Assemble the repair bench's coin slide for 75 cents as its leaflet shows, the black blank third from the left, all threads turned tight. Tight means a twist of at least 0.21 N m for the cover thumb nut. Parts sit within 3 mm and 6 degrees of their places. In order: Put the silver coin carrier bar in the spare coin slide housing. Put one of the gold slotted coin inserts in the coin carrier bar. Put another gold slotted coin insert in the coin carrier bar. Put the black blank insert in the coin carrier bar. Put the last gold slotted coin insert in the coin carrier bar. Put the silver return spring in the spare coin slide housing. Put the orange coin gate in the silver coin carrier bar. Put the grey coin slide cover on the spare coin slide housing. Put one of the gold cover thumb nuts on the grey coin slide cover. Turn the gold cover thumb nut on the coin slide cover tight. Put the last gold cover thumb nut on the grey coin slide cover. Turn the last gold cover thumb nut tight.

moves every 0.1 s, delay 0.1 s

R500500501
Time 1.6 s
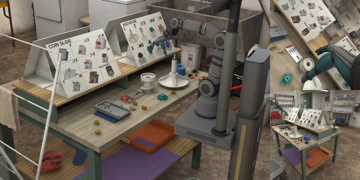C525 R534676747500600500414500550081t513490603i518589604m503590605e610634678

Rm500499500
Ri498500500m500484499
Ri496500500m500463488
Ri496500500m501453468
Ri497500500m502465463
Rm501485474
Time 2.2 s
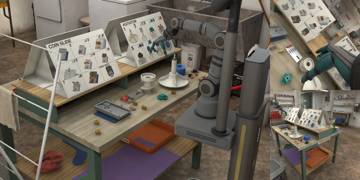C525 R534676747500600500414500550062t513490603i514589604m504540577e610634678

hold
Rm500499495
Rm500500496
R495505501
R489513501
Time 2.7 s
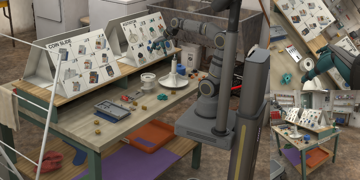C525 R534676747500600500414500550061t513489603i513589604m505537563e610634678

R479529502500501500500
R471545503500503500500
R465557503500504500500
R462562503500504500500
R461563503500505500500
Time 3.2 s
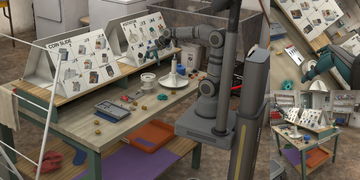C525 R523693748500600500415500553061t513489603i513589604m505537563e604633683

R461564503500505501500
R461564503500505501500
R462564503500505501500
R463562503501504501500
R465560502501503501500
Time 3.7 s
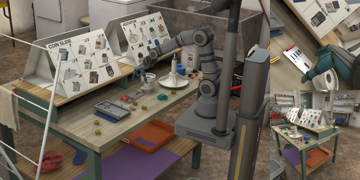C525 R504724749501600499420501560061t513489603i513589604m505537563e582637698

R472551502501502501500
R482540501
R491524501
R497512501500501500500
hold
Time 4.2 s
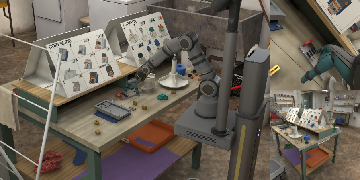C525 R496740749500600500421500561061t513489603i513589604m505537563e569643702

hold
hold
hold
R503497501500504500500
R506495501500508500500
R510495500500514500500
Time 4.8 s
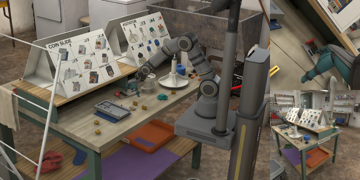C525 R497740750500600500424500565061t513489603i513589604m505537563e568643700

R511496501501517500500
R511497501501517500500
R507498503501513500500
R496501510500508500500
R483505517
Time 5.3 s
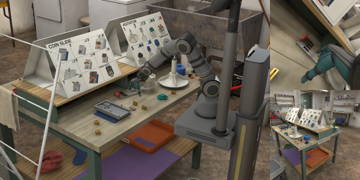C525 R501739750500600500439500579061t513489603i513589604m505537563e565643690

R475507521
R476507520
R484504514
hold
hold
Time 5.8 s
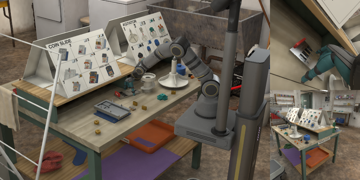C525 R492741758500600500441500581061t513489603i513589604m505537563e558649696

hold
R496503504
R492507507
R489511509
R490510508500500501500
R493507505
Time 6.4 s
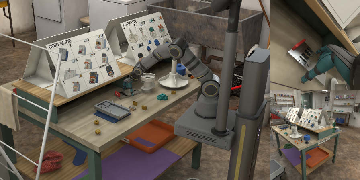C525 R489743760500600500441500580061t513489603i513589604m505537563e555652698

hold
hold
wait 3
R501499501
R501498501
hold
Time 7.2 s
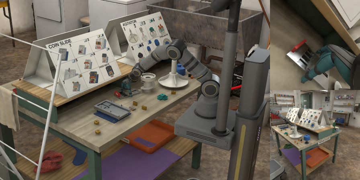C525 R487745761499600500441499580061t513489603i513589604m505537563e554653699

R500499501
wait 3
Rt500505501i500496501
hold
Rt500505501i500494501
Rt500506500i500493500
Rt500506500i500494500
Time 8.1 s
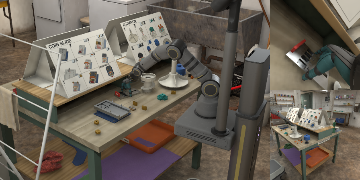C525 R487745761499600500441499580053t513494604i513584605m505537563e554653699

Rt500505500i500495500
Rt500504501i500495501
Rt500510502i500489502m500500498
Rt500517501i500482501m501500497
Rt500518501
R501500497m500500497
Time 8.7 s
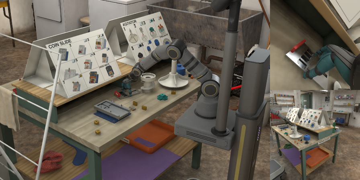C525 R487745761499600500441499580046t513499605i513579606m505537560e554653699

R503499490i501483500
R504499482m500500497
R505499476t501517501
R504500476500500499500
R503501479m500500497
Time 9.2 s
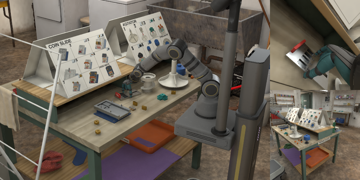C525 R489745756499600500441499580046t512499605i513579605m505537557e555652695

R502501486
R501501493
hold
Rm500501499
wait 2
Rt501508501i501491501
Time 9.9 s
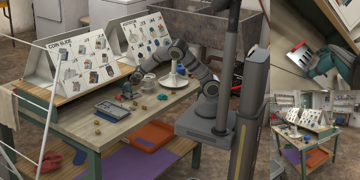C525 R489745750500600500440500580049t512498605i513581605m505537553e555651690

Rt501500500i500499500m500499500
Rt500499500i500501500
Rt500499500i500501500
R500500500t500498500i500502500
Rt500497500i500502500
Rt500494499i500508499m500500504
Rt500495499m500500505
Rm500500505
Rt500498499m500500505
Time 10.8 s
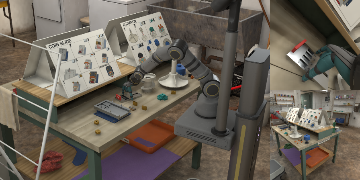C525 R489745750500600500441500580059t512491604i512589604m505537557e555651690

Rm500500504
hold
hold
hold
hold
Rt501500500
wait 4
R501494500
R500484500
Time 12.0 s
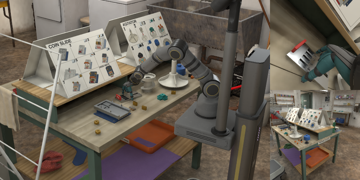C525 R489745750500600500441500580061t513490603i513589604m505537562e555651690

R500480500
R500486501
hold
hold
hold
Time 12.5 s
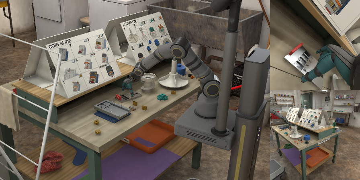C525 R489740750500600500441500580061t513490603i513589604m505537562e558648690

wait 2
R500497500
R500495500500501500500
R500499500
R500505500
R501507501
hold
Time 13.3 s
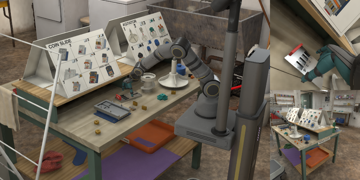C525 R489740749500600500441500581061t513490603i513589604m505537562e557649689

hold
hold
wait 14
R500505501499499500500
R500509501
R500512502
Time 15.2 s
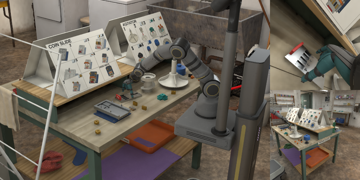C525 R490741750500600500441500581061t513490603i513589604m505537562e557649690

R500511501
R500508501
hold
hold
hold
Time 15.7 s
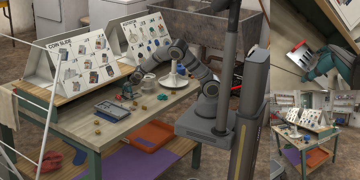C525 R489745750500600500441500580061t513490603i513589604m505537562e555651691

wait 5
Rt500509502i500492502
Rt500510502i500490502
Ri500491501
Rt499505500i500495500
Ri500497501
Rt500511501i500489501m500500498
R501499501t501519501i501480501m500500497
Rt501521501i501478501
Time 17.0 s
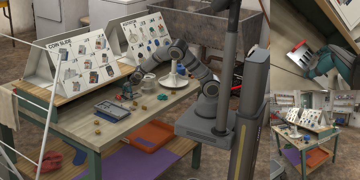C525 R489745750500600500441500580047t513499604i512579606m505537561e555651691

Rt501523500i502478500m500500497
hold
R500497500m500500497
R500487500
R499475497500497500500
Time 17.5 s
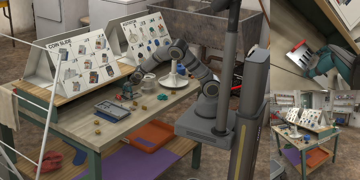C525 R490744750500600500441501580046t513499605i514579606m505537556e556650691

R497464486499488501500m500500498
R495461473498477500500
R492468462498468500500
R491478458498464500500m500501498
R491487458498462500500
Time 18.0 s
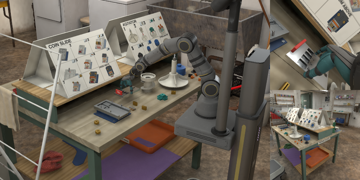C525 R487731738501600498417502556046t513499605i514579606m505537554e569642696

R491490460498462500500
R491490462498462500500
R491490463497462500500
R492491464497462500500
R492491464497461499500
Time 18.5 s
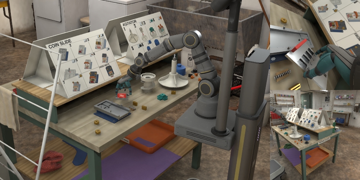C525 R484727720504600496400504500046t513499605i514579606m505538553e574642706

R491491462497462499500
R491491461498462499500
R491492458498462499500
R491494457498462498500
R490503457498465498500t502522500i500478500
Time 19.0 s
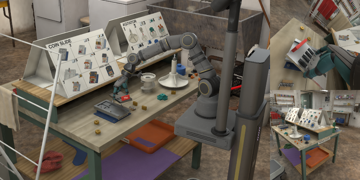C525 R480724704507600497414505449046t513499605i514579606m505538553e571646712

R491512462499470498500
R495520475499480499500
R498521488500490500500
R500514498
hold
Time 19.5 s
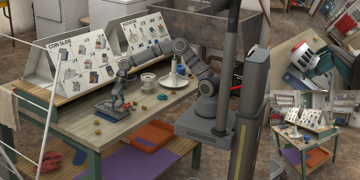C525 R478731692510599499437506423046t514499605i513579606m505538553e561655715

R501500501
hold
hold
R500498500501499502500
R500499500503499504500
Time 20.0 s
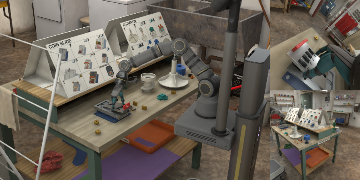C525 R478732692510600499437506423046t514499605i513579606m505538553e560655715

R500501500503499504500
R500503500
R500503499
R499502499
R500502500498500502500
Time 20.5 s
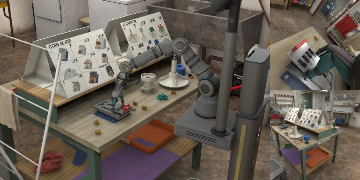C525 R477733692506600502438506422046t514499605i513579606m505538553e561655715

R501502501496500504500
R502502501496500503500t500523500
R502501500497500501500
R501501501497500498500
R500501501497500497500
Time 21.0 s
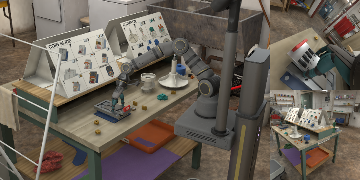C525 R477735691503600498438500422046t514499605i513579606m505538553e562656717

R500501501498500497500
hold
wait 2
Rt500511501i501489501
Rt501500500i500499500
R501498501t500499500i500501500
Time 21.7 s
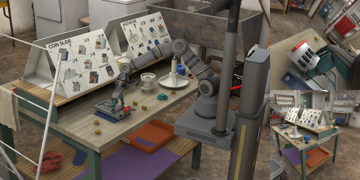C525 R477735691506600496437501422047t514499605i513579606m505538553e560657718

R500497501t500499500i500502500
R500497501t500497500i500504500m500500501
R500497500t499492499i500508499m500499504
R501496500m500498506
R501493500i500504499m500499506
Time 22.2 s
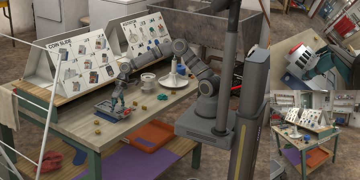C525 R477734691506600496438501422057t513492604i513586605m505537555e560657718

R501487500502500503500m500500505
R501483500504500506500m500501504
R501486500t500499500
R501493500502500503500
hold
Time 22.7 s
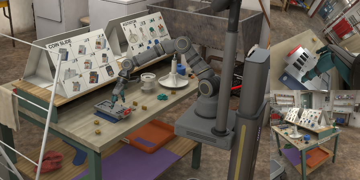C525 R478729691501600500437500422061t513489603i513589604m505537562e564653716

hold
hold
R505497507500505500500t500507501i500495501
R509495514500511500500t500512501i500490501
R515495523500521500500t500513501i500487501
R518497527500529500500i500487500
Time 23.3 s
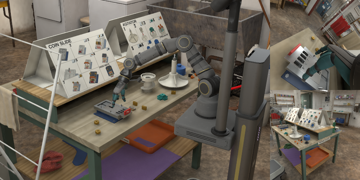C525 R479728694500600500431500427050t513497604i513581605m505537562e566651716

R520499528500534500500t500506499i500487500
R519499527500536500500t500504498i500495500
R518500525500536500500t500508499i500495500
R516500524500536500500t500501500i500496500
R516500524500536500500t500507500i501488499m500500498
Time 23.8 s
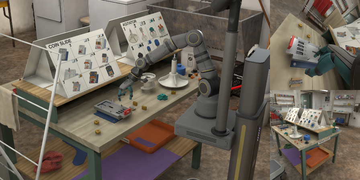C525 R488728707500600499402500478030t513509604i513566605m505537562e579640706

R516500523500537500500t500503500i500499500m500499500
R516499523501537500500t500506500i500497500
R517499523501537500500t500502500i500505500m500500501
R517500525501536500500i500503500
R518504526500536500500
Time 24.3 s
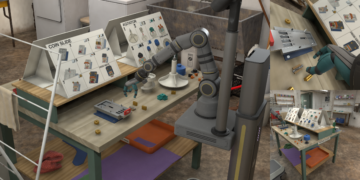C525 R496728717500600499406500535024t513514605i513564605m505536562e582636692

R516512525500534500500
R513519522501531500500
R508523515502521499500
R504522508502511499500
R501515504
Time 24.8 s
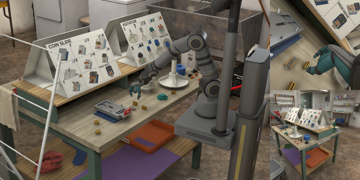C525 R501736725499600500427500569024t513514605i513565605m505537562e576637685

hold
hold
hold
R500505500500501500500
R500510500
R500514500499501500500
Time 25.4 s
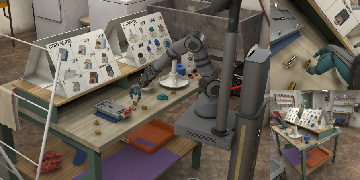C525 R501738726500600500428499569024t513514605i513565605m505537562e574638683

R499512500
R500508501
hold
hold
hold
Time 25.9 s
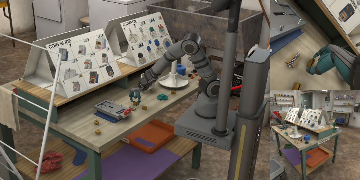C525 R501743726500600500429500570024t513514605i513565605m505537562e570640681

Rt500503500i500498500
Rt500505500i500496500
Ri500496500
Rt500505500i500496500
Ri500496500
Rt500504500i500496500
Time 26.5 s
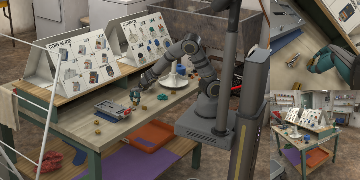C525 R501743726500600500429500570015t513520605i513559605m505537562e570640681

Rt500504500i500496500
Ri500497499
Rt500509498i501491498m500500498
Rt501515496i502486496m500500497
R500498500t501516495i502485496
R500488499t501517495i502484495m500500497
R500477493t501516495
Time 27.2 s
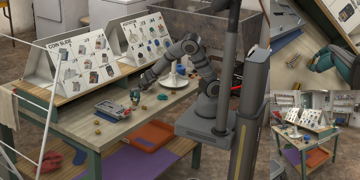C525 R501742725500600500429500570012t513523604i513558605m506537559e571640682

R501470475i502483495m500500497
R500471453500498499500
R494477438500497499500
R486482434500496499500m500500498
R471486438500496500500
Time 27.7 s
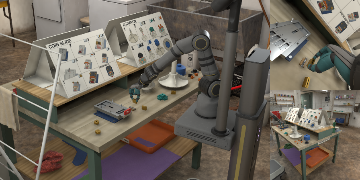C525 R500731709500600500427500568012t513523604i512558605m506537556e581636682

R459489444500496500500
R452493451500496500500m500501498
R453498458499497500500
R466507472
R480515485
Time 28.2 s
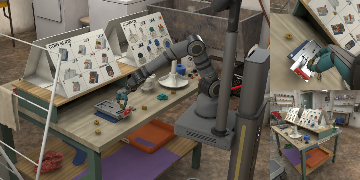C525 R482727685501600500423500564013t513523604i512557605m506538553e573640674

R492513495500499501500
hold
hold
R501500502
hold
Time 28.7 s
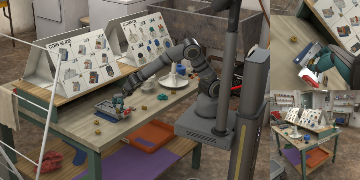C525 R478731682500600500423500564013t513523604i512557605m506538553e567643671

hold
hold
R500501501501500500500
R500503501
R500504501
R500505501
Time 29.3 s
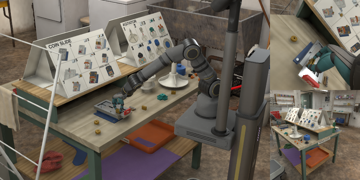C525 R478732682500600501423499564013t513523604i512557605m506538553e567644671

R500505501
R500505501
R501505501
hold
hold
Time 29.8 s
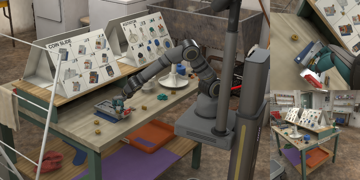C525 R478735682500600501423499564013t513523604i512557605m506538553e566644670

R500500501
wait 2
Rt500508498i501492498
R500499501t500501500i500500501
Rt500499500i500501500
R500498501t500499500i500501500
R500495501t500498500i500502500
R500491501t500498500i500502500
R500484501t500493500i500506500m500499503
R500478501i500504500m500499506
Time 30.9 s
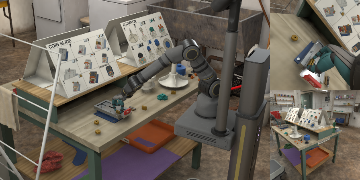C525 R478733682500600501423499564018t513519605i512561605m506538553e567644671

R500475501m500499506
R501477501m500500505
R501485501m500500504
hold
R500498501
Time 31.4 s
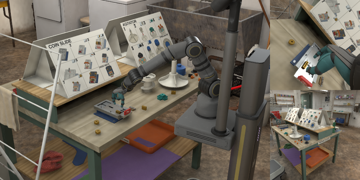C525 R478724682500600501423499564025t513514605i512565605m506536561e570641673

hold
hold
B499499499
B495492493
B487480482
B478467471
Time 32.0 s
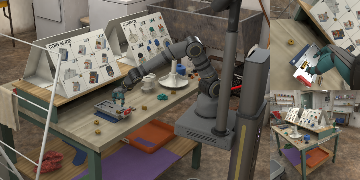C525 R479724684500600501423499564025t513513605i512565605m506536562e571641674

B471458463
B469456460
B471459462
B477467470
B486479482
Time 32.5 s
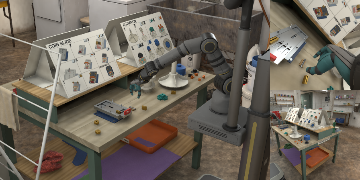C525 R506723712500600501433499574025t513513605i512565605m506536562e597641691

hold
hold
hold
hold
hold
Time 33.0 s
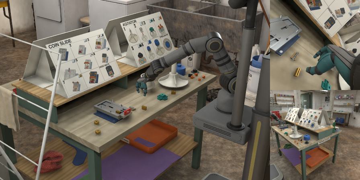C525 R510724716500600501434499575025t513513605i512565605m506536562e599641692

R503506498500496500500
R506514495500491500500
R510524492499484500500
R511530492499480500500
R509530494499483500500
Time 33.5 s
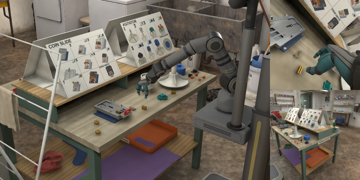C525 R512728714500600501427499569025t513513605i512565605m506536562e600641692

R506525496499488500500
R503515499
hold
hold
hold
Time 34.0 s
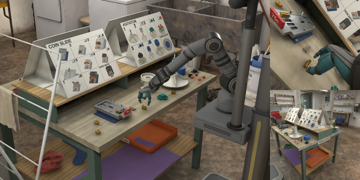C525 R514738712500600500416500555025t513513605i512565605m506536562e598642692

hold
R499504500
R499510500500501500500
R499513500
R500513501500501500500
R500508501
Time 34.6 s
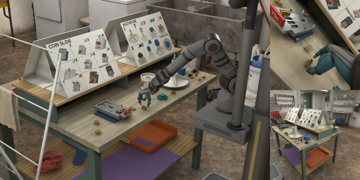C525 R514741712500600500417500556025t513513605i512565605m506536562e596643690

hold
hold
hold
Rt500503500i501497500
Rt500505500i501494500
Rt500505500
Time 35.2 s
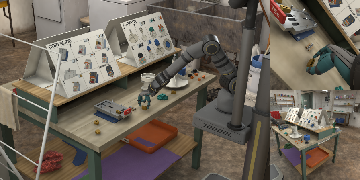C525 R514743712500600500417500556021t513516605i513562606m506536562e595644689

Rt500505500i500494500
Rt500504500i500495500
Rt500504500i500494500
Rt500503499i500496499
Rt500509498i501491497m500500499
Rt501515496i502485495m500500497
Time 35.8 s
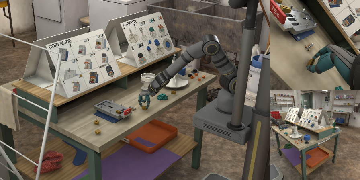C525 R514743712500600500417500556015t513519605i513557606m506536562e595644689

Rt501517495i502484495
R500498501t501517495m500500497
R500489501m500500497
R497479498t501516496i503484495
R486472489500501500500m500500497
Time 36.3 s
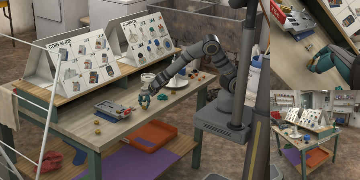C525 R514742712500600500417500556013t513521604i512556605m506537558e596644690

R472471479500502500500
R459475469500503500500
R453481464500504500500m500500498
R451485461500504500500
R451487461500504500500
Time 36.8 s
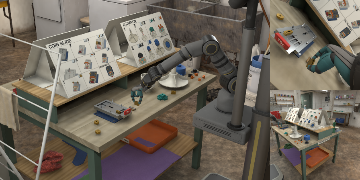C525 R501730702500600500419500559013t513521604i513556605m506537555e593646690

R454491464500504501500m500501499
R460497468
R473506479499502501500
R487513490
R496511498
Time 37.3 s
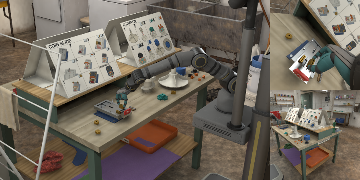C525 R481729686501600500423501564013t513521604i513556605m506538553e578662684

hold
hold
hold
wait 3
R501500502
hold
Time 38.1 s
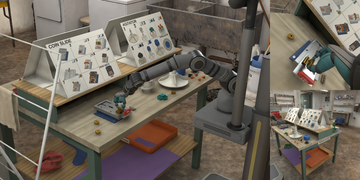C525 R481731686500600500423500564013t513521604i513556605m506538553e578663684

hold
R500499501
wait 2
R500500501501501500500
R499500500503502498500
R499501500503503498500
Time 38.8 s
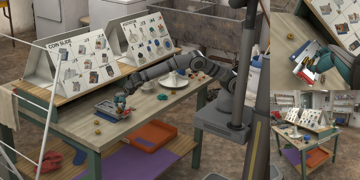C525 R481732686501600501424500564013t513521604i513556605m506538553e577664683

R499503500502502498500
R500505501
R501505501
R501505501t503516496
R500506501
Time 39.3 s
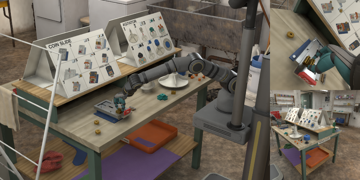C525 R481734686503600503425500566014t513521604i513556605m506538553e576666682

hold
hold
R501500501
hold
hold
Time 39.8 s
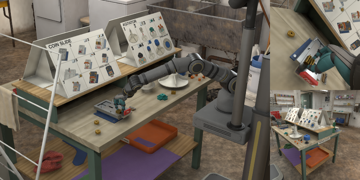C525 R481735686503600503425500566014t514521604i513556605m506538553e576666682

hold
hold
Rt501512497i501488497
R500499501t500504499i500496499
R500498501t500499500i500501500
R500497501t500499500
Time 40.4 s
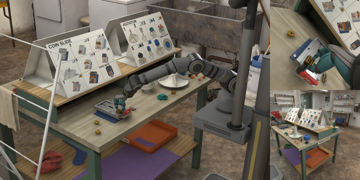C525 R481735686503600503425500566015t513519604i513557605m506538553e576666682

R500495501t500498500i500502500
R500491501t500498500i500502500
R500481501t500495500i500506500m500500501
R501469501i500506500m500499505
R503452502i500505500m500499506
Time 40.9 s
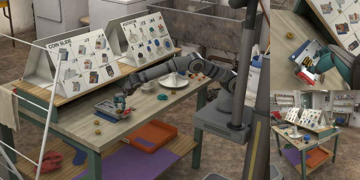C525 R480730686503600503425500566022t513515605i513561605m506537554e576665683

R508440506m500499506
R520439516500499500500m499500504
R535447526500497500500m499500503
R548464536500497500500
R556478542499497500500m500500501
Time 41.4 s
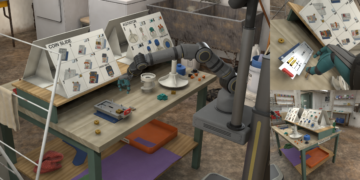C525 R489706692502600503423500564025t513513604i513565605m505536561e585653687

R559491545499497499500
R560497546500496499500
R560500546500495499500
R560501546500495499500
R561501546499495499500
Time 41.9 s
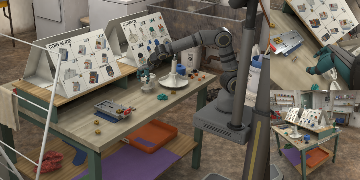C525 R517703714501600502419500558025t513513604i513565605m505536562e615635698

R561501546499495500500
R560501547500495500500
R559501548500495499500
R557501550500495499500
R555501552499495499500e545509512
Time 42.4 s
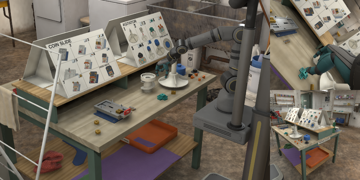C525 R544703735501600502414500552025t513513604i513565605m505536562e640634704

R550501555499495500500e539510515
R547501558499495499500e532511518
R542501561500495499500
R539501564500494499500
R535501566500494500500
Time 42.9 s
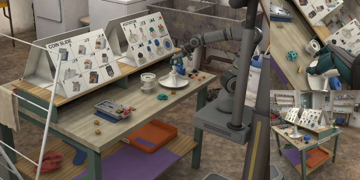C525 R563703758500600501411500545025t513513604i513565605m505536562e653638710

R532500568500494500500e510514534
R530500569501495500500e509518539
R530501570501495499500
R530501570500496499500
R530501570500496500500
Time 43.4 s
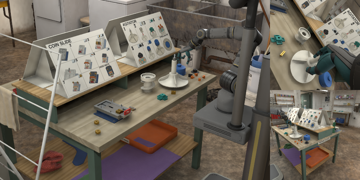C525 R577703789500600500407500537025t513513604i513565605m505536562e658645726

R529502570500496500500
R529504569501496500500
R528512567501496500500
R527521564501497500500
R523538554500497500500
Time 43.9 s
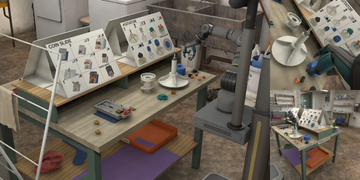C525 R591708822500600499404500529025t513513604i513565605m505536562e655663749

R517551541
R510560524501498499500
R505560512
R501551503
R500538501
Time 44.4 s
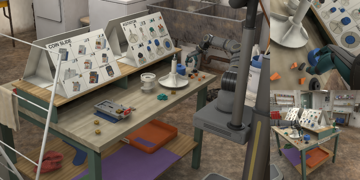C525 R596730833500600499404501526025t513513604i513565605m505536562e652677758

R500521500
hold
hold
hold
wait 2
R499499499
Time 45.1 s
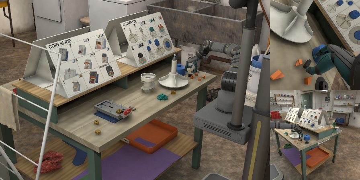C525 R596738833500600500404500527025t513513604i513565605m505536562e653681758

hold
hold
hold
R500505500500501501500
R500510499
R500514499
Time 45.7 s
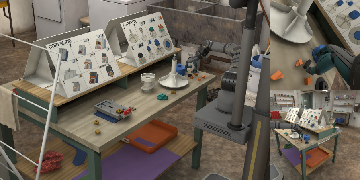C525 R596739833500600500404500527025t513513604i513565605m505536562e654682758

R500513499
hold
hold
hold
R500500500
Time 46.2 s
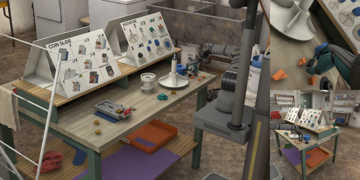C525 R596743833499600500404500528025t513513604i513565605m505536562e655683758

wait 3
Rt500505500i500495500
hold
Rt500505500i500495500
Rt499504500i499494500
Rt499504500
Rt499504500i500494500
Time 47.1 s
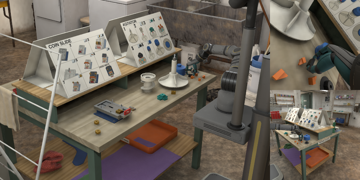C525 R596743833499600500404500528016t513519605i512558606m505536562e655683758

Rt500503499i501495499
Rt501509498i502490497m500500499
Rt502515496i503485495m500500497
Rt502517496i502484495
R500493500t502517495m500500497
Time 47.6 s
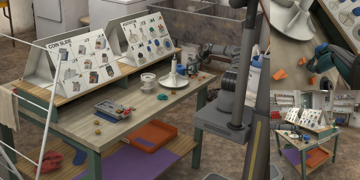C525 R596743833499600500404500528013t513520604i514555605m505536560e655683758

R500481500m500500497
R500463500
R499446500m500500497
R497435497
R495430492500501500500
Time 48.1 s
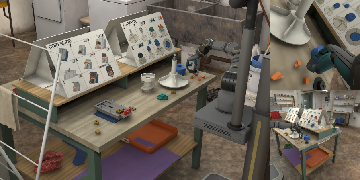C525 R596732833499600500404499528013t513521604i512556605m505536556e654678757

R489433482500502500500t501516496m500501498
R482441469500503500500
R473455456e505459471
R468471446499503500500e506460466
R464486440499503500500
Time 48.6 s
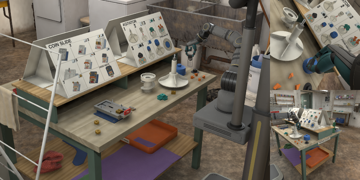C525 R589702821500600501405499531013t513521604i512556605m505537553e655659746

R463497438499504500500
R462502437499504500500
R463504437499504500500
R463504437499504500500
R463503437499505500500
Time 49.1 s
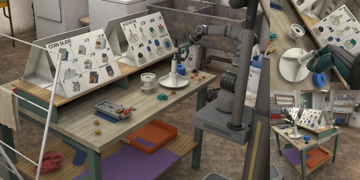C525 R574701795500600500407500536013t513521604i512556605m505537553e654647733

R462503438500505500500
R461504438500505500500
R460504439499505500500
R458504440499505500500
R456504442499505500500
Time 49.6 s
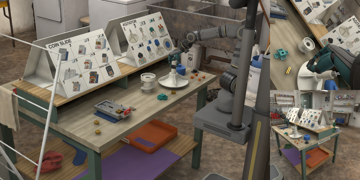C525 R555703764500600500410500544013t513521604i512556605m505537553e643636713

R454504443500505501500
R453504445500505501500
R452503447499505501500
R450503448499505500500
R448503449499505500500
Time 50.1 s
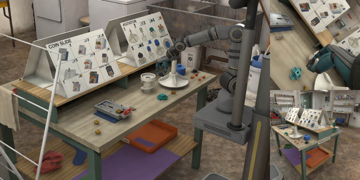C525 R537704741500600501414500551013t513521604i512556605m505537553e631633706

R447503449500504501500
R447503450500504501500e454509473
R448503450500504501500
R448503450500504501500
R448505450500504501500
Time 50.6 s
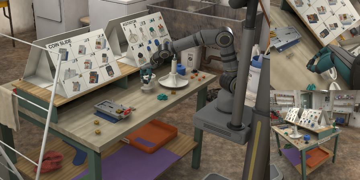C525 R511706715501600500418500558013t513521604i512556605m505537553e606638692

R448507451500504501500
R450514452500504501500
R453524455500503501500
R462537464
R475549477499502501500
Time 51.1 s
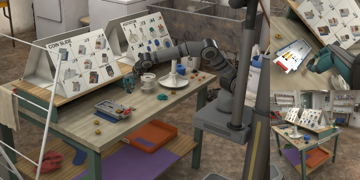C525 R490711695500600500422500562013t513521604i512556605m505537553e590650682

R488550490
R496542498
R499527501
R500514502
hold
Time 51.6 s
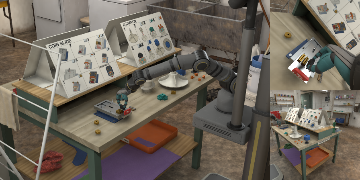C525 R483731689500600500423500564013t513521604i512556605m505537553e581661678

hold
hold
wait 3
R501499502t500516496i503483495m500501499
hold
hold
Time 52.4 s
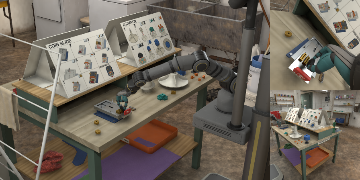C525 R483731689499600500423500564014t513521604i513556605m505538553e581661678

hold
R500499501501500500500
R500499501502500501500
R500500501504501502500
hold
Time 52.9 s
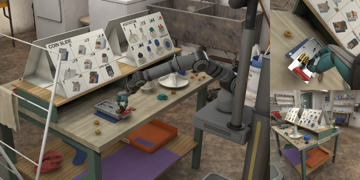C525 R483731689499600501423498563014t512520604i513555605m505538553e581661677

R501501501
R501503501
R501504501
R500505500
R500505500
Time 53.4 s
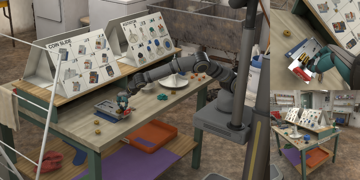C525 R483732689498600503423496564014t512520604i513555605m505538553e581662676

R500506501t502517496i502484495
R501505501
hold
hold
R500500501
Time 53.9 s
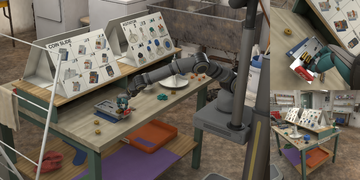C525 R484735689498600503423496564014t513521605i513556605m505538553e581663675

hold
hold
Rt502512497i502488497
R500499501t501504499i501496499
Rt500499500i500501500
R500497501t500499500
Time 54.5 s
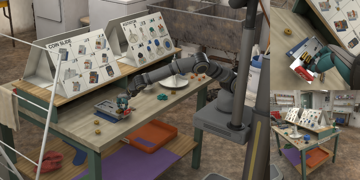C525 R483735689498600503423496564015t513520605i513556606m505538553e581663675

R500495501t500498500i500501500
R501492502t500498500i500502500
R506488506500499500500t500495500i500506500m500499501
R514485513500498500500t500494500i500507500m500499505
R528487527500496500500t500496500m500498506
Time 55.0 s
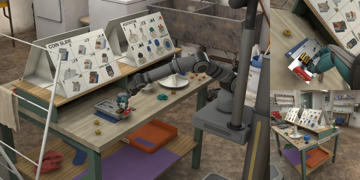C525 R484732690498600504423496564022t513516605i513561606m505538553e583659676

R541493540500494500500t500499500m500499506
R550498549500492499500m500500505
R553500551499490499500
R553501551499489499500m500500502
R553501551499488499500
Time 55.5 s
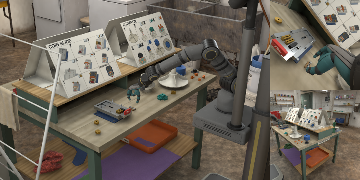C525 R503729709497600503416496554025t513513605i513565606m505537561e597643687

R553502551499487498500
R552501551499487498500
R547501546499488499500
R541500540500490499500e528492528
R537500537500491499500e523495519
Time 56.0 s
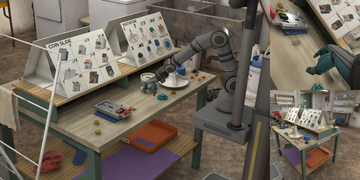C525 R524730729498600501408498538025t513513605i513565606m505536562e610636702

R537500537500491498500
R538500538500491499500
R541501541500490499500
R545501545499490500500
R548503548499490500500
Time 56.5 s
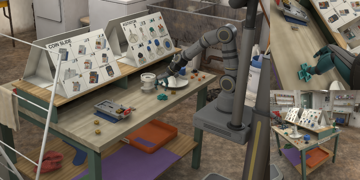C525 R543730747499600501403499524025t513513605i513565606m505536562e620634709

R547507547500491500500
R540513539500493499500
R526520525500496499500
R512521512500498499500
R503514504
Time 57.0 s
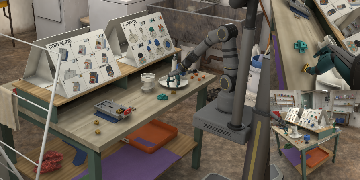C525 R560734763499600500401499513025t513513605i513565606m505536562e620636715

R500506501
hold
hold
hold
hold
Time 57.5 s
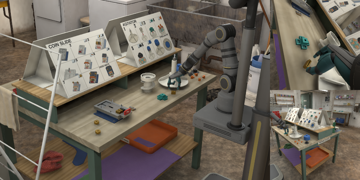C525 R561738764500600500401500513025t513513605i513565606m505536562e619636718

hold
R500500500
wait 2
R500505500
R500510500500501500500
R500513499
R500512499
R500508500
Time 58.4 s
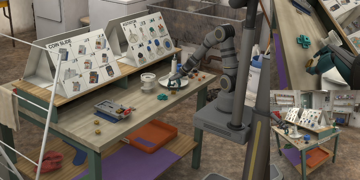C525 R560741764500600500401500514025t513513605i513565606m505536562e618637720

hold
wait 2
Rt500505500i500494500
R500500500
Rt500505500i500493500
Rt500505500i500493500
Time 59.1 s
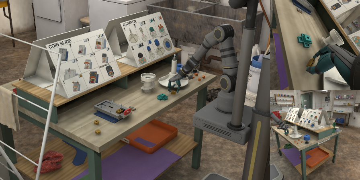C525 R561743764500600500401500513019t513517605i513560606m505536562e618638721

Rt500505500i500493500
Rt500500499i500497499
Rt500506498i501492497
Rt501513497i502486496m500500498
Rt501518496i502484495m500500497
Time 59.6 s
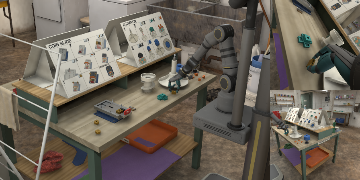C525 R561743764500600500401500513015t513519604i513555605m505536562e618638721

hold
R500493500i502484495m500500497
R499482499
R489474490500502500500m500500497
R473474475500504500500
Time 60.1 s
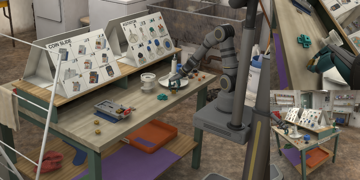C525 R560741764500600500401500514013t512520604i512555605m505537558e619637719

R459479462500507500500
R451486454500509500500t502517495m500500498
R451491454500510500500
R454494456499510500500
R457494460499509501500m500501498
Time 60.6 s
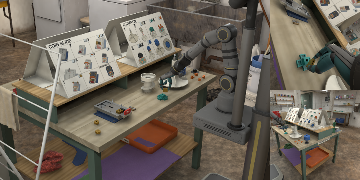C525 R544732748501600501403500524013t513520604i512555605m505537555e619635710

R461494463499509501500
R463494466500509501500
R465495466500509500500e479505480
R460495462500510500500
R455494457500512501500
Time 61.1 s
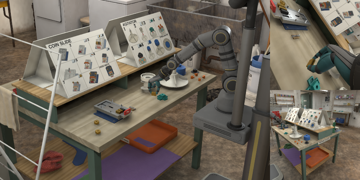C525 R526730731501600500407501537014t513520604i512555606m505538553e611636703

R449493452500513501500
R448492450500513501500
R448493450500512501500
R448494451500511501500
R450497453500509501500
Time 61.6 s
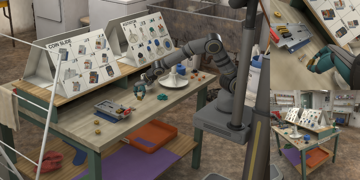C525 R505727710500600500416501554014t513520604i512555606m505538553e597643688

R454501456500508500500
R467508468
R481515482500503501500
R493514494
R498508499t500516496i503483494
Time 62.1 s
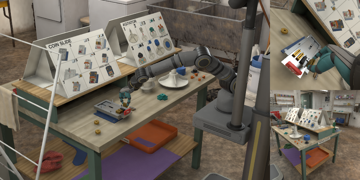C525 R486730692501600500422500563014t513520604i512555606m505538553e583658679

hold
hold
hold
hold
hold
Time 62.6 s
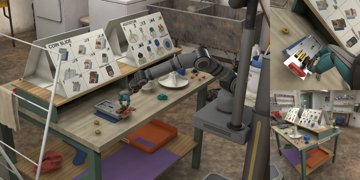C525 R486732692500600500422500563014t512520604i513555605m505538553e583659678

R501499501
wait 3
R500499501501500500500
R499499501505501500500
R499500501508502501500
R500501501
R500502501t503517495
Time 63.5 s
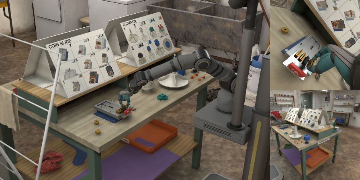C525 R486731692500600505423496564014t512520604i513555605m505538553e583660677

R500503502
R500505501
R501505501
R501505501
R501506501
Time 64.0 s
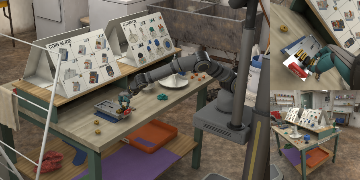C525 R486733693499600508423494564014t513520604i513554605m505538553e582661675

R500506501
R500505501t501517496i502485496
hold
hold
hold
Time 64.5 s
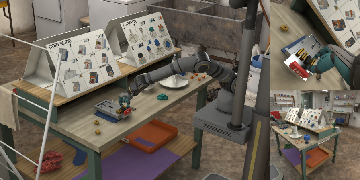C525 R486734692499600508423494564015t513519604i513554605m505537553e582661675

R501500501t501516496i502487496
R501498501t500507499i501495499
Rt500499500i500501500
R500497501i500501500
R500495501t500498500i500501500
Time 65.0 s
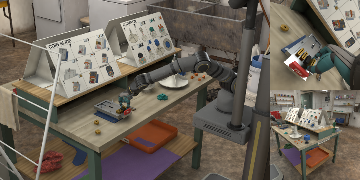C525 R486734692499600508423494564017t513517605i513556606m505537553e582661675

R500491501t500498500i500502500
R500484501t500496500i500505500
R500477501t500495500i500509500m500499504
R500475501t500497500m500500505
R501477501t500499500m500500506
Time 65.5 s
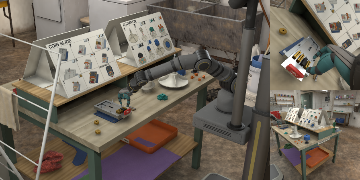C525 R486727692499600507423494564025t513512605i512564606m505537556e584659676

R501485501t500501500m500500505
Rm500500504
R500498501m500500503
hold
hold
B502503500
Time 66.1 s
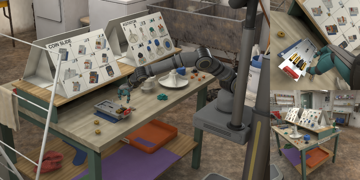C525 R486723692499600508423494564025t513513605i513566606m505537562e584657677

B506513500
B513526499
B520539499
B525548499
B528553499
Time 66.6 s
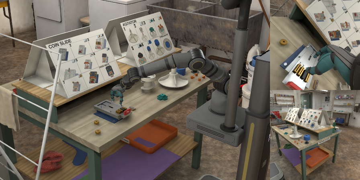C525 R474723688499600507424494564025t513513605i513566606m505537562e575657673

B528553499
B525549499
B521541499
B515530500
B508516500
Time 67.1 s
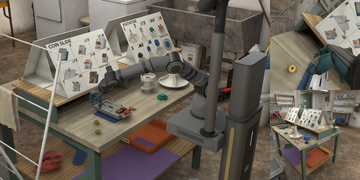C525 R448723677499600508424494565025t513513605i513566606m505537562e548657662

hold
hold
hold
hold
hold
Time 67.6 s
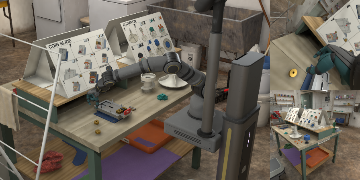C525 R446723676499600508424494565025t513513605i513566606m505537562e544657660

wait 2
Rt500496500i500504500
Rt500489501i500513500
Rt500481500i500519499
Rt500481498i500518498
Rt500487498
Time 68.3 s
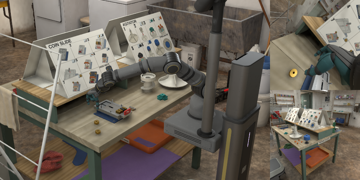C525 R446723676499600508424494565043t513502606i512578606m505537562e544657660

hold
hold
hold
R505493504500498500500t500507501i500497501
R511488509500494500500t500511498i500492500
R525492519499485500500t500513493i500489496
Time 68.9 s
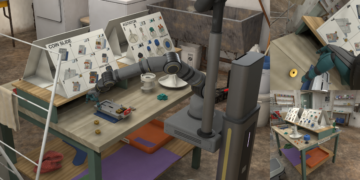C525 R446722677499600508423494564056t513494604i512587605m505537562e546655661

R537502528498475499500t500512487i500488490
R544510532498468499500t500510489i500489488
R543513530498465499500t501511493i501490491
R537512525498467499500t501510497i501490496
R531509523499469499500t501510499i501491499e521487547
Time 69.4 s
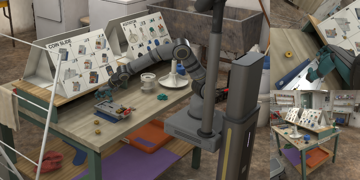C525 R463724688497600504404496527026t513513591i513567592m505537562e560640678

R528508521499471499500t501508500e518493544
R528508521499471499500t499500499i500498499e516497541
R528508522498470498500t499495500i500498500e514500540
R530509523498467498500t500499500i501496500
R532510524498464499500t501502500
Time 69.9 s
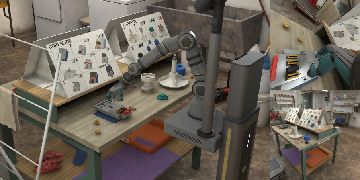C525 R475728697498600503401498486017t513518590i514559591m505537562e566638693

R536511526498463499500t501504500i500497500
R538512528498463499500t501505500
R538518528498466498500t500503499i500497499
R535523526498470498500t500501500i500499500
R524526518498480498500i500499500
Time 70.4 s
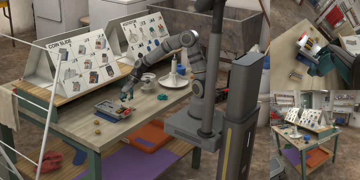C525 R491734708498600502423500436011t514523590i515555591m505537562e570641707

R513523510499489499500t500501500i500501500
R504515503t500501500i500501500
R501507501
hold
hold
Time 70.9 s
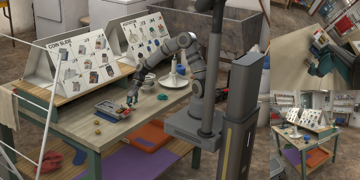C525 R497743713500600500436500423010t514524590i515555591m505537562e568646715

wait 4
R499500500
hold
hold
hold
R502507501
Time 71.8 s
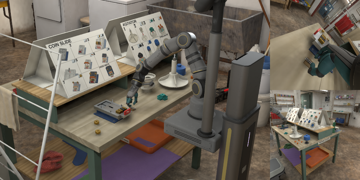C525 R497743713500600500436500423010t514524590i515555591m505537562e568646715

R503513501500499499500
R502513501
hold
R500501500
hold
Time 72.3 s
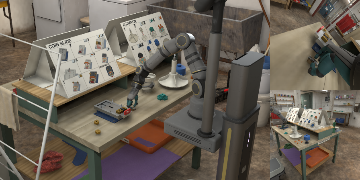C525 R497747713501600500437501422010t514524590i515555591m505537562e567648717

hold
Rt500505500i500495500
hold
Ri500495500
Ri500495500
Ri500495500
Rt500501500i500500499
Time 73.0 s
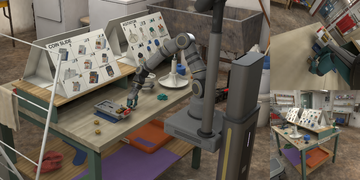C525 R497747713501600500437500422003t514528591i515550592m505537562e567648717

Rt500503500i500501499
Rt500504500
Rt500504500
Rt500499500
Rt500501498i500497499
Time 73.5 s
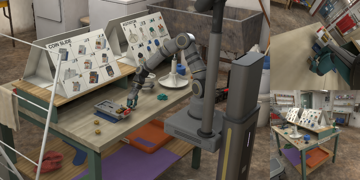C525 R497747713501600500437501422000t514531591i515550591m505537562e567648717

Rt501504497i501495498m500500497
Rt501506497i501494497
hold
Rm500500497
hold
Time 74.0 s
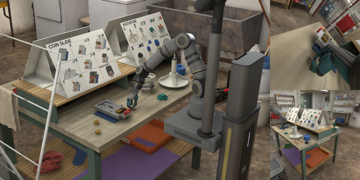C525 R497747713501600500437500422000t514531590i515550591m506537559e567648717

R500494501m500500497
R500483501m500500497
R495469500
R485457499
R469459497t500503499i500498500m500500498
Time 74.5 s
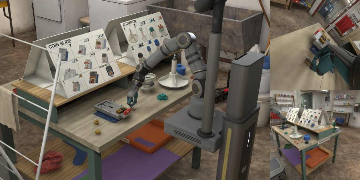C525 R497742713501600500437500422000t515535588i516546589m506537555e568646715

R454472495t499498502i499501503m500500508
R461488496t500501502i500498502
Ri500497501
R495500501500501501500t500501500i500499500
Rt500503498i500497498m500500499
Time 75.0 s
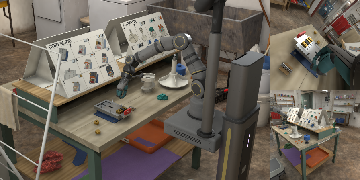C525 R483730711501600500437501422000t515535591i516545592m506537562e563647713

Rt500502499i500498499m500500497
Rm500500498
R507502501t500500499i500500499
R516506502t500495501i499505500m500500501
R529515503t500490501i499509500m499500502
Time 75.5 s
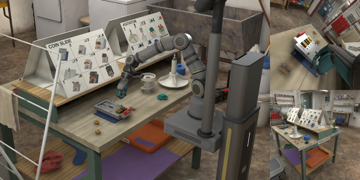C525 R485731711500600500436500423000t514534590i516546591m506537560e564647713

R538524504t500489501i499509500
R535528504m500500501
R524527503t500497499
R512518502
R504509501
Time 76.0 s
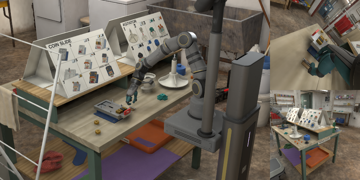C525 R497741713500600500436500423009t514524591i515555591m505537562e569646714

R501502500
hold
hold
R500507500
R500514500500500501500
R500513501
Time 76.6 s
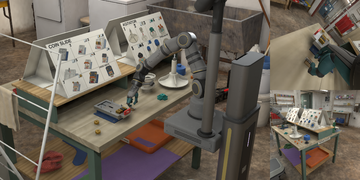C525 R497743713500600500436500423009t514524590i515555591m505537562e568646716

R500507501
hold
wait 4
R501500500
R501501500
hold
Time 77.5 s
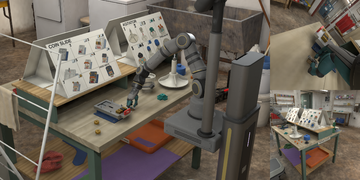C525 R497747713499600500436500423009t514524590i515555591m505537562e568648718

R500501501
hold
hold
R500500500
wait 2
Rt500505500i500495500
hold
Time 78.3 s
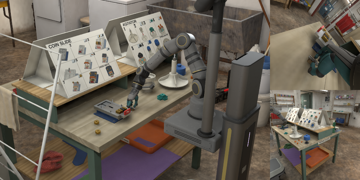C525 R497747713499600500436500423009t514524590i515555591m505537562e567648718

hold
Ri500495500
hold
Rt500501500i500501500
Rt500498500i500499499
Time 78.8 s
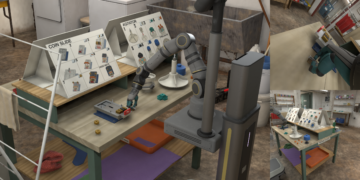C525 R497747713499600500436500423002t514529590i515549592m506537562e567648718

Rt501501499i501497498
Rt501503498i501494497m500500497
Rt500505497i501494497
Rt500504498
Rt500505498i501494498m500500497
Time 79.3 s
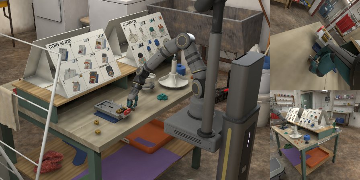C525 R497747713499600500436500423001t515529590i515548591m506537559e567648718

hold
Rm500500497
Rm500500497
hold
hold
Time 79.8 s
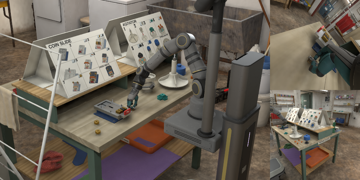C525 R497747713499600500436500423001t515529590i515547591m506537555e567648718

R500489501m500501498
R499477500
R490462499
R479455498
R460464496
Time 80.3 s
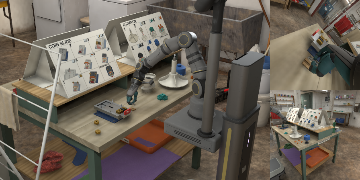C525 R495738713499600500436500423001t515529590i515547592m506538553e569645714

R445479494
R434493493
R432499493
R436504494
R444509495
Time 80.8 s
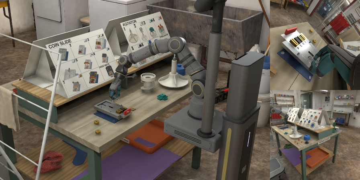C525 R467731709500600500437500423001t515529590i515547592m506538553e552656714

R462515497
R481519498
R494515500
hold
hold
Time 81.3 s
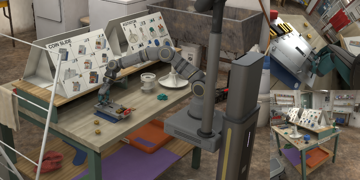C525 R457737708500600500436500423001t515529590i515547592m506538553e544665714

hold
hold
R500498501504502506500
R501497501508503511500
R502499501508503510500
R502502501
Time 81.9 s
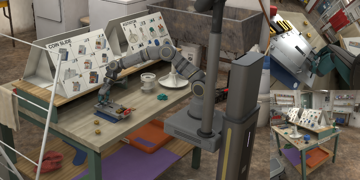C525 R456737708494600504435499424001t515529590i515547592m506538553e546662714

R502504499501500500500
R503503498498500497500
R502504499493500492500
R500505501489500488500
R498506502490500489500
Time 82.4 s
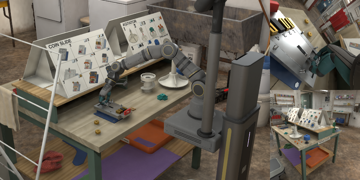C525 R457738708493600506434500425001t514529590i515547592m506538553e547661714

R499505502
hold
hold
R500500501
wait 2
Rt501503499i501495497
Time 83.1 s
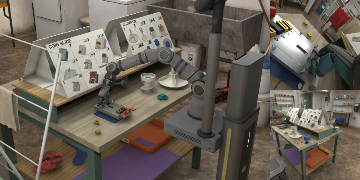C525 R457740708503600497434499425001t514529590i515547592m506538553e543667715

R500498500t500501500i500498499
R500497500t500499500i500501500
R500496501t500499500i500502500
R501495501t500498500i500502500
R501491501t500497500i500503500
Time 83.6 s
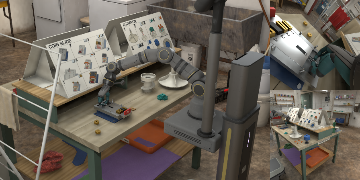C525 R457740708503600497434499425003t514528590i515549592m506538553e543667715

R504483503t500495500i499506500m500499504
R508474508500502500500t500497500m500498506
R520468522500508500500i499504500m500499506
R533466536500514500500m500500505
R543467547500519500500
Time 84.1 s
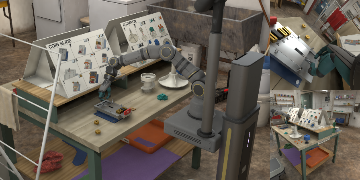C525 R461730713502600497430499429010t514524590i514555592m506536559e550658715

R547470551500522500500m500500502
R549473551500524500500
R550474550501527500500
R553475547501529499500m500500501
R557475543500530499500
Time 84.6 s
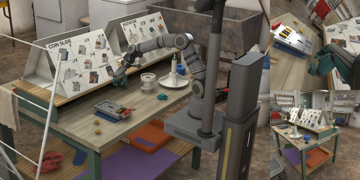C525 R482717735500600497409499459010t514523590i514556592m506536562e570643711

R561476537500532499500
R564477531500533500500
R567479523501534499500
R570480517501533499500
R572481511500533499500
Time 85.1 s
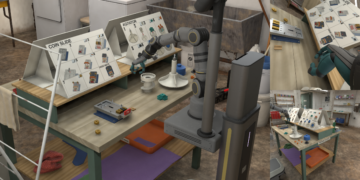C525 R510707750499600498400499509010t514523590i514556592m506536562e584634692

R573482507500533499500
R573483504500533499500
R572483503500532499500
R572483503500531498500
R573484503500529498500
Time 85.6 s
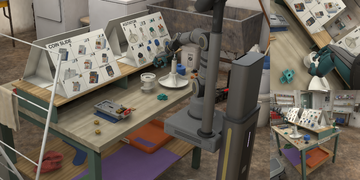C525 R540700753498600499415499553010t514523590i514556592m506536562e590634671

R573484503500527498500
R573484503500525499500
R570486503499521499500
R565489503499518498500
R549496503499512498500
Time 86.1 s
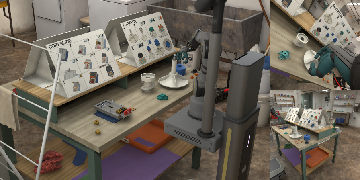C525 R576692754498600500446499584010t514523590i514556592m506536562e589639656

R532503503500508498500
R516506502
hold
hold
hold
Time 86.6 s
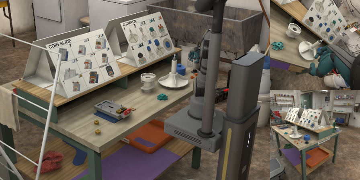C525 R587693754500600500454500589010t514523590i514556592m506536562e588638656

hold
hold
R499500502
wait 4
B499498501
B496493504
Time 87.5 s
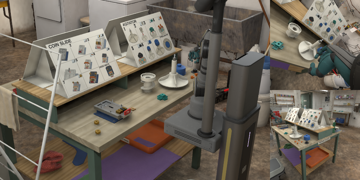C525 R587693755500600500454500589010t514523590i514556592m506536562e588638656

B493488507
B491482511
B488478514
B486473516
B483468519
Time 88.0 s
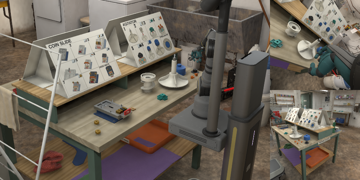C525 R592693757500600500451500587010t514523590i514556592m506536562e596638659

B481463522
B479459525
B477454527
B475450529
B473447531
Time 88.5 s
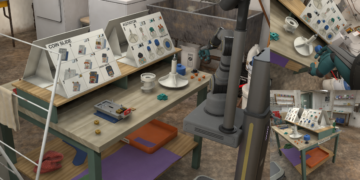C525 R607693766500600500443500582010t514523590i514556592m506536562e623638670

B471444534
B470441536
B469438537
B468436538
B467434539
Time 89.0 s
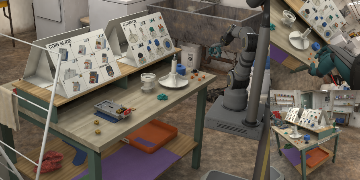C525 R626693780500600500433500575010t514523590i514556592m506536562e654638688

B465433539
B464431540
B463431541
B464431542
B465431542
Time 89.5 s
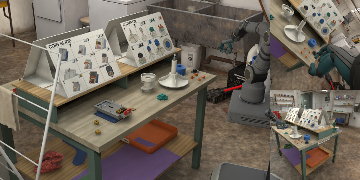C525 R646692800500600500423500564010t514523590i514556592m506536562e687637715

B465431541
B466432540
B466433540
B468434540
B469436538
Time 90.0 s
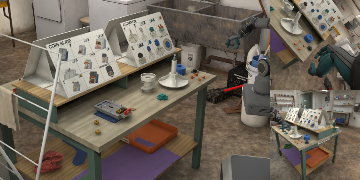C525 R661693824500600500415501552010t514523590i514556592m506536562e716638742

B471439536
B470439533
B472443532
B474448531
B476453529
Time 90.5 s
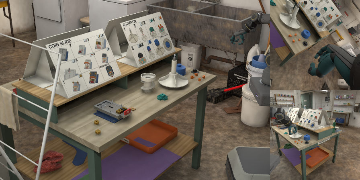C525 R674693845500600500409500541010t514523590i514556592m506536562e737639769

B479458527
B481462524
B482466521
B484470518
B487475515
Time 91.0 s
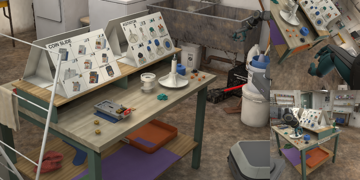C525 R679693858500600500406500534010t514523590i514556592m506536562e747639785

B489480512
B492485509
B495490506
hold
hold
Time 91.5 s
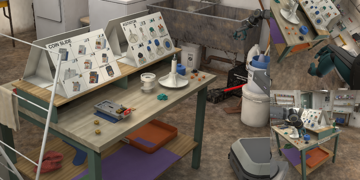C525 R682693865500600500405500530010t514523590i514556592m506536562e753639795

hold
hold
R499501499 B500500500
B500499500
B501496501
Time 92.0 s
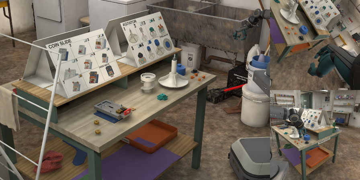C525 R682693865500600500404500530010t514523590i514556592m506536562e753638796

B503493502
B504489503
B505485504
B507482505
B508479506
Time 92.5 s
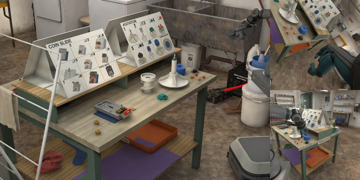C525 R679693869500600500404500529010t514523590i514556592m506536562e750638803

B509475507
B509471507
B510468508
B511464509
B512461510
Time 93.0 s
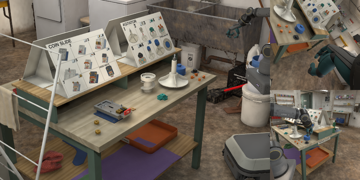C525 R671693881500600500403500526010t514523590i514556592m506536562e744638817

B514458511
B515456512
B516453513
B517451513
B519448514
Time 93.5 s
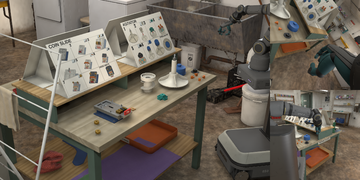C525 R660693897500600500403500523010t514523590i514556592m506536562e736638834

B520446515
B520443515
B521441516
B522438516
B522437517
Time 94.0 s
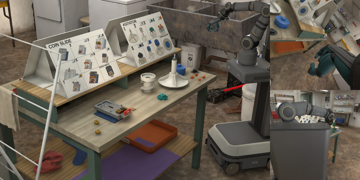C525 R643693919500600500402500517010t514523590i514556592m506536562e722638861

B523435517
B524433518
B525431518
B525430519
B525429519
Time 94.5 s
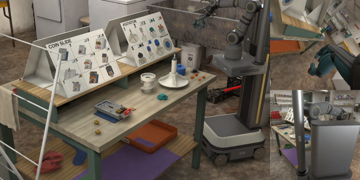C525 R618693948500600500401500510010t514523590i514556592m506536562e699638898

B526428520
B526427520
B527426520
B527425520
B527424520
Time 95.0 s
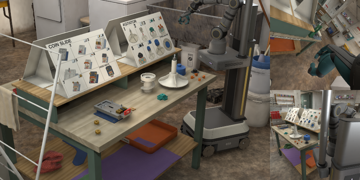C525 R592693974500600500400500503010t514523590i514556592m506536562e675638930

B527424520
B527424520
B527425520
B527425520
B527425520
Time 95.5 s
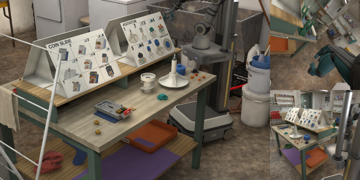C525 R562693999500600500400500496010t514523590i514556592m506536562e649638962

B527425520
B527426520
B526427520
B526428520
B526429519
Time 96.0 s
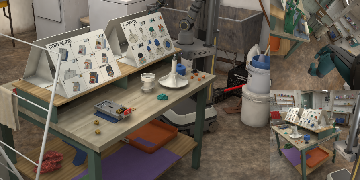C525 R532693999500600500401500489010t514523590i514556592m506536562e621638991

B525430518
B524431518
B524433518
B523435518
B522437517
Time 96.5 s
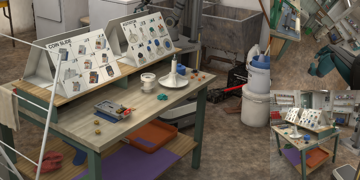C525 R505693999500600500401500483010t514523590i514556592m506536562e599638999

B522439516
B521441516
B520444515
B519446514
B518448514
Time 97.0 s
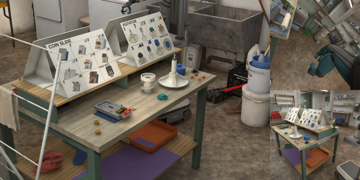C525 R475693999500600500403500477010t514523590i514556592m506536562e569638999

B517451513
B516454512
B516457512
B515460511
B513463510
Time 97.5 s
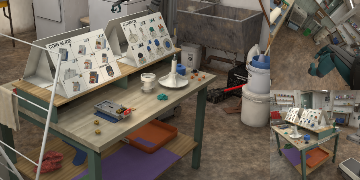C525 R455693999500600500404500473010t514523590i514556592m506536562e552638999

B511466509
B510469508
B510472507
B509475507
B507479506
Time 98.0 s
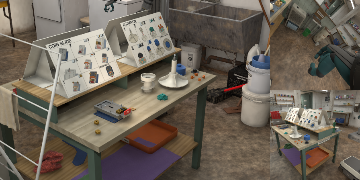C525 R439693999500600500405500469010t514523590i514556592m506536562e535638999

B506483505
B505486504
B504489503
B502493502
hold
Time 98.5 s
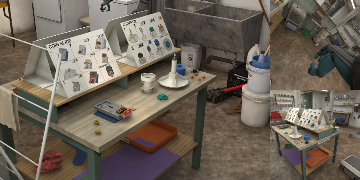C525 R432693999500600500405500468010t514523590i514556592m506536562e529638999

hold
hold
B501499501
B502496504
B505492507
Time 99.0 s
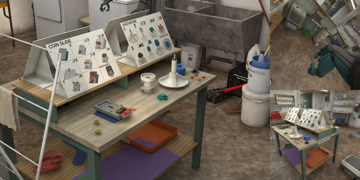C525 R431693999500600500405500467010t514523590i514556592m506536562e528638999

B507489511
B510485514
B512482518
B514478522
B516475525
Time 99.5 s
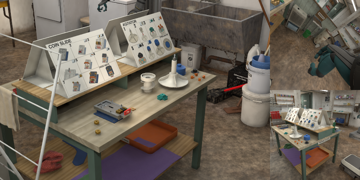C525 R423693999500600500407500463010t514523590i514556592m506536562e520638999

B519472528
B522469531
B524465535
B525462538
B527459541
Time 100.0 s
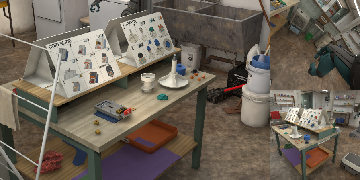C525 R405693999500600500412500453010t514523590i514556592m506536562e501638999

B530457544
B532454546
B534452548
B535450551
B537448554
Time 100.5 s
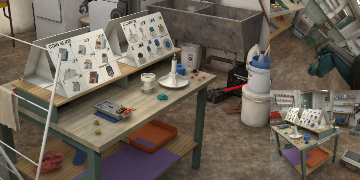C525 R383693999500600500420500440010t514523590i514556592m506536562e480638999

B538445556
B540443557
B541442559
B542441561
B543439562
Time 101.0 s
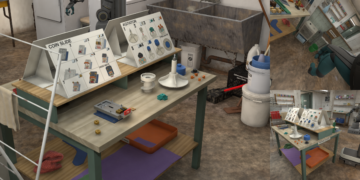C525 R353693999500600500435500424010t514523590i514556592m506536562e440638999

B545438563
B545437564
B546436565
B546436566
B546436566
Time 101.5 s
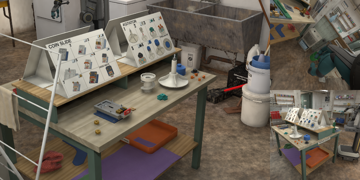C525 R330693999500600500452500412010t514523590i514556592m506536562e411638999

B546435566
B547435566
B547435566
B546436566
B545437565
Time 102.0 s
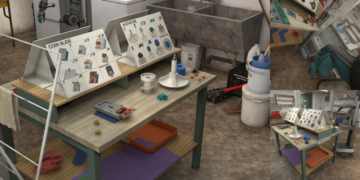C525 R311693974500600500474500403010t514523590i514556592m506536562e376638999

B545437564
B545438563
B544439562
B542441561
B541442559
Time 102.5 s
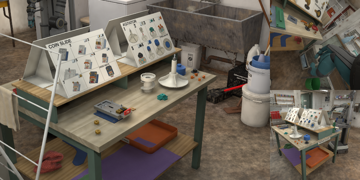C525 R301693937500600500497500400010t514523590i514556592m506536562e348638999

B540444558
B539445556
B537447553
B535449551
B533452549
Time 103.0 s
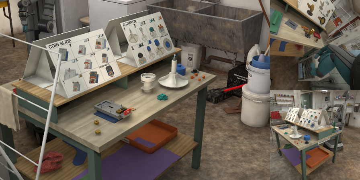C525 R299693902500600500518500402010t514523590i514556592m506536562e328638997

B532454546
B530457543
B528460541
B526463538
B523465535
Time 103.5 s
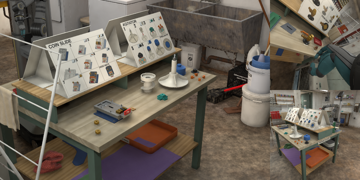C525 R304693873500600500535500406010t514523590i514556592m506536562e314638969

B521468532
B519471529
B517475525
B514478521
B512482518
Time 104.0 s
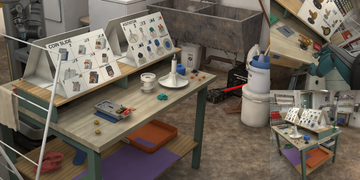C525 R309693857500600500544500410010t514523590i514556592m506536562e310638955

B510485515
B507489511
B505492508
hold
hold
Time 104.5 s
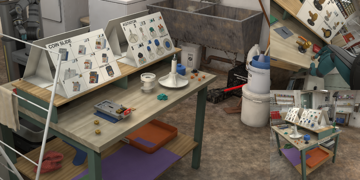C525 R312693849500600500549500413010t514523590i514556592m506536562e308638947

hold
hold
hold
B500499500
B500490499
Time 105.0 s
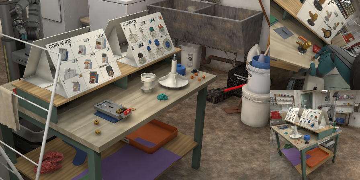C525 R312693849500600500548500413010t514523590i514556592m506536562e308638947

B501475497
B501459496
B501449495
B501445494
B501448494
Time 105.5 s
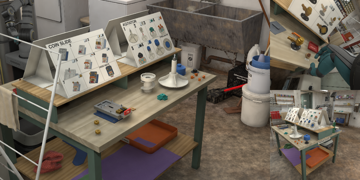C525 R300693835500600500547500412010t514523590i514556592m506536562e299638935

B501456496
B500471497
B500487499
hold
hold
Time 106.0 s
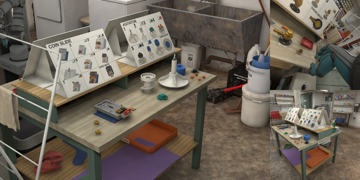C525 R289693822500600500546500411010t514523590i514556592m506536562e288638921

hold
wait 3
Rt500499502i499501502
Rt500493508i498509509
Rt500482514i498521513
Rt501472511i499528509
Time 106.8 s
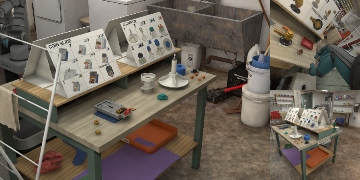C525 R289693822500600500546500411017t514519596i513562599m506536562e288638921

Rt500474505i501523502
Rt498484500
Rt498493498
hold
hold
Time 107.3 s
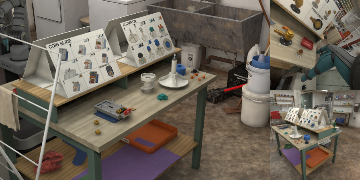C525 R289693822500600500546500411059t513491604i513589604m506536562e288638921

R506501497500498500500t500499500
R515504493500494500500
R530510487500486500500
R544518481500477500500
R552523477500470500500
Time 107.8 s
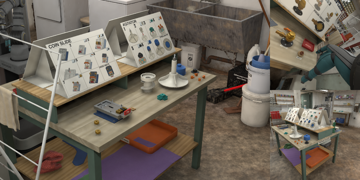C525 R296695820500600500556500417061t513489603i513589604m506536562e285636915

R554525477500465500500
R552525478500463500500
R549524481500462499500
R547523483500462499500
R546523485500462499500
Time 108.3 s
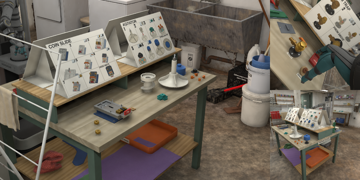C525 R319706810499600500591501458061t513489603i513589604m506536562e286633889

R545523486500462499500
R545524487500462499500
R545525490500462499500
R546526492499462499500
R548528494499463500500
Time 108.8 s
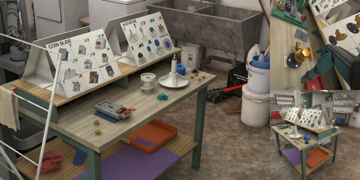C525 R339716805500600501599500517061t513489603i513589604m506536562e296641864

R551530496499463500500
R552532497500465500500
R551534498500469499500
R541531499500477499500
R528527500499485499500
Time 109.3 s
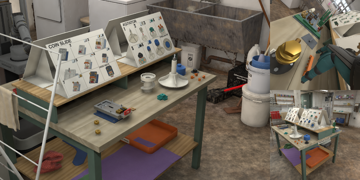C525 R360729803499600500578500562061t513489603i513589604m506536562e307656849

R514518500499492500500
hold
hold
hold
hold
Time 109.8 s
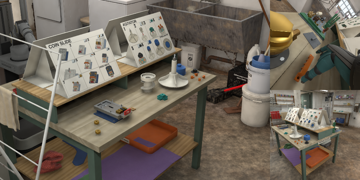C525 R367737803500600500568500573061t513489603i513589604m506536562e312665845

hold
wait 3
R498505500
R497510500501499499500
R498513500
R499512500
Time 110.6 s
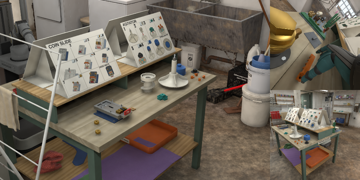C525 R367740803500600500568499573061t513489603i513589604m506536562e312666844

R500508500
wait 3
Rt500503501i500497501
Rt500505501i500495501
hold
Rt500505501i500494501
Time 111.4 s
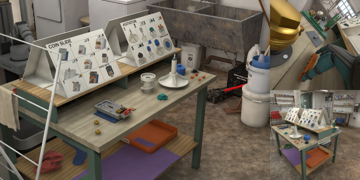C525 R367742803500600501568499574055t513493604i513585605m506536562e312667844

Rt500506500i500493500
hold
Rt499500500i500499500
Rt500506501i500493501m500500499
Rt500514502i500487502m500500497
Rt500518501i500483501
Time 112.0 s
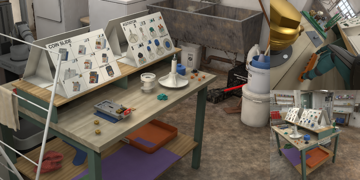C525 R367742803500600501568499574049t513496604i513580605m506536562e312667844

R500497500m500500497
R500488500t501518501i501482500m500500497
R500474500
R500455500m500500497
R500440500
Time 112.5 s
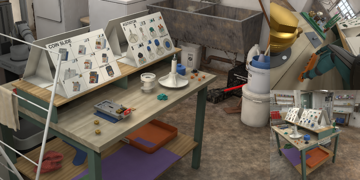C525 R367736803500600500568499573047t513498605i513579605m506536557e312664845

R500431500500502500500
R497430501500504500500m500500498
R485435505500508501500
R470445511500511501500
R453464517500514500500m500501499
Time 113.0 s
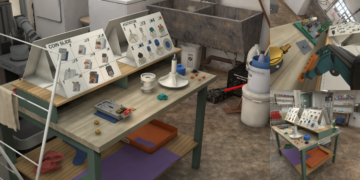C525 R364707804500600500572500569047t513498605i513579605m506537554e306652853

R441482522500515500500
R434495525501516500500
R432499526501517501500
R432500526501518501500
R432501525500517501500
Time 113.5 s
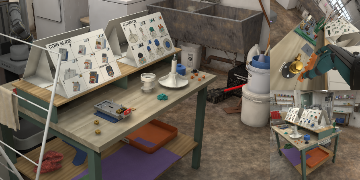C525 R340700813500600500586500552048t513498605i513579605m506537553e294638869

R432501525500516500500
R433501525501515500500
R436500524501514501500
R441500522501511501500
R453500518501508501500
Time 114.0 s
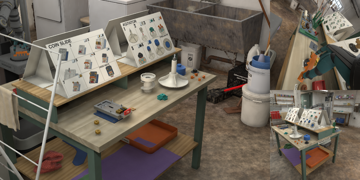C525 R310700825501600499596500528048t513498605i513579605m506537553e286633890

R466500513
R481500506501502501500
hold
hold
hold
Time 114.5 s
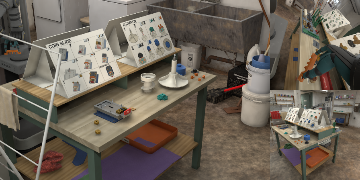C525 R296700830500600500598500521048t513498605i513579605m506537553e284633895

hold
hold
hold
R501501499
hold
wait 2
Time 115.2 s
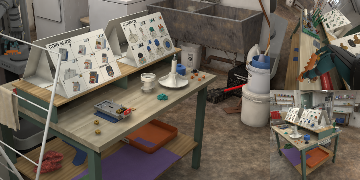C525 R296701830500600500598500521048t513498605i513579605m506537553e284633895

hold
B499502499
B497505497
B495510494
B493514491
B492518488
B490522486
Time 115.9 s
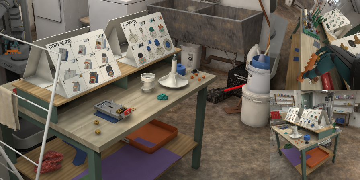C525 R295701834500600500598500519048t513498605i513579605m506537553e285633901

B488527484
B486531482
B484534479
B482537476
B481541474
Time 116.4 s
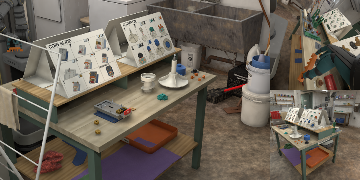C525 R295701849500600500599500512048t513498605i513579605m506537553e290633917

B480545473
B478549471
R501499500 B477552468
B476554466
B474557465
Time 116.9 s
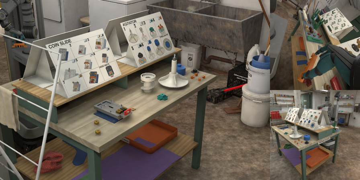C525 R297701870500600500600500503048t513498605i513579605m506537553e297633937

B473559463
B472562462
B472564461
B471566460
B470568458
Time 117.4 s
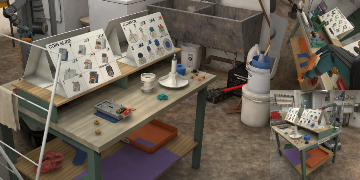C525 R302700900500600500599500490048t513498605i513579605m506537553e312633966

B469570457
B469571457
B469571456
B469572456
B468573455
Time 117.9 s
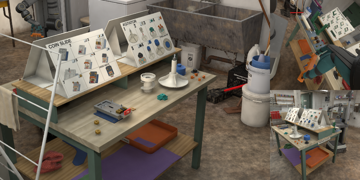C525 R315700937500600500596500473048t513498605i513579605m506537553e338633999

B468573455
B468573455
B469572456
B469572456
B469571457
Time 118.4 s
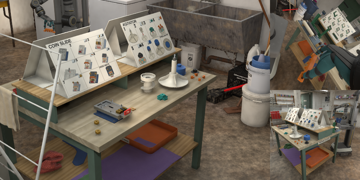C525 R333700969500600500591500458048t513498605i513579605m506537553e366633999

B469570457
B470568458
B471567459
B471565460
B472563461
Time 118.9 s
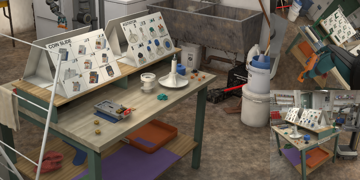C525 R354700996500600500583500444048t513498605i513579605m506537553e396633999

B473561462
B474559464
B475556466
B476553468
B477550469
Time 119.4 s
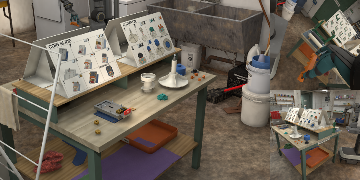C525 R374700999500600500576500435048t513498605i513579605m506537553e419633999

B479547471
B480543473
B482539475
B483536478
B485533480
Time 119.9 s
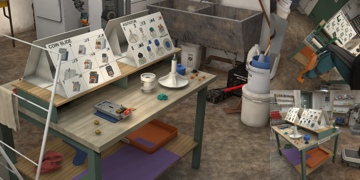C525 R393700999500600500568500427048t513498605i513579605m506537553e445633999

B487529483
B489524485
B490520487
B492516490
B494512493
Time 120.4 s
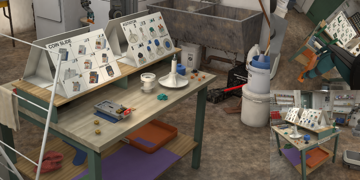C525 R404700999500600500564500423048t513498605i513579605m506537553e458633999

B497508495
hold
hold
hold
hold
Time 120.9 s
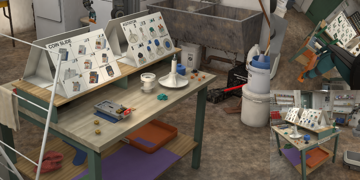C525 R407700999500600500563500422048t513498605i513579605m506537553e460633999

hold
hold
B500503499
B501506499
B502510498
B503513497
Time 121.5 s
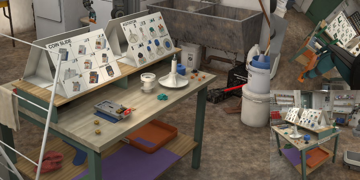C525 R408700999500600500563500422048t513498605i513579605m506537553e462633999

B503517496
B504520496
B505524495
B505527494
B506531494
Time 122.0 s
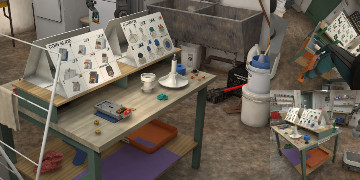C525 R415700999500600500562500421048t513498605i513579605m506537553e469633999

B507534493
B507538492
B508541491
B508544491
B509546491
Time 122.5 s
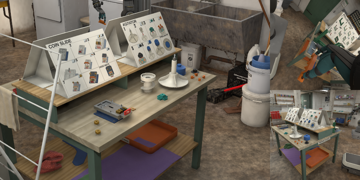C525 R431700999500600500560500420048t513498605i513579605m506537553e485633999

B510549490
B511552489
B511555488
B511558488
B512560487
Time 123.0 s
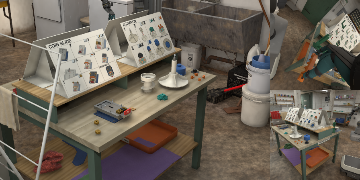C525 R455700999500600500556500417048t513498605i513579605m506537553e514633999

B513562487
B513564486
B513567486
B514569486
B514570485
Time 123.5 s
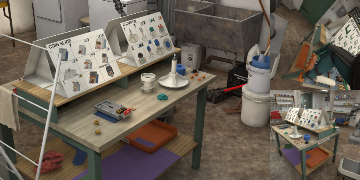C525 R482700999500600500552500415048t513498605i513579605m506537553e543633999

B515571485
B515573485
B515575484
B515576484
B516576484
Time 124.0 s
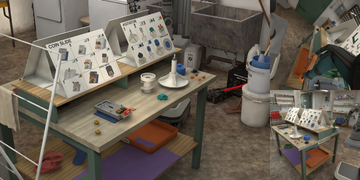C525 R509700989500600500548500412048t513498605i513579605m506537553e569633999

B516577484
B516578483
B516579483
B516579483
B516579484
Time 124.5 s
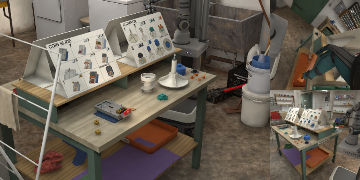C525 R544700968500600500542500409048t513498605i513579605m506537553e608633991

B516579484
B516578483
B516578483
B516578484
B516577484
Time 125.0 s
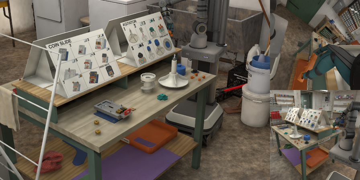C525 R571700948500600500537500407048t513498605i513579605m506537553e633633970

B515576484
B515575484
B515574484
B515573485
B514571485
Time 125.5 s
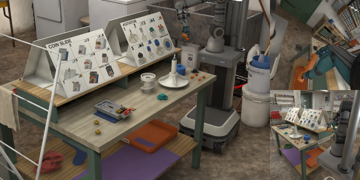C525 R602700922500600500531500405048t513498605i513579605m506537553e668633938

B514570485
B514568486
B513566486
B513563487
Rt502518501i500483501m500500499 B512561487
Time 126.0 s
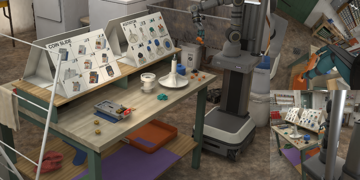C525 R623700902500600501527500404048t513498605i513579605m506537553e688633918

B512559488
B511557488
B511554489
B510551489
B510548490
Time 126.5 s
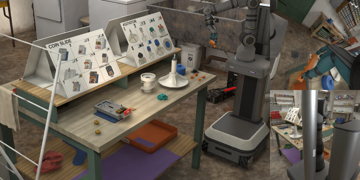C525 R643700883500600500522500403048t514498605i512579606m506537552e708633895

B509546490
B508543491
Rt499518501i501482500 B508539492
B507536492
B506533493
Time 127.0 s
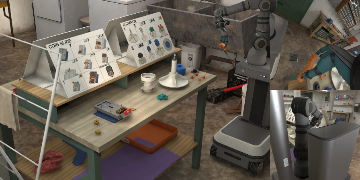C525 R657700867500600500519500402048t514498605i512579606m506537552e723633878

B506530494
B505526495
B504522495
B504519496
B503516497
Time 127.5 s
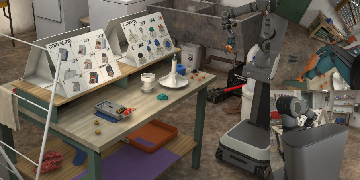C525 R667700856500600500517500401048t513498605i512579605m506537552e733633864

B502512497
B502508498
B501504499
hold
hold
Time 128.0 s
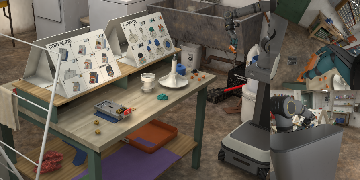C525 R669700853500600501516500401048t513498605i512579605m506537552e735633861

hold
hold
hold
B501502498
B504505493
B508510488
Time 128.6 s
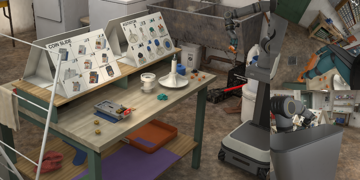C525 R669700853500600500516500401048t513498605i512579605m506537552e735633861

B512514483
B515518478
Rt499518501 B519522472
B522526467
B526529462
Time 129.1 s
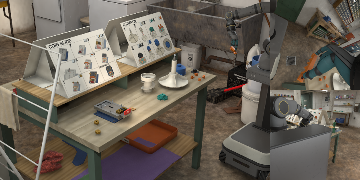C525 R670700848500600500509500400048t513498605i512579605m506537552e736633852

B529533458
B532536453
B534539449
B537542445
B540545442
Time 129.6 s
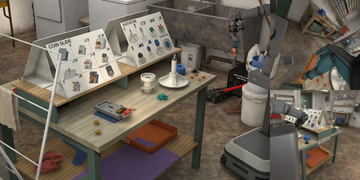C525 R669700837500600500493500400048t512498605i512579605m506537552e735633830

B543548438
B545550435
B547551433
B549553431
B550554428
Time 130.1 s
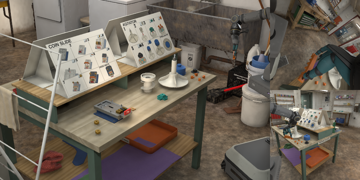C525 R664700820500600500469500405048t512498605i512579605m506537552e724633794

B551556426
B552556425
B553557425
B554557424
B554557423
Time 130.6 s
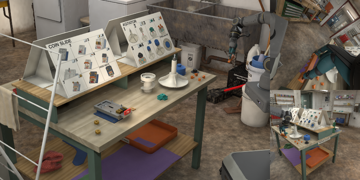C525 R655700805500600500447500415048t512498605i512579605m506537552e710633768

B554557424
B552557425
B551557426
B549556428
B548554430
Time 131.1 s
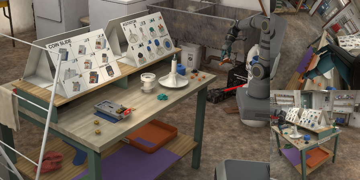C525 R640700790500600500424500435048t512498605i512579605m506537552e678633737

B547552432
B546550434
B544548437
B542545441
Rt501518501 B540542444
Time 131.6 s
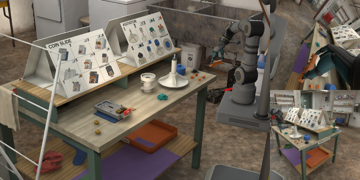C525 R625700782500600500411500454048t512498605i512579605m506537552e650633721

B537540448
B533537452
B529534456
B526531460
B523527465
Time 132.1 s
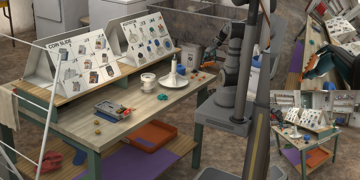C525 R613700779501600500405500469048t512498605i512579605m506537552e632633715

B520523471
B517519476
B513515481
B509511486
B505507491
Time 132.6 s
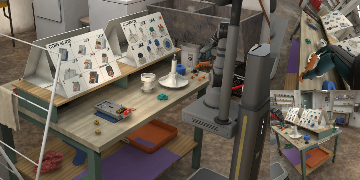C525 R606700778501600500402501480048t512498605i512579605m506537552e617633712

hold
hold
R499500500
R489501496500499500500
R477503491500498500500
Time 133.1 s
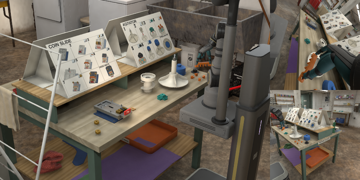C525 R605701778500600500402500481048t512498605i512579605m506537552e616633712

R460505485500497500500
R448507479500495500500t502518501
R439508475500494500500
R436508474500493501500
R435509474500492501500
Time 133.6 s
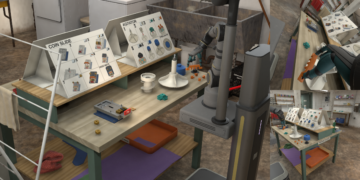C525 R585704769501600500403501474048t513498605i512579605m506537552e616633704

R435509474500491501500
R435509474500491501500
R435509474499490501500
R435508474500490501500
R436509473500490501500
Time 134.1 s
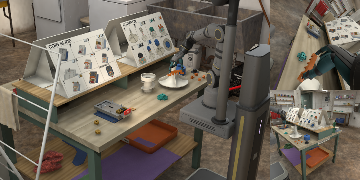C525 R559707758501600500407501462048t513498605i512578605m506537552e615633706

R436509471500490501500
R437509470500489501500
R438509467500489501500
R440510464500489501500
R442511461499490501500t499519501
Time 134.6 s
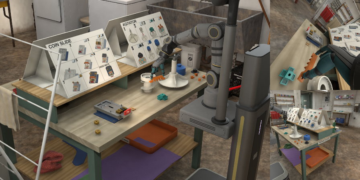C525 R531712745501600500415501447048t513498605i512578605m506537552e608633718

R444511459499490502500
R447511456500490502500
R449511453500490502500
R450511451500490501500
R451512451500491501500
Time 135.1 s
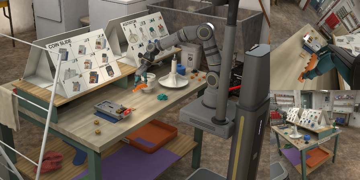C525 R504718723500600500425500433048t512498605i512579605m506537552e589640729

R452512451500492501500
R453512451500493501500
R455512453499494501500
R459513458500495501500
R469513468500496501500t501518501
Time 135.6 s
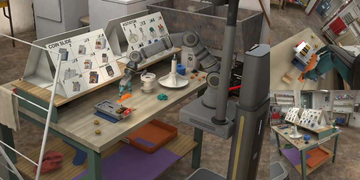C525 R483723701501600499434500425048t512498605i512579605m506537552e570652727

R480512480
R490508491
hold
hold
R500499501
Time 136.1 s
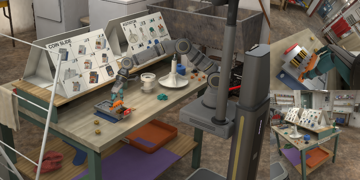C525 R476727694500600500436500423048t512498605i512579605m506537552e565657725

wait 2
R500499500500500501500
R499499499501500502500
hold
R500500499
R501502500
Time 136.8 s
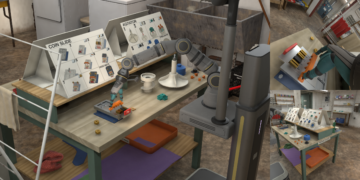C525 R475728693498600501436499423048t512498605i512579605m506537552e565657724

R501504501
R501505501
R501505501t502518501
R501504500
R501503501
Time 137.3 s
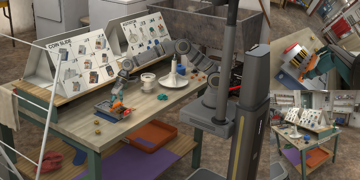C525 R475730693498600501436499423048t512498605i512579605m506537552e564658725

R500503501
R500503501
hold
hold
Rt501514501i501487501
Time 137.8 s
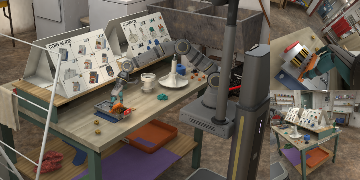C525 R475731693498600501436499423049t513497605i512580605m506537552e564658725

R501499501t500505501i500496501
R501498501t500499500i500501500
R501497501t500499500i500501500
R500495501t500498500i500501500
R501491502t500498500i500502500
R506487506500501500500t500495499i500506499m500500502
R513483513t500495499i500507499m500499505
R525481526500503500500
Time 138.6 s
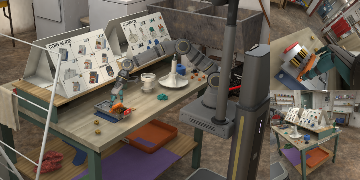C525 R476728694498600501436499424056t513492604i512585605m506537554e566655725

R537482539499504500500m500500505
R545484548499506500500m500500505
R548485551500507500500
R548486551500508499500m500500503
R549487551500509499500
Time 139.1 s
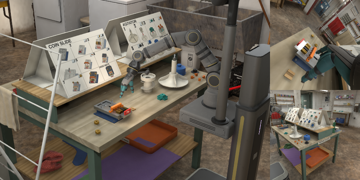C525 R493720712497600501430498429060t513490603i512587604m506536561e585642731

R550487551500509499500
R551487550500509499500
R553487548500510499500
R555488545499510499500
R557488542499511499500
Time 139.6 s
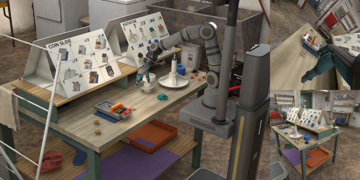C525 R516715734498600501420498440060t513490603i512587604m506537562e603635723

R558489540500511499500
R561489537500511498500
R563489534500510498500
R564489531499510499500
R564490529499510499500
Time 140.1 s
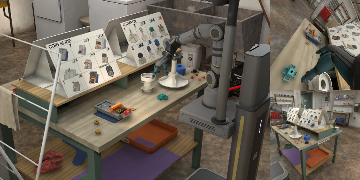C525 R543710751498600501411499454060t513490603i512587604m506537562e613633709

R565490528499510499500
R565490528500510499500
R565490528500510499500
R565490528500509499500
R566490529499508498500
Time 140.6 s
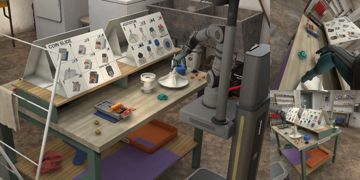C525 R569706762498600501405498468060t513490603i512587604m506537562e615634703

R566490529499508498500
R563491527499507499500
R557492524500506499500
R546494520
R533495515500502499500
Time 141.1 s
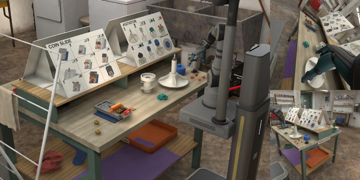C525 R599701775499600500402499480060t513490603i512587604m506537562e616633710

R518497509500501499500
R508499504
hold
hold
hold
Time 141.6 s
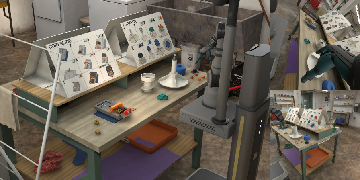C525 R606701778499600500402499481060t513490603i512587604m506537562e616633712

hold
B499498502
B496495507
B492490513
B488486518
B485481524
B482477529
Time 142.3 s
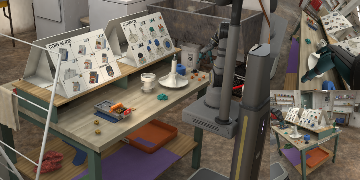C525 R608701778500600500403500477060t513490603i512587604m506537562e623633713

B479473534
B475470539
B473466545
B470461549
B468458553
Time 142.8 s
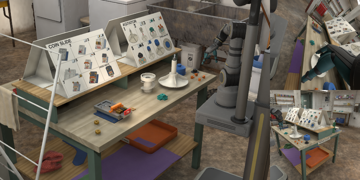C525 R616701779500600500406500465060t513490603i512587604m506537562e637633716

B466455557
B464452561
B462449564
B460446567
B458444570
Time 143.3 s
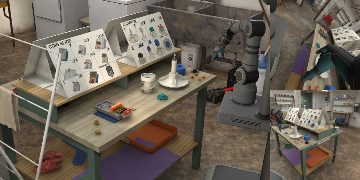C525 R631701784499600500417500445060t513490603i512587604m506537562e669633729

B457442572
R499500501 B456440574
B455439576
B454438578
B453438578
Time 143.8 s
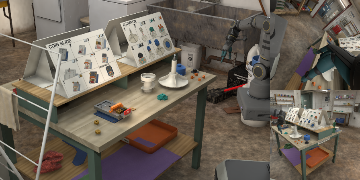C525 R646700793499600500434500425060t513490603i512587604m506537562e696633752

B453438578
B453437579
B454436579
B455437578
B456438577
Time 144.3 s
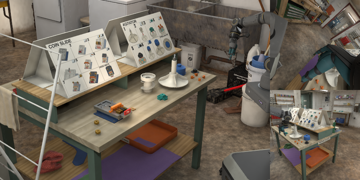C525 R658700808499600500458500409060t513490603i512587604m506537562e719633781

B457439575
B458441573
B459443571
B460445568
B461448565
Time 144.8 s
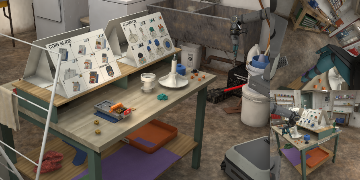C525 R666700823500600500484500401060t513490603i512587604m506537562e731633814

B463451562
B465454559
B467457554
B469460550
B472464546
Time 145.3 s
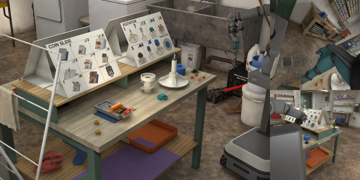C525 R668701836500600500503500400060t513490603i512587604m506537562e735633836

B475468541
B478472536
B481476531
B484480526
B487484520
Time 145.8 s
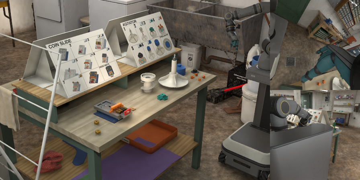C525 R669701846500600499517499402060t513490603i512587604m506537562e734633855

B491488515
B494493509
B498497504
hold
hold
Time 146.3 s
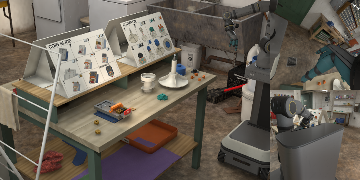C525 R668700849500600499522499402060t513490603i512587604m506537562e734633861

hold
hold
B500499500
B499497501
B498494501
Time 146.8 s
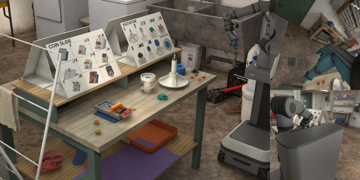C525 R668701849500600499522500402060t513490603i512587604m506537562e733633861

B498490502
B497486503
B496482503
B495479504
B494476504
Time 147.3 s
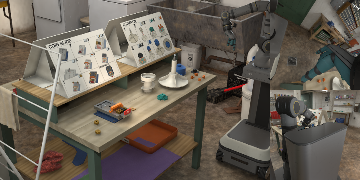C525 R665701853500600500523500403060t513490603i512587604m506537562e730633866

B494473505
B493469506
B492465507
B491462507
B491460507
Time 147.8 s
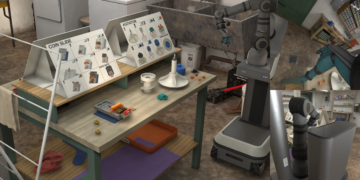C525 R655701865500600500525500403060t513490603i512587604m506537562e718633881

B490457508
B490453509
B489450510
B488448510
B487445510
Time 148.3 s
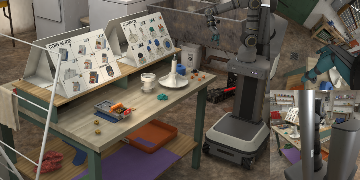C525 R639701881500600500528500404060t513490603i512587604m506537562e702633899

B487442511
B487440511
B486438511
B485436512
B485434513
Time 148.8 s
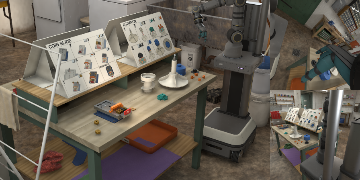C525 R619701901500600500532500405060t513490603i512587604m506537562e681633923

B485432513
B485430513
B484428513
B484427514
B484426514
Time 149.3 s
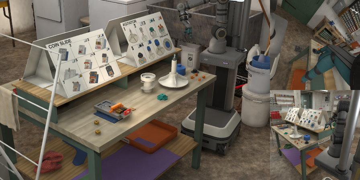C525 R595701924500600500536500407060t513490603i512587604m506537562e654633949

B483425514
B483424514
B483423515
B483422515
B482422515
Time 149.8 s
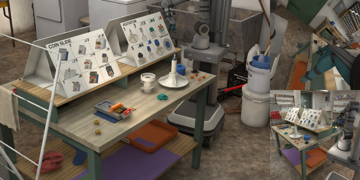C525 R569700945500600499540500409060t513490603i512587604m506537562e631633970

B482421514
B483421514
B483421515
B483422515
B483422515
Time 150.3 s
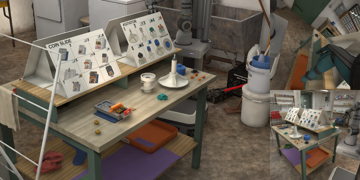C525 R539701968500600499545500411060t513490603i512587604m506537562e599633996

B483423515
B483423514
B483424514
B483425514
B484427514
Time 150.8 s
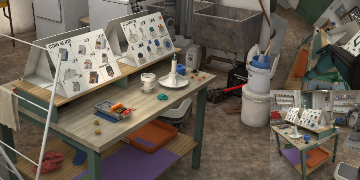C525 R505701991500600499550500414060t513490603i512587604m506537562e560633999

B484428514
B484429513
B484430513
B485432513
B486435512
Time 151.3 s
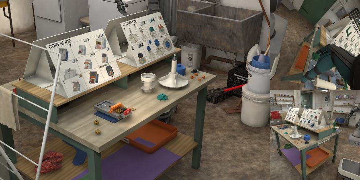C525 R475701999500600499555500416060t513490603i512587604m506537562e529633999

B486437512
B486439511
B486441511
B487443511
B488446510
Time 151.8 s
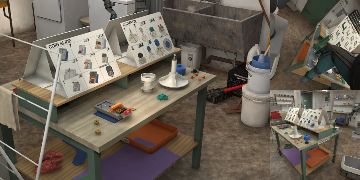C525 R452701999500600499558499418060t513490603i512587604m506537562e507633999

B489449509
B489452509
B490454509
B490457508
B491460507
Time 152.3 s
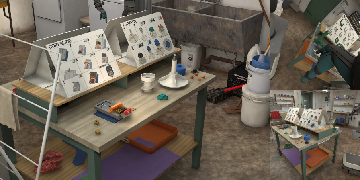C525 R428701999500600499561499421060t513490603i512587604m506537562e480633999

B492464507
B493467507
B493470506
B493474505
B494477504
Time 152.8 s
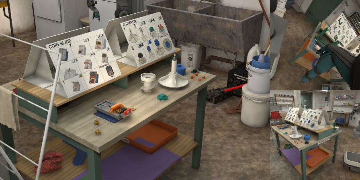C525 R414701999500600499562500422060t513490603i512587604m506537562e467633999

B496481503
B497484503
B497488503
B498491502
B499495501
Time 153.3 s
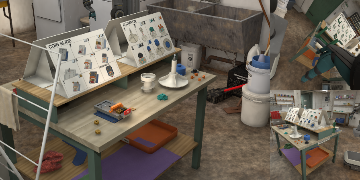C525 R405701999500600499563499423060t513490603i512587604m506537562e458633999

hold
hold
hold
hold
hold
B501498501
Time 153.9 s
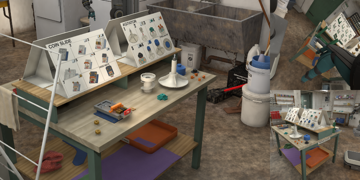C525 R405701999500600499563500423060t513490603i512587604m506537562e457633999

B503495504
B505489508
B507484513
B510479517
B513474521
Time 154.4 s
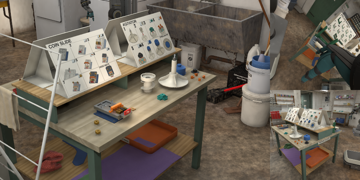C525 R400700999500600499566500425060t513490603i512587604m506537562e451633999

B516469525
B518464528
B520460532
B522456535
B525452539
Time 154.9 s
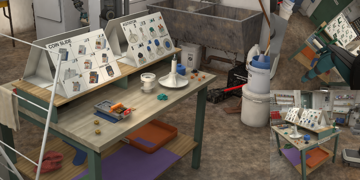C525 R386700999500600499574500432060t513490603i512587604m506537562e432633999

B527448542
B529445544
B530442546
B532440549
B533437551
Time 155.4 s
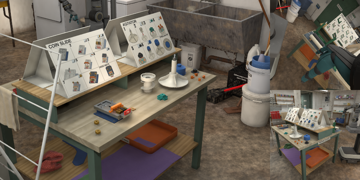C525 R369700999500600499583500444060t513490603i512587604m506537562e411633999

B534435552
B535433554
B536433555
B537432555
B537431555
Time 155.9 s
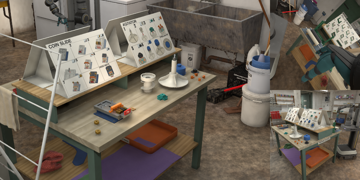C525 R351701981500600500592500461060t513490603i512587604m506537562e382633999

B537431556
B536432556
B536432555
B535433554
B535435553
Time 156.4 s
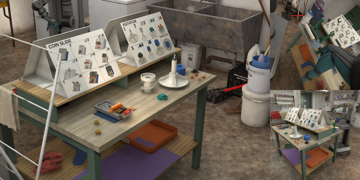C525 R337701945500600500598500482060t513490603i512587604m506537562e351633999

B534437551
B532439549
B530441547
B529444545
B527448542
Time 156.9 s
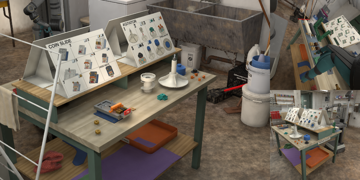C525 R332701918500600500600500497060t513490603i512587604m506537562e337633987

B525452539
B523455536
B521459533
B519463529
B516468526
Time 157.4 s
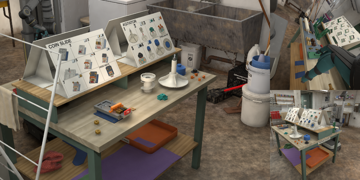C525 R331701894501600500599499511060t513490603i512587604m506537562e327633962

B513473522
B511478518
B509483513
B506488509
B503493505
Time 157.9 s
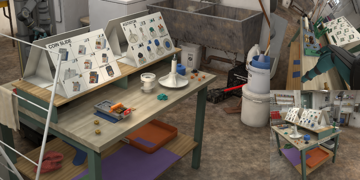C525 R332701882501600500598500518060t513490603i512587604m506537562e323633948

hold
hold
hold
R507502494500499500500t500504501i500495501
R516506487500498500500t500510501
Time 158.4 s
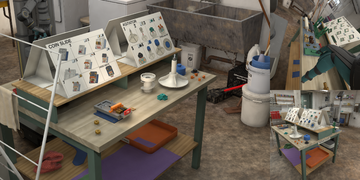C525 R333701881501600500598500518058t513491604i512585605m506537562e323633947

R528515477500496500500t500508501i500495500
R537523470500494500500t500505500i500500499
R544529465500491500500t499503500i500502499
R547531464500490500500t500502500
R548532463499489500500i500503498
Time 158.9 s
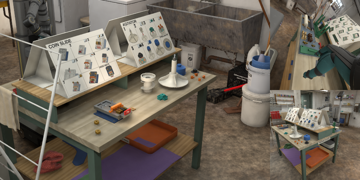C525 R349710869500600501596500529044t513500605i513577607m506537562e326635930

R547532463499488500500i500503498
R548532463499488500500t500502500i500506499
R548532463499488500500t500507501i500501500m500500499
R548533463499489500500t499500500i500503499m499500500
R547532464499489499500t500498500i500501499
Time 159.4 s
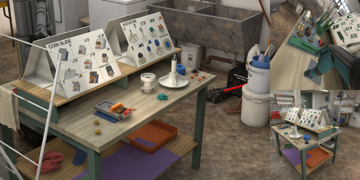C525 R370725852499600501589500546041t513504605i513579607m505537562e334647907

R543531466499491499500i500502498
R538530470499493499500
R527527478499495500500i500503498
R517522487i500503498
R507513494t500504500i500502499
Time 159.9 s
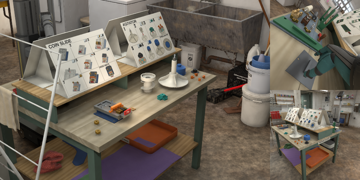C525 R385738840499600501583500555043t513501605i513577607m505537562e342665893

Rt500511501i500496501m501500498
Rt500516500i500489501m501500497
Rt500514499
Rt500491499i500511498m500500502
Ri500512497
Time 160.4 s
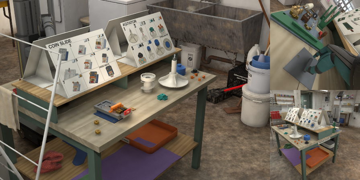C525 R386739840500600500583500555027t513514605i513571608m506536560e342666892

hold
Ri500502499
R500499500t500501500
Rt500499500i500498500
hold
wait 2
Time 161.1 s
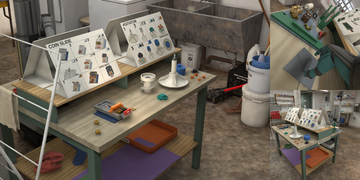C525 R386739840500600500583500555043t513501605i513577606m505537562e342666892

R498505500
R497510500
R497514499
R499513499
hold
R500503500
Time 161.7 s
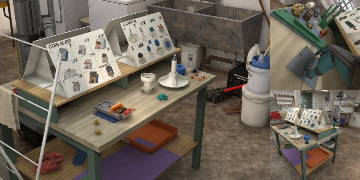C525 R385744840500600500583500555043t513501605i513577606m505537562e342668891

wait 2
R500500500
Rt500502500i500498500
Rt500504500i500496500
Rt500504500i500496500
Rt500504500i500496500
Rt500504500i500496500
Ri500496500
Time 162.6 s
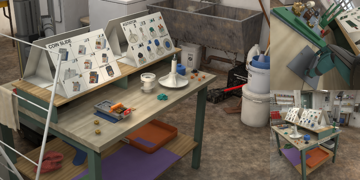C525 R385744840500600500583500555037t513505605i513573606m505537562e342668891

Rt500503500i500496500
Rt500503500i500501500
Rt500504500
Ri500494500
Rt501513499i501484499m500500498
Rt501522496i502476496m500500497
Rt501524495i502476495
Rt502526495i503475495m500500497
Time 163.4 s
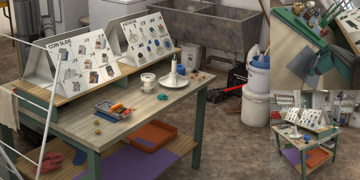C525 R385744840500600500583500555030t513510605i513569606m505537560e342668891

R499498500
R498489501m500500497
R494478504500501500500
R483467514500503500500
R469462525500506500500i501475494m500500498
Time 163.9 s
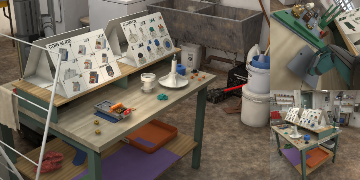C525 R384740841500600500584500554030t513510605i514569606m506537556e341665892

R459461533500508500500
R455463537501510500500
R454465538501511500500m500501498
R453465538501511500500
R452465538501512500500
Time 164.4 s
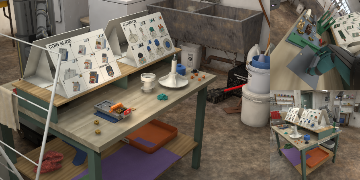C525 R366724855500600499591500542030t513510605i513569605m506537554e332645909

R452465538501512500500
R453465538501512500500
R454465537501511500500
R456467535501509500500
R460471532501508500500
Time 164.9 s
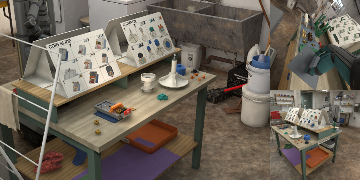C525 R342707874501600499597499524030t513510605i513568605m506538553e324634938

R468477525
R477483518501503501500
R488490510
R495495504
hold
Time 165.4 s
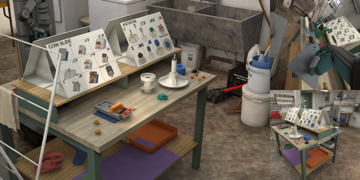C525 R333701882500600499598500519030t513510605i513568605m506538553e323633947

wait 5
R501499499
hold
hold
R500499499
B498503497
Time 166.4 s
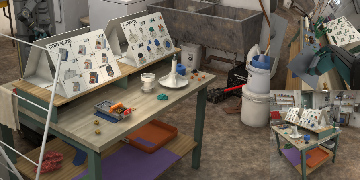C525 R333700881500600500598500519030t513510605i513568605m506538553e323633947

B496507492
B493512488
B490516484
Rt503526495 B488521480
B486525476
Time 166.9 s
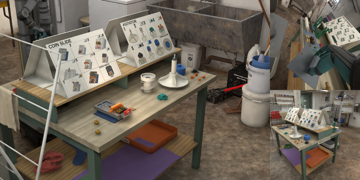C525 R331701887500600500599500515030t513510605i513568605m506538553e324633952

B484528473
B482532469
B480536465
B478539461
B477543458
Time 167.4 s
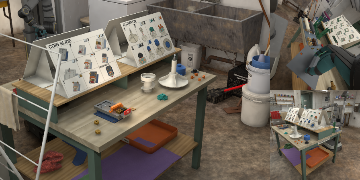C525 R327701903500600500600500504031t514510605i513568605m506538553e327633968

B475546455
B473550452
B471552449
B470555446
B469558444
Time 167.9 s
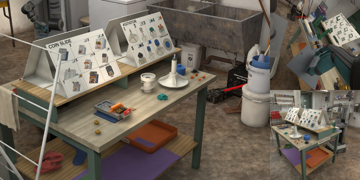C525 R325701933500600500599500485031t514510605i513568605m506538553e338633998

B468561442
B467563440
B467564438
B466566436
B465567435
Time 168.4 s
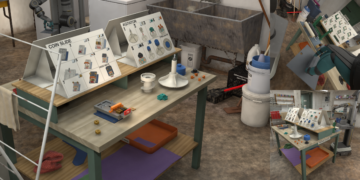C525 R330700962500600500594500466031t514510605i513568605m506538553e353633999

B464568434
B464569433
B464570432
B463571432
Rt501526494 B463571432
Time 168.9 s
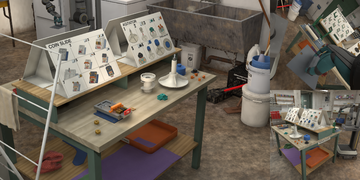C525 R344701999500600500582500442031t514510605i513568605m506538553e385633999

B464570433
B464569433
B464569433
B465568434
B466566436
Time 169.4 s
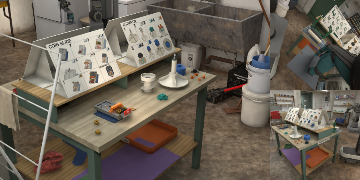C525 R366700999500600500565500424030t514510605i513569605m506538553e418633999

B466565438
B466563439
B467561441
B469558443
B470556445
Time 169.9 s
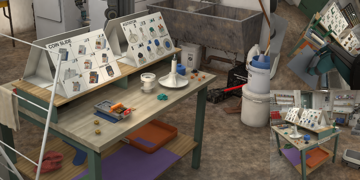C525 R391700999500600500547500412030t514510605i513569605m506538553e451633999

B472554448
Rt500525495i502475495 B473551451
B474547454
B475544457
B478541460
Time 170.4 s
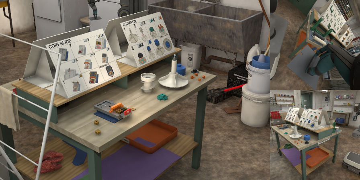C525 R414700999500600500531500405030t513510605i513569605m506538553e478633999

B480537464
B481533467
B483529471
B486526475
B488522479
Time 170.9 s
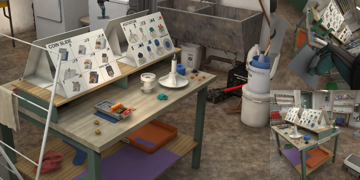C525 R430700999500600500521500402030t513510605i513569605m506538553e493633999

B490518483
B492513487
B495509491
B497505495
hold
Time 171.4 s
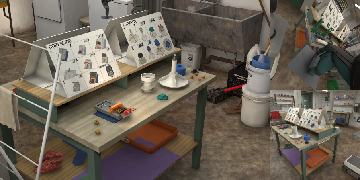C525 R437700999500600500516500401030t513510605i513569605m506538553e503633999

hold
hold
hold
hold
B500502500
B499505499
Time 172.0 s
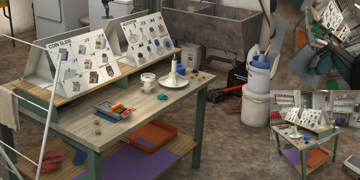C525 R437701999500600500516500401030t513510605i513569605m506538553e503633999

B498509498
B498512497
B497516496
B497519495
Rt503526495 B496523494
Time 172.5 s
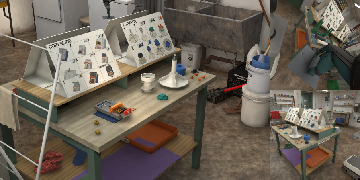C525 R441701999500600500515500401030t513510605i513569605m506538553e507633999

B495526493
B495530492
B495533492
B494537491
B493540490
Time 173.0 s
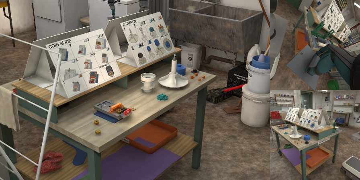C525 R454701999500600500512500401030t514510605i513569605m506538553e522633999

B492543489
B492546489
B492549488
B492552487
B491555486
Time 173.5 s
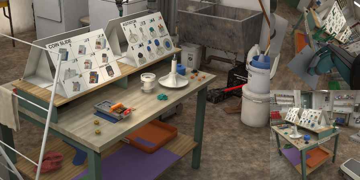C525 R473701999500600500508500400030t514510605i513569605m506538553e541633999

Rt501526495 B490557486
B490560485
B490562484
B490564484
B489566484
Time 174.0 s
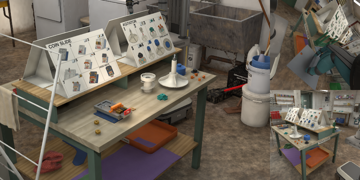C525 R494701999500600500503500400030t514510605i513569605m506538553e561633999

B489569483
B489570482
B488572482
B488573482
B488575481
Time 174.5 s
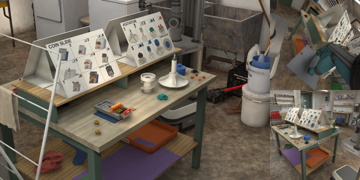C525 R521701999500600500497500400030t514510605i513569605m506538553e587633999

B488576481
B488577481
B488578481
B487578480
B487579480
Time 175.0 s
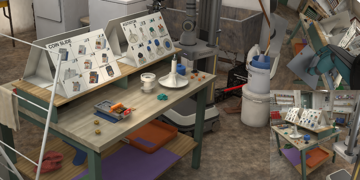C525 R552701995500600500490500401030t514510605i513569605m506538553e620633982

B487579480
B487579480
B487579480
B488580480
B488579480
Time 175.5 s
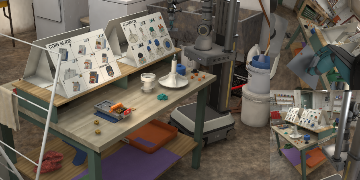C525 R577701972500600500483500401030t514510605i513569605m506538553e641633958

B487578481
B487578481
B488577481
B488576481
B488575481
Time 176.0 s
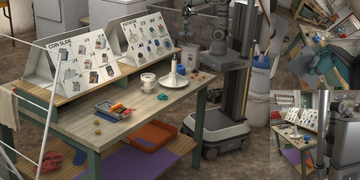C525 R604700941500600500476500403030t514510605i513569605m506538553e670633919

B488573482
Rt500526494 B488572482
B489570482
B489568483
B489566484
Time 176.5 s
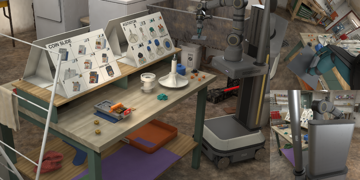C525 R626700914500600500469500405030t512511605i513569605m506538553e689633888

B489565484
B490563484
B490560485
B491557486
B491554486
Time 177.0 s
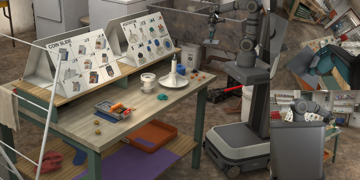C525 R641700891500600500465500406030t512511605i513569605m506538553e702633865

Rt503525495 B491552487
B492549488
B493546489
B493543489
B493540490
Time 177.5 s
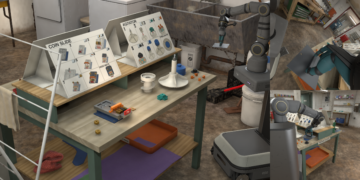C525 R655701869500600500460500408030t513510605i513569605m506538553e715633838

B494537491
B496534491
B497531492
B496527493
B496523494
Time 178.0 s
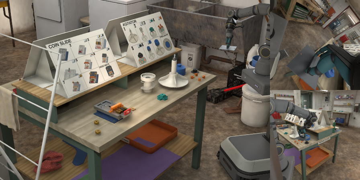C525 R663700855500600500457500410030t513510605i513569605m506538553e722633822

B496519495
B496516496
B497512497
B497508498
B498504499
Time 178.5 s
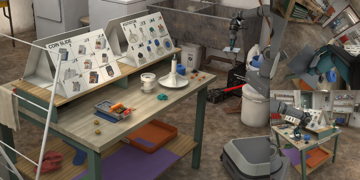C525 R667700848500600500456500410030t513510605i513569605m506538553e725633815

hold
hold
hold
B501502499
B503506496
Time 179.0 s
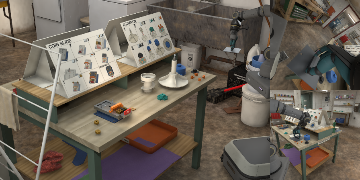C525 R667700847500600500456500410030t513510605i513569605m506538553e726633814

B506510493
B509515491
B512520488
B514525484
B517529481
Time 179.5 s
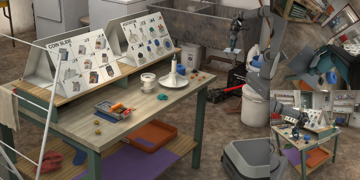C525 R666700842500600500453500412030t513510605i513569605m506538553e722633806

B520533479
B522537477
B524541474
B526545471
B529548468
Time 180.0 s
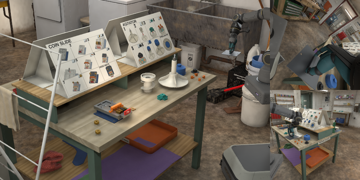C525 R661700829500600500446500416030t513510605i513569605m506538553e716633790

B531551466
B533554465
B535557463
B537559461
B538560459
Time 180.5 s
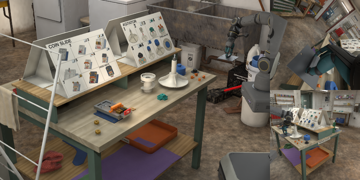C525 R649701805500600501435501424030t513510605i513569605m506538553e697633758

B539562458
B540564458
B541566457
B541566456
R498500502 B540567456
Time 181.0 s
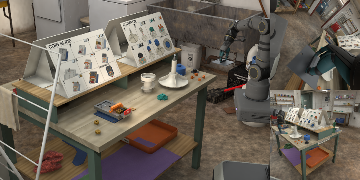C525 R637700786500600500426500433030t513510605i513569605m506538553e679633736

B540567456
B540567455
B540566456
B540566457
B540564458
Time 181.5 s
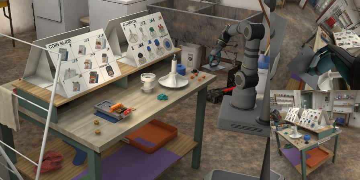C525 R616701764500600500415500447030t513510605i513569605m506538553e645633704

B540562459
B538560460
B537558462
B535556463
B533553465
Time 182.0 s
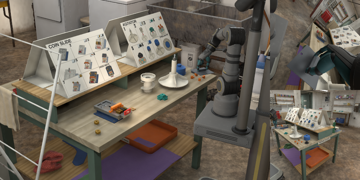C525 R596700747500600500408500460030t513510605i513569605m506538553e617633684

B531551467
B529547469
B527544471
B524540474
B522536476
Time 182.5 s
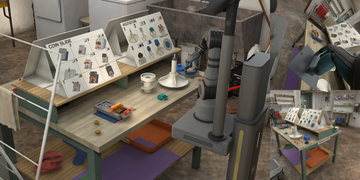C525 R578700737500600500404500471030t513510605i513569605m506538553e593633672

B519532479
B516528482
B513524485
B511519488
B509514491
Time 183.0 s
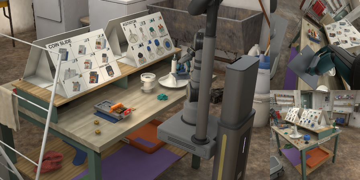C525 R568700732500600500403500477030t513510605i513569605m506538553e580633667

B506509494
B503505497
hold
hold
hold
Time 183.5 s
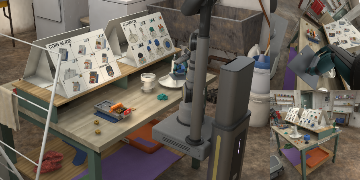C525 R564700731500600500402500479030t513510605i513569605m506538553e576633665

R488501501500502500500
R474504501500504500500
R454507501500507500500
R441510500500510500500
R432511500500514500500
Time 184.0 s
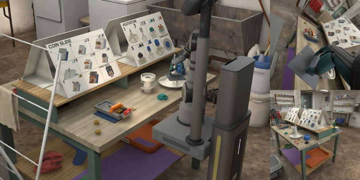C525 R557702731500600500401500483030t513510605i513569605m506538553e575633664

R429512500500516500500
R428512500500518501500
R428512500501519501500
R428512497501520501500
R428513494501521501500
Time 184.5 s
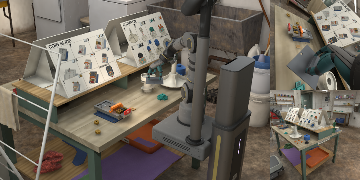C525 R526708731501600500400501507030t513510605i513569605m506538553e574633663

R429514489500521501500
R431515485500521501500
R438514482501519501500
R445513479501516501500
R450511477501514501500
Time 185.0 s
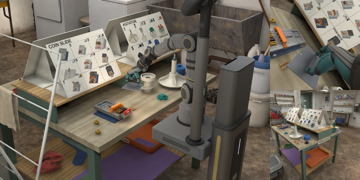C525 R493716725501600499409502541030t513510605i513569605m506538553e568633670

R451512473500514501500
R451513470501513502500
R451515468501512502500e467508509
R452516467501511501500
R461517473501509500500
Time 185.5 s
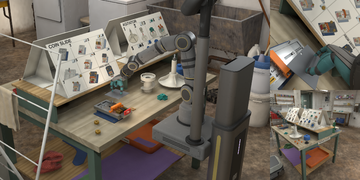C525 R473722713501600499418501557030t513510605i513569605m506538553e560635676

R473515482501506501500
R486510492
R495504497500501501500
hold
hold
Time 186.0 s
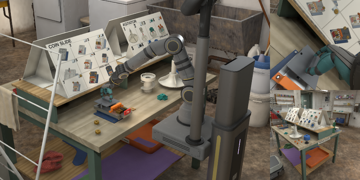C525 R461728705500600500423500564030t513510605i513569605m506538553e548639677

hold
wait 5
R501498500500501499500
R501499500502501498500
R500500499503502497500
R500502500
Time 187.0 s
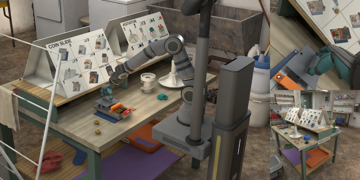C525 R462728705501600501424500564030t513510605i513569605m506538553e548639677

R500504500
R501505501
R500506500
R500508501
R500499501
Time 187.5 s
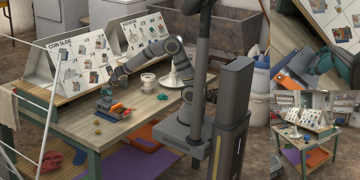C525 R462730704503600503424500565030t513510605i513569605m506538553e547640676

hold
hold
hold
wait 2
R501496501
R501494501
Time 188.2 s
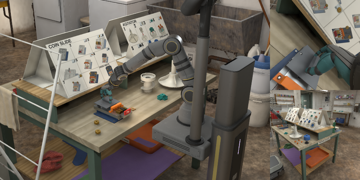C525 R461729705503600503424500565030t514510605i513569605m506538553e547640676

R501494501
hold
hold
R500498500
hold
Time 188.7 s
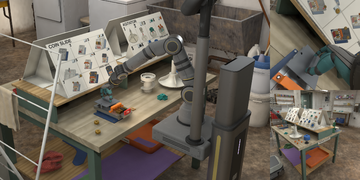C525 R462728705503600503424501565030t514510605i513569605m506538553e548639676

hold
R501499501500499500500
R502500501t500525494
R502502501
R501504501500500499500
R500505500
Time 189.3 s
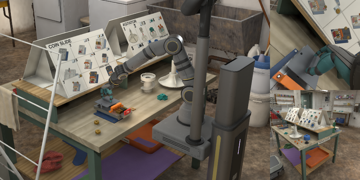C525 R462728705503600503424500565030t513510605i513569605m506538553e548639676

R500505500
R501507500
R500499501
hold
hold
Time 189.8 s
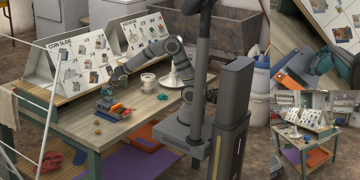C525 R462729705504600503424501565030t512511604i513569605m506538553e547640676

hold
hold
hold
R501498500
R501496500
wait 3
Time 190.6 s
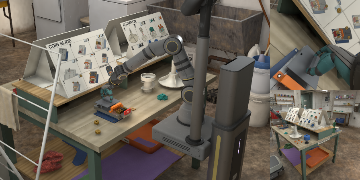C525 R462728705504600503424501565030t512511604i513569605m506538553e547639676

hold
R500498501501500501500
R498498500501501502500t503525495
R498498499
hold
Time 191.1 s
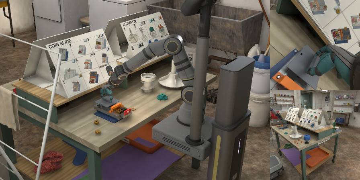C525 R462728705503600504424500565030t513510604i513569605m506538553e547639676

R500500500500500501500
R500503501
R500505501
R500506501
R501506500
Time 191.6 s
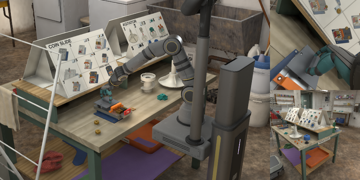C525 R461730704502600504424499565030t513510604i513569605m506538553e547640676

R501506500
R501505500
R500506501
R500505501
R500504501
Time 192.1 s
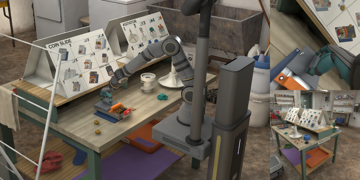C525 R461733704502600504424499565030t513510604i513569605m506538553e545641676

R501502500
R501501500
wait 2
Rt501519497i501481497
Rt500507500i500493500
R500498501t500499500i500501500
R500497501t500499500i500501500
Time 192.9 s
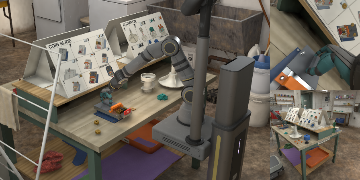C525 R461734704502600504424499565032t513510604i513570606m506538553e544641676

R500495501t500498500i500501500
R501491500t500498500i500502500
R500483497t500494500i500505500m500500501
R498477491500497500500t500492500i500508500m500499505
R491480473499490500500t500494500i500505500m500500505
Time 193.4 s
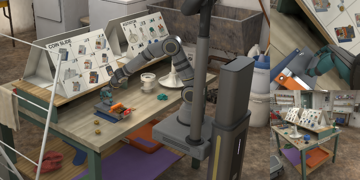C525 R461730704501600504424499565039t513504605i513575606m506538554e547639675

R484490453499482500500t500498500i500501500m500500505
R479500438498476500500m500500505
R479507434498473500500
R481518442497474501500
R485528453498478501500
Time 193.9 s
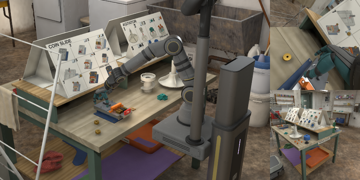C525 R454727684501600502410500543044t513501604i513577606m506537561e546639674

R491532472498486500500
R496528487499493500500
R500517498
R501508501
hold
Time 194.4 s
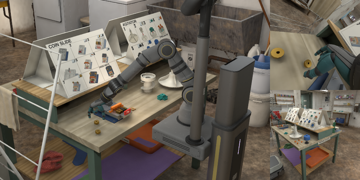C525 R450739671500600501403500523044t513501605i513577606m506537562e538644672

R500500501
hold
R500500501t500502500i500499500
R500504501499500500500t500508500i500493500
R500509501t500512500i500490500
R499512500t500510500i500490500
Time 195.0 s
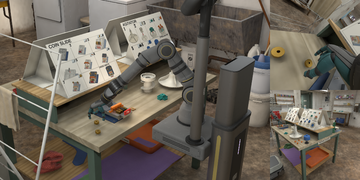C525 R450740671500600500403500523040t513503605i513575606m506537562e538644672

R499511500t500504500i500497500
R499507501t500498500i500499500
Rt500498500i500499500
Rt501508499i501489498m500500499
Rt500502500i500498500m500500501
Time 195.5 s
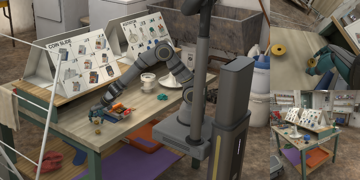C525 R450744671500600500403500523029t513510605i513566606m506537562e535646671

Rt500506499i500496499m500499500
Rt499501500i499499500m500500501
Rt500504500i500496500
Rt500504500
Ri500496500
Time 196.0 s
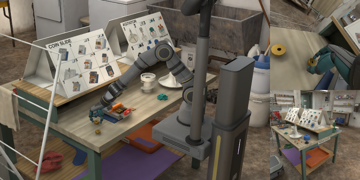C525 R450744671500600500403500523018t513517604i513559605m506537562e535646671

Rt500504500i500496500
Ri500498500
Rt500502500i500497500
Rt500508498i501491497m500500498
Rt501514496i502485495m500500497
Rt501515496i502485495
R501498501t501516496m500500497
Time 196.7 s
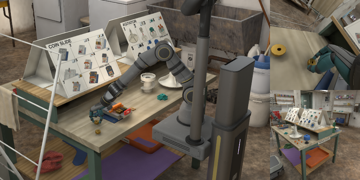C525 R450744671500600500403500523013t513521604i513555605m506537560e535646671

R501488501500498500500i502486496
R501478503500494500500m500500497
R502474509500483500500
R503476514499472500500
R503480518499464500500m500500498e518513568
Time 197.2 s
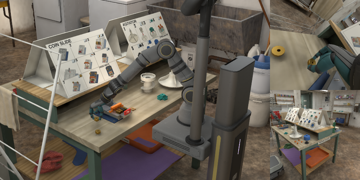C525 R450737672501600500401501511013t513521604i513556605m506537557e540644681

R503482519499461500500e517526575
R503484519499459500500e515538573
R503485520499459501500m500500498e511547567
R503486520498459501500
R503488520499459501500
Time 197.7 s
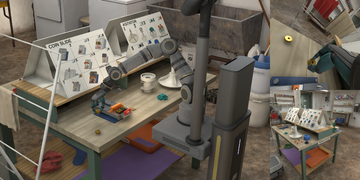C525 R452730680501600501412501452013t513521604i513556605m506537554e546660711

R503490519499459500500
R504491519499459500500
R504491519499459499500
R504491520500460499500
R504493521500461499500
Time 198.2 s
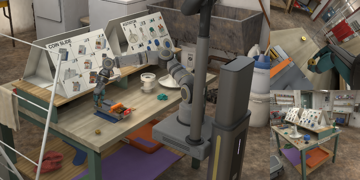C525 R453725689500600500458500409013t513521604i513556605m506537553e538676716

R505496522500464500500
R504505517500472500500
R503513511501482499500
R501513504501491499500
R501507501
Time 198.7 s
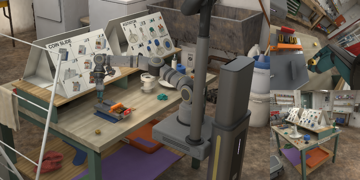C525 R455726696500600499499499400013t513521604i513556605m506537553e529683711

hold
hold
hold
hold
R501500500501500501500
R501500501501501503500
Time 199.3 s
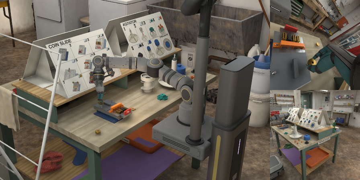C525 R455728696500600500503500400013t513521604i513556605m506537553e528683710

R501501501500505503500
R501502501500511502500
R501503500500515501500
R501503500500517501500e518496514
R500503500500517500500
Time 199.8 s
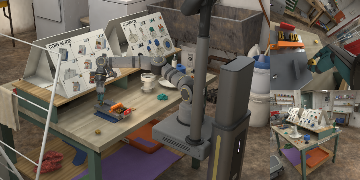C525 R455729696498600501489501401013t513521604i513556605m506537553e533682714

R500503500499515500500
R500503500
R501504500500504501500
R500504501
R500504501
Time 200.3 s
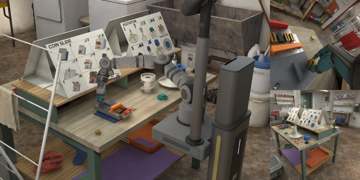C525 R455731696497600501473501404013t513521604i513556605m506537553e538681718

hold
hold
hold
R500500501499511498500t502516495i502484495m500501499
R500500502498525497500t502517495i502483495
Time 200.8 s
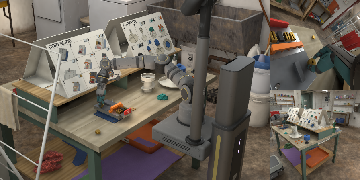C525 R455732696497600501473501404013t513521604i513556605m506537553e538681718

R500500502498544498500
R500500501499557499500i503482494
R501500501499566500500
R501501501499567500500
R502502501500561501500
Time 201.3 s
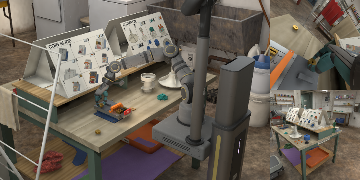C525 R454732696501600500414501449013t513522604i513556605m506538552e549667718

R502502501500554500500
R502501502500549500500e484458424
R502500503500548500500
R502499502501547501500e484484437
R502498502501548501500
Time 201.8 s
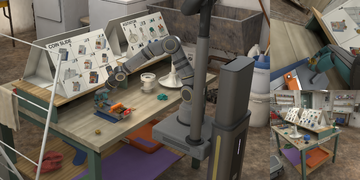C525 R454732696501600499404501528012t514523604i514557605m506538552e546643688

R502499503501555500500
R501499503501563500500
R501499502501568500500
R502499502502570500500
R502499501501570499500
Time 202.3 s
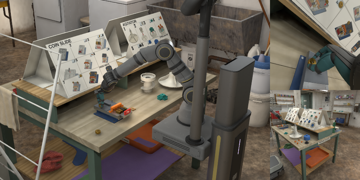C525 R454732696499600499463501593012t515523604i514556605m506538552e537645671

R502499500501566499500
R502499500500545499500
R503499499500522499500
Rt499517495
hold
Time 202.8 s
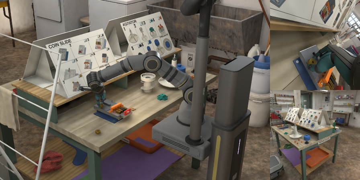C525 R454732697499600500535500594012t516522604i514555605m506538552e522658668

hold
R502499499500493499500t499509498i501491498
R503499499500485499500t501500500i500499500
R503498499500466500500t500499500i500501500
R502499500500447500500t499498500i500501500
R502499500500434500500t498498500i500502500
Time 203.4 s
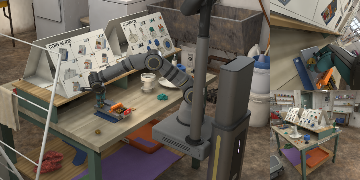C525 R455732696500600500520500598015t518520604i514557606m506538552e525655668

R501499499500431500500t499498500i500502500
R501499499500430500500t499497500i500503500
R501499499499431500500i500502500
R502500500499438500500t500499500
R501500500500446501500
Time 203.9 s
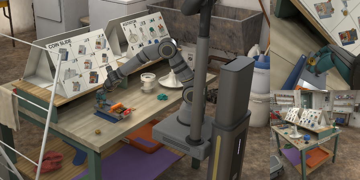C525 R455732696501600500420501559021t516517604i514562606m506538552e543641676

R500500500500451501500e519510561
R500500500499450501500i500498499
R499497501499448501500i501497499
R499495501498444502500
R499494502499439502500
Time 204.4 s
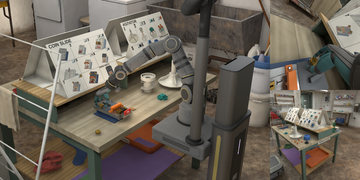C525 R455733696502600501400502493021t516517604i514562605m506538552e549648700

R499495503498434501500
R500497503499431501500t499500500i499501500m500499502
R500500501499430500500t498500500m500499505
R500500500499430500500
R501500499499441500500i499501500m500500505
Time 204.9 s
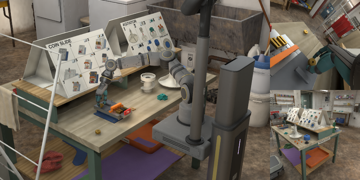C525 R455732697500600501461501408020t515517604i514561605m506537556e537681718

R501500499499463500500t499500500m500500505
hold
Rt499500500
Rm500500501
hold
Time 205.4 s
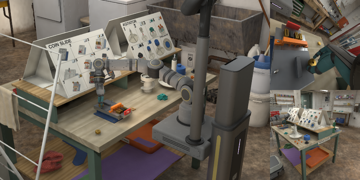C525 R455732696500600500503500400020t513517604i513562605m506537561e528685711

hold
R500499501500501500500t500502500i500499500m500500501
R499499501500502500500t500505500i500497500
hold
R500499500500503500500t500504500i500497500
R500499500500504500500t500499500i500497500
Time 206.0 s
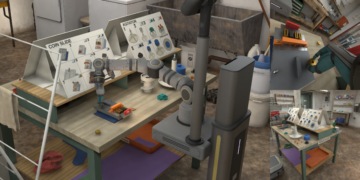C525 R455732696500600500502500400015t513521604i513559605m506537562e529685712

R501499500500509500500t499499500i500497500
R500500501500527500500t499504499i500498500
R500499501500549500500t501513497i501492498m500500498e546478528
R501499501500564500500t502518495i502485495m500500497
R501498500500569501500t502518495i502483494
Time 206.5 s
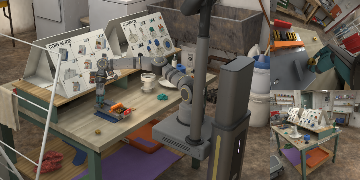C525 R454732696501600501462501408012t512522604i513557605m506537561e542678719

R501499500500570501500i502483495m500500497
R502500499500568501500
R502501500499562501500t503518495m500500497
R502501500500555501500
R501500501500550501500
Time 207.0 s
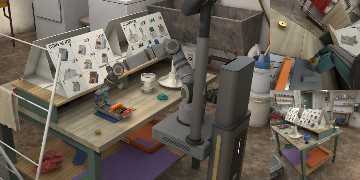C525 R455732696501600501403501476011t511523604i513557605m506537558e551654708

R501499501500548500500m500500498
R501498501500547501500
R501498501501549501500e484495451
R500498501501556500500t504516495m500500498
R500499501501564500500
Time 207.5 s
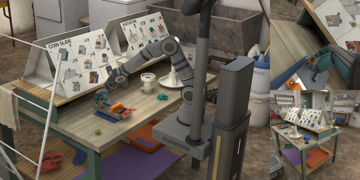C525 R455732696501600499417501556011t512524604i513558605m506537555e542642675

R500499501502568500500i503481494m500501498
R500499501502570500500
R500499501502570500500
R500499500501565499500
R501499500501543499500
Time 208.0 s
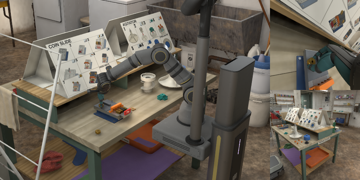C525 R455732696499600500508501600012t513522604i514556605m506538552e525654668

R501499500
R501499500500505500500
hold
hold
R500499500500495500500t501513496i501488496
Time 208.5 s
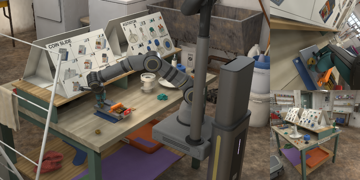C525 R455732696500600500535500594012t514522604i514556605m506538552e522658668

R500499501500486500500t500504499i500496499
R501498501500467500500t500499500i500501500
R501498501500449500500t500498500
R501499501500436500500t500498500i501501500
R501499501500432500500t500498500i501502500
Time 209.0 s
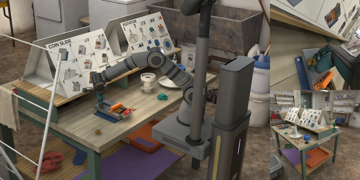C525 R454732696500600500491500600016t514520604i514558605m506538552e532648669

R501500500500431500500t499497500i500503500
R501500500499433500500t500498500i500502500
R501500500499439501500t499498500i499501500m500499503
R501500502499447501500m500499505
R500500502500452501500e519510560
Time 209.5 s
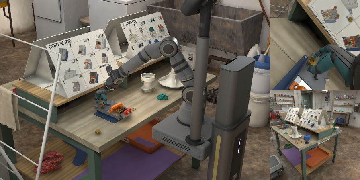C525 R455732696501600500410501544020t513517604i514562605m506537554e544641680

R500500502499451500500
R499498502498448501500
R499495502498444501500
R499494503498439502500m500500501
R499496503498434501500m500500503
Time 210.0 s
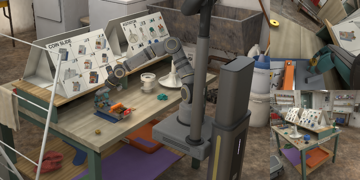C525 R455733696501600502403502475020t513517604i513561605m506537557e550653708

R500498504498432500500i500501500m499500504
R500500503498431499500
R501501501498431499500m500500502
R501501500498444499500
R502501499499467499500m500500501
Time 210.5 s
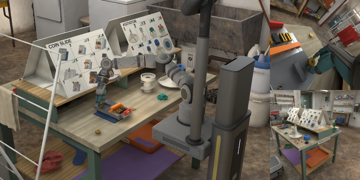C525 R454732697499600501483500401020t513517604i513562605m505537562e532683714

R502500500500487499500
R502500501500497499500
hold
hold
R501500500500501499500t500505500i500495500
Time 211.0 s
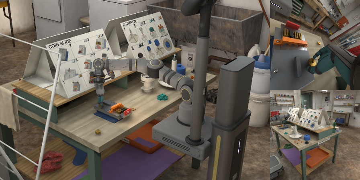C525 R455732696500600500502500400020t513517604i513562605m505537562e528685711

R501500500500502499500
Rt500505500
R500500501500503500500t499499500i499495500
R500500501500504500500t499500500i500499500
R500499501500509500500t500506499i500495499m500500499
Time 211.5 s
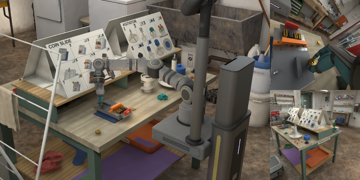C525 R455732696501600500500500400015t513520605i513558606m505537562e529685711

R500499501500528500500t501512497i501490497m500500497
R500499501500549501500t501514496i501487496e548477529
R502499501500564501500i502486496m500500497
R502499500500568501500t501514496i502485495m500500497
R501499500499569500500t502516495i502483494
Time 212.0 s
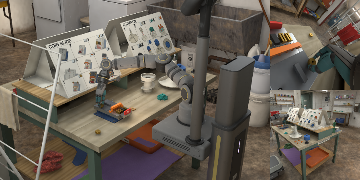C525 R454732696501600501442501418012t512522604i513557605m505537559e546673720

R501500500499568500500t503517495i502482494m500500497
R502501500499563501500
R502501501500557501500i503483495m500500498
R502500501500552501500m500500498e484457420
R502499501501549500500
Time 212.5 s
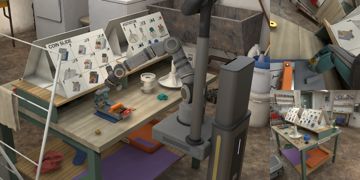C525 R454733696501600499400501494011t511523604i513557605m505537555e549649701

R501498501501548500500
R501498501501551500500t504515496i502482494m500501499
R501498502501559501500
R501498502501565501500
R501498501502569500500
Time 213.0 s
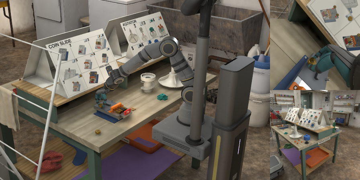C525 R455732696500600498433501574012t513523604i513557605m505538553e539643672

R501499501502570500500
R501499500501570499500
R501499500501560499500e462539498
R501499500500538499500t501517495
hold
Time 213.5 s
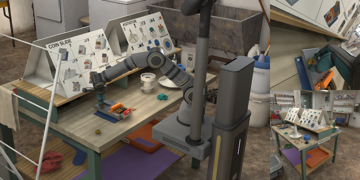C525 R454732696499600500522500598012t514522604i513556605m505538553e525655668

Rt500516495i502484495m500500499
Rt500513496i502488496
Rt500514496i503486496
R502499500500497500500t500509498i502491498
R502498500500492500500t500502500i500498500
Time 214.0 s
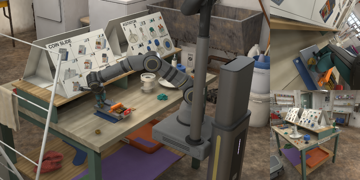C525 R454732696500600500535500594013t513522604i514557605m505538552e522658669

R502498501500481500500t500499500i499500500
R501498501500462500500t500499500i499501500
R501498501500444500500t499498500i499501500
R501499501500434500500t499498500i500502500
R501500500500431500500t499497500i500503500
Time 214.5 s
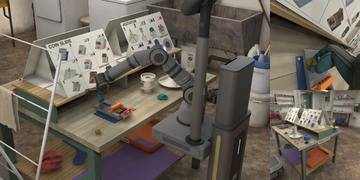C525 R455732697500600500485500599016t514519605i512559605m505538552e529650669

R501500500500431500500i500502500m500500502
R502500499499434500500m500499505
R501499501499441501500
R500500501499448501500i501500500m500500505
R500500501499452501500m500500504
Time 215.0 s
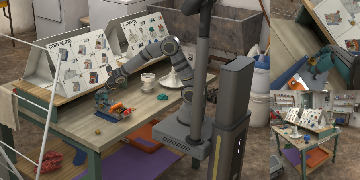C525 R455733696501600500406501533020t513517605i512562606m505537557e545642682

R499500501499450501500e521531582
R499497501498447501500
R498494503498442502500i500499499
R499494504498437501500
R499496504498433501500m500500501
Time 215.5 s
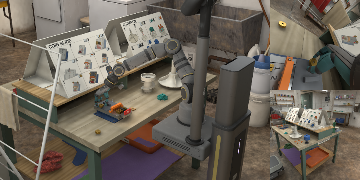C525 R455732696501600501413501451020t513517605i513561605m505537560e551662716

R500499503498431500500i500501501m500500502
R500500501498431500500
R501501500499432499500
R502501499499450499500
R502501499499473499500
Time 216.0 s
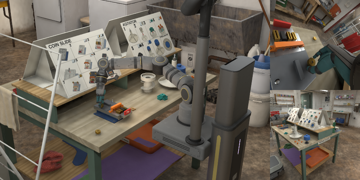C525 R454732696499600500495500400021t513517605i513563606m505537562e531684713

hold
hold
hold
Rt500505500i500494500
R500500501501502499500i500493500
Rt500505500i500493500
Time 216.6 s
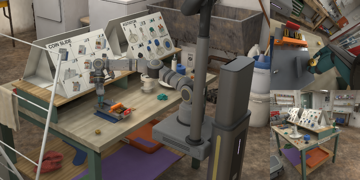C525 R455732696500600500503500400019t513517605i513561606m505537562e528685711

R500500500500503500500t500505500i500495500
R500500500500504500500t500504499i500493498
R500500501500509500500t501511497i502487496m500500498
R500500501500528500500t502518494i503481493m500500497e527491521
R500499501500549501500t502520494i503481493
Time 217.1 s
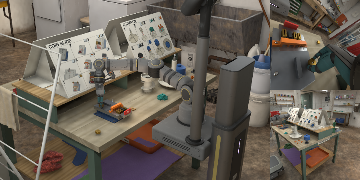C525 R455732696501600500494500400013t513521605i513556606m505537561e532684714

R500499501500564501500m500500497
R501499501500569501500t501518494
R501499501499569501500m500500497
R501500501499568501500
R502501501499562500500
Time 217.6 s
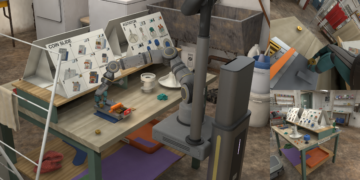C525 R454732696501600500414501449012t512522604i514556605m505537557e551661714

R502501501500556500500m500500498
R502501502500550500500
R501499502501548501500t504517495m500500498
R502498503501547501500e484484436
R502497503501546501500
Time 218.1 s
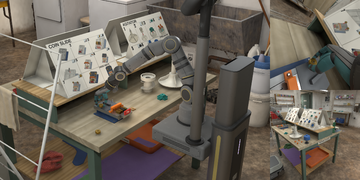C525 R454733696501600499404501529011t513523604i514556605m505537554e544642682

R502498503501539501500m500501499
R502498503501531500500
R502498502501526500500
R502498502501524500500
R502498502501524500500
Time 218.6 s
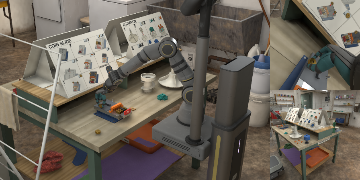C525 R454732696499600499429500571012t515523604i514557605m505538553e541642674

R502499502500527499500
R502498502500541499500
R502498502500556499500
R502499501501566500500
R502499500501564500500
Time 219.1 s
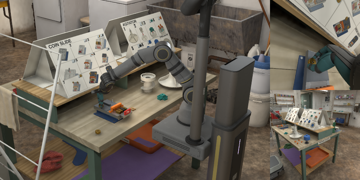C525 R454732696499600499486501599012t516522604i514556605m505538553e529651669

R503499500501543499500
R503499499500521499500
Rt499518494
hold
R502498500
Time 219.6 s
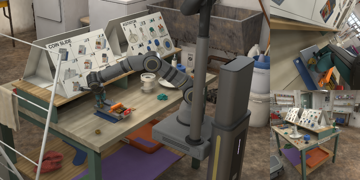C525 R454733697499600500535500594012t516522604i514556605m505538553e522659668

R502498500500498500500t498513497i501486496
R503498499500493500500t499504499i500496499
R503497499500484499500t500499500i500501500
R503497499500464499500t500499500i500501500
R502498500500446500500t499499500i500501500
R501499500500434500500t500498500i501502500
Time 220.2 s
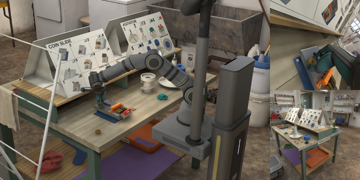C525 R455732696500600500509500600016t516520605i514558606m505538553e529651668

R501499500500431500500t500496500i501504500
R501499499499431500500
R502499499499433500500i500502500m500500501
R501500500499440500500t499499500i499500500m500499503
R500500501500447501500t499500500
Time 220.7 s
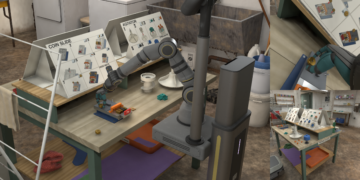C525 R455732696501600500418501558022t516516605i514563606m505538553e543641676

R500501501500451501500e518512563
R500500501499450501500
R499497502498447501500i500498499
R498494502498443501500i500497499
R498494503498437501500
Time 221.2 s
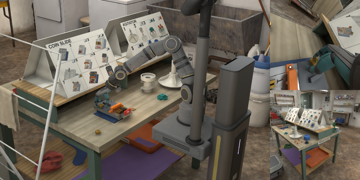C525 R455733695502600501402502481021t515516605i514562605m505537556e551654708

R499496503498433501500i501500500
R500498503498431501500t499500500i500501501m500500503
R501500502498431500500t498500500i499501500m500500505
R501501501499431499500m500500505
R501501500499446499500
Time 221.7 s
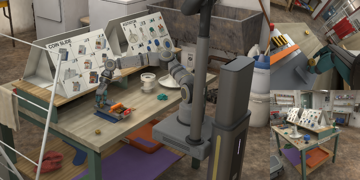C525 R455732696499600501466501406020t514516604i513561605m505537559e536681717

R501500499499469499500t499500500m500500502
hold
hold
hold
Rt500501500i500501500
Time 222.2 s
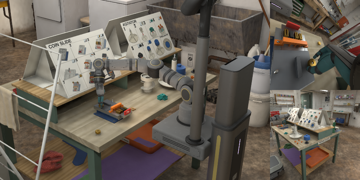C525 R455732696500600500503500400020t513516604i513562605m505537562e528685711

R500500501t500505500i500496500
R499501501500501500500
R499501501500502500500t500505500
R500500501500503500500t500504500i500496500
R500500500500504500500t500499500i500498500
R500500500500509500500t500505499i501495499
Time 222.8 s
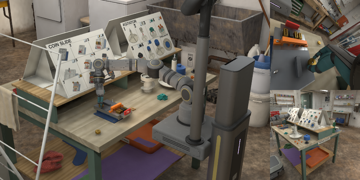C525 R455732696500600500500500400014t513521605i513558605m505537562e529685712

R500500500500528500500t500512497i501489497m500500497
R500499501500549501500t501518495i502485496e547478529
R501499501500563501500t501514496i501489497
R501499500499568501500t502515496i502487496m500500497
R501499500499569501500t502516495i502485495
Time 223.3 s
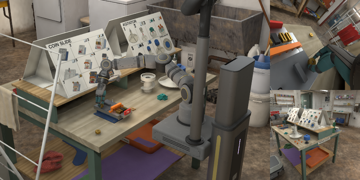C525 R454732696500600501452501412012t512522604i513557605m505537559e542678719

R501500499499569501500t503517495i502484495m500500497
R502501500500563500500m500500497
R502501500500556500500
R501500501500551500500e484457420
R501499501500549501500t505516495m500501498
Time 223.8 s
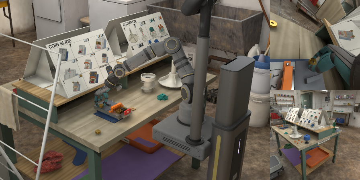C525 R455733696501600500400501501011t511523604i513557605m505537555e547645694

R501498501501549501500e484486437
R501498501501552501500
R500498501501558500500
R500498501502565500500
R500498501502569500500
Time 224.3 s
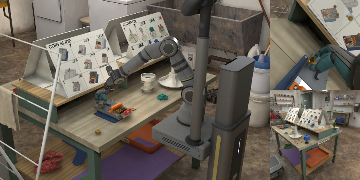C525 R455733696500600498432502573012t514524604i513558605m505538553e539644673

R500498501502570500500
R500499501501570500500
R501499500501560499500
R501499500501538499500
hold
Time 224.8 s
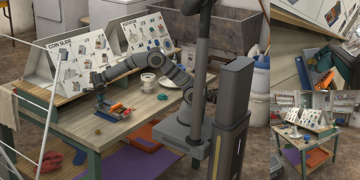C525 R454733696500600500527500596012t514522604i513556605m505538553e523658668

R501499500500504500500t501513497i501488497
Rt500507499i500494499m500500499
hold
R501499501500498500500t500505499i500496499
R501498501500493500500t500501500i500499500m500500501
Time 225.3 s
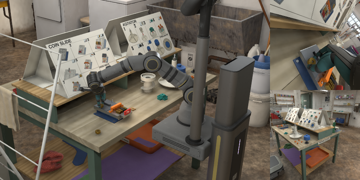C525 R454733696500600500534500594013t514522605i513557605m505538552e522659668

R501498501500481500500t500499500i501500500m500500501
R501498501500461500500t500499500i500501500
R501498501500444500500t500498500i501502500
R501499501500435500500i500502500
R501499500499432499500t500497499
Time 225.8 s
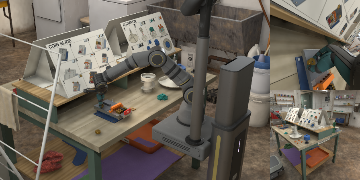C525 R454732697500600500484500599017t515519605i513559605m505538553e533648670

R501500500499431499500t500498499
R501500500499433500500m500499502
R501500500499440501500t499499500i500501500m500500505
R501500501500447501500m500500505
R500500501500450501500m500500504
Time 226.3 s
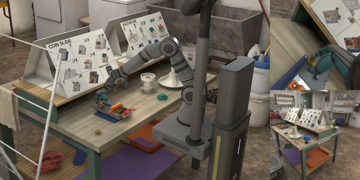C525 R455733696502600500412502547020t514517604i513562606m505537555e543642678

R500499501499449501500e521531583
R499497501498446501500
R498494503498442502500i500499499
R498494503498436501500
R499496503498433501500m500499501
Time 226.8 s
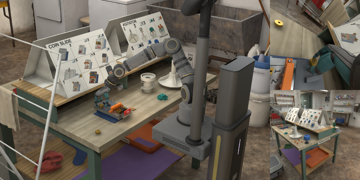C525 R455733696501600502409502458020t514516604i513561605m505537559e550663716

R500499502498431500500t499500500i499501500m500499502
R501501502498431500500m500500502
R501501501499433499500m500500502
R501500500499452499500
hold
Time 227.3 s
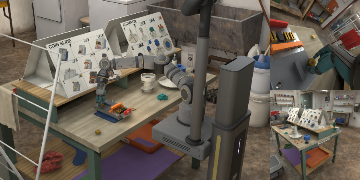C525 R454732697499600501481501402020t513516604i512562605m505536561e535682716

R502500500499493499500
hold
hold
hold
hold
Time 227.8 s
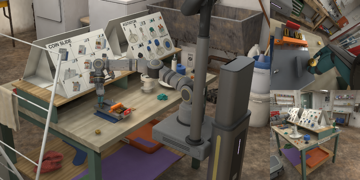C525 R455732696500600500502500400020t513516604i512562605m505536562e528685711

R500500500500501500500t500504500i500496500
R500500500501502500500
Rt500504500
R500499501500502500500t500503500i500496500
R500499500500504500500t500503500
R500499500500509500500t500499500i501500500
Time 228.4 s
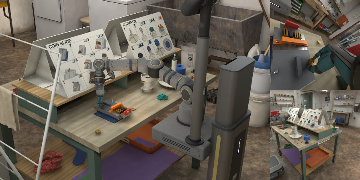C525 R454732696500600500499500400014t513520604i512558605m506536562e529685712

R500500500500528500500t500506499i501494499m500500499
R500500501500549501500t501514497i502487497m500500497e546477528
R501499501500564501500t502519495i502483495
R502499500500568501500m500500497
R502499500499569501500t503519494i502482494m500500497
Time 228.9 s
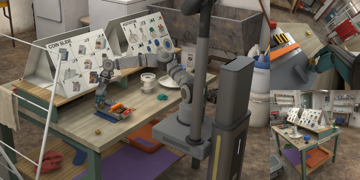C525 R454732696500600502442502418012t512522604i513556605m506536559e542677719

R502500500499568501500
R502501500499562501500t504519494m500500497
R501501500500555500500
R501500501500550500500
R501499501500548500500t505517495m500501498
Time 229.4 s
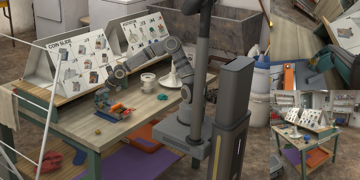C525 R454733696502600500400502500011t511523604i512557605m506536555e549649701

R501498501500547501500e484486436
R501497501501545501500
R501497501502539501500
R500498501502531500500
R500498501501526500500
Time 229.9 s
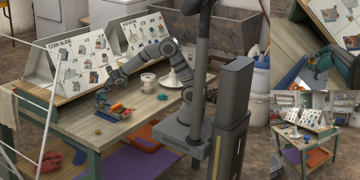C525 R455733696500600499422501563012t514523604i512557605m506537554e542642675

R500498500501524500500
R500498500501523500500
R501499500500526500500
R501499501500540500500
R500499501500556500500
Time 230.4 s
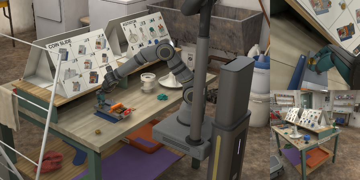C525 R455733696500600499452501588012t514523604i512557605m506537554e537644670

R500499501501566500500
R501499500501563500500
R501499500500542500500
R501499500500520500500
hold
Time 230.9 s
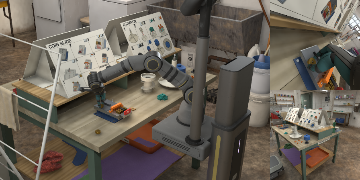C525 R454733696500600500533500594012t514522604i512556605m506537553e523658667

hold
R501499501500499499500t500517495i503483495m500501499
R501498501500494499500t500508498i501492498e504495504
R501498501500486500500t500499500i499500500m500499500
R501498502500467500500i500501500m500499501
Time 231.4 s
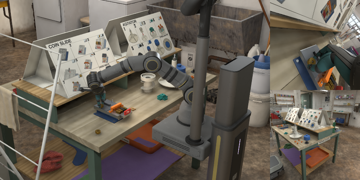C525 R454733696501600500531500595013t514522604i512557605m506538553e522659667

R501498501500449500500t500499500i500501500
R501498501500436500500t499499500i500502500
R502499500499432500500t499498500i500503500
R502500500499431500500t499497500
R501500500499432500500t500497500
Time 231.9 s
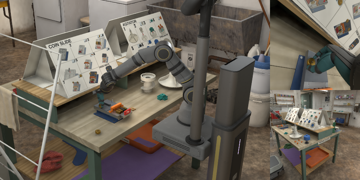C525 R455732696501600500442501581018t514518605i512561605m506537554e538644671

R501500500500438500500t499498500i500501500m500499504
R501500501500446501500m500500505
R500500501499451501500
R500500502499452501500m500500502
R499498502498449501500e521540586
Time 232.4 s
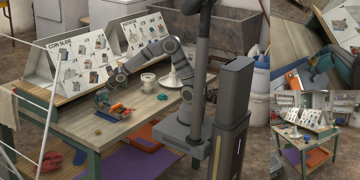C525 R455733696502600501401502516021t513516605i512562605m506537558e545642685

R499496502498445501500
R498495503498440501500
R499495503498435501500m500500501
R500498503498432501500m500500502
R500500502498431500500m500500503
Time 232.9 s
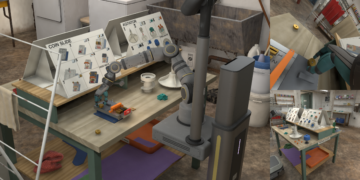C525 R455732696500600502434501425020t513516605i512562605m506536560e547672719

R501501501499431500500
R501501499499441499500
R502501499499463499500
hold
hold
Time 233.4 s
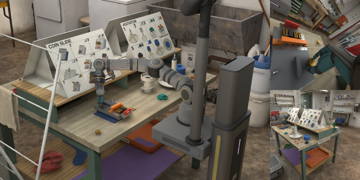C525 R455732696499600500503500400020t513516605i512562605m506536562e529685711

hold
hold
R500499500500501500500t500505500i501495500
R499500500500502500500
Rt499505500i500495500
R500500501500503500500t500505500i500495500
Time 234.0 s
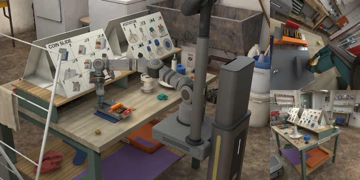C525 R454732696500600500501500400015t513520605i513558605m506536562e528685711

R501499501499504500500t500503499i500496499
R501499501499509500500t501510497i502490497m500500498
R500500500500528500500t502517495i503483494m500500497e527490520
R500499501501549500500t502518494i503482494
R501499501500564500500t502519494i502482494m500500497
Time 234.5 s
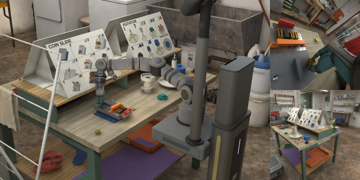C525 R454733696500600501480501402012t513522604i514556605m506536560e532683714

R501499500499569501500
R501499500499570501500t502518495m500500497
R501500500500568501500
R501501500500562500500
R502501500500556501500t504518494m500500498
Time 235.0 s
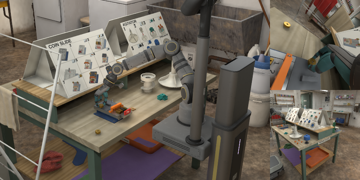C525 R454733696501600501403501477011t511522604i514556605m506536556e550653707

R501500501500552501500e484459422
R501499501500549501500
R501498501500548501500t505517495m500501498
R501498501501549500500
R500499501501556500500
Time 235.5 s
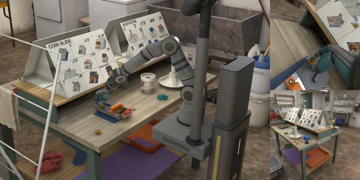C525 R455733696500600499410501544011t513523604i514557605m506537553e544642682

R500499501501564500500
R500499501502569500500
R500499501502570500500
R500499500501570499500
R501499500501563499500
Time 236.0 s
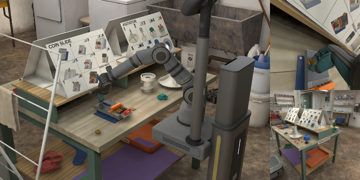C525 R454733697499600499500501600012t514522604i514556605m506537553e528651668

R501499499501541499500
hold
R501499500
hold
hold
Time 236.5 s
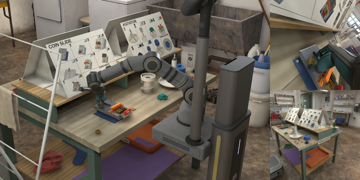C525 R454733696500600500535500594012t514522604i514556605m506537553e522659667

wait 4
R501499500499495500500t501512497i500488497
R501498500499487500500t500503499i500497499
R501498500500470500500t500499500i501500500
R501499500500453500500t500498500i501501500e530469506
R501499500500442500500t500498500i501501500
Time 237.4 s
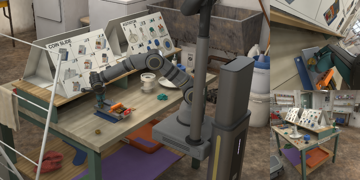C525 R454733696500600500512500599015t515521604i514558606m506537553e524655667

R501499500499439500500t499497500i500501500
R501499500499439500500t499497500i500503500
R501499500499440501500
R501500501499443501500
R501500501499447501500t500499500i500500499m500499502
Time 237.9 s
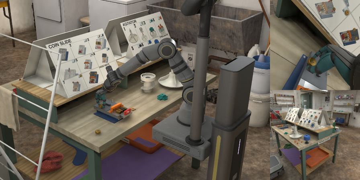C525 R455733696501600500427501568020t514517604i514562606m506537553e540643672

R501500502500451500500i500499500m500499504
R500500502500453500500
R499499502499455501500
R499497502498468501500e515523559
R499496503498483502500
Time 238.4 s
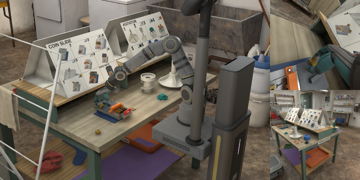C525 R455733696501600501400501496020t514517604i514561606m506536557e549647698

Rt499499500i499500500m500500502
Rt499500500m500500504
Rt499500500m500500504
Rm500500503
Ri500501500
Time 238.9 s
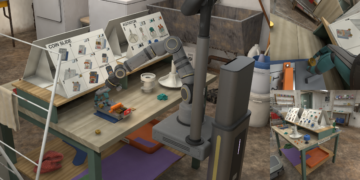C525 R455732696500600500400500491020t513517604i513561606m506536561e550649701

Rt500505500i500494500m499500502
R500500501499502500500
Ri500494500m500500501
R500500501500503500500t500504500i500499499
R500500501500503500500t499500500i500496499
R500500500500504500500t500506499i501489498m500500499
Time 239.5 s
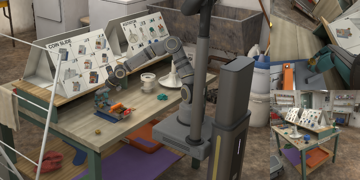C525 R455733696500600500400500494014t513521605i513559606m505536563e549648700

R501501500500512499500t501513496i502482495m500500497
R501501501500526499500t502519494i503479493
R502501501500538499500m500500497e485481443
R502499501500546500500t502517495m500500497
R501499501500551500500
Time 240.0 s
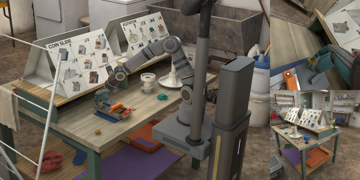C525 R454733696501600499402501520011t513523604i514557606m505536559e546643688

R501498501501555500500m500500497
R501499502501559500500
R501499502502562500500
R501499501502563500500m500500498
R502499501501563500500
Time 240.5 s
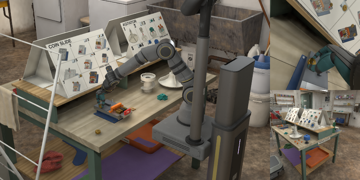C525 R454733696500600499460501592012t514522604i514556606m505536555e534647669

R502499500501562500500
R502499500500552500500m500501499
R502499500500532499500
R502499500
Rt501516495i501483494m500501499
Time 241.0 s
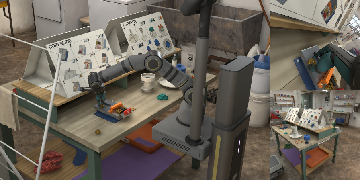C525 R454733696499600500535501594012t514522604i514556606m505537553e522659667

Rt501518494i501481493
hold
R502499499500497500500t501510497i502489497
R501499499500492500500t499501500i501499500
R501499499500479500500t499499500i501501500
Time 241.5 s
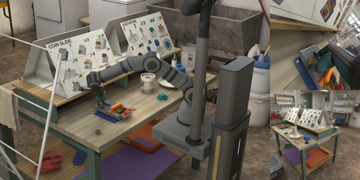C525 R454733697500600500535500594013t515522604i512556605m505538553e522659667

R500499500500460500500t499498500i501501500
R500499500500445500500i501501500
R501499500500438500500t500497500i501502500
R501499500500436500500t500496500i500503500
R501500501500436500500m500499502
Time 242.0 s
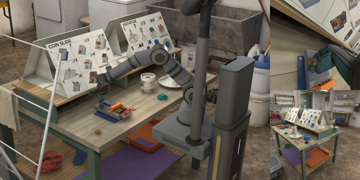C525 R454733696500600500466500594018t514519604i514560606m505538553e535646669

R501500500500438500500t499498500m500499505
R501500501500444500500
R501500501499450501500t499500500i499500499m500500505
R500499502499453501500m500500505
R500500502499454500500i499500500
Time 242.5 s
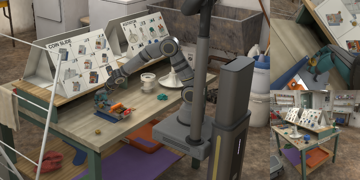C525 R454733696501600500408501540021t513516604i513562605m505537558e543642679

R499498502499452501500m500500503
R499497501498447501500
R499495503498442501500
R499495504498438501500
R500497504498438501500
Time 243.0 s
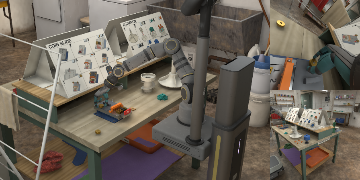C525 R454733696501600501411501454021t513516604i513562605m505537562e549663716

R501500502498455501500
R501501501498477500500
R501500500
hold
hold
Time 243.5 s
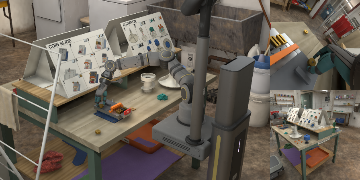C525 R454733696500600500443500418021t513516604i513562605m505537562e544675720

R500499501500501500500t500502500i500497500
R499499501t500505500i500494500
R499500501501502500500i500494500
R500500500500503500500t500504500i500494500
R501500500500504500500t499500500i500498500
R501499500500508500500t501513497i502486496m500500499
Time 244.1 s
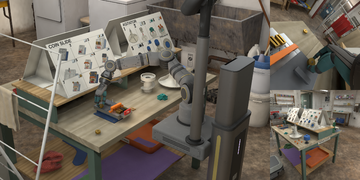C525 R454733696500600500442500419015t513520604i512557606m506537562e544675719

R500500501500521500500t503527490i505473488m500500497
R500499501500535500500t505535484i507466481
R501499501500545500500i507467482m500500497
R501499500500548500500t505535484i507467482m500500497
R501500499500549500500
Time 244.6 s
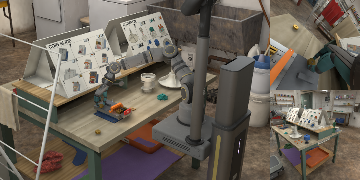C525 R454733696500600500412501452012t512522604i513554605m506537559e550659713

R501501499500548500500m500500497
R501500500500542500500
R501499501500535500500
R501499501500530500500t510535483m500500498
R501499501501527500500
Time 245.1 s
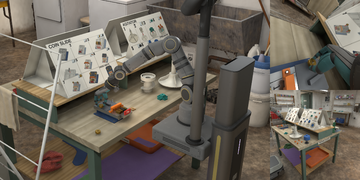C525 R454733696501600499401501511011t508522604i513554605m506537556e546644691

R500499501501522500500
R500499501501516500500t512534484m500501498
R501499501501511500500
R501499501501510500500t514535483
R501499500500510499500
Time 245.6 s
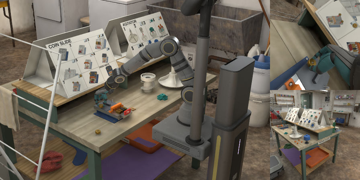C525 R454733696500600500409500542011t506522604i514554605m506538553e543642676

R501499500500510499500
R501499500500509500500t515535483
R501499501500497500500
hold
hold
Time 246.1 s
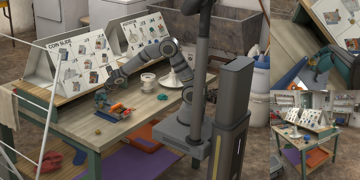C525 R454733696500600500414500551011t508522604i514555605m506538552e542642674

hold
hold
R500499499500505500500t514535482i506467483
R500499499501509501500
R500499499501509501500
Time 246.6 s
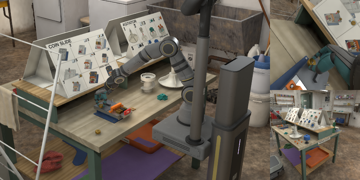C525 R454733696500600500414500550012t509522604i513555605m506538552e542642674

hold
R500499499500502500500
hold
Rt515535482i507467483
hold
R499499499499503500500
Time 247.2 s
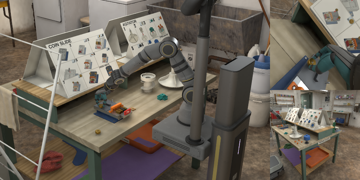C525 R454733696500600501415499553012t510522604i513555605m506538552e542642673

R499498499499505499500
R499498499499505499500
hold
hold
hold
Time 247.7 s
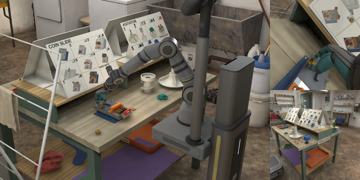C525 R454733696501600500418501557012t512522604i512555605m506538552e541642673

Rt508519494i503482494
Rt500501500i500499500
R499497499t500499500i500501500
Rt501499500i500501500
R500497500t501499500i500501500
R500497501t501498500i500502500
R501495501t501492500i500508500m500499504
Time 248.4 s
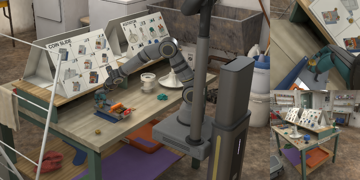C525 R454732696501600500418501557016t512519604i512558606m506538552e541642673

R501493500t501493500m500498506
R501489492500498500500t500496500m500498506
R500488482500494500500t500499500i500501500m500500505
R500491463500484500500m500501504
R500498448500474500500
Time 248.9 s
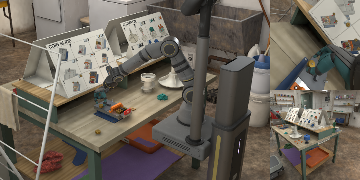C525 R454728692500600500416500554025t512513604i512565606m506536560e544640672

R500503439500466500500
R501506438500463501500
R501506439499461500500
R501507439499461500500
R500511441499464500500
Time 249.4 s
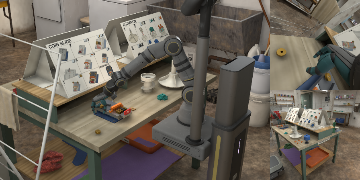C525 R454730665500600501400500503026t512513604i512565606m506537562e545640674

R499515445499470501500
R500520461499479501500
R500522480499489500500
R501517494499495500500
hold
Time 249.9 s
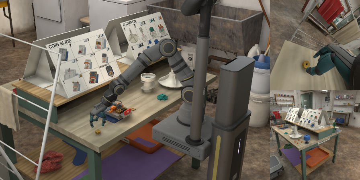C525 R454737647500600500405500468026t512513604i512565606m506537562e539644678

hold
hold
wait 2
R500500502
hold
hold
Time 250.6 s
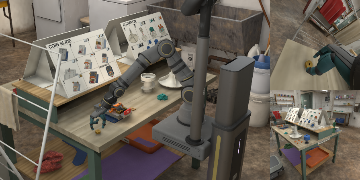C525 R454739646500600500406500467026t512513604i512565606m506537562e538645678

R500499501
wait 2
R501505502
R501510503
R501513503
R501512501500500500500
R501508501
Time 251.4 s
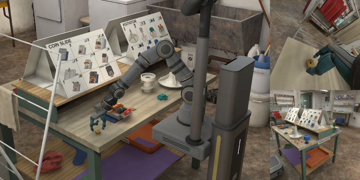C525 R454742647500600500406500467026t512513604i512565606m506537562e536646678

hold
hold
hold
Rt500503500i500495499
Rt500505500i500493499
Ri500494500
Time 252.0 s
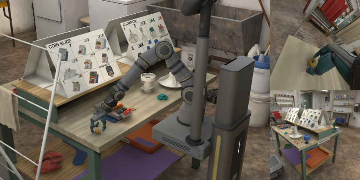C525 R454744647500600500406500467025t512513604i512564606m506537562e535647678

Rt500505500i500496500
Rt500504500i500496500
Rt500504500i500495500
Rt500504500i500497500
Ri501496499
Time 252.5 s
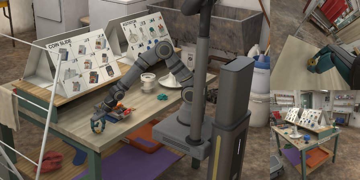C525 R454744647500600500406500467015t512520605i512557606m506537562e535647677

Rt501509498i502491497m500500499
Rt502515496i503485495m500500497
R500498501t501516495i502485495
R500487501t502517495i502484495m500500497
R501475504500499500500m500500497
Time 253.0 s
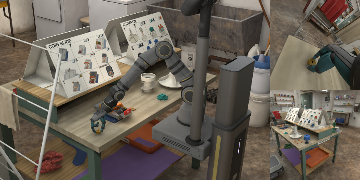C525 R454743647500600500406500467012t513521604i513555605m506537559e536646678

R504465517500493500500
R508462532500486499500t501516496m500500497
R511467550500477499500
R513474561500470500500
R514480568499465500500m500500498
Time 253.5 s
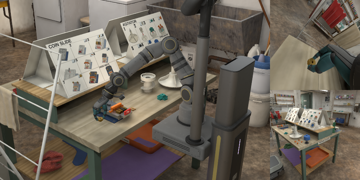C525 R457730659501600501414501450013t513521604i513555605m506537555e544647693

R515483570499463500500
R515485569499462500500
R515486568499461500500
R515486568499462500500
R515488569500463499500
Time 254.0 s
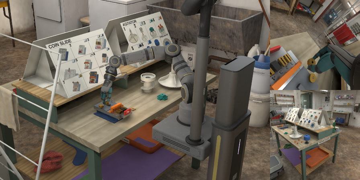C525 R463722689499600500455500411013t513521604i513555605m506537553e551666718

R515497564500468499500
R513509556500474499500
R509519536500484499500
R505523518501492499500
R502518505501497499500
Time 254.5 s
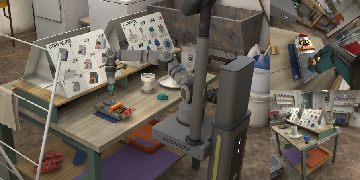C525 R468724713499600499493499400013t513521604i513555605m506537553e543677720

hold
R500503500
hold
hold
Rt503516495m500501499
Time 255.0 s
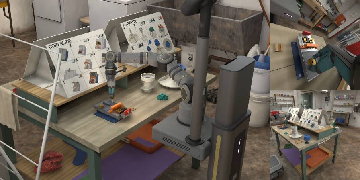C525 R469728714500600500495500400013t513521604i513555605m506537553e543679720

hold
hold
R500499499
hold
hold
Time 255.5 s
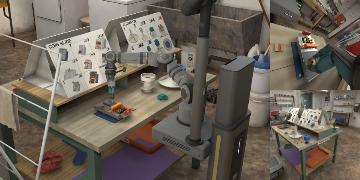C525 R469728714500600500495500400013t514521604i513555605m506538552e542679720

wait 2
R500500500500500502500
R500500500499500503500
Rt500516496
R501501501
R500502500500505500500
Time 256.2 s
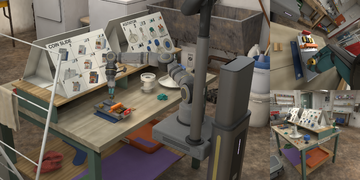C525 R468728713498600499495499400013t514521604i513555605m506538552e544679721

R500503500500511500500
R500503500500516500500
R501503501500518501500
R501503500500516501500
R501503500500514500500
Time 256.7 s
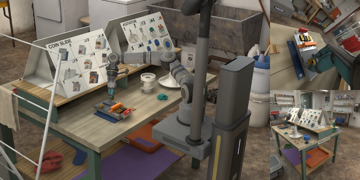C525 R468729713497600500476499403013t513521604i513555605m506538552e550677723

R500504500500509500500
R500504501
R500504501
R500504500
R500503500
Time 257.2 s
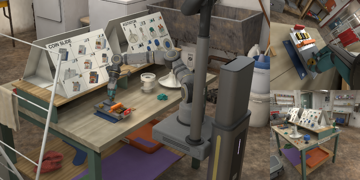C525 R468731713497600500466499406013t513521604i513555605m506538552e552676724

hold
hold
R500500501499511498500t501517495i502483495
R500500501499524497500t501518494i502482494
R500500502499541498500e530477499
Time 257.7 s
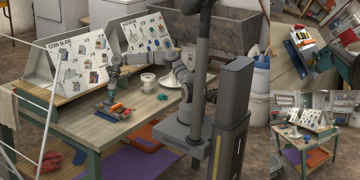C525 R468732713498600500460499409013t513522604i513556605m506538552e554675724

R500500501500553499500
R501500501500560500500
R501500501500562500500
R501501500500563500500
R501502500500562500500
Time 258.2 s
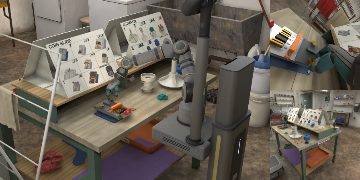C525 R468732713501600500408501460013t513522604i512556605m506538552e564659717

R501501501500555501500
R501500502500548501500e472470429
R501499501500543501500e476484442
R501499501500542500500
R501499501501544500500
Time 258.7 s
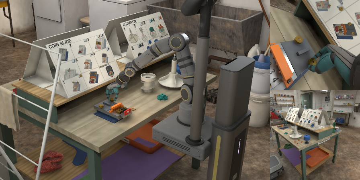C525 R468732713500600499409500540012t512522604i512556605m506538552e554639687

R501499501501546500500
R500499501502552499500
R500499501501558499500
R500499501501562499500
R501499501501563499500
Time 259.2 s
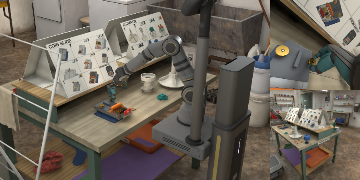C525 R468732714500600499470501595012t512522604i512556605m506538552e541642674

R501499501501563499500
R501500500501557499500
R501500500500538500500
R501499500500518500500
R501499500
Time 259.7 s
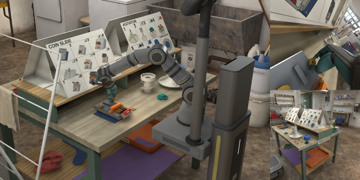C525 R468732714500600500547500588013t512522604i512556605m506538552e528652674

hold
hold
R501499500500494500500t502513497i502486496
R501499500500485500500t501504499i501496499
R501498500500466500500t500499500i500501500
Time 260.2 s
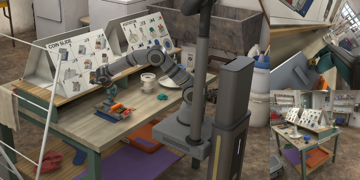C525 R469732714500600500548500588013t513521604i512556605m506538552e529652674

R500499500500447500500t499499500i500501500
R501499501500434500500t499498500i500501500
R501499500500431500500t499498500i500502500
R501499500500434500500t499496500i500504500
R501499499499439500500i500503500
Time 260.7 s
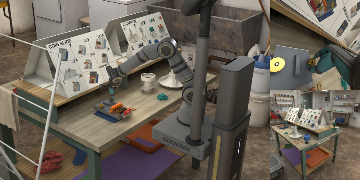C525 R468732714500600500465500594018t513519604i512559606m506538552e545640674

R501500500499445500500t500499500i500502500m500499503
R501500501499452500500m500498506
R500500502500457501500m500499506
R500500503500460501500
R499500502499456501500m500500503e526518562
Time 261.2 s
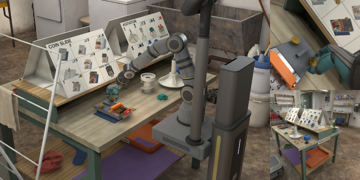C525 R469732713501600501408501540020t512517604i512562606m506536558e555639687

R499498502498451501500
R498496501498445501500m499500502
R499495502498439501500m499500502
R499497503498433501500
R500499503498430501500
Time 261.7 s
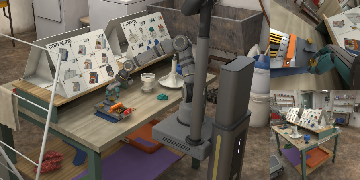C525 R469732713501600501405502470020t512517604i512562606m505536561e563653712

R500500502498429500500
R501500501499429500500
R501500500499438499500
R501501500499460499500
hold
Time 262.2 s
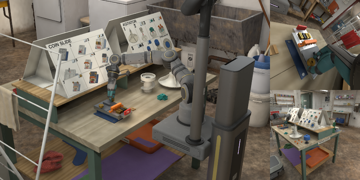C525 R468731714499600501481501402020t512517604i512562606m505536562e547677722

hold
hold
hold
R501499500500501500500t500504501i500494500
R501499501500502500500
Rt500505500i500494500
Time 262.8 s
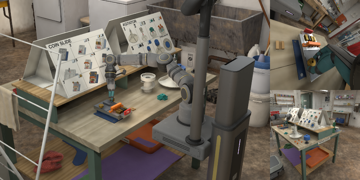C525 R469732713500600500495500400017t513518605i512560606m505536562e542679720

R500500501499503500500t500506500i500498500
R500500500499504500500t500501499i500497499
R500500500500509500500t501507498i502490497
R500500500500526500500t502515496i503483495m500500498
R501499501500545500500t502521494i503480494m500500497
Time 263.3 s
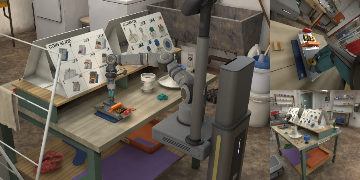C525 R468732713500600500487500401013t512521604i513557605m505536562e546678722

R501499501500558500500
R501499501500563500500m500500497
R501499500500564500500t503519494i502480493
R501500500499564501500m500500497
R501501500500564500500
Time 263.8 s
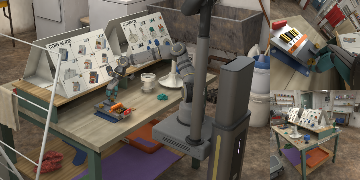C525 R468732713501600500414501448012t512522605i513556605m505536557e563657716

R501501500500562500500
R501500501501555500500m500500498e476456427
R501500501501546501500
R501499501500540501500e478483444
R501499500500539501500m500501499
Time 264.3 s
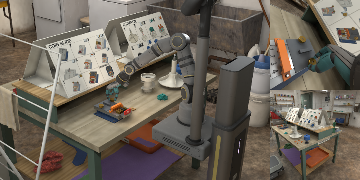C525 R469732713501600500405501530011t513523604i512557605m505536554e554639687

R501499500500540500500e482496462
R501498501501541500500
R500499501501546500500
R500499501502553500500
R500499501502560500500
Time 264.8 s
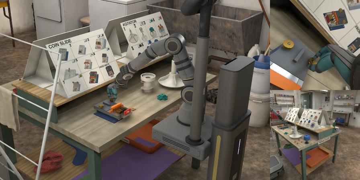C525 R469732713500600499436501577012t513523604i512557605m505537553e548639676

R500499501501563499500
R500499501501564499500
R500499501500563499500
R501499500501552499500
R501499500500530500500
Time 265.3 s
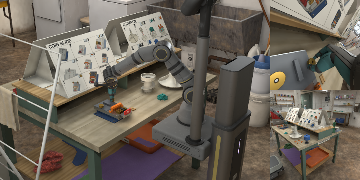C525 R469732714500600500526500597012t513522604i512556605m505537553e532648673

R501499500500512500500
hold
hold
hold
hold
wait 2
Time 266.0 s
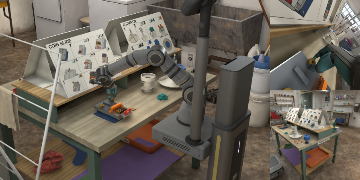C525 R469732713500600500551500586012t513522604i512556605m505537553e528653673

hold
R501499501500494500500t500510498i501490498
R501499501500486500500t500499500i500499500
R501498501500466500500i500501500
R500499501500447500500t499499500i500501500
R501499501500434500500t499499500i500502500
R501499500500431500500t499498500i500503500
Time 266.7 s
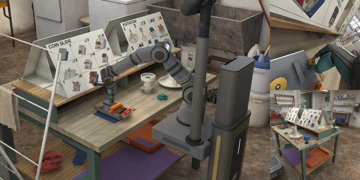C525 R468732714500600500507500600016t514519605i512558606m505537553e538644673

R501499500500435500500t499496500i500504500m500499503
R501500500500440500500t499497500m500500505
R501500500499446500500m500500505
R501500501499453500500m500500505
R500500502499458501500t500501500m500500504
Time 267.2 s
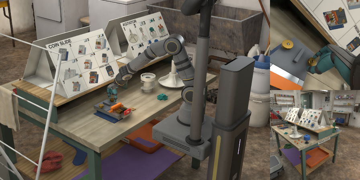C525 R469732713501600500428501569021t513516605i512562606m505537558e549639676

R500500502500461501500m500500503
R499500502499458501500e525515558
R499498501499453501500
R498497501498447501500
R498495502498439502500
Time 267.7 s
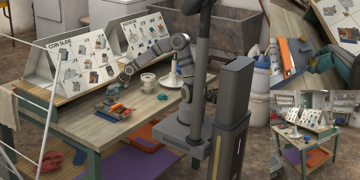C525 R469733713502600501400502501020t513517605i512563606m505536562e561646704

R499496502498434501500
R500498503498430501500
R500499502498429500500
R500500501499429500500
R501501500499435499500
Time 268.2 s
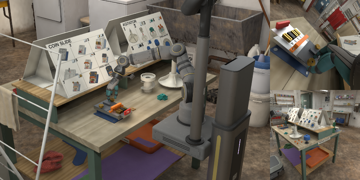C525 R469731714500600501439501421020t513517605i512563606m505536562e558669722

R501501500499456499500
R501500500499479499500
hold
hold
hold
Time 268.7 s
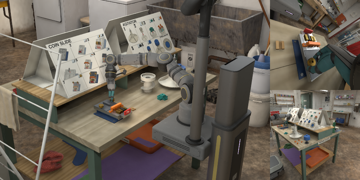C525 R469732714500600500495500400020t513517605i512563606m505536562e542679720

hold
Rt500502500i500497500
R500500500t500506500i500493500
R500501500500501500500
R500501500500502500500t500506500i500492500
R500500500500503500500t500504499i501494499
R500500500500504500500t501511497i502488496m500500499
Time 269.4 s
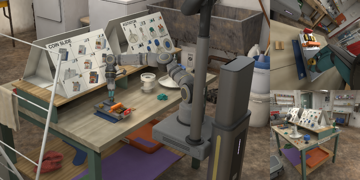C525 R469732714500600500494500400014t513521605i512558606m505536562e542679720

R500500501500509500500t502518494i503481493m500500497
R500500501500526500500t502520493i503480493
R501500501500545500500m500500497
R501499501500558500500t502519494m500500497
R501499501499563500500
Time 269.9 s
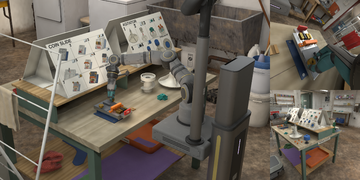C525 R468732713500600500458501409012t513522604i513556605m505537558e554671722

R501499500499564501500
R501500500500564501500m500500497
R501501500500564500500
R501502500500562500500
R501501501500554500500t503519494m500501498e477458428
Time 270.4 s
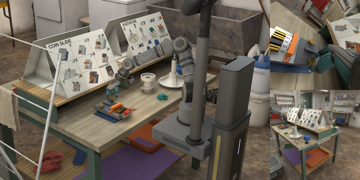C525 R468732713501600500401501485012t512522604i513556605m505537554e560647704

R501499501501546501500
R501499501501540501500e478484444
R501499500500538501500
R501499500500539500500
R501499501500540500500
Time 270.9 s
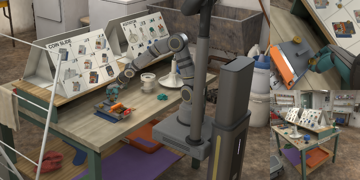C525 R469732713500600499411500546012t512523604i513556605m505538553e552639683

R500499501501545500500
R500499501501552500500e477508485
R500499501502559500500
R500499501501563500500
R500499501501564499500
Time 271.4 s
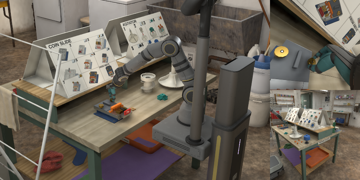C525 R469732714499600499465501594012t513522604i513556605m505538553e543641673

R500499500500564499500
R501500500500554499500
R501500500501533499500
hold
R500499500500503500500
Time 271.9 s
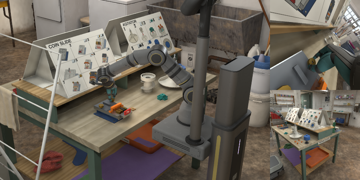C525 R469732714500600500549500587012t513522604i513556605m505538553e527653672

hold
hold
R501499500500495500500t502511497i501489497
R501499500500486500500t500501500i500499500
R500499501499466500500t500499500i500501500
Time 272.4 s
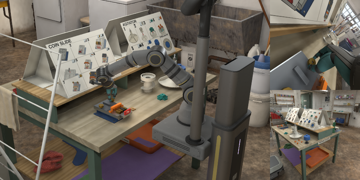C525 R469732714500600500547500588013t513522604i512556606m505538553e528652672

R500499501499447500500t499498500i500501500
R501499501500435500500t499498500i500501500
R501499500500431500500t499498500i500502500
R501499500500435500500t500496500i501504500m500499503
R501500500499440500500t500497500m500499506
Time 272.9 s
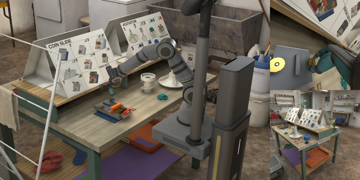C525 R468732714501600500475500597017t513519605i512559606m505538553e541642672

R501500500499447501500i500502500m500499506
R501500501499453501500m500500505
R501499502500459501500m500500504
R500499503500461501500
R500500502499459500500e524514556
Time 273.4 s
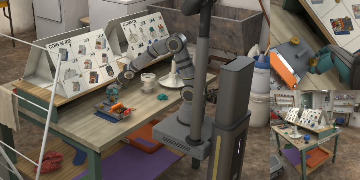C525 R469732713502600500409501542021t513516604i513562606m505536561e554639685

R499499502499454501500t500501500
R499498501498448501500
R498496502498441502500
R499496502498435501500
R500497502498431501500
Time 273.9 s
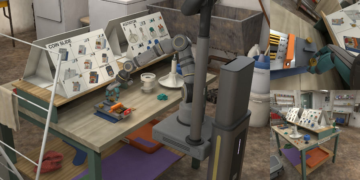C525 R469733713502600501403502476020t513517605i513562606m505536562e562651709

R500499502499430500500
R500500502499429500500
R501501501499433499500
R502501500499454499500
R502501500499477499500
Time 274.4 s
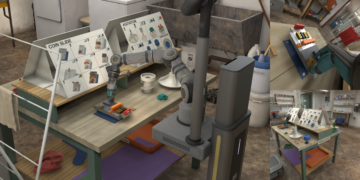C525 R468732714499600501475501403020t513517605i513562606m505536562e548675722

hold
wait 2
R500499500
hold
Rt500505500i500493500
R500499500500501500500
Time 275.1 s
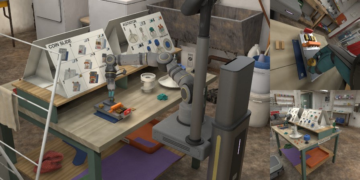C525 R469732714500600500495500400020t513517605i513562606m505536562e542678720

R500499500500502500500t500505500i500493500
R500499500500503500500t500500499i500496499
R500500500499503500500t500507498i501490497
R500500500499505500500t501514496i502483495m500500498
R500500501500516500500t502520495i503480493m500500497
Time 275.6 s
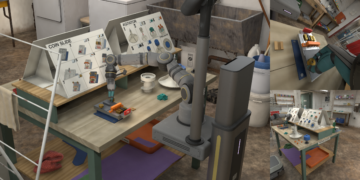C525 R468732713500600500491500400014t513520604i513556605m505536562e543678720

R501499501500536500500
R501499501500553500500t502517495i503483494m500500497
R502499501500561500500t502519494i503481493
R501499500500563500500t503519494m500500497
R501499500500564500500
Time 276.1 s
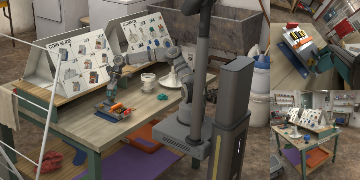C525 R468732713501600500440501420012t511521604i512555605m505536558e556668721

R501500500500564501500m500500497
R502501499500564500500
R502501500500558501500
R501500500500550501500t505518495m500501498e476466431
R501499500500542501500
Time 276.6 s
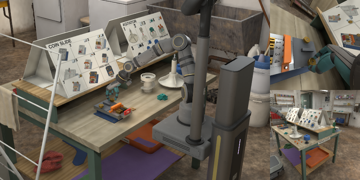C525 R468733713501600500400501504012t510522604i512556605m506536554e559644700

R501499499500538500500e479488448
R501499499500538500500
R500499499501539500500
R500498499501542500500e483502473
R500499500501548500500
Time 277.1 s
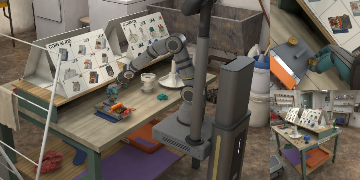C525 R469732714500600498421501562012t512523604i512557605m506538553e550639677

R500499500501556500500
R499499500502561500500
R499499500502564500500
R499499500501564499500
R499499500500561499500
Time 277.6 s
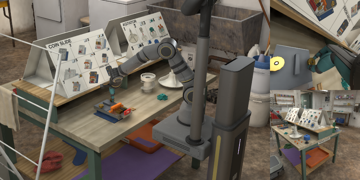C525 R469732714499600500504500600013t512521604i512556605m506537552e534646671

R499499499500544499500
hold
hold
hold
R499499500500495500500t504515496i503485496
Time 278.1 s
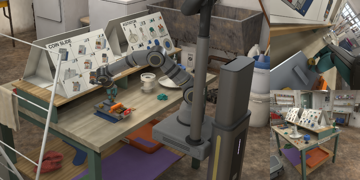C525 R469732713500600500550500586013t512522604i512556605m506537552e527653671

R498499501500486501500t501506499i501494499
R498499501500466501500t500499500i500501500
R499499501500447501500
R500499500500434500500t500498500i500501500
R501500500500431500500t500498500i500502500
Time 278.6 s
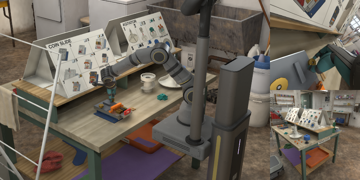C525 R468732714499600500517500598015t512520604i512558606m506537552e533647670

R501500500500434500500t499496500i500504500
R501500500500438500500
R501499500500445500500t500498500m500499504
R501499501500453501500t501500500m500499506
R500499502500459501500m500499507
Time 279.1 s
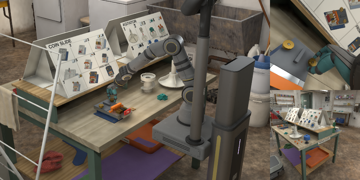C525 R468733713501600499427501568021t512516604i512562606m506537553e548639675

R500500502500462501500m500500505e521506546
R500500502499459500500m500500504
R499499501499453500500e527526568
R498497501498447501500
R498495501498439502500
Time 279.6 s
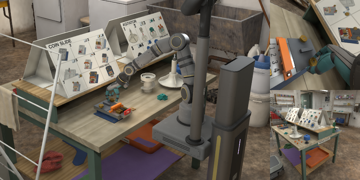C525 R469733713502600501400502502020t512516604i512562606m506536562e560646703

R499496502498434501500
R500498503498430501500
R500500502498429500500
R501500501499429500500
R501500500499435499500
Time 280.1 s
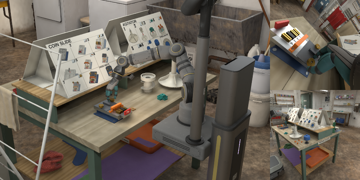C525 R468732714500600501448501415020t512516604i512562606m506536562e552672722

R501500500499456499500
R501501500499479499500
hold
hold
R501499500
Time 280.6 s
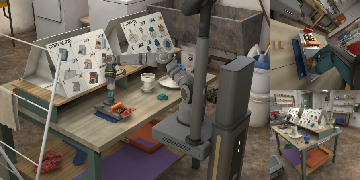C525 R468732714500600500495500400020t512516604i512562606m506536562e542679720

Rt500503500i500495500
Rt500505500i500494500
R501499500500501500500t500505500i500494500
R501499500500502500500t500504500i500495500
R501499500500503500500t500501500
R501500500500504500500t501508498i502489497m500500499
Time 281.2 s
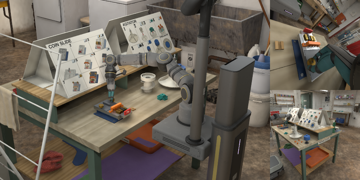C525 R468732713500600500493500400014t512520605i512558606m506536562e542678720

R501500500500510500500t502515496i503483494m500500497
R501500501500528500500t502519494i503480493
R501499501500546500500i503482493m500500497
R501499501500559500500t502520494i503481493m500500497
R501499501500563500500t503519494
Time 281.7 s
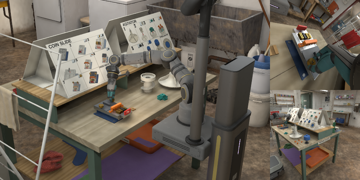C525 R468732713501600500464501407012t512522604i512555605m506536559e550673722

R501499501500564501500m500500497
R501499500500564501500
R501501500500564500500
R502501500500562500500m500501498
R502500501500553501500
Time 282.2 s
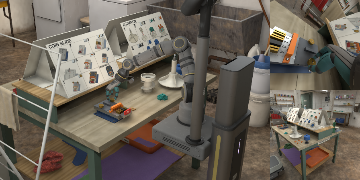C525 R468733713502600500401501487012t511522604i512556605m506536555e560646702

R501499501500544501500e478475438
R501499501500538501500
R501499500500537500500e481492454
R501499500501538500500
R501499500501540500500
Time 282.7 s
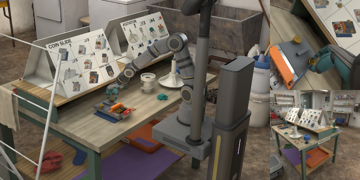C525 R469733713500600499411501546012t512523604i512556605m506537554e552639682

R501498500501545500500
R500499501501553500500
R500499501501559500500
R500499500501563500500
R500499500501564500500e462525497
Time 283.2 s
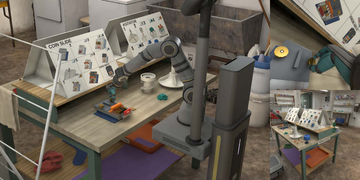C525 R469732714499600499474501597012t512522604i512556605m506537554e539643670

R500499500501564499500
R501499500501554499500
R501499500500533499500
hold
R500499500
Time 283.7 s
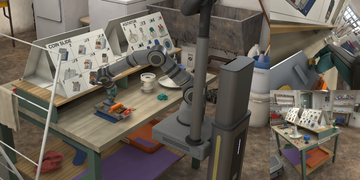C525 R469732713500600500549500587012t512522604i512556605m506537554e527653671

hold
hold
R500499500500495500500t502510497i502489497
R500499500500486500500t500501500i500499500
R500499501500466500500t500499500i500501500
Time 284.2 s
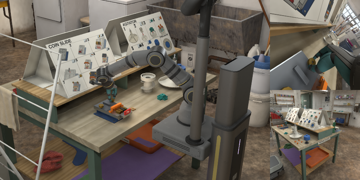C525 R468732713500600500545500590013t513522604i512557605m506537554e528652670

R500499501500447500500t500499500i500501500
R501499501500434500500t500498500i500501500
R502499500500431500500t499498500i500502500
R502499500499434500500t499496500i500504500m500499503
R501500500499439500500t500497500m500500505
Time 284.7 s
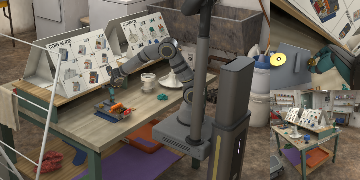C525 R468732713500600500464500593017t512519604i512560606m506537554e541642671

R501500501499446501500m500499506
R501500501499453501500m500500505
R501500502500459501500m499500504
R500499503500462501500e520506545
R500500502499459500500
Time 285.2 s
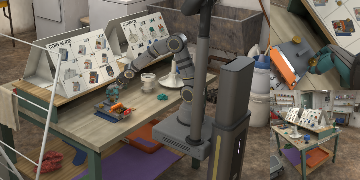C525 R469733713501600500407501536021t513516604i512563606m505536562e553639685

R499499501499453501500
R499497502498447501500
R498495503498440502500
R499496503498434501500
R500498503498430501500
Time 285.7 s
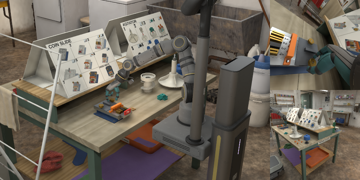C525 R468732713501600501407501464021t513516604i512563606m505536562e562651710

R501500502499429500500
R501501502499429500500
R501501501499435499500
R501501500498456499500
hold
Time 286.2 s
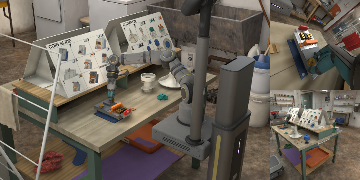C525 R468732714499600501485501401021t513516604i512563606m505536562e547675721

hold
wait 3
Ri500498500
Rt500505500i500494500
R501499501501501500500
R501499501501502500500i500493500
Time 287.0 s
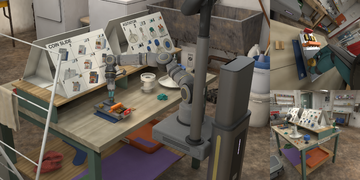C525 R469732713500600500495500400017t513518604i512560606m505536562e542678720

R500499501501503500500t500504500i500493499
R500500500500504500500i500498499
R500500500500509500500t500501500i501494499
R500500501500526500500t501509498i502487497m500500499
R500499501500545501500t502516495i503481494m500500497
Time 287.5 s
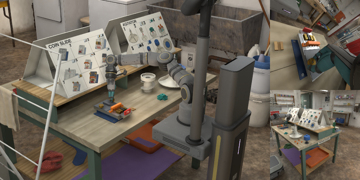C525 R469732713501600501486501401014t512521605i513557606m505536562e545676721

R501499501500558501500t502518494i503479493
R501499501500563501500m500500497
R501499501499564500500m500500497
R501499501499564500500
R501501500500564500500m500500497
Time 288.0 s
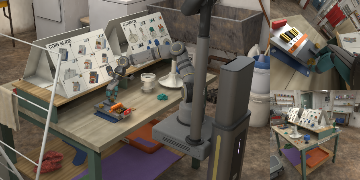C525 R468732713501600501420501440012t513522604i512556605m505537558e560661718

R501501500501562500500
R502500501501554501500
R501499501500545501500m500500498e478474436
R502499501500539501500e479485446
R501499501500538500500e480492453
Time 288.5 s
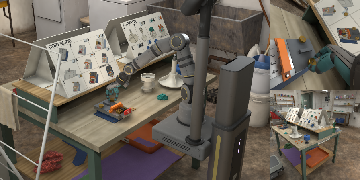C525 R468733713501600499405501530012t512522604i512556606m505537554e554640687

R501499500501539500500t502517495m500501499
R501499501501541500500
R501499501501545500500e482504476
R501499501501552500500
R501499501501559500500
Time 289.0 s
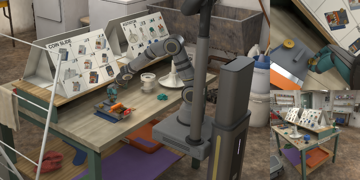C525 R469733714500600499441501581012t513522604i512556606m505538553e545640673

R500499500501563499500
R500499500501564499500
R500499500501563499500
R501499500500553500500
R501500500500532500500
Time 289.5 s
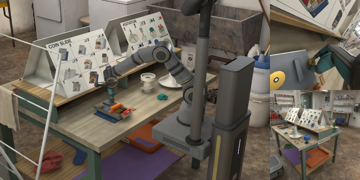C525 R469732714500600500533500594013t513521604i512555606m505537553e529651670

hold
R500499500
hold
hold
R500499500500495500500t501510498i502489497
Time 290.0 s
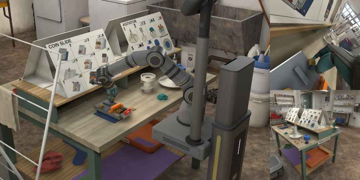C525 R469732714500600500550500587012t513521604i512555606m505537553e527653671

R500499500500486500500t500501500i500499500
R500499500500466500500t500499500i500501500
R500499500500447500500t500498500i500501500
R501499500500434500500i500501500
R501500500500431500500t499498500i500502500
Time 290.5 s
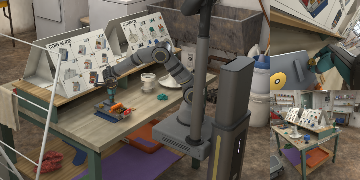C525 R468732714500600500496500600016t513519604i512558606m505538553e537645670

R501500500500434500500t499496500i500505499m500499503
R501500500499437500500t500497500m500500505
R501500500499445500500t500499500i500502500m500500505
R501499502500453501500m500500505
R500500502500460501500m500500504
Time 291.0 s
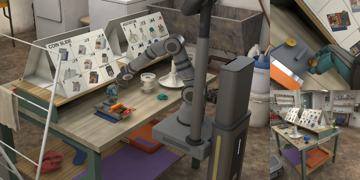C525 R469733713501600500417501556021t513516604i512563606m505537559e550639678

R500499502500462501500m500500502e521506546
R500500502499459500500m500500502
R499499501499453500500
R499497502498448501500e527538574
R498495502498441502500m500500501
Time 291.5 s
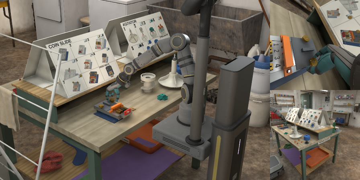C525 R469733713502600502400502492021t513517604i512563606m505537562e560646703

R499496502498435501500
R500498502498431501500
R501499502498429500500
R501500502498429500500
R501501501499435499500
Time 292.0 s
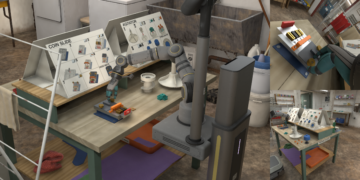C525 R468732713499600501458501409020t513517604i512563606m505536562e552671722

R501501501499456499500
hold
hold
R501500500500499499500
hold
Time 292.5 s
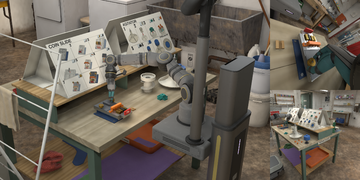C525 R469732714499600500495500400020t513517604i512563606m505536562e542678720

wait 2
Ri500498499
R501499501500501500500t500505500i500493499
R501499501500502500500i500494500
hold
R500500501500503500500t500504500i500501500
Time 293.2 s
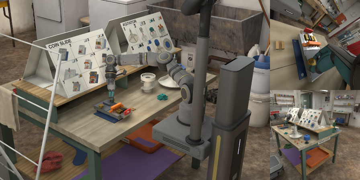C525 R469732714500600500494500400015t513520604i512558606m505536562e542678720

R500500501500504500500i501495499
R501500500500509500500t501509498i502487497m500500498
R501500500500526500500t502516495i503481494m500500497
R500499500500545500500t502517495i503481494
R501499501499558500500t502519494i502481493m500500497
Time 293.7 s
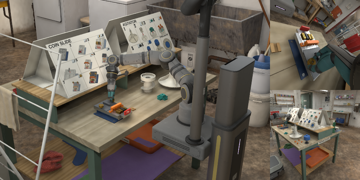C525 R469733714500600501474501403012t512522604i513557605m505537560e546676721

R501499501499563500500i502481494
R501499501499564501500m500500497
R501500501500564501500
R501501500500563500500
R501501500500562500500t503518495m500500498
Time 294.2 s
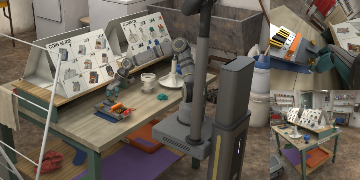C525 R469733713501600500403501475012t512523604i513557605m505537556e562651710

R501500501500554500500
R501499501501545501500e477474436
R501499501501538501500m500501498
R501500500501536500500e481492453
R501499500500537500500
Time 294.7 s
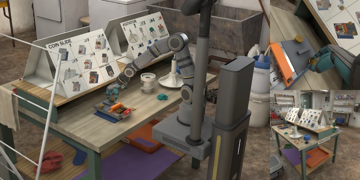C525 R469733713500600500410500545012t513523604i513557605m505537553e552639682

R500499501500539500500
R500499501501543500500
R500499501501551500500
R500499501502558500500
R500499501501563500500
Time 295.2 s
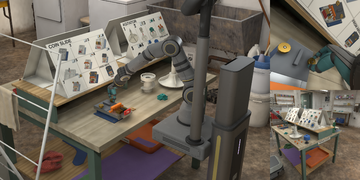C525 R469733714500600499462501592012t513522604i513557605m505538553e543641671

R500500501501564499500
R500500501500564499500
R500500500501557499500
R501500500501537499500
hold
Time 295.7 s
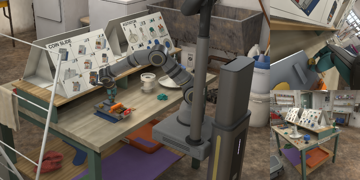C525 R469733714500600500544500590012t513522605i513556605m505538553e529651669

R501500500500504500500
hold
hold
R500499501499494500500t501513497i501488497
R500499501499486500500t500503499i500497499
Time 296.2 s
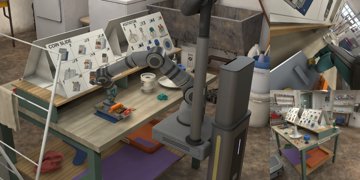C525 R469733714500600501551500586013t513522605i513556605m505538553e526653669

R500499501499467500500t500499500i500501500
R500500501500450500500t500499500i501501500
R501500501500438500500t500498500i501502500
R501500500500435500500t499498500i500502500
R501499500500435500500t499496500i500504500m500499502
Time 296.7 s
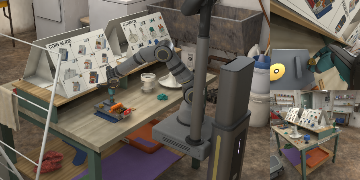C525 R468733714501600500489500599017t514519605i513559606m505538553e536645669

R501499500499438500500m500500505
R501499501500456501500t500498500i500502500m500500505
R500498502500477501500m500500505
Rm500500504
Rm500500504
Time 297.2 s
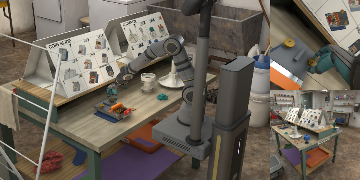C525 R469732714501600500427500569021t513516605i513562606m505537560e548639674

Rt500501500
hold
hold
R500501501
hold
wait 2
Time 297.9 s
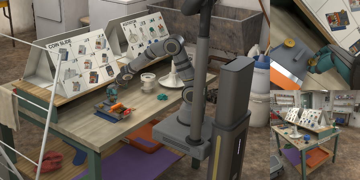C525 R468733714501600500427500569020t513517605i513562606m505537562e548639674

R501500501500501501500t499503500i499497500
Rt499506500i499494500
R501499501500502501500i500494500
R500499500500503500500t500506500i500493500
R500499500500504500500t501504499i501495499
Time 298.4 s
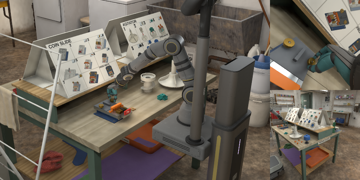C525 R469733714500600500429500570014t512521605i512558606m505537562e548639674

R500500501500509500500t501511497i502489497m500500498
R500500501499527500500t502518494i503482494m500500497
R500500501500548500500t502520493i503480493
R500499500500562500500t503520493m500500497
R500499500501567500500
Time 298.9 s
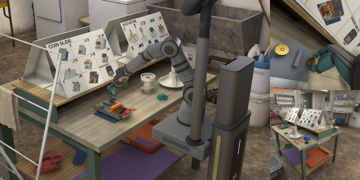C525 R469733714500600499471500596012t511522604i514555605m505537559e541642669

R500499501501569500500t504520494m500500497
R500499500501565500500
R500499500500545500500
Rt506521494m500500498
R500499501499506500500
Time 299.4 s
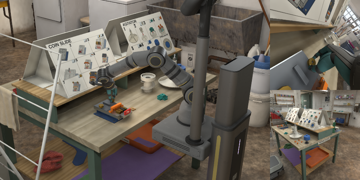C525 R469733714499600501549500587012t510522604i514555605m505537556e527653668

hold
Rt507521494m500500498
R500499501500499500500t505516496i501486496
R499499501500495500500t501505499i500495499m500501500
R498499501500487499500t499500500i500501500m500500501
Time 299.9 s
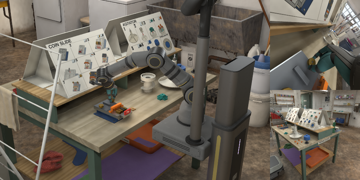C525 R469733714500600500549500587013t511521605i514556606m505537553e527653668

R498499501500469499500t500499500e519482502
R499499501500451500500t501498500i501501500
R500499500500440500500t501498500i501501500
R501499500500436500500t500496500i500504500m500500502
R501500500499436500500t501497500m500499504
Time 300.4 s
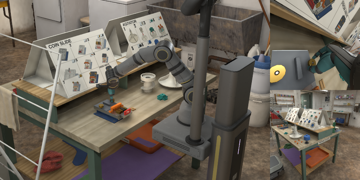C525 R468733714501600501480499598018t511518605i514559606m505537555e539643669

R502500500499437500500i499503500m500500505
R502500500499446500500t501500500m500500505
R501500501500455501500m500500504
R500500501500462501500
R500500502500464501500t501500500
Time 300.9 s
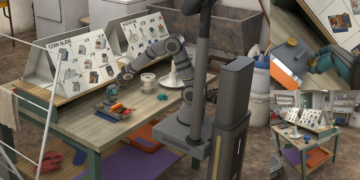C525 R468733713501600501415500553020t512516605i513562606m505537562e550639678

R500500502499464500500e521508548
R500499502499464500500
R499499500498462500500
R499498500498454501500i499500500e524532565
R499497501498445501500
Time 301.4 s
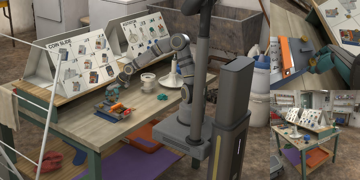C525 R468733713502600501400502504021t513516605i513562606m505537562e557643696

R499497502498439501500
R500498503498439501500
R501500502498456501500
R501501501499477500500
R501500500499493500500
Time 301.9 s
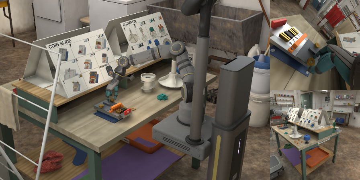C525 R468733714500600500430500429021t513516605i512562606m505537562e559664720

hold
hold
R500499500500501500500t500503500i500496500
R500500499500502499500t500506500i500493500
R500500499500503499500i500493500
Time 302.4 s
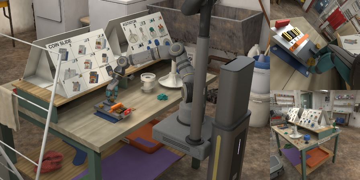C525 R468733714500600500430500429016t513519605i512559606m505536562e558665720

Rt500506500i501493500
R500499500500504500500t500508498i501491497
R500500500500508500500t502522493i503478492m500500498
R500500500500521500500t504534485i506468483m500500497
R501499500500536500500t505537482i507466481
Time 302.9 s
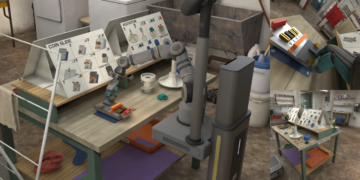C525 R468733714501600500422501438012t512521605i513555605m505537560e560662719

R501499500500546500500t506537482i507465481m500500497
R501499500500549500500
R500500500500549500500m500500497
R500500500501548500500t510536482
R500500500501543500500
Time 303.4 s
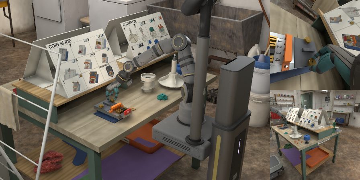C525 R468733713501600499400501498010t506523604i514554605m506537557e560647704

R500499501501536501500t514536483m500500498
R501499501500530501500
R501499501500527500500t517536483m500500498
R501498501500521500500
R500500501500494500500t518536482m500501499
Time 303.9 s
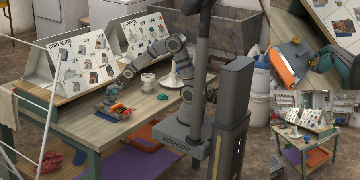C525 R468733713499600499414500551010t504523603i515554605m506537554e550639678

hold
Rt519536482i505467482m500501499
hold
R500500500
R500500500500502499500t517537481
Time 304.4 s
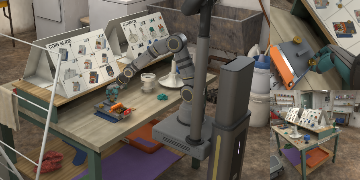C525 R468733713499600499408500540011t507522604i514554605m506538553e552639683

R500500499501507499500
R500499499501510499500
hold
Rt517537481
hold
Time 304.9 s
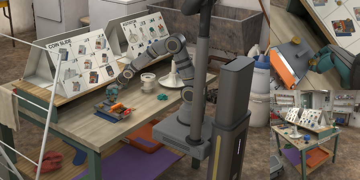C525 R468733713500600500412500547012t508522604i514554605m506538553e550639679

Rt518538480
hold
R500499500500502500500
R500500500500504500500t515538480i506467483
R500499499500505500500
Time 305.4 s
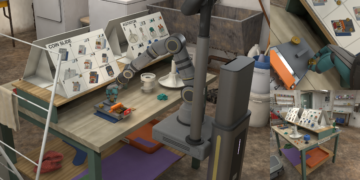C525 R468733713500600500412500548012t512521605i514554605m506538553e550639678

Rt506534482i507468483
R506500500t492508497i507468481
Rt491498505
hold
hold
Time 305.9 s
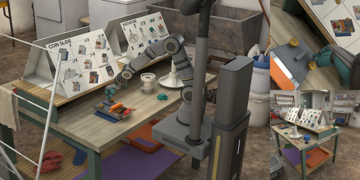C525 R466733714499600500414500551000t523555591i514547604m506538552e548639677

hold
R502498500500500500500t494499501
hold
Ri506471481
Rt494499502i506474482
Rt494499502i505474481
Rt494496504i504478485m500500499
Rt493489507i502485490m500501498
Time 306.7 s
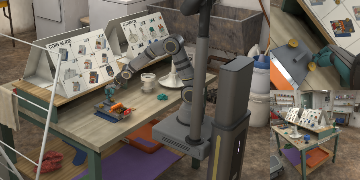C525 R465733714499600500414499551000t523554592i515543603m506538552e548639677

Rt492483510i500492495
Rt492477512i498500498m500501498
Rt491475512i497504500m500500499
Rt493482507m500499503
R504499500t496489504i500495498m500498505
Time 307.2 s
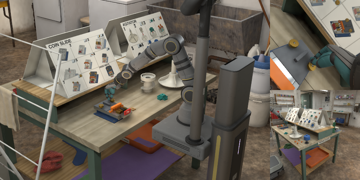C525 R466732713499600500414499551000t521543600i514549603m506538551e548639677

R505494500t495485504i499498499m500500503
R506488500t493476505i499509501m500499505
R510488500500500499500t492471505i498518502m500499507
R512492500i498517502
R510496500i500510501m500500504
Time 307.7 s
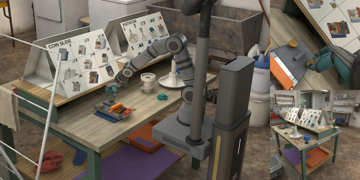C525 R469729713500600500414500552020t514517605i512563605m506536560e552637676

Ri500503500m500500503
hold
Rt499500499i500499500
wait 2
R499504501
R498508501
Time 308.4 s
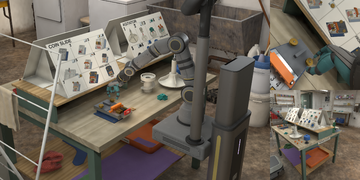C525 R470729713500600500414500551025t513513604i512565605m506536563e553637676

R497511502
R497510502
R498507502
hold
hold
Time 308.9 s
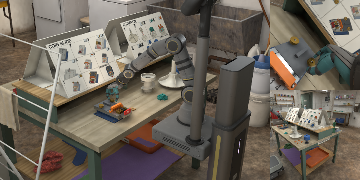C525 R469732713500600500414500551025t513513604i512565605m506536563e550638677

hold
R500500500500494499500i501500500
R500500499500488499500t501509499i502491499m500500499
R500500500500480499500t500502500i500498500m499500500
R500500500499475500500t500508499i500492499m500500499
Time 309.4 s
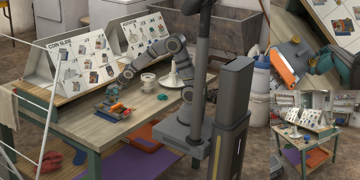C525 R469733713501600500410501544019t513517604i513561604m506536562e551639681

R499499501499480501500t501518496i502483496m500500498
R499498501t502523493i503478493m500500497
Rt499494501i499505501m500500501
Rt499492501i499507501
Rt499492501i499507501
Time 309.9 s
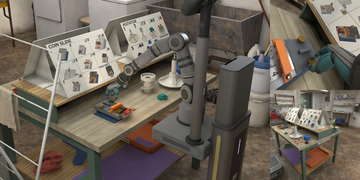C525 R469733713500600500403500524015t513521604i513559605m505536561e555640689

Rt500496501i500503501
Rt500500501i500499500
Rt500507500i500494500
R500499501500501500500i500493500
R501499501500502500500t500507500i500494500
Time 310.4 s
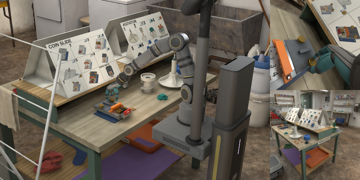C525 R468733713500600500403500524017t512519605i513560606m505536562e555640689

R500499501500503500500t500505500i500493500
R501500501500504500500t501506498i501491498
R500500500500504500500t502520493i503478492m500500498
R501501500500509500500t504532486i506468484m500500497
R501500500500517500500t504535483i507465481
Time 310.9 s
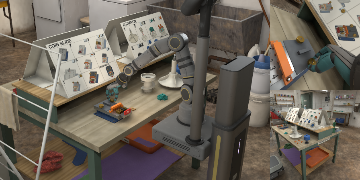C525 R468733713500600500405500530011t512523604i512556605m505536560e554639686

R501500500500524500500i507466482m500500497
R500499500500527500500t506534484
R500499500500528500500m500500497
R501499501500529500500t511533484
R501499502501526500500
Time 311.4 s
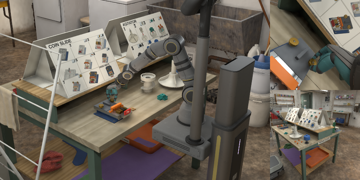C525 R468733713500600499424500564009t505524603i514555605m506536556e547639671

R501499502501520500500t515533484m500500497
R502499502501514499500
R501499501500497500500t518533484
hold
Rt520534483m500501499
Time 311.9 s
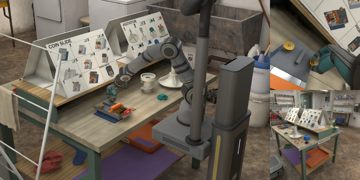C525 R468733713499600500433500574009t502524603i515555605m506536554e544640666

hold
hold
R502499501500503499500t520534482
R502499502500506499500
R502499502500506499500
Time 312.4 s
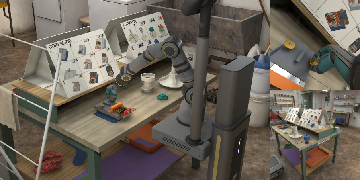C525 R468733713500600500431500573010t504524603i515555605m506537553e545640667

Rt521535482
R502499501
hold
hold
R506499503t500515492i503476488
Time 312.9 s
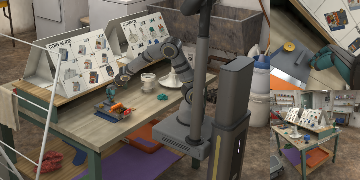C525 R467733713499600500434500575000t524546595i514550604m506537553e544640666

Rt495483510i500496499
R508497499t493472514i500506502
R506497499t494476510i500505501
Rt496482506i500503500
R503500500t498486503i500502499
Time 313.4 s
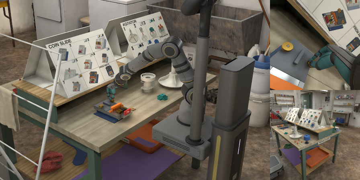C525 R468731713499600500435500576000t520535600i515557606m506537553e545639666

R502499501t497482503i500505499m500500502
R502495500t494476504i499510500m500499505
R505489497t493476502i499508500m500499506
R510481492t495491501i498503500m500499506
R523475482t498501500m500500504
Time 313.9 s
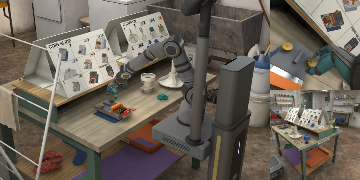C525 R469729712500600500435500576030t514509604i514566605m506536558e547639666

R534472472m500500503
R543472465500500499500t500504500i500499500
R546473462
R545475464
R541477467
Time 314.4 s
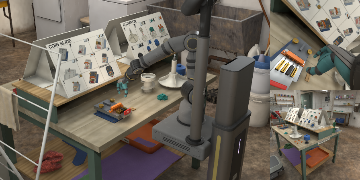C525 R488716697500600500435500576025t513513604i513565605m506536562e576633671

R533481474
R523486481
R513493490
R505497496
hold
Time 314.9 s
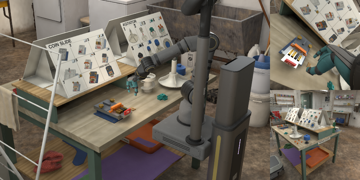C525 R497710689500600500435500576025t513513604i513565605m506536562e590635675

hold
hold
hold
hold
hold
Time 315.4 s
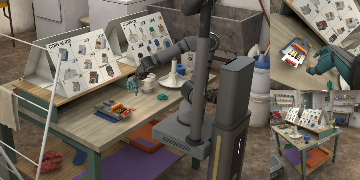C525 R497710689501600500435500576025t513513604i513565605m505536562e590635675

hold
hold
hold
hold
hold
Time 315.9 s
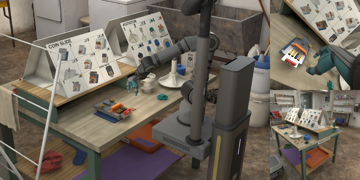C525 R497710689501600500435500576025t513513604i513565605m505536562e590635675

done
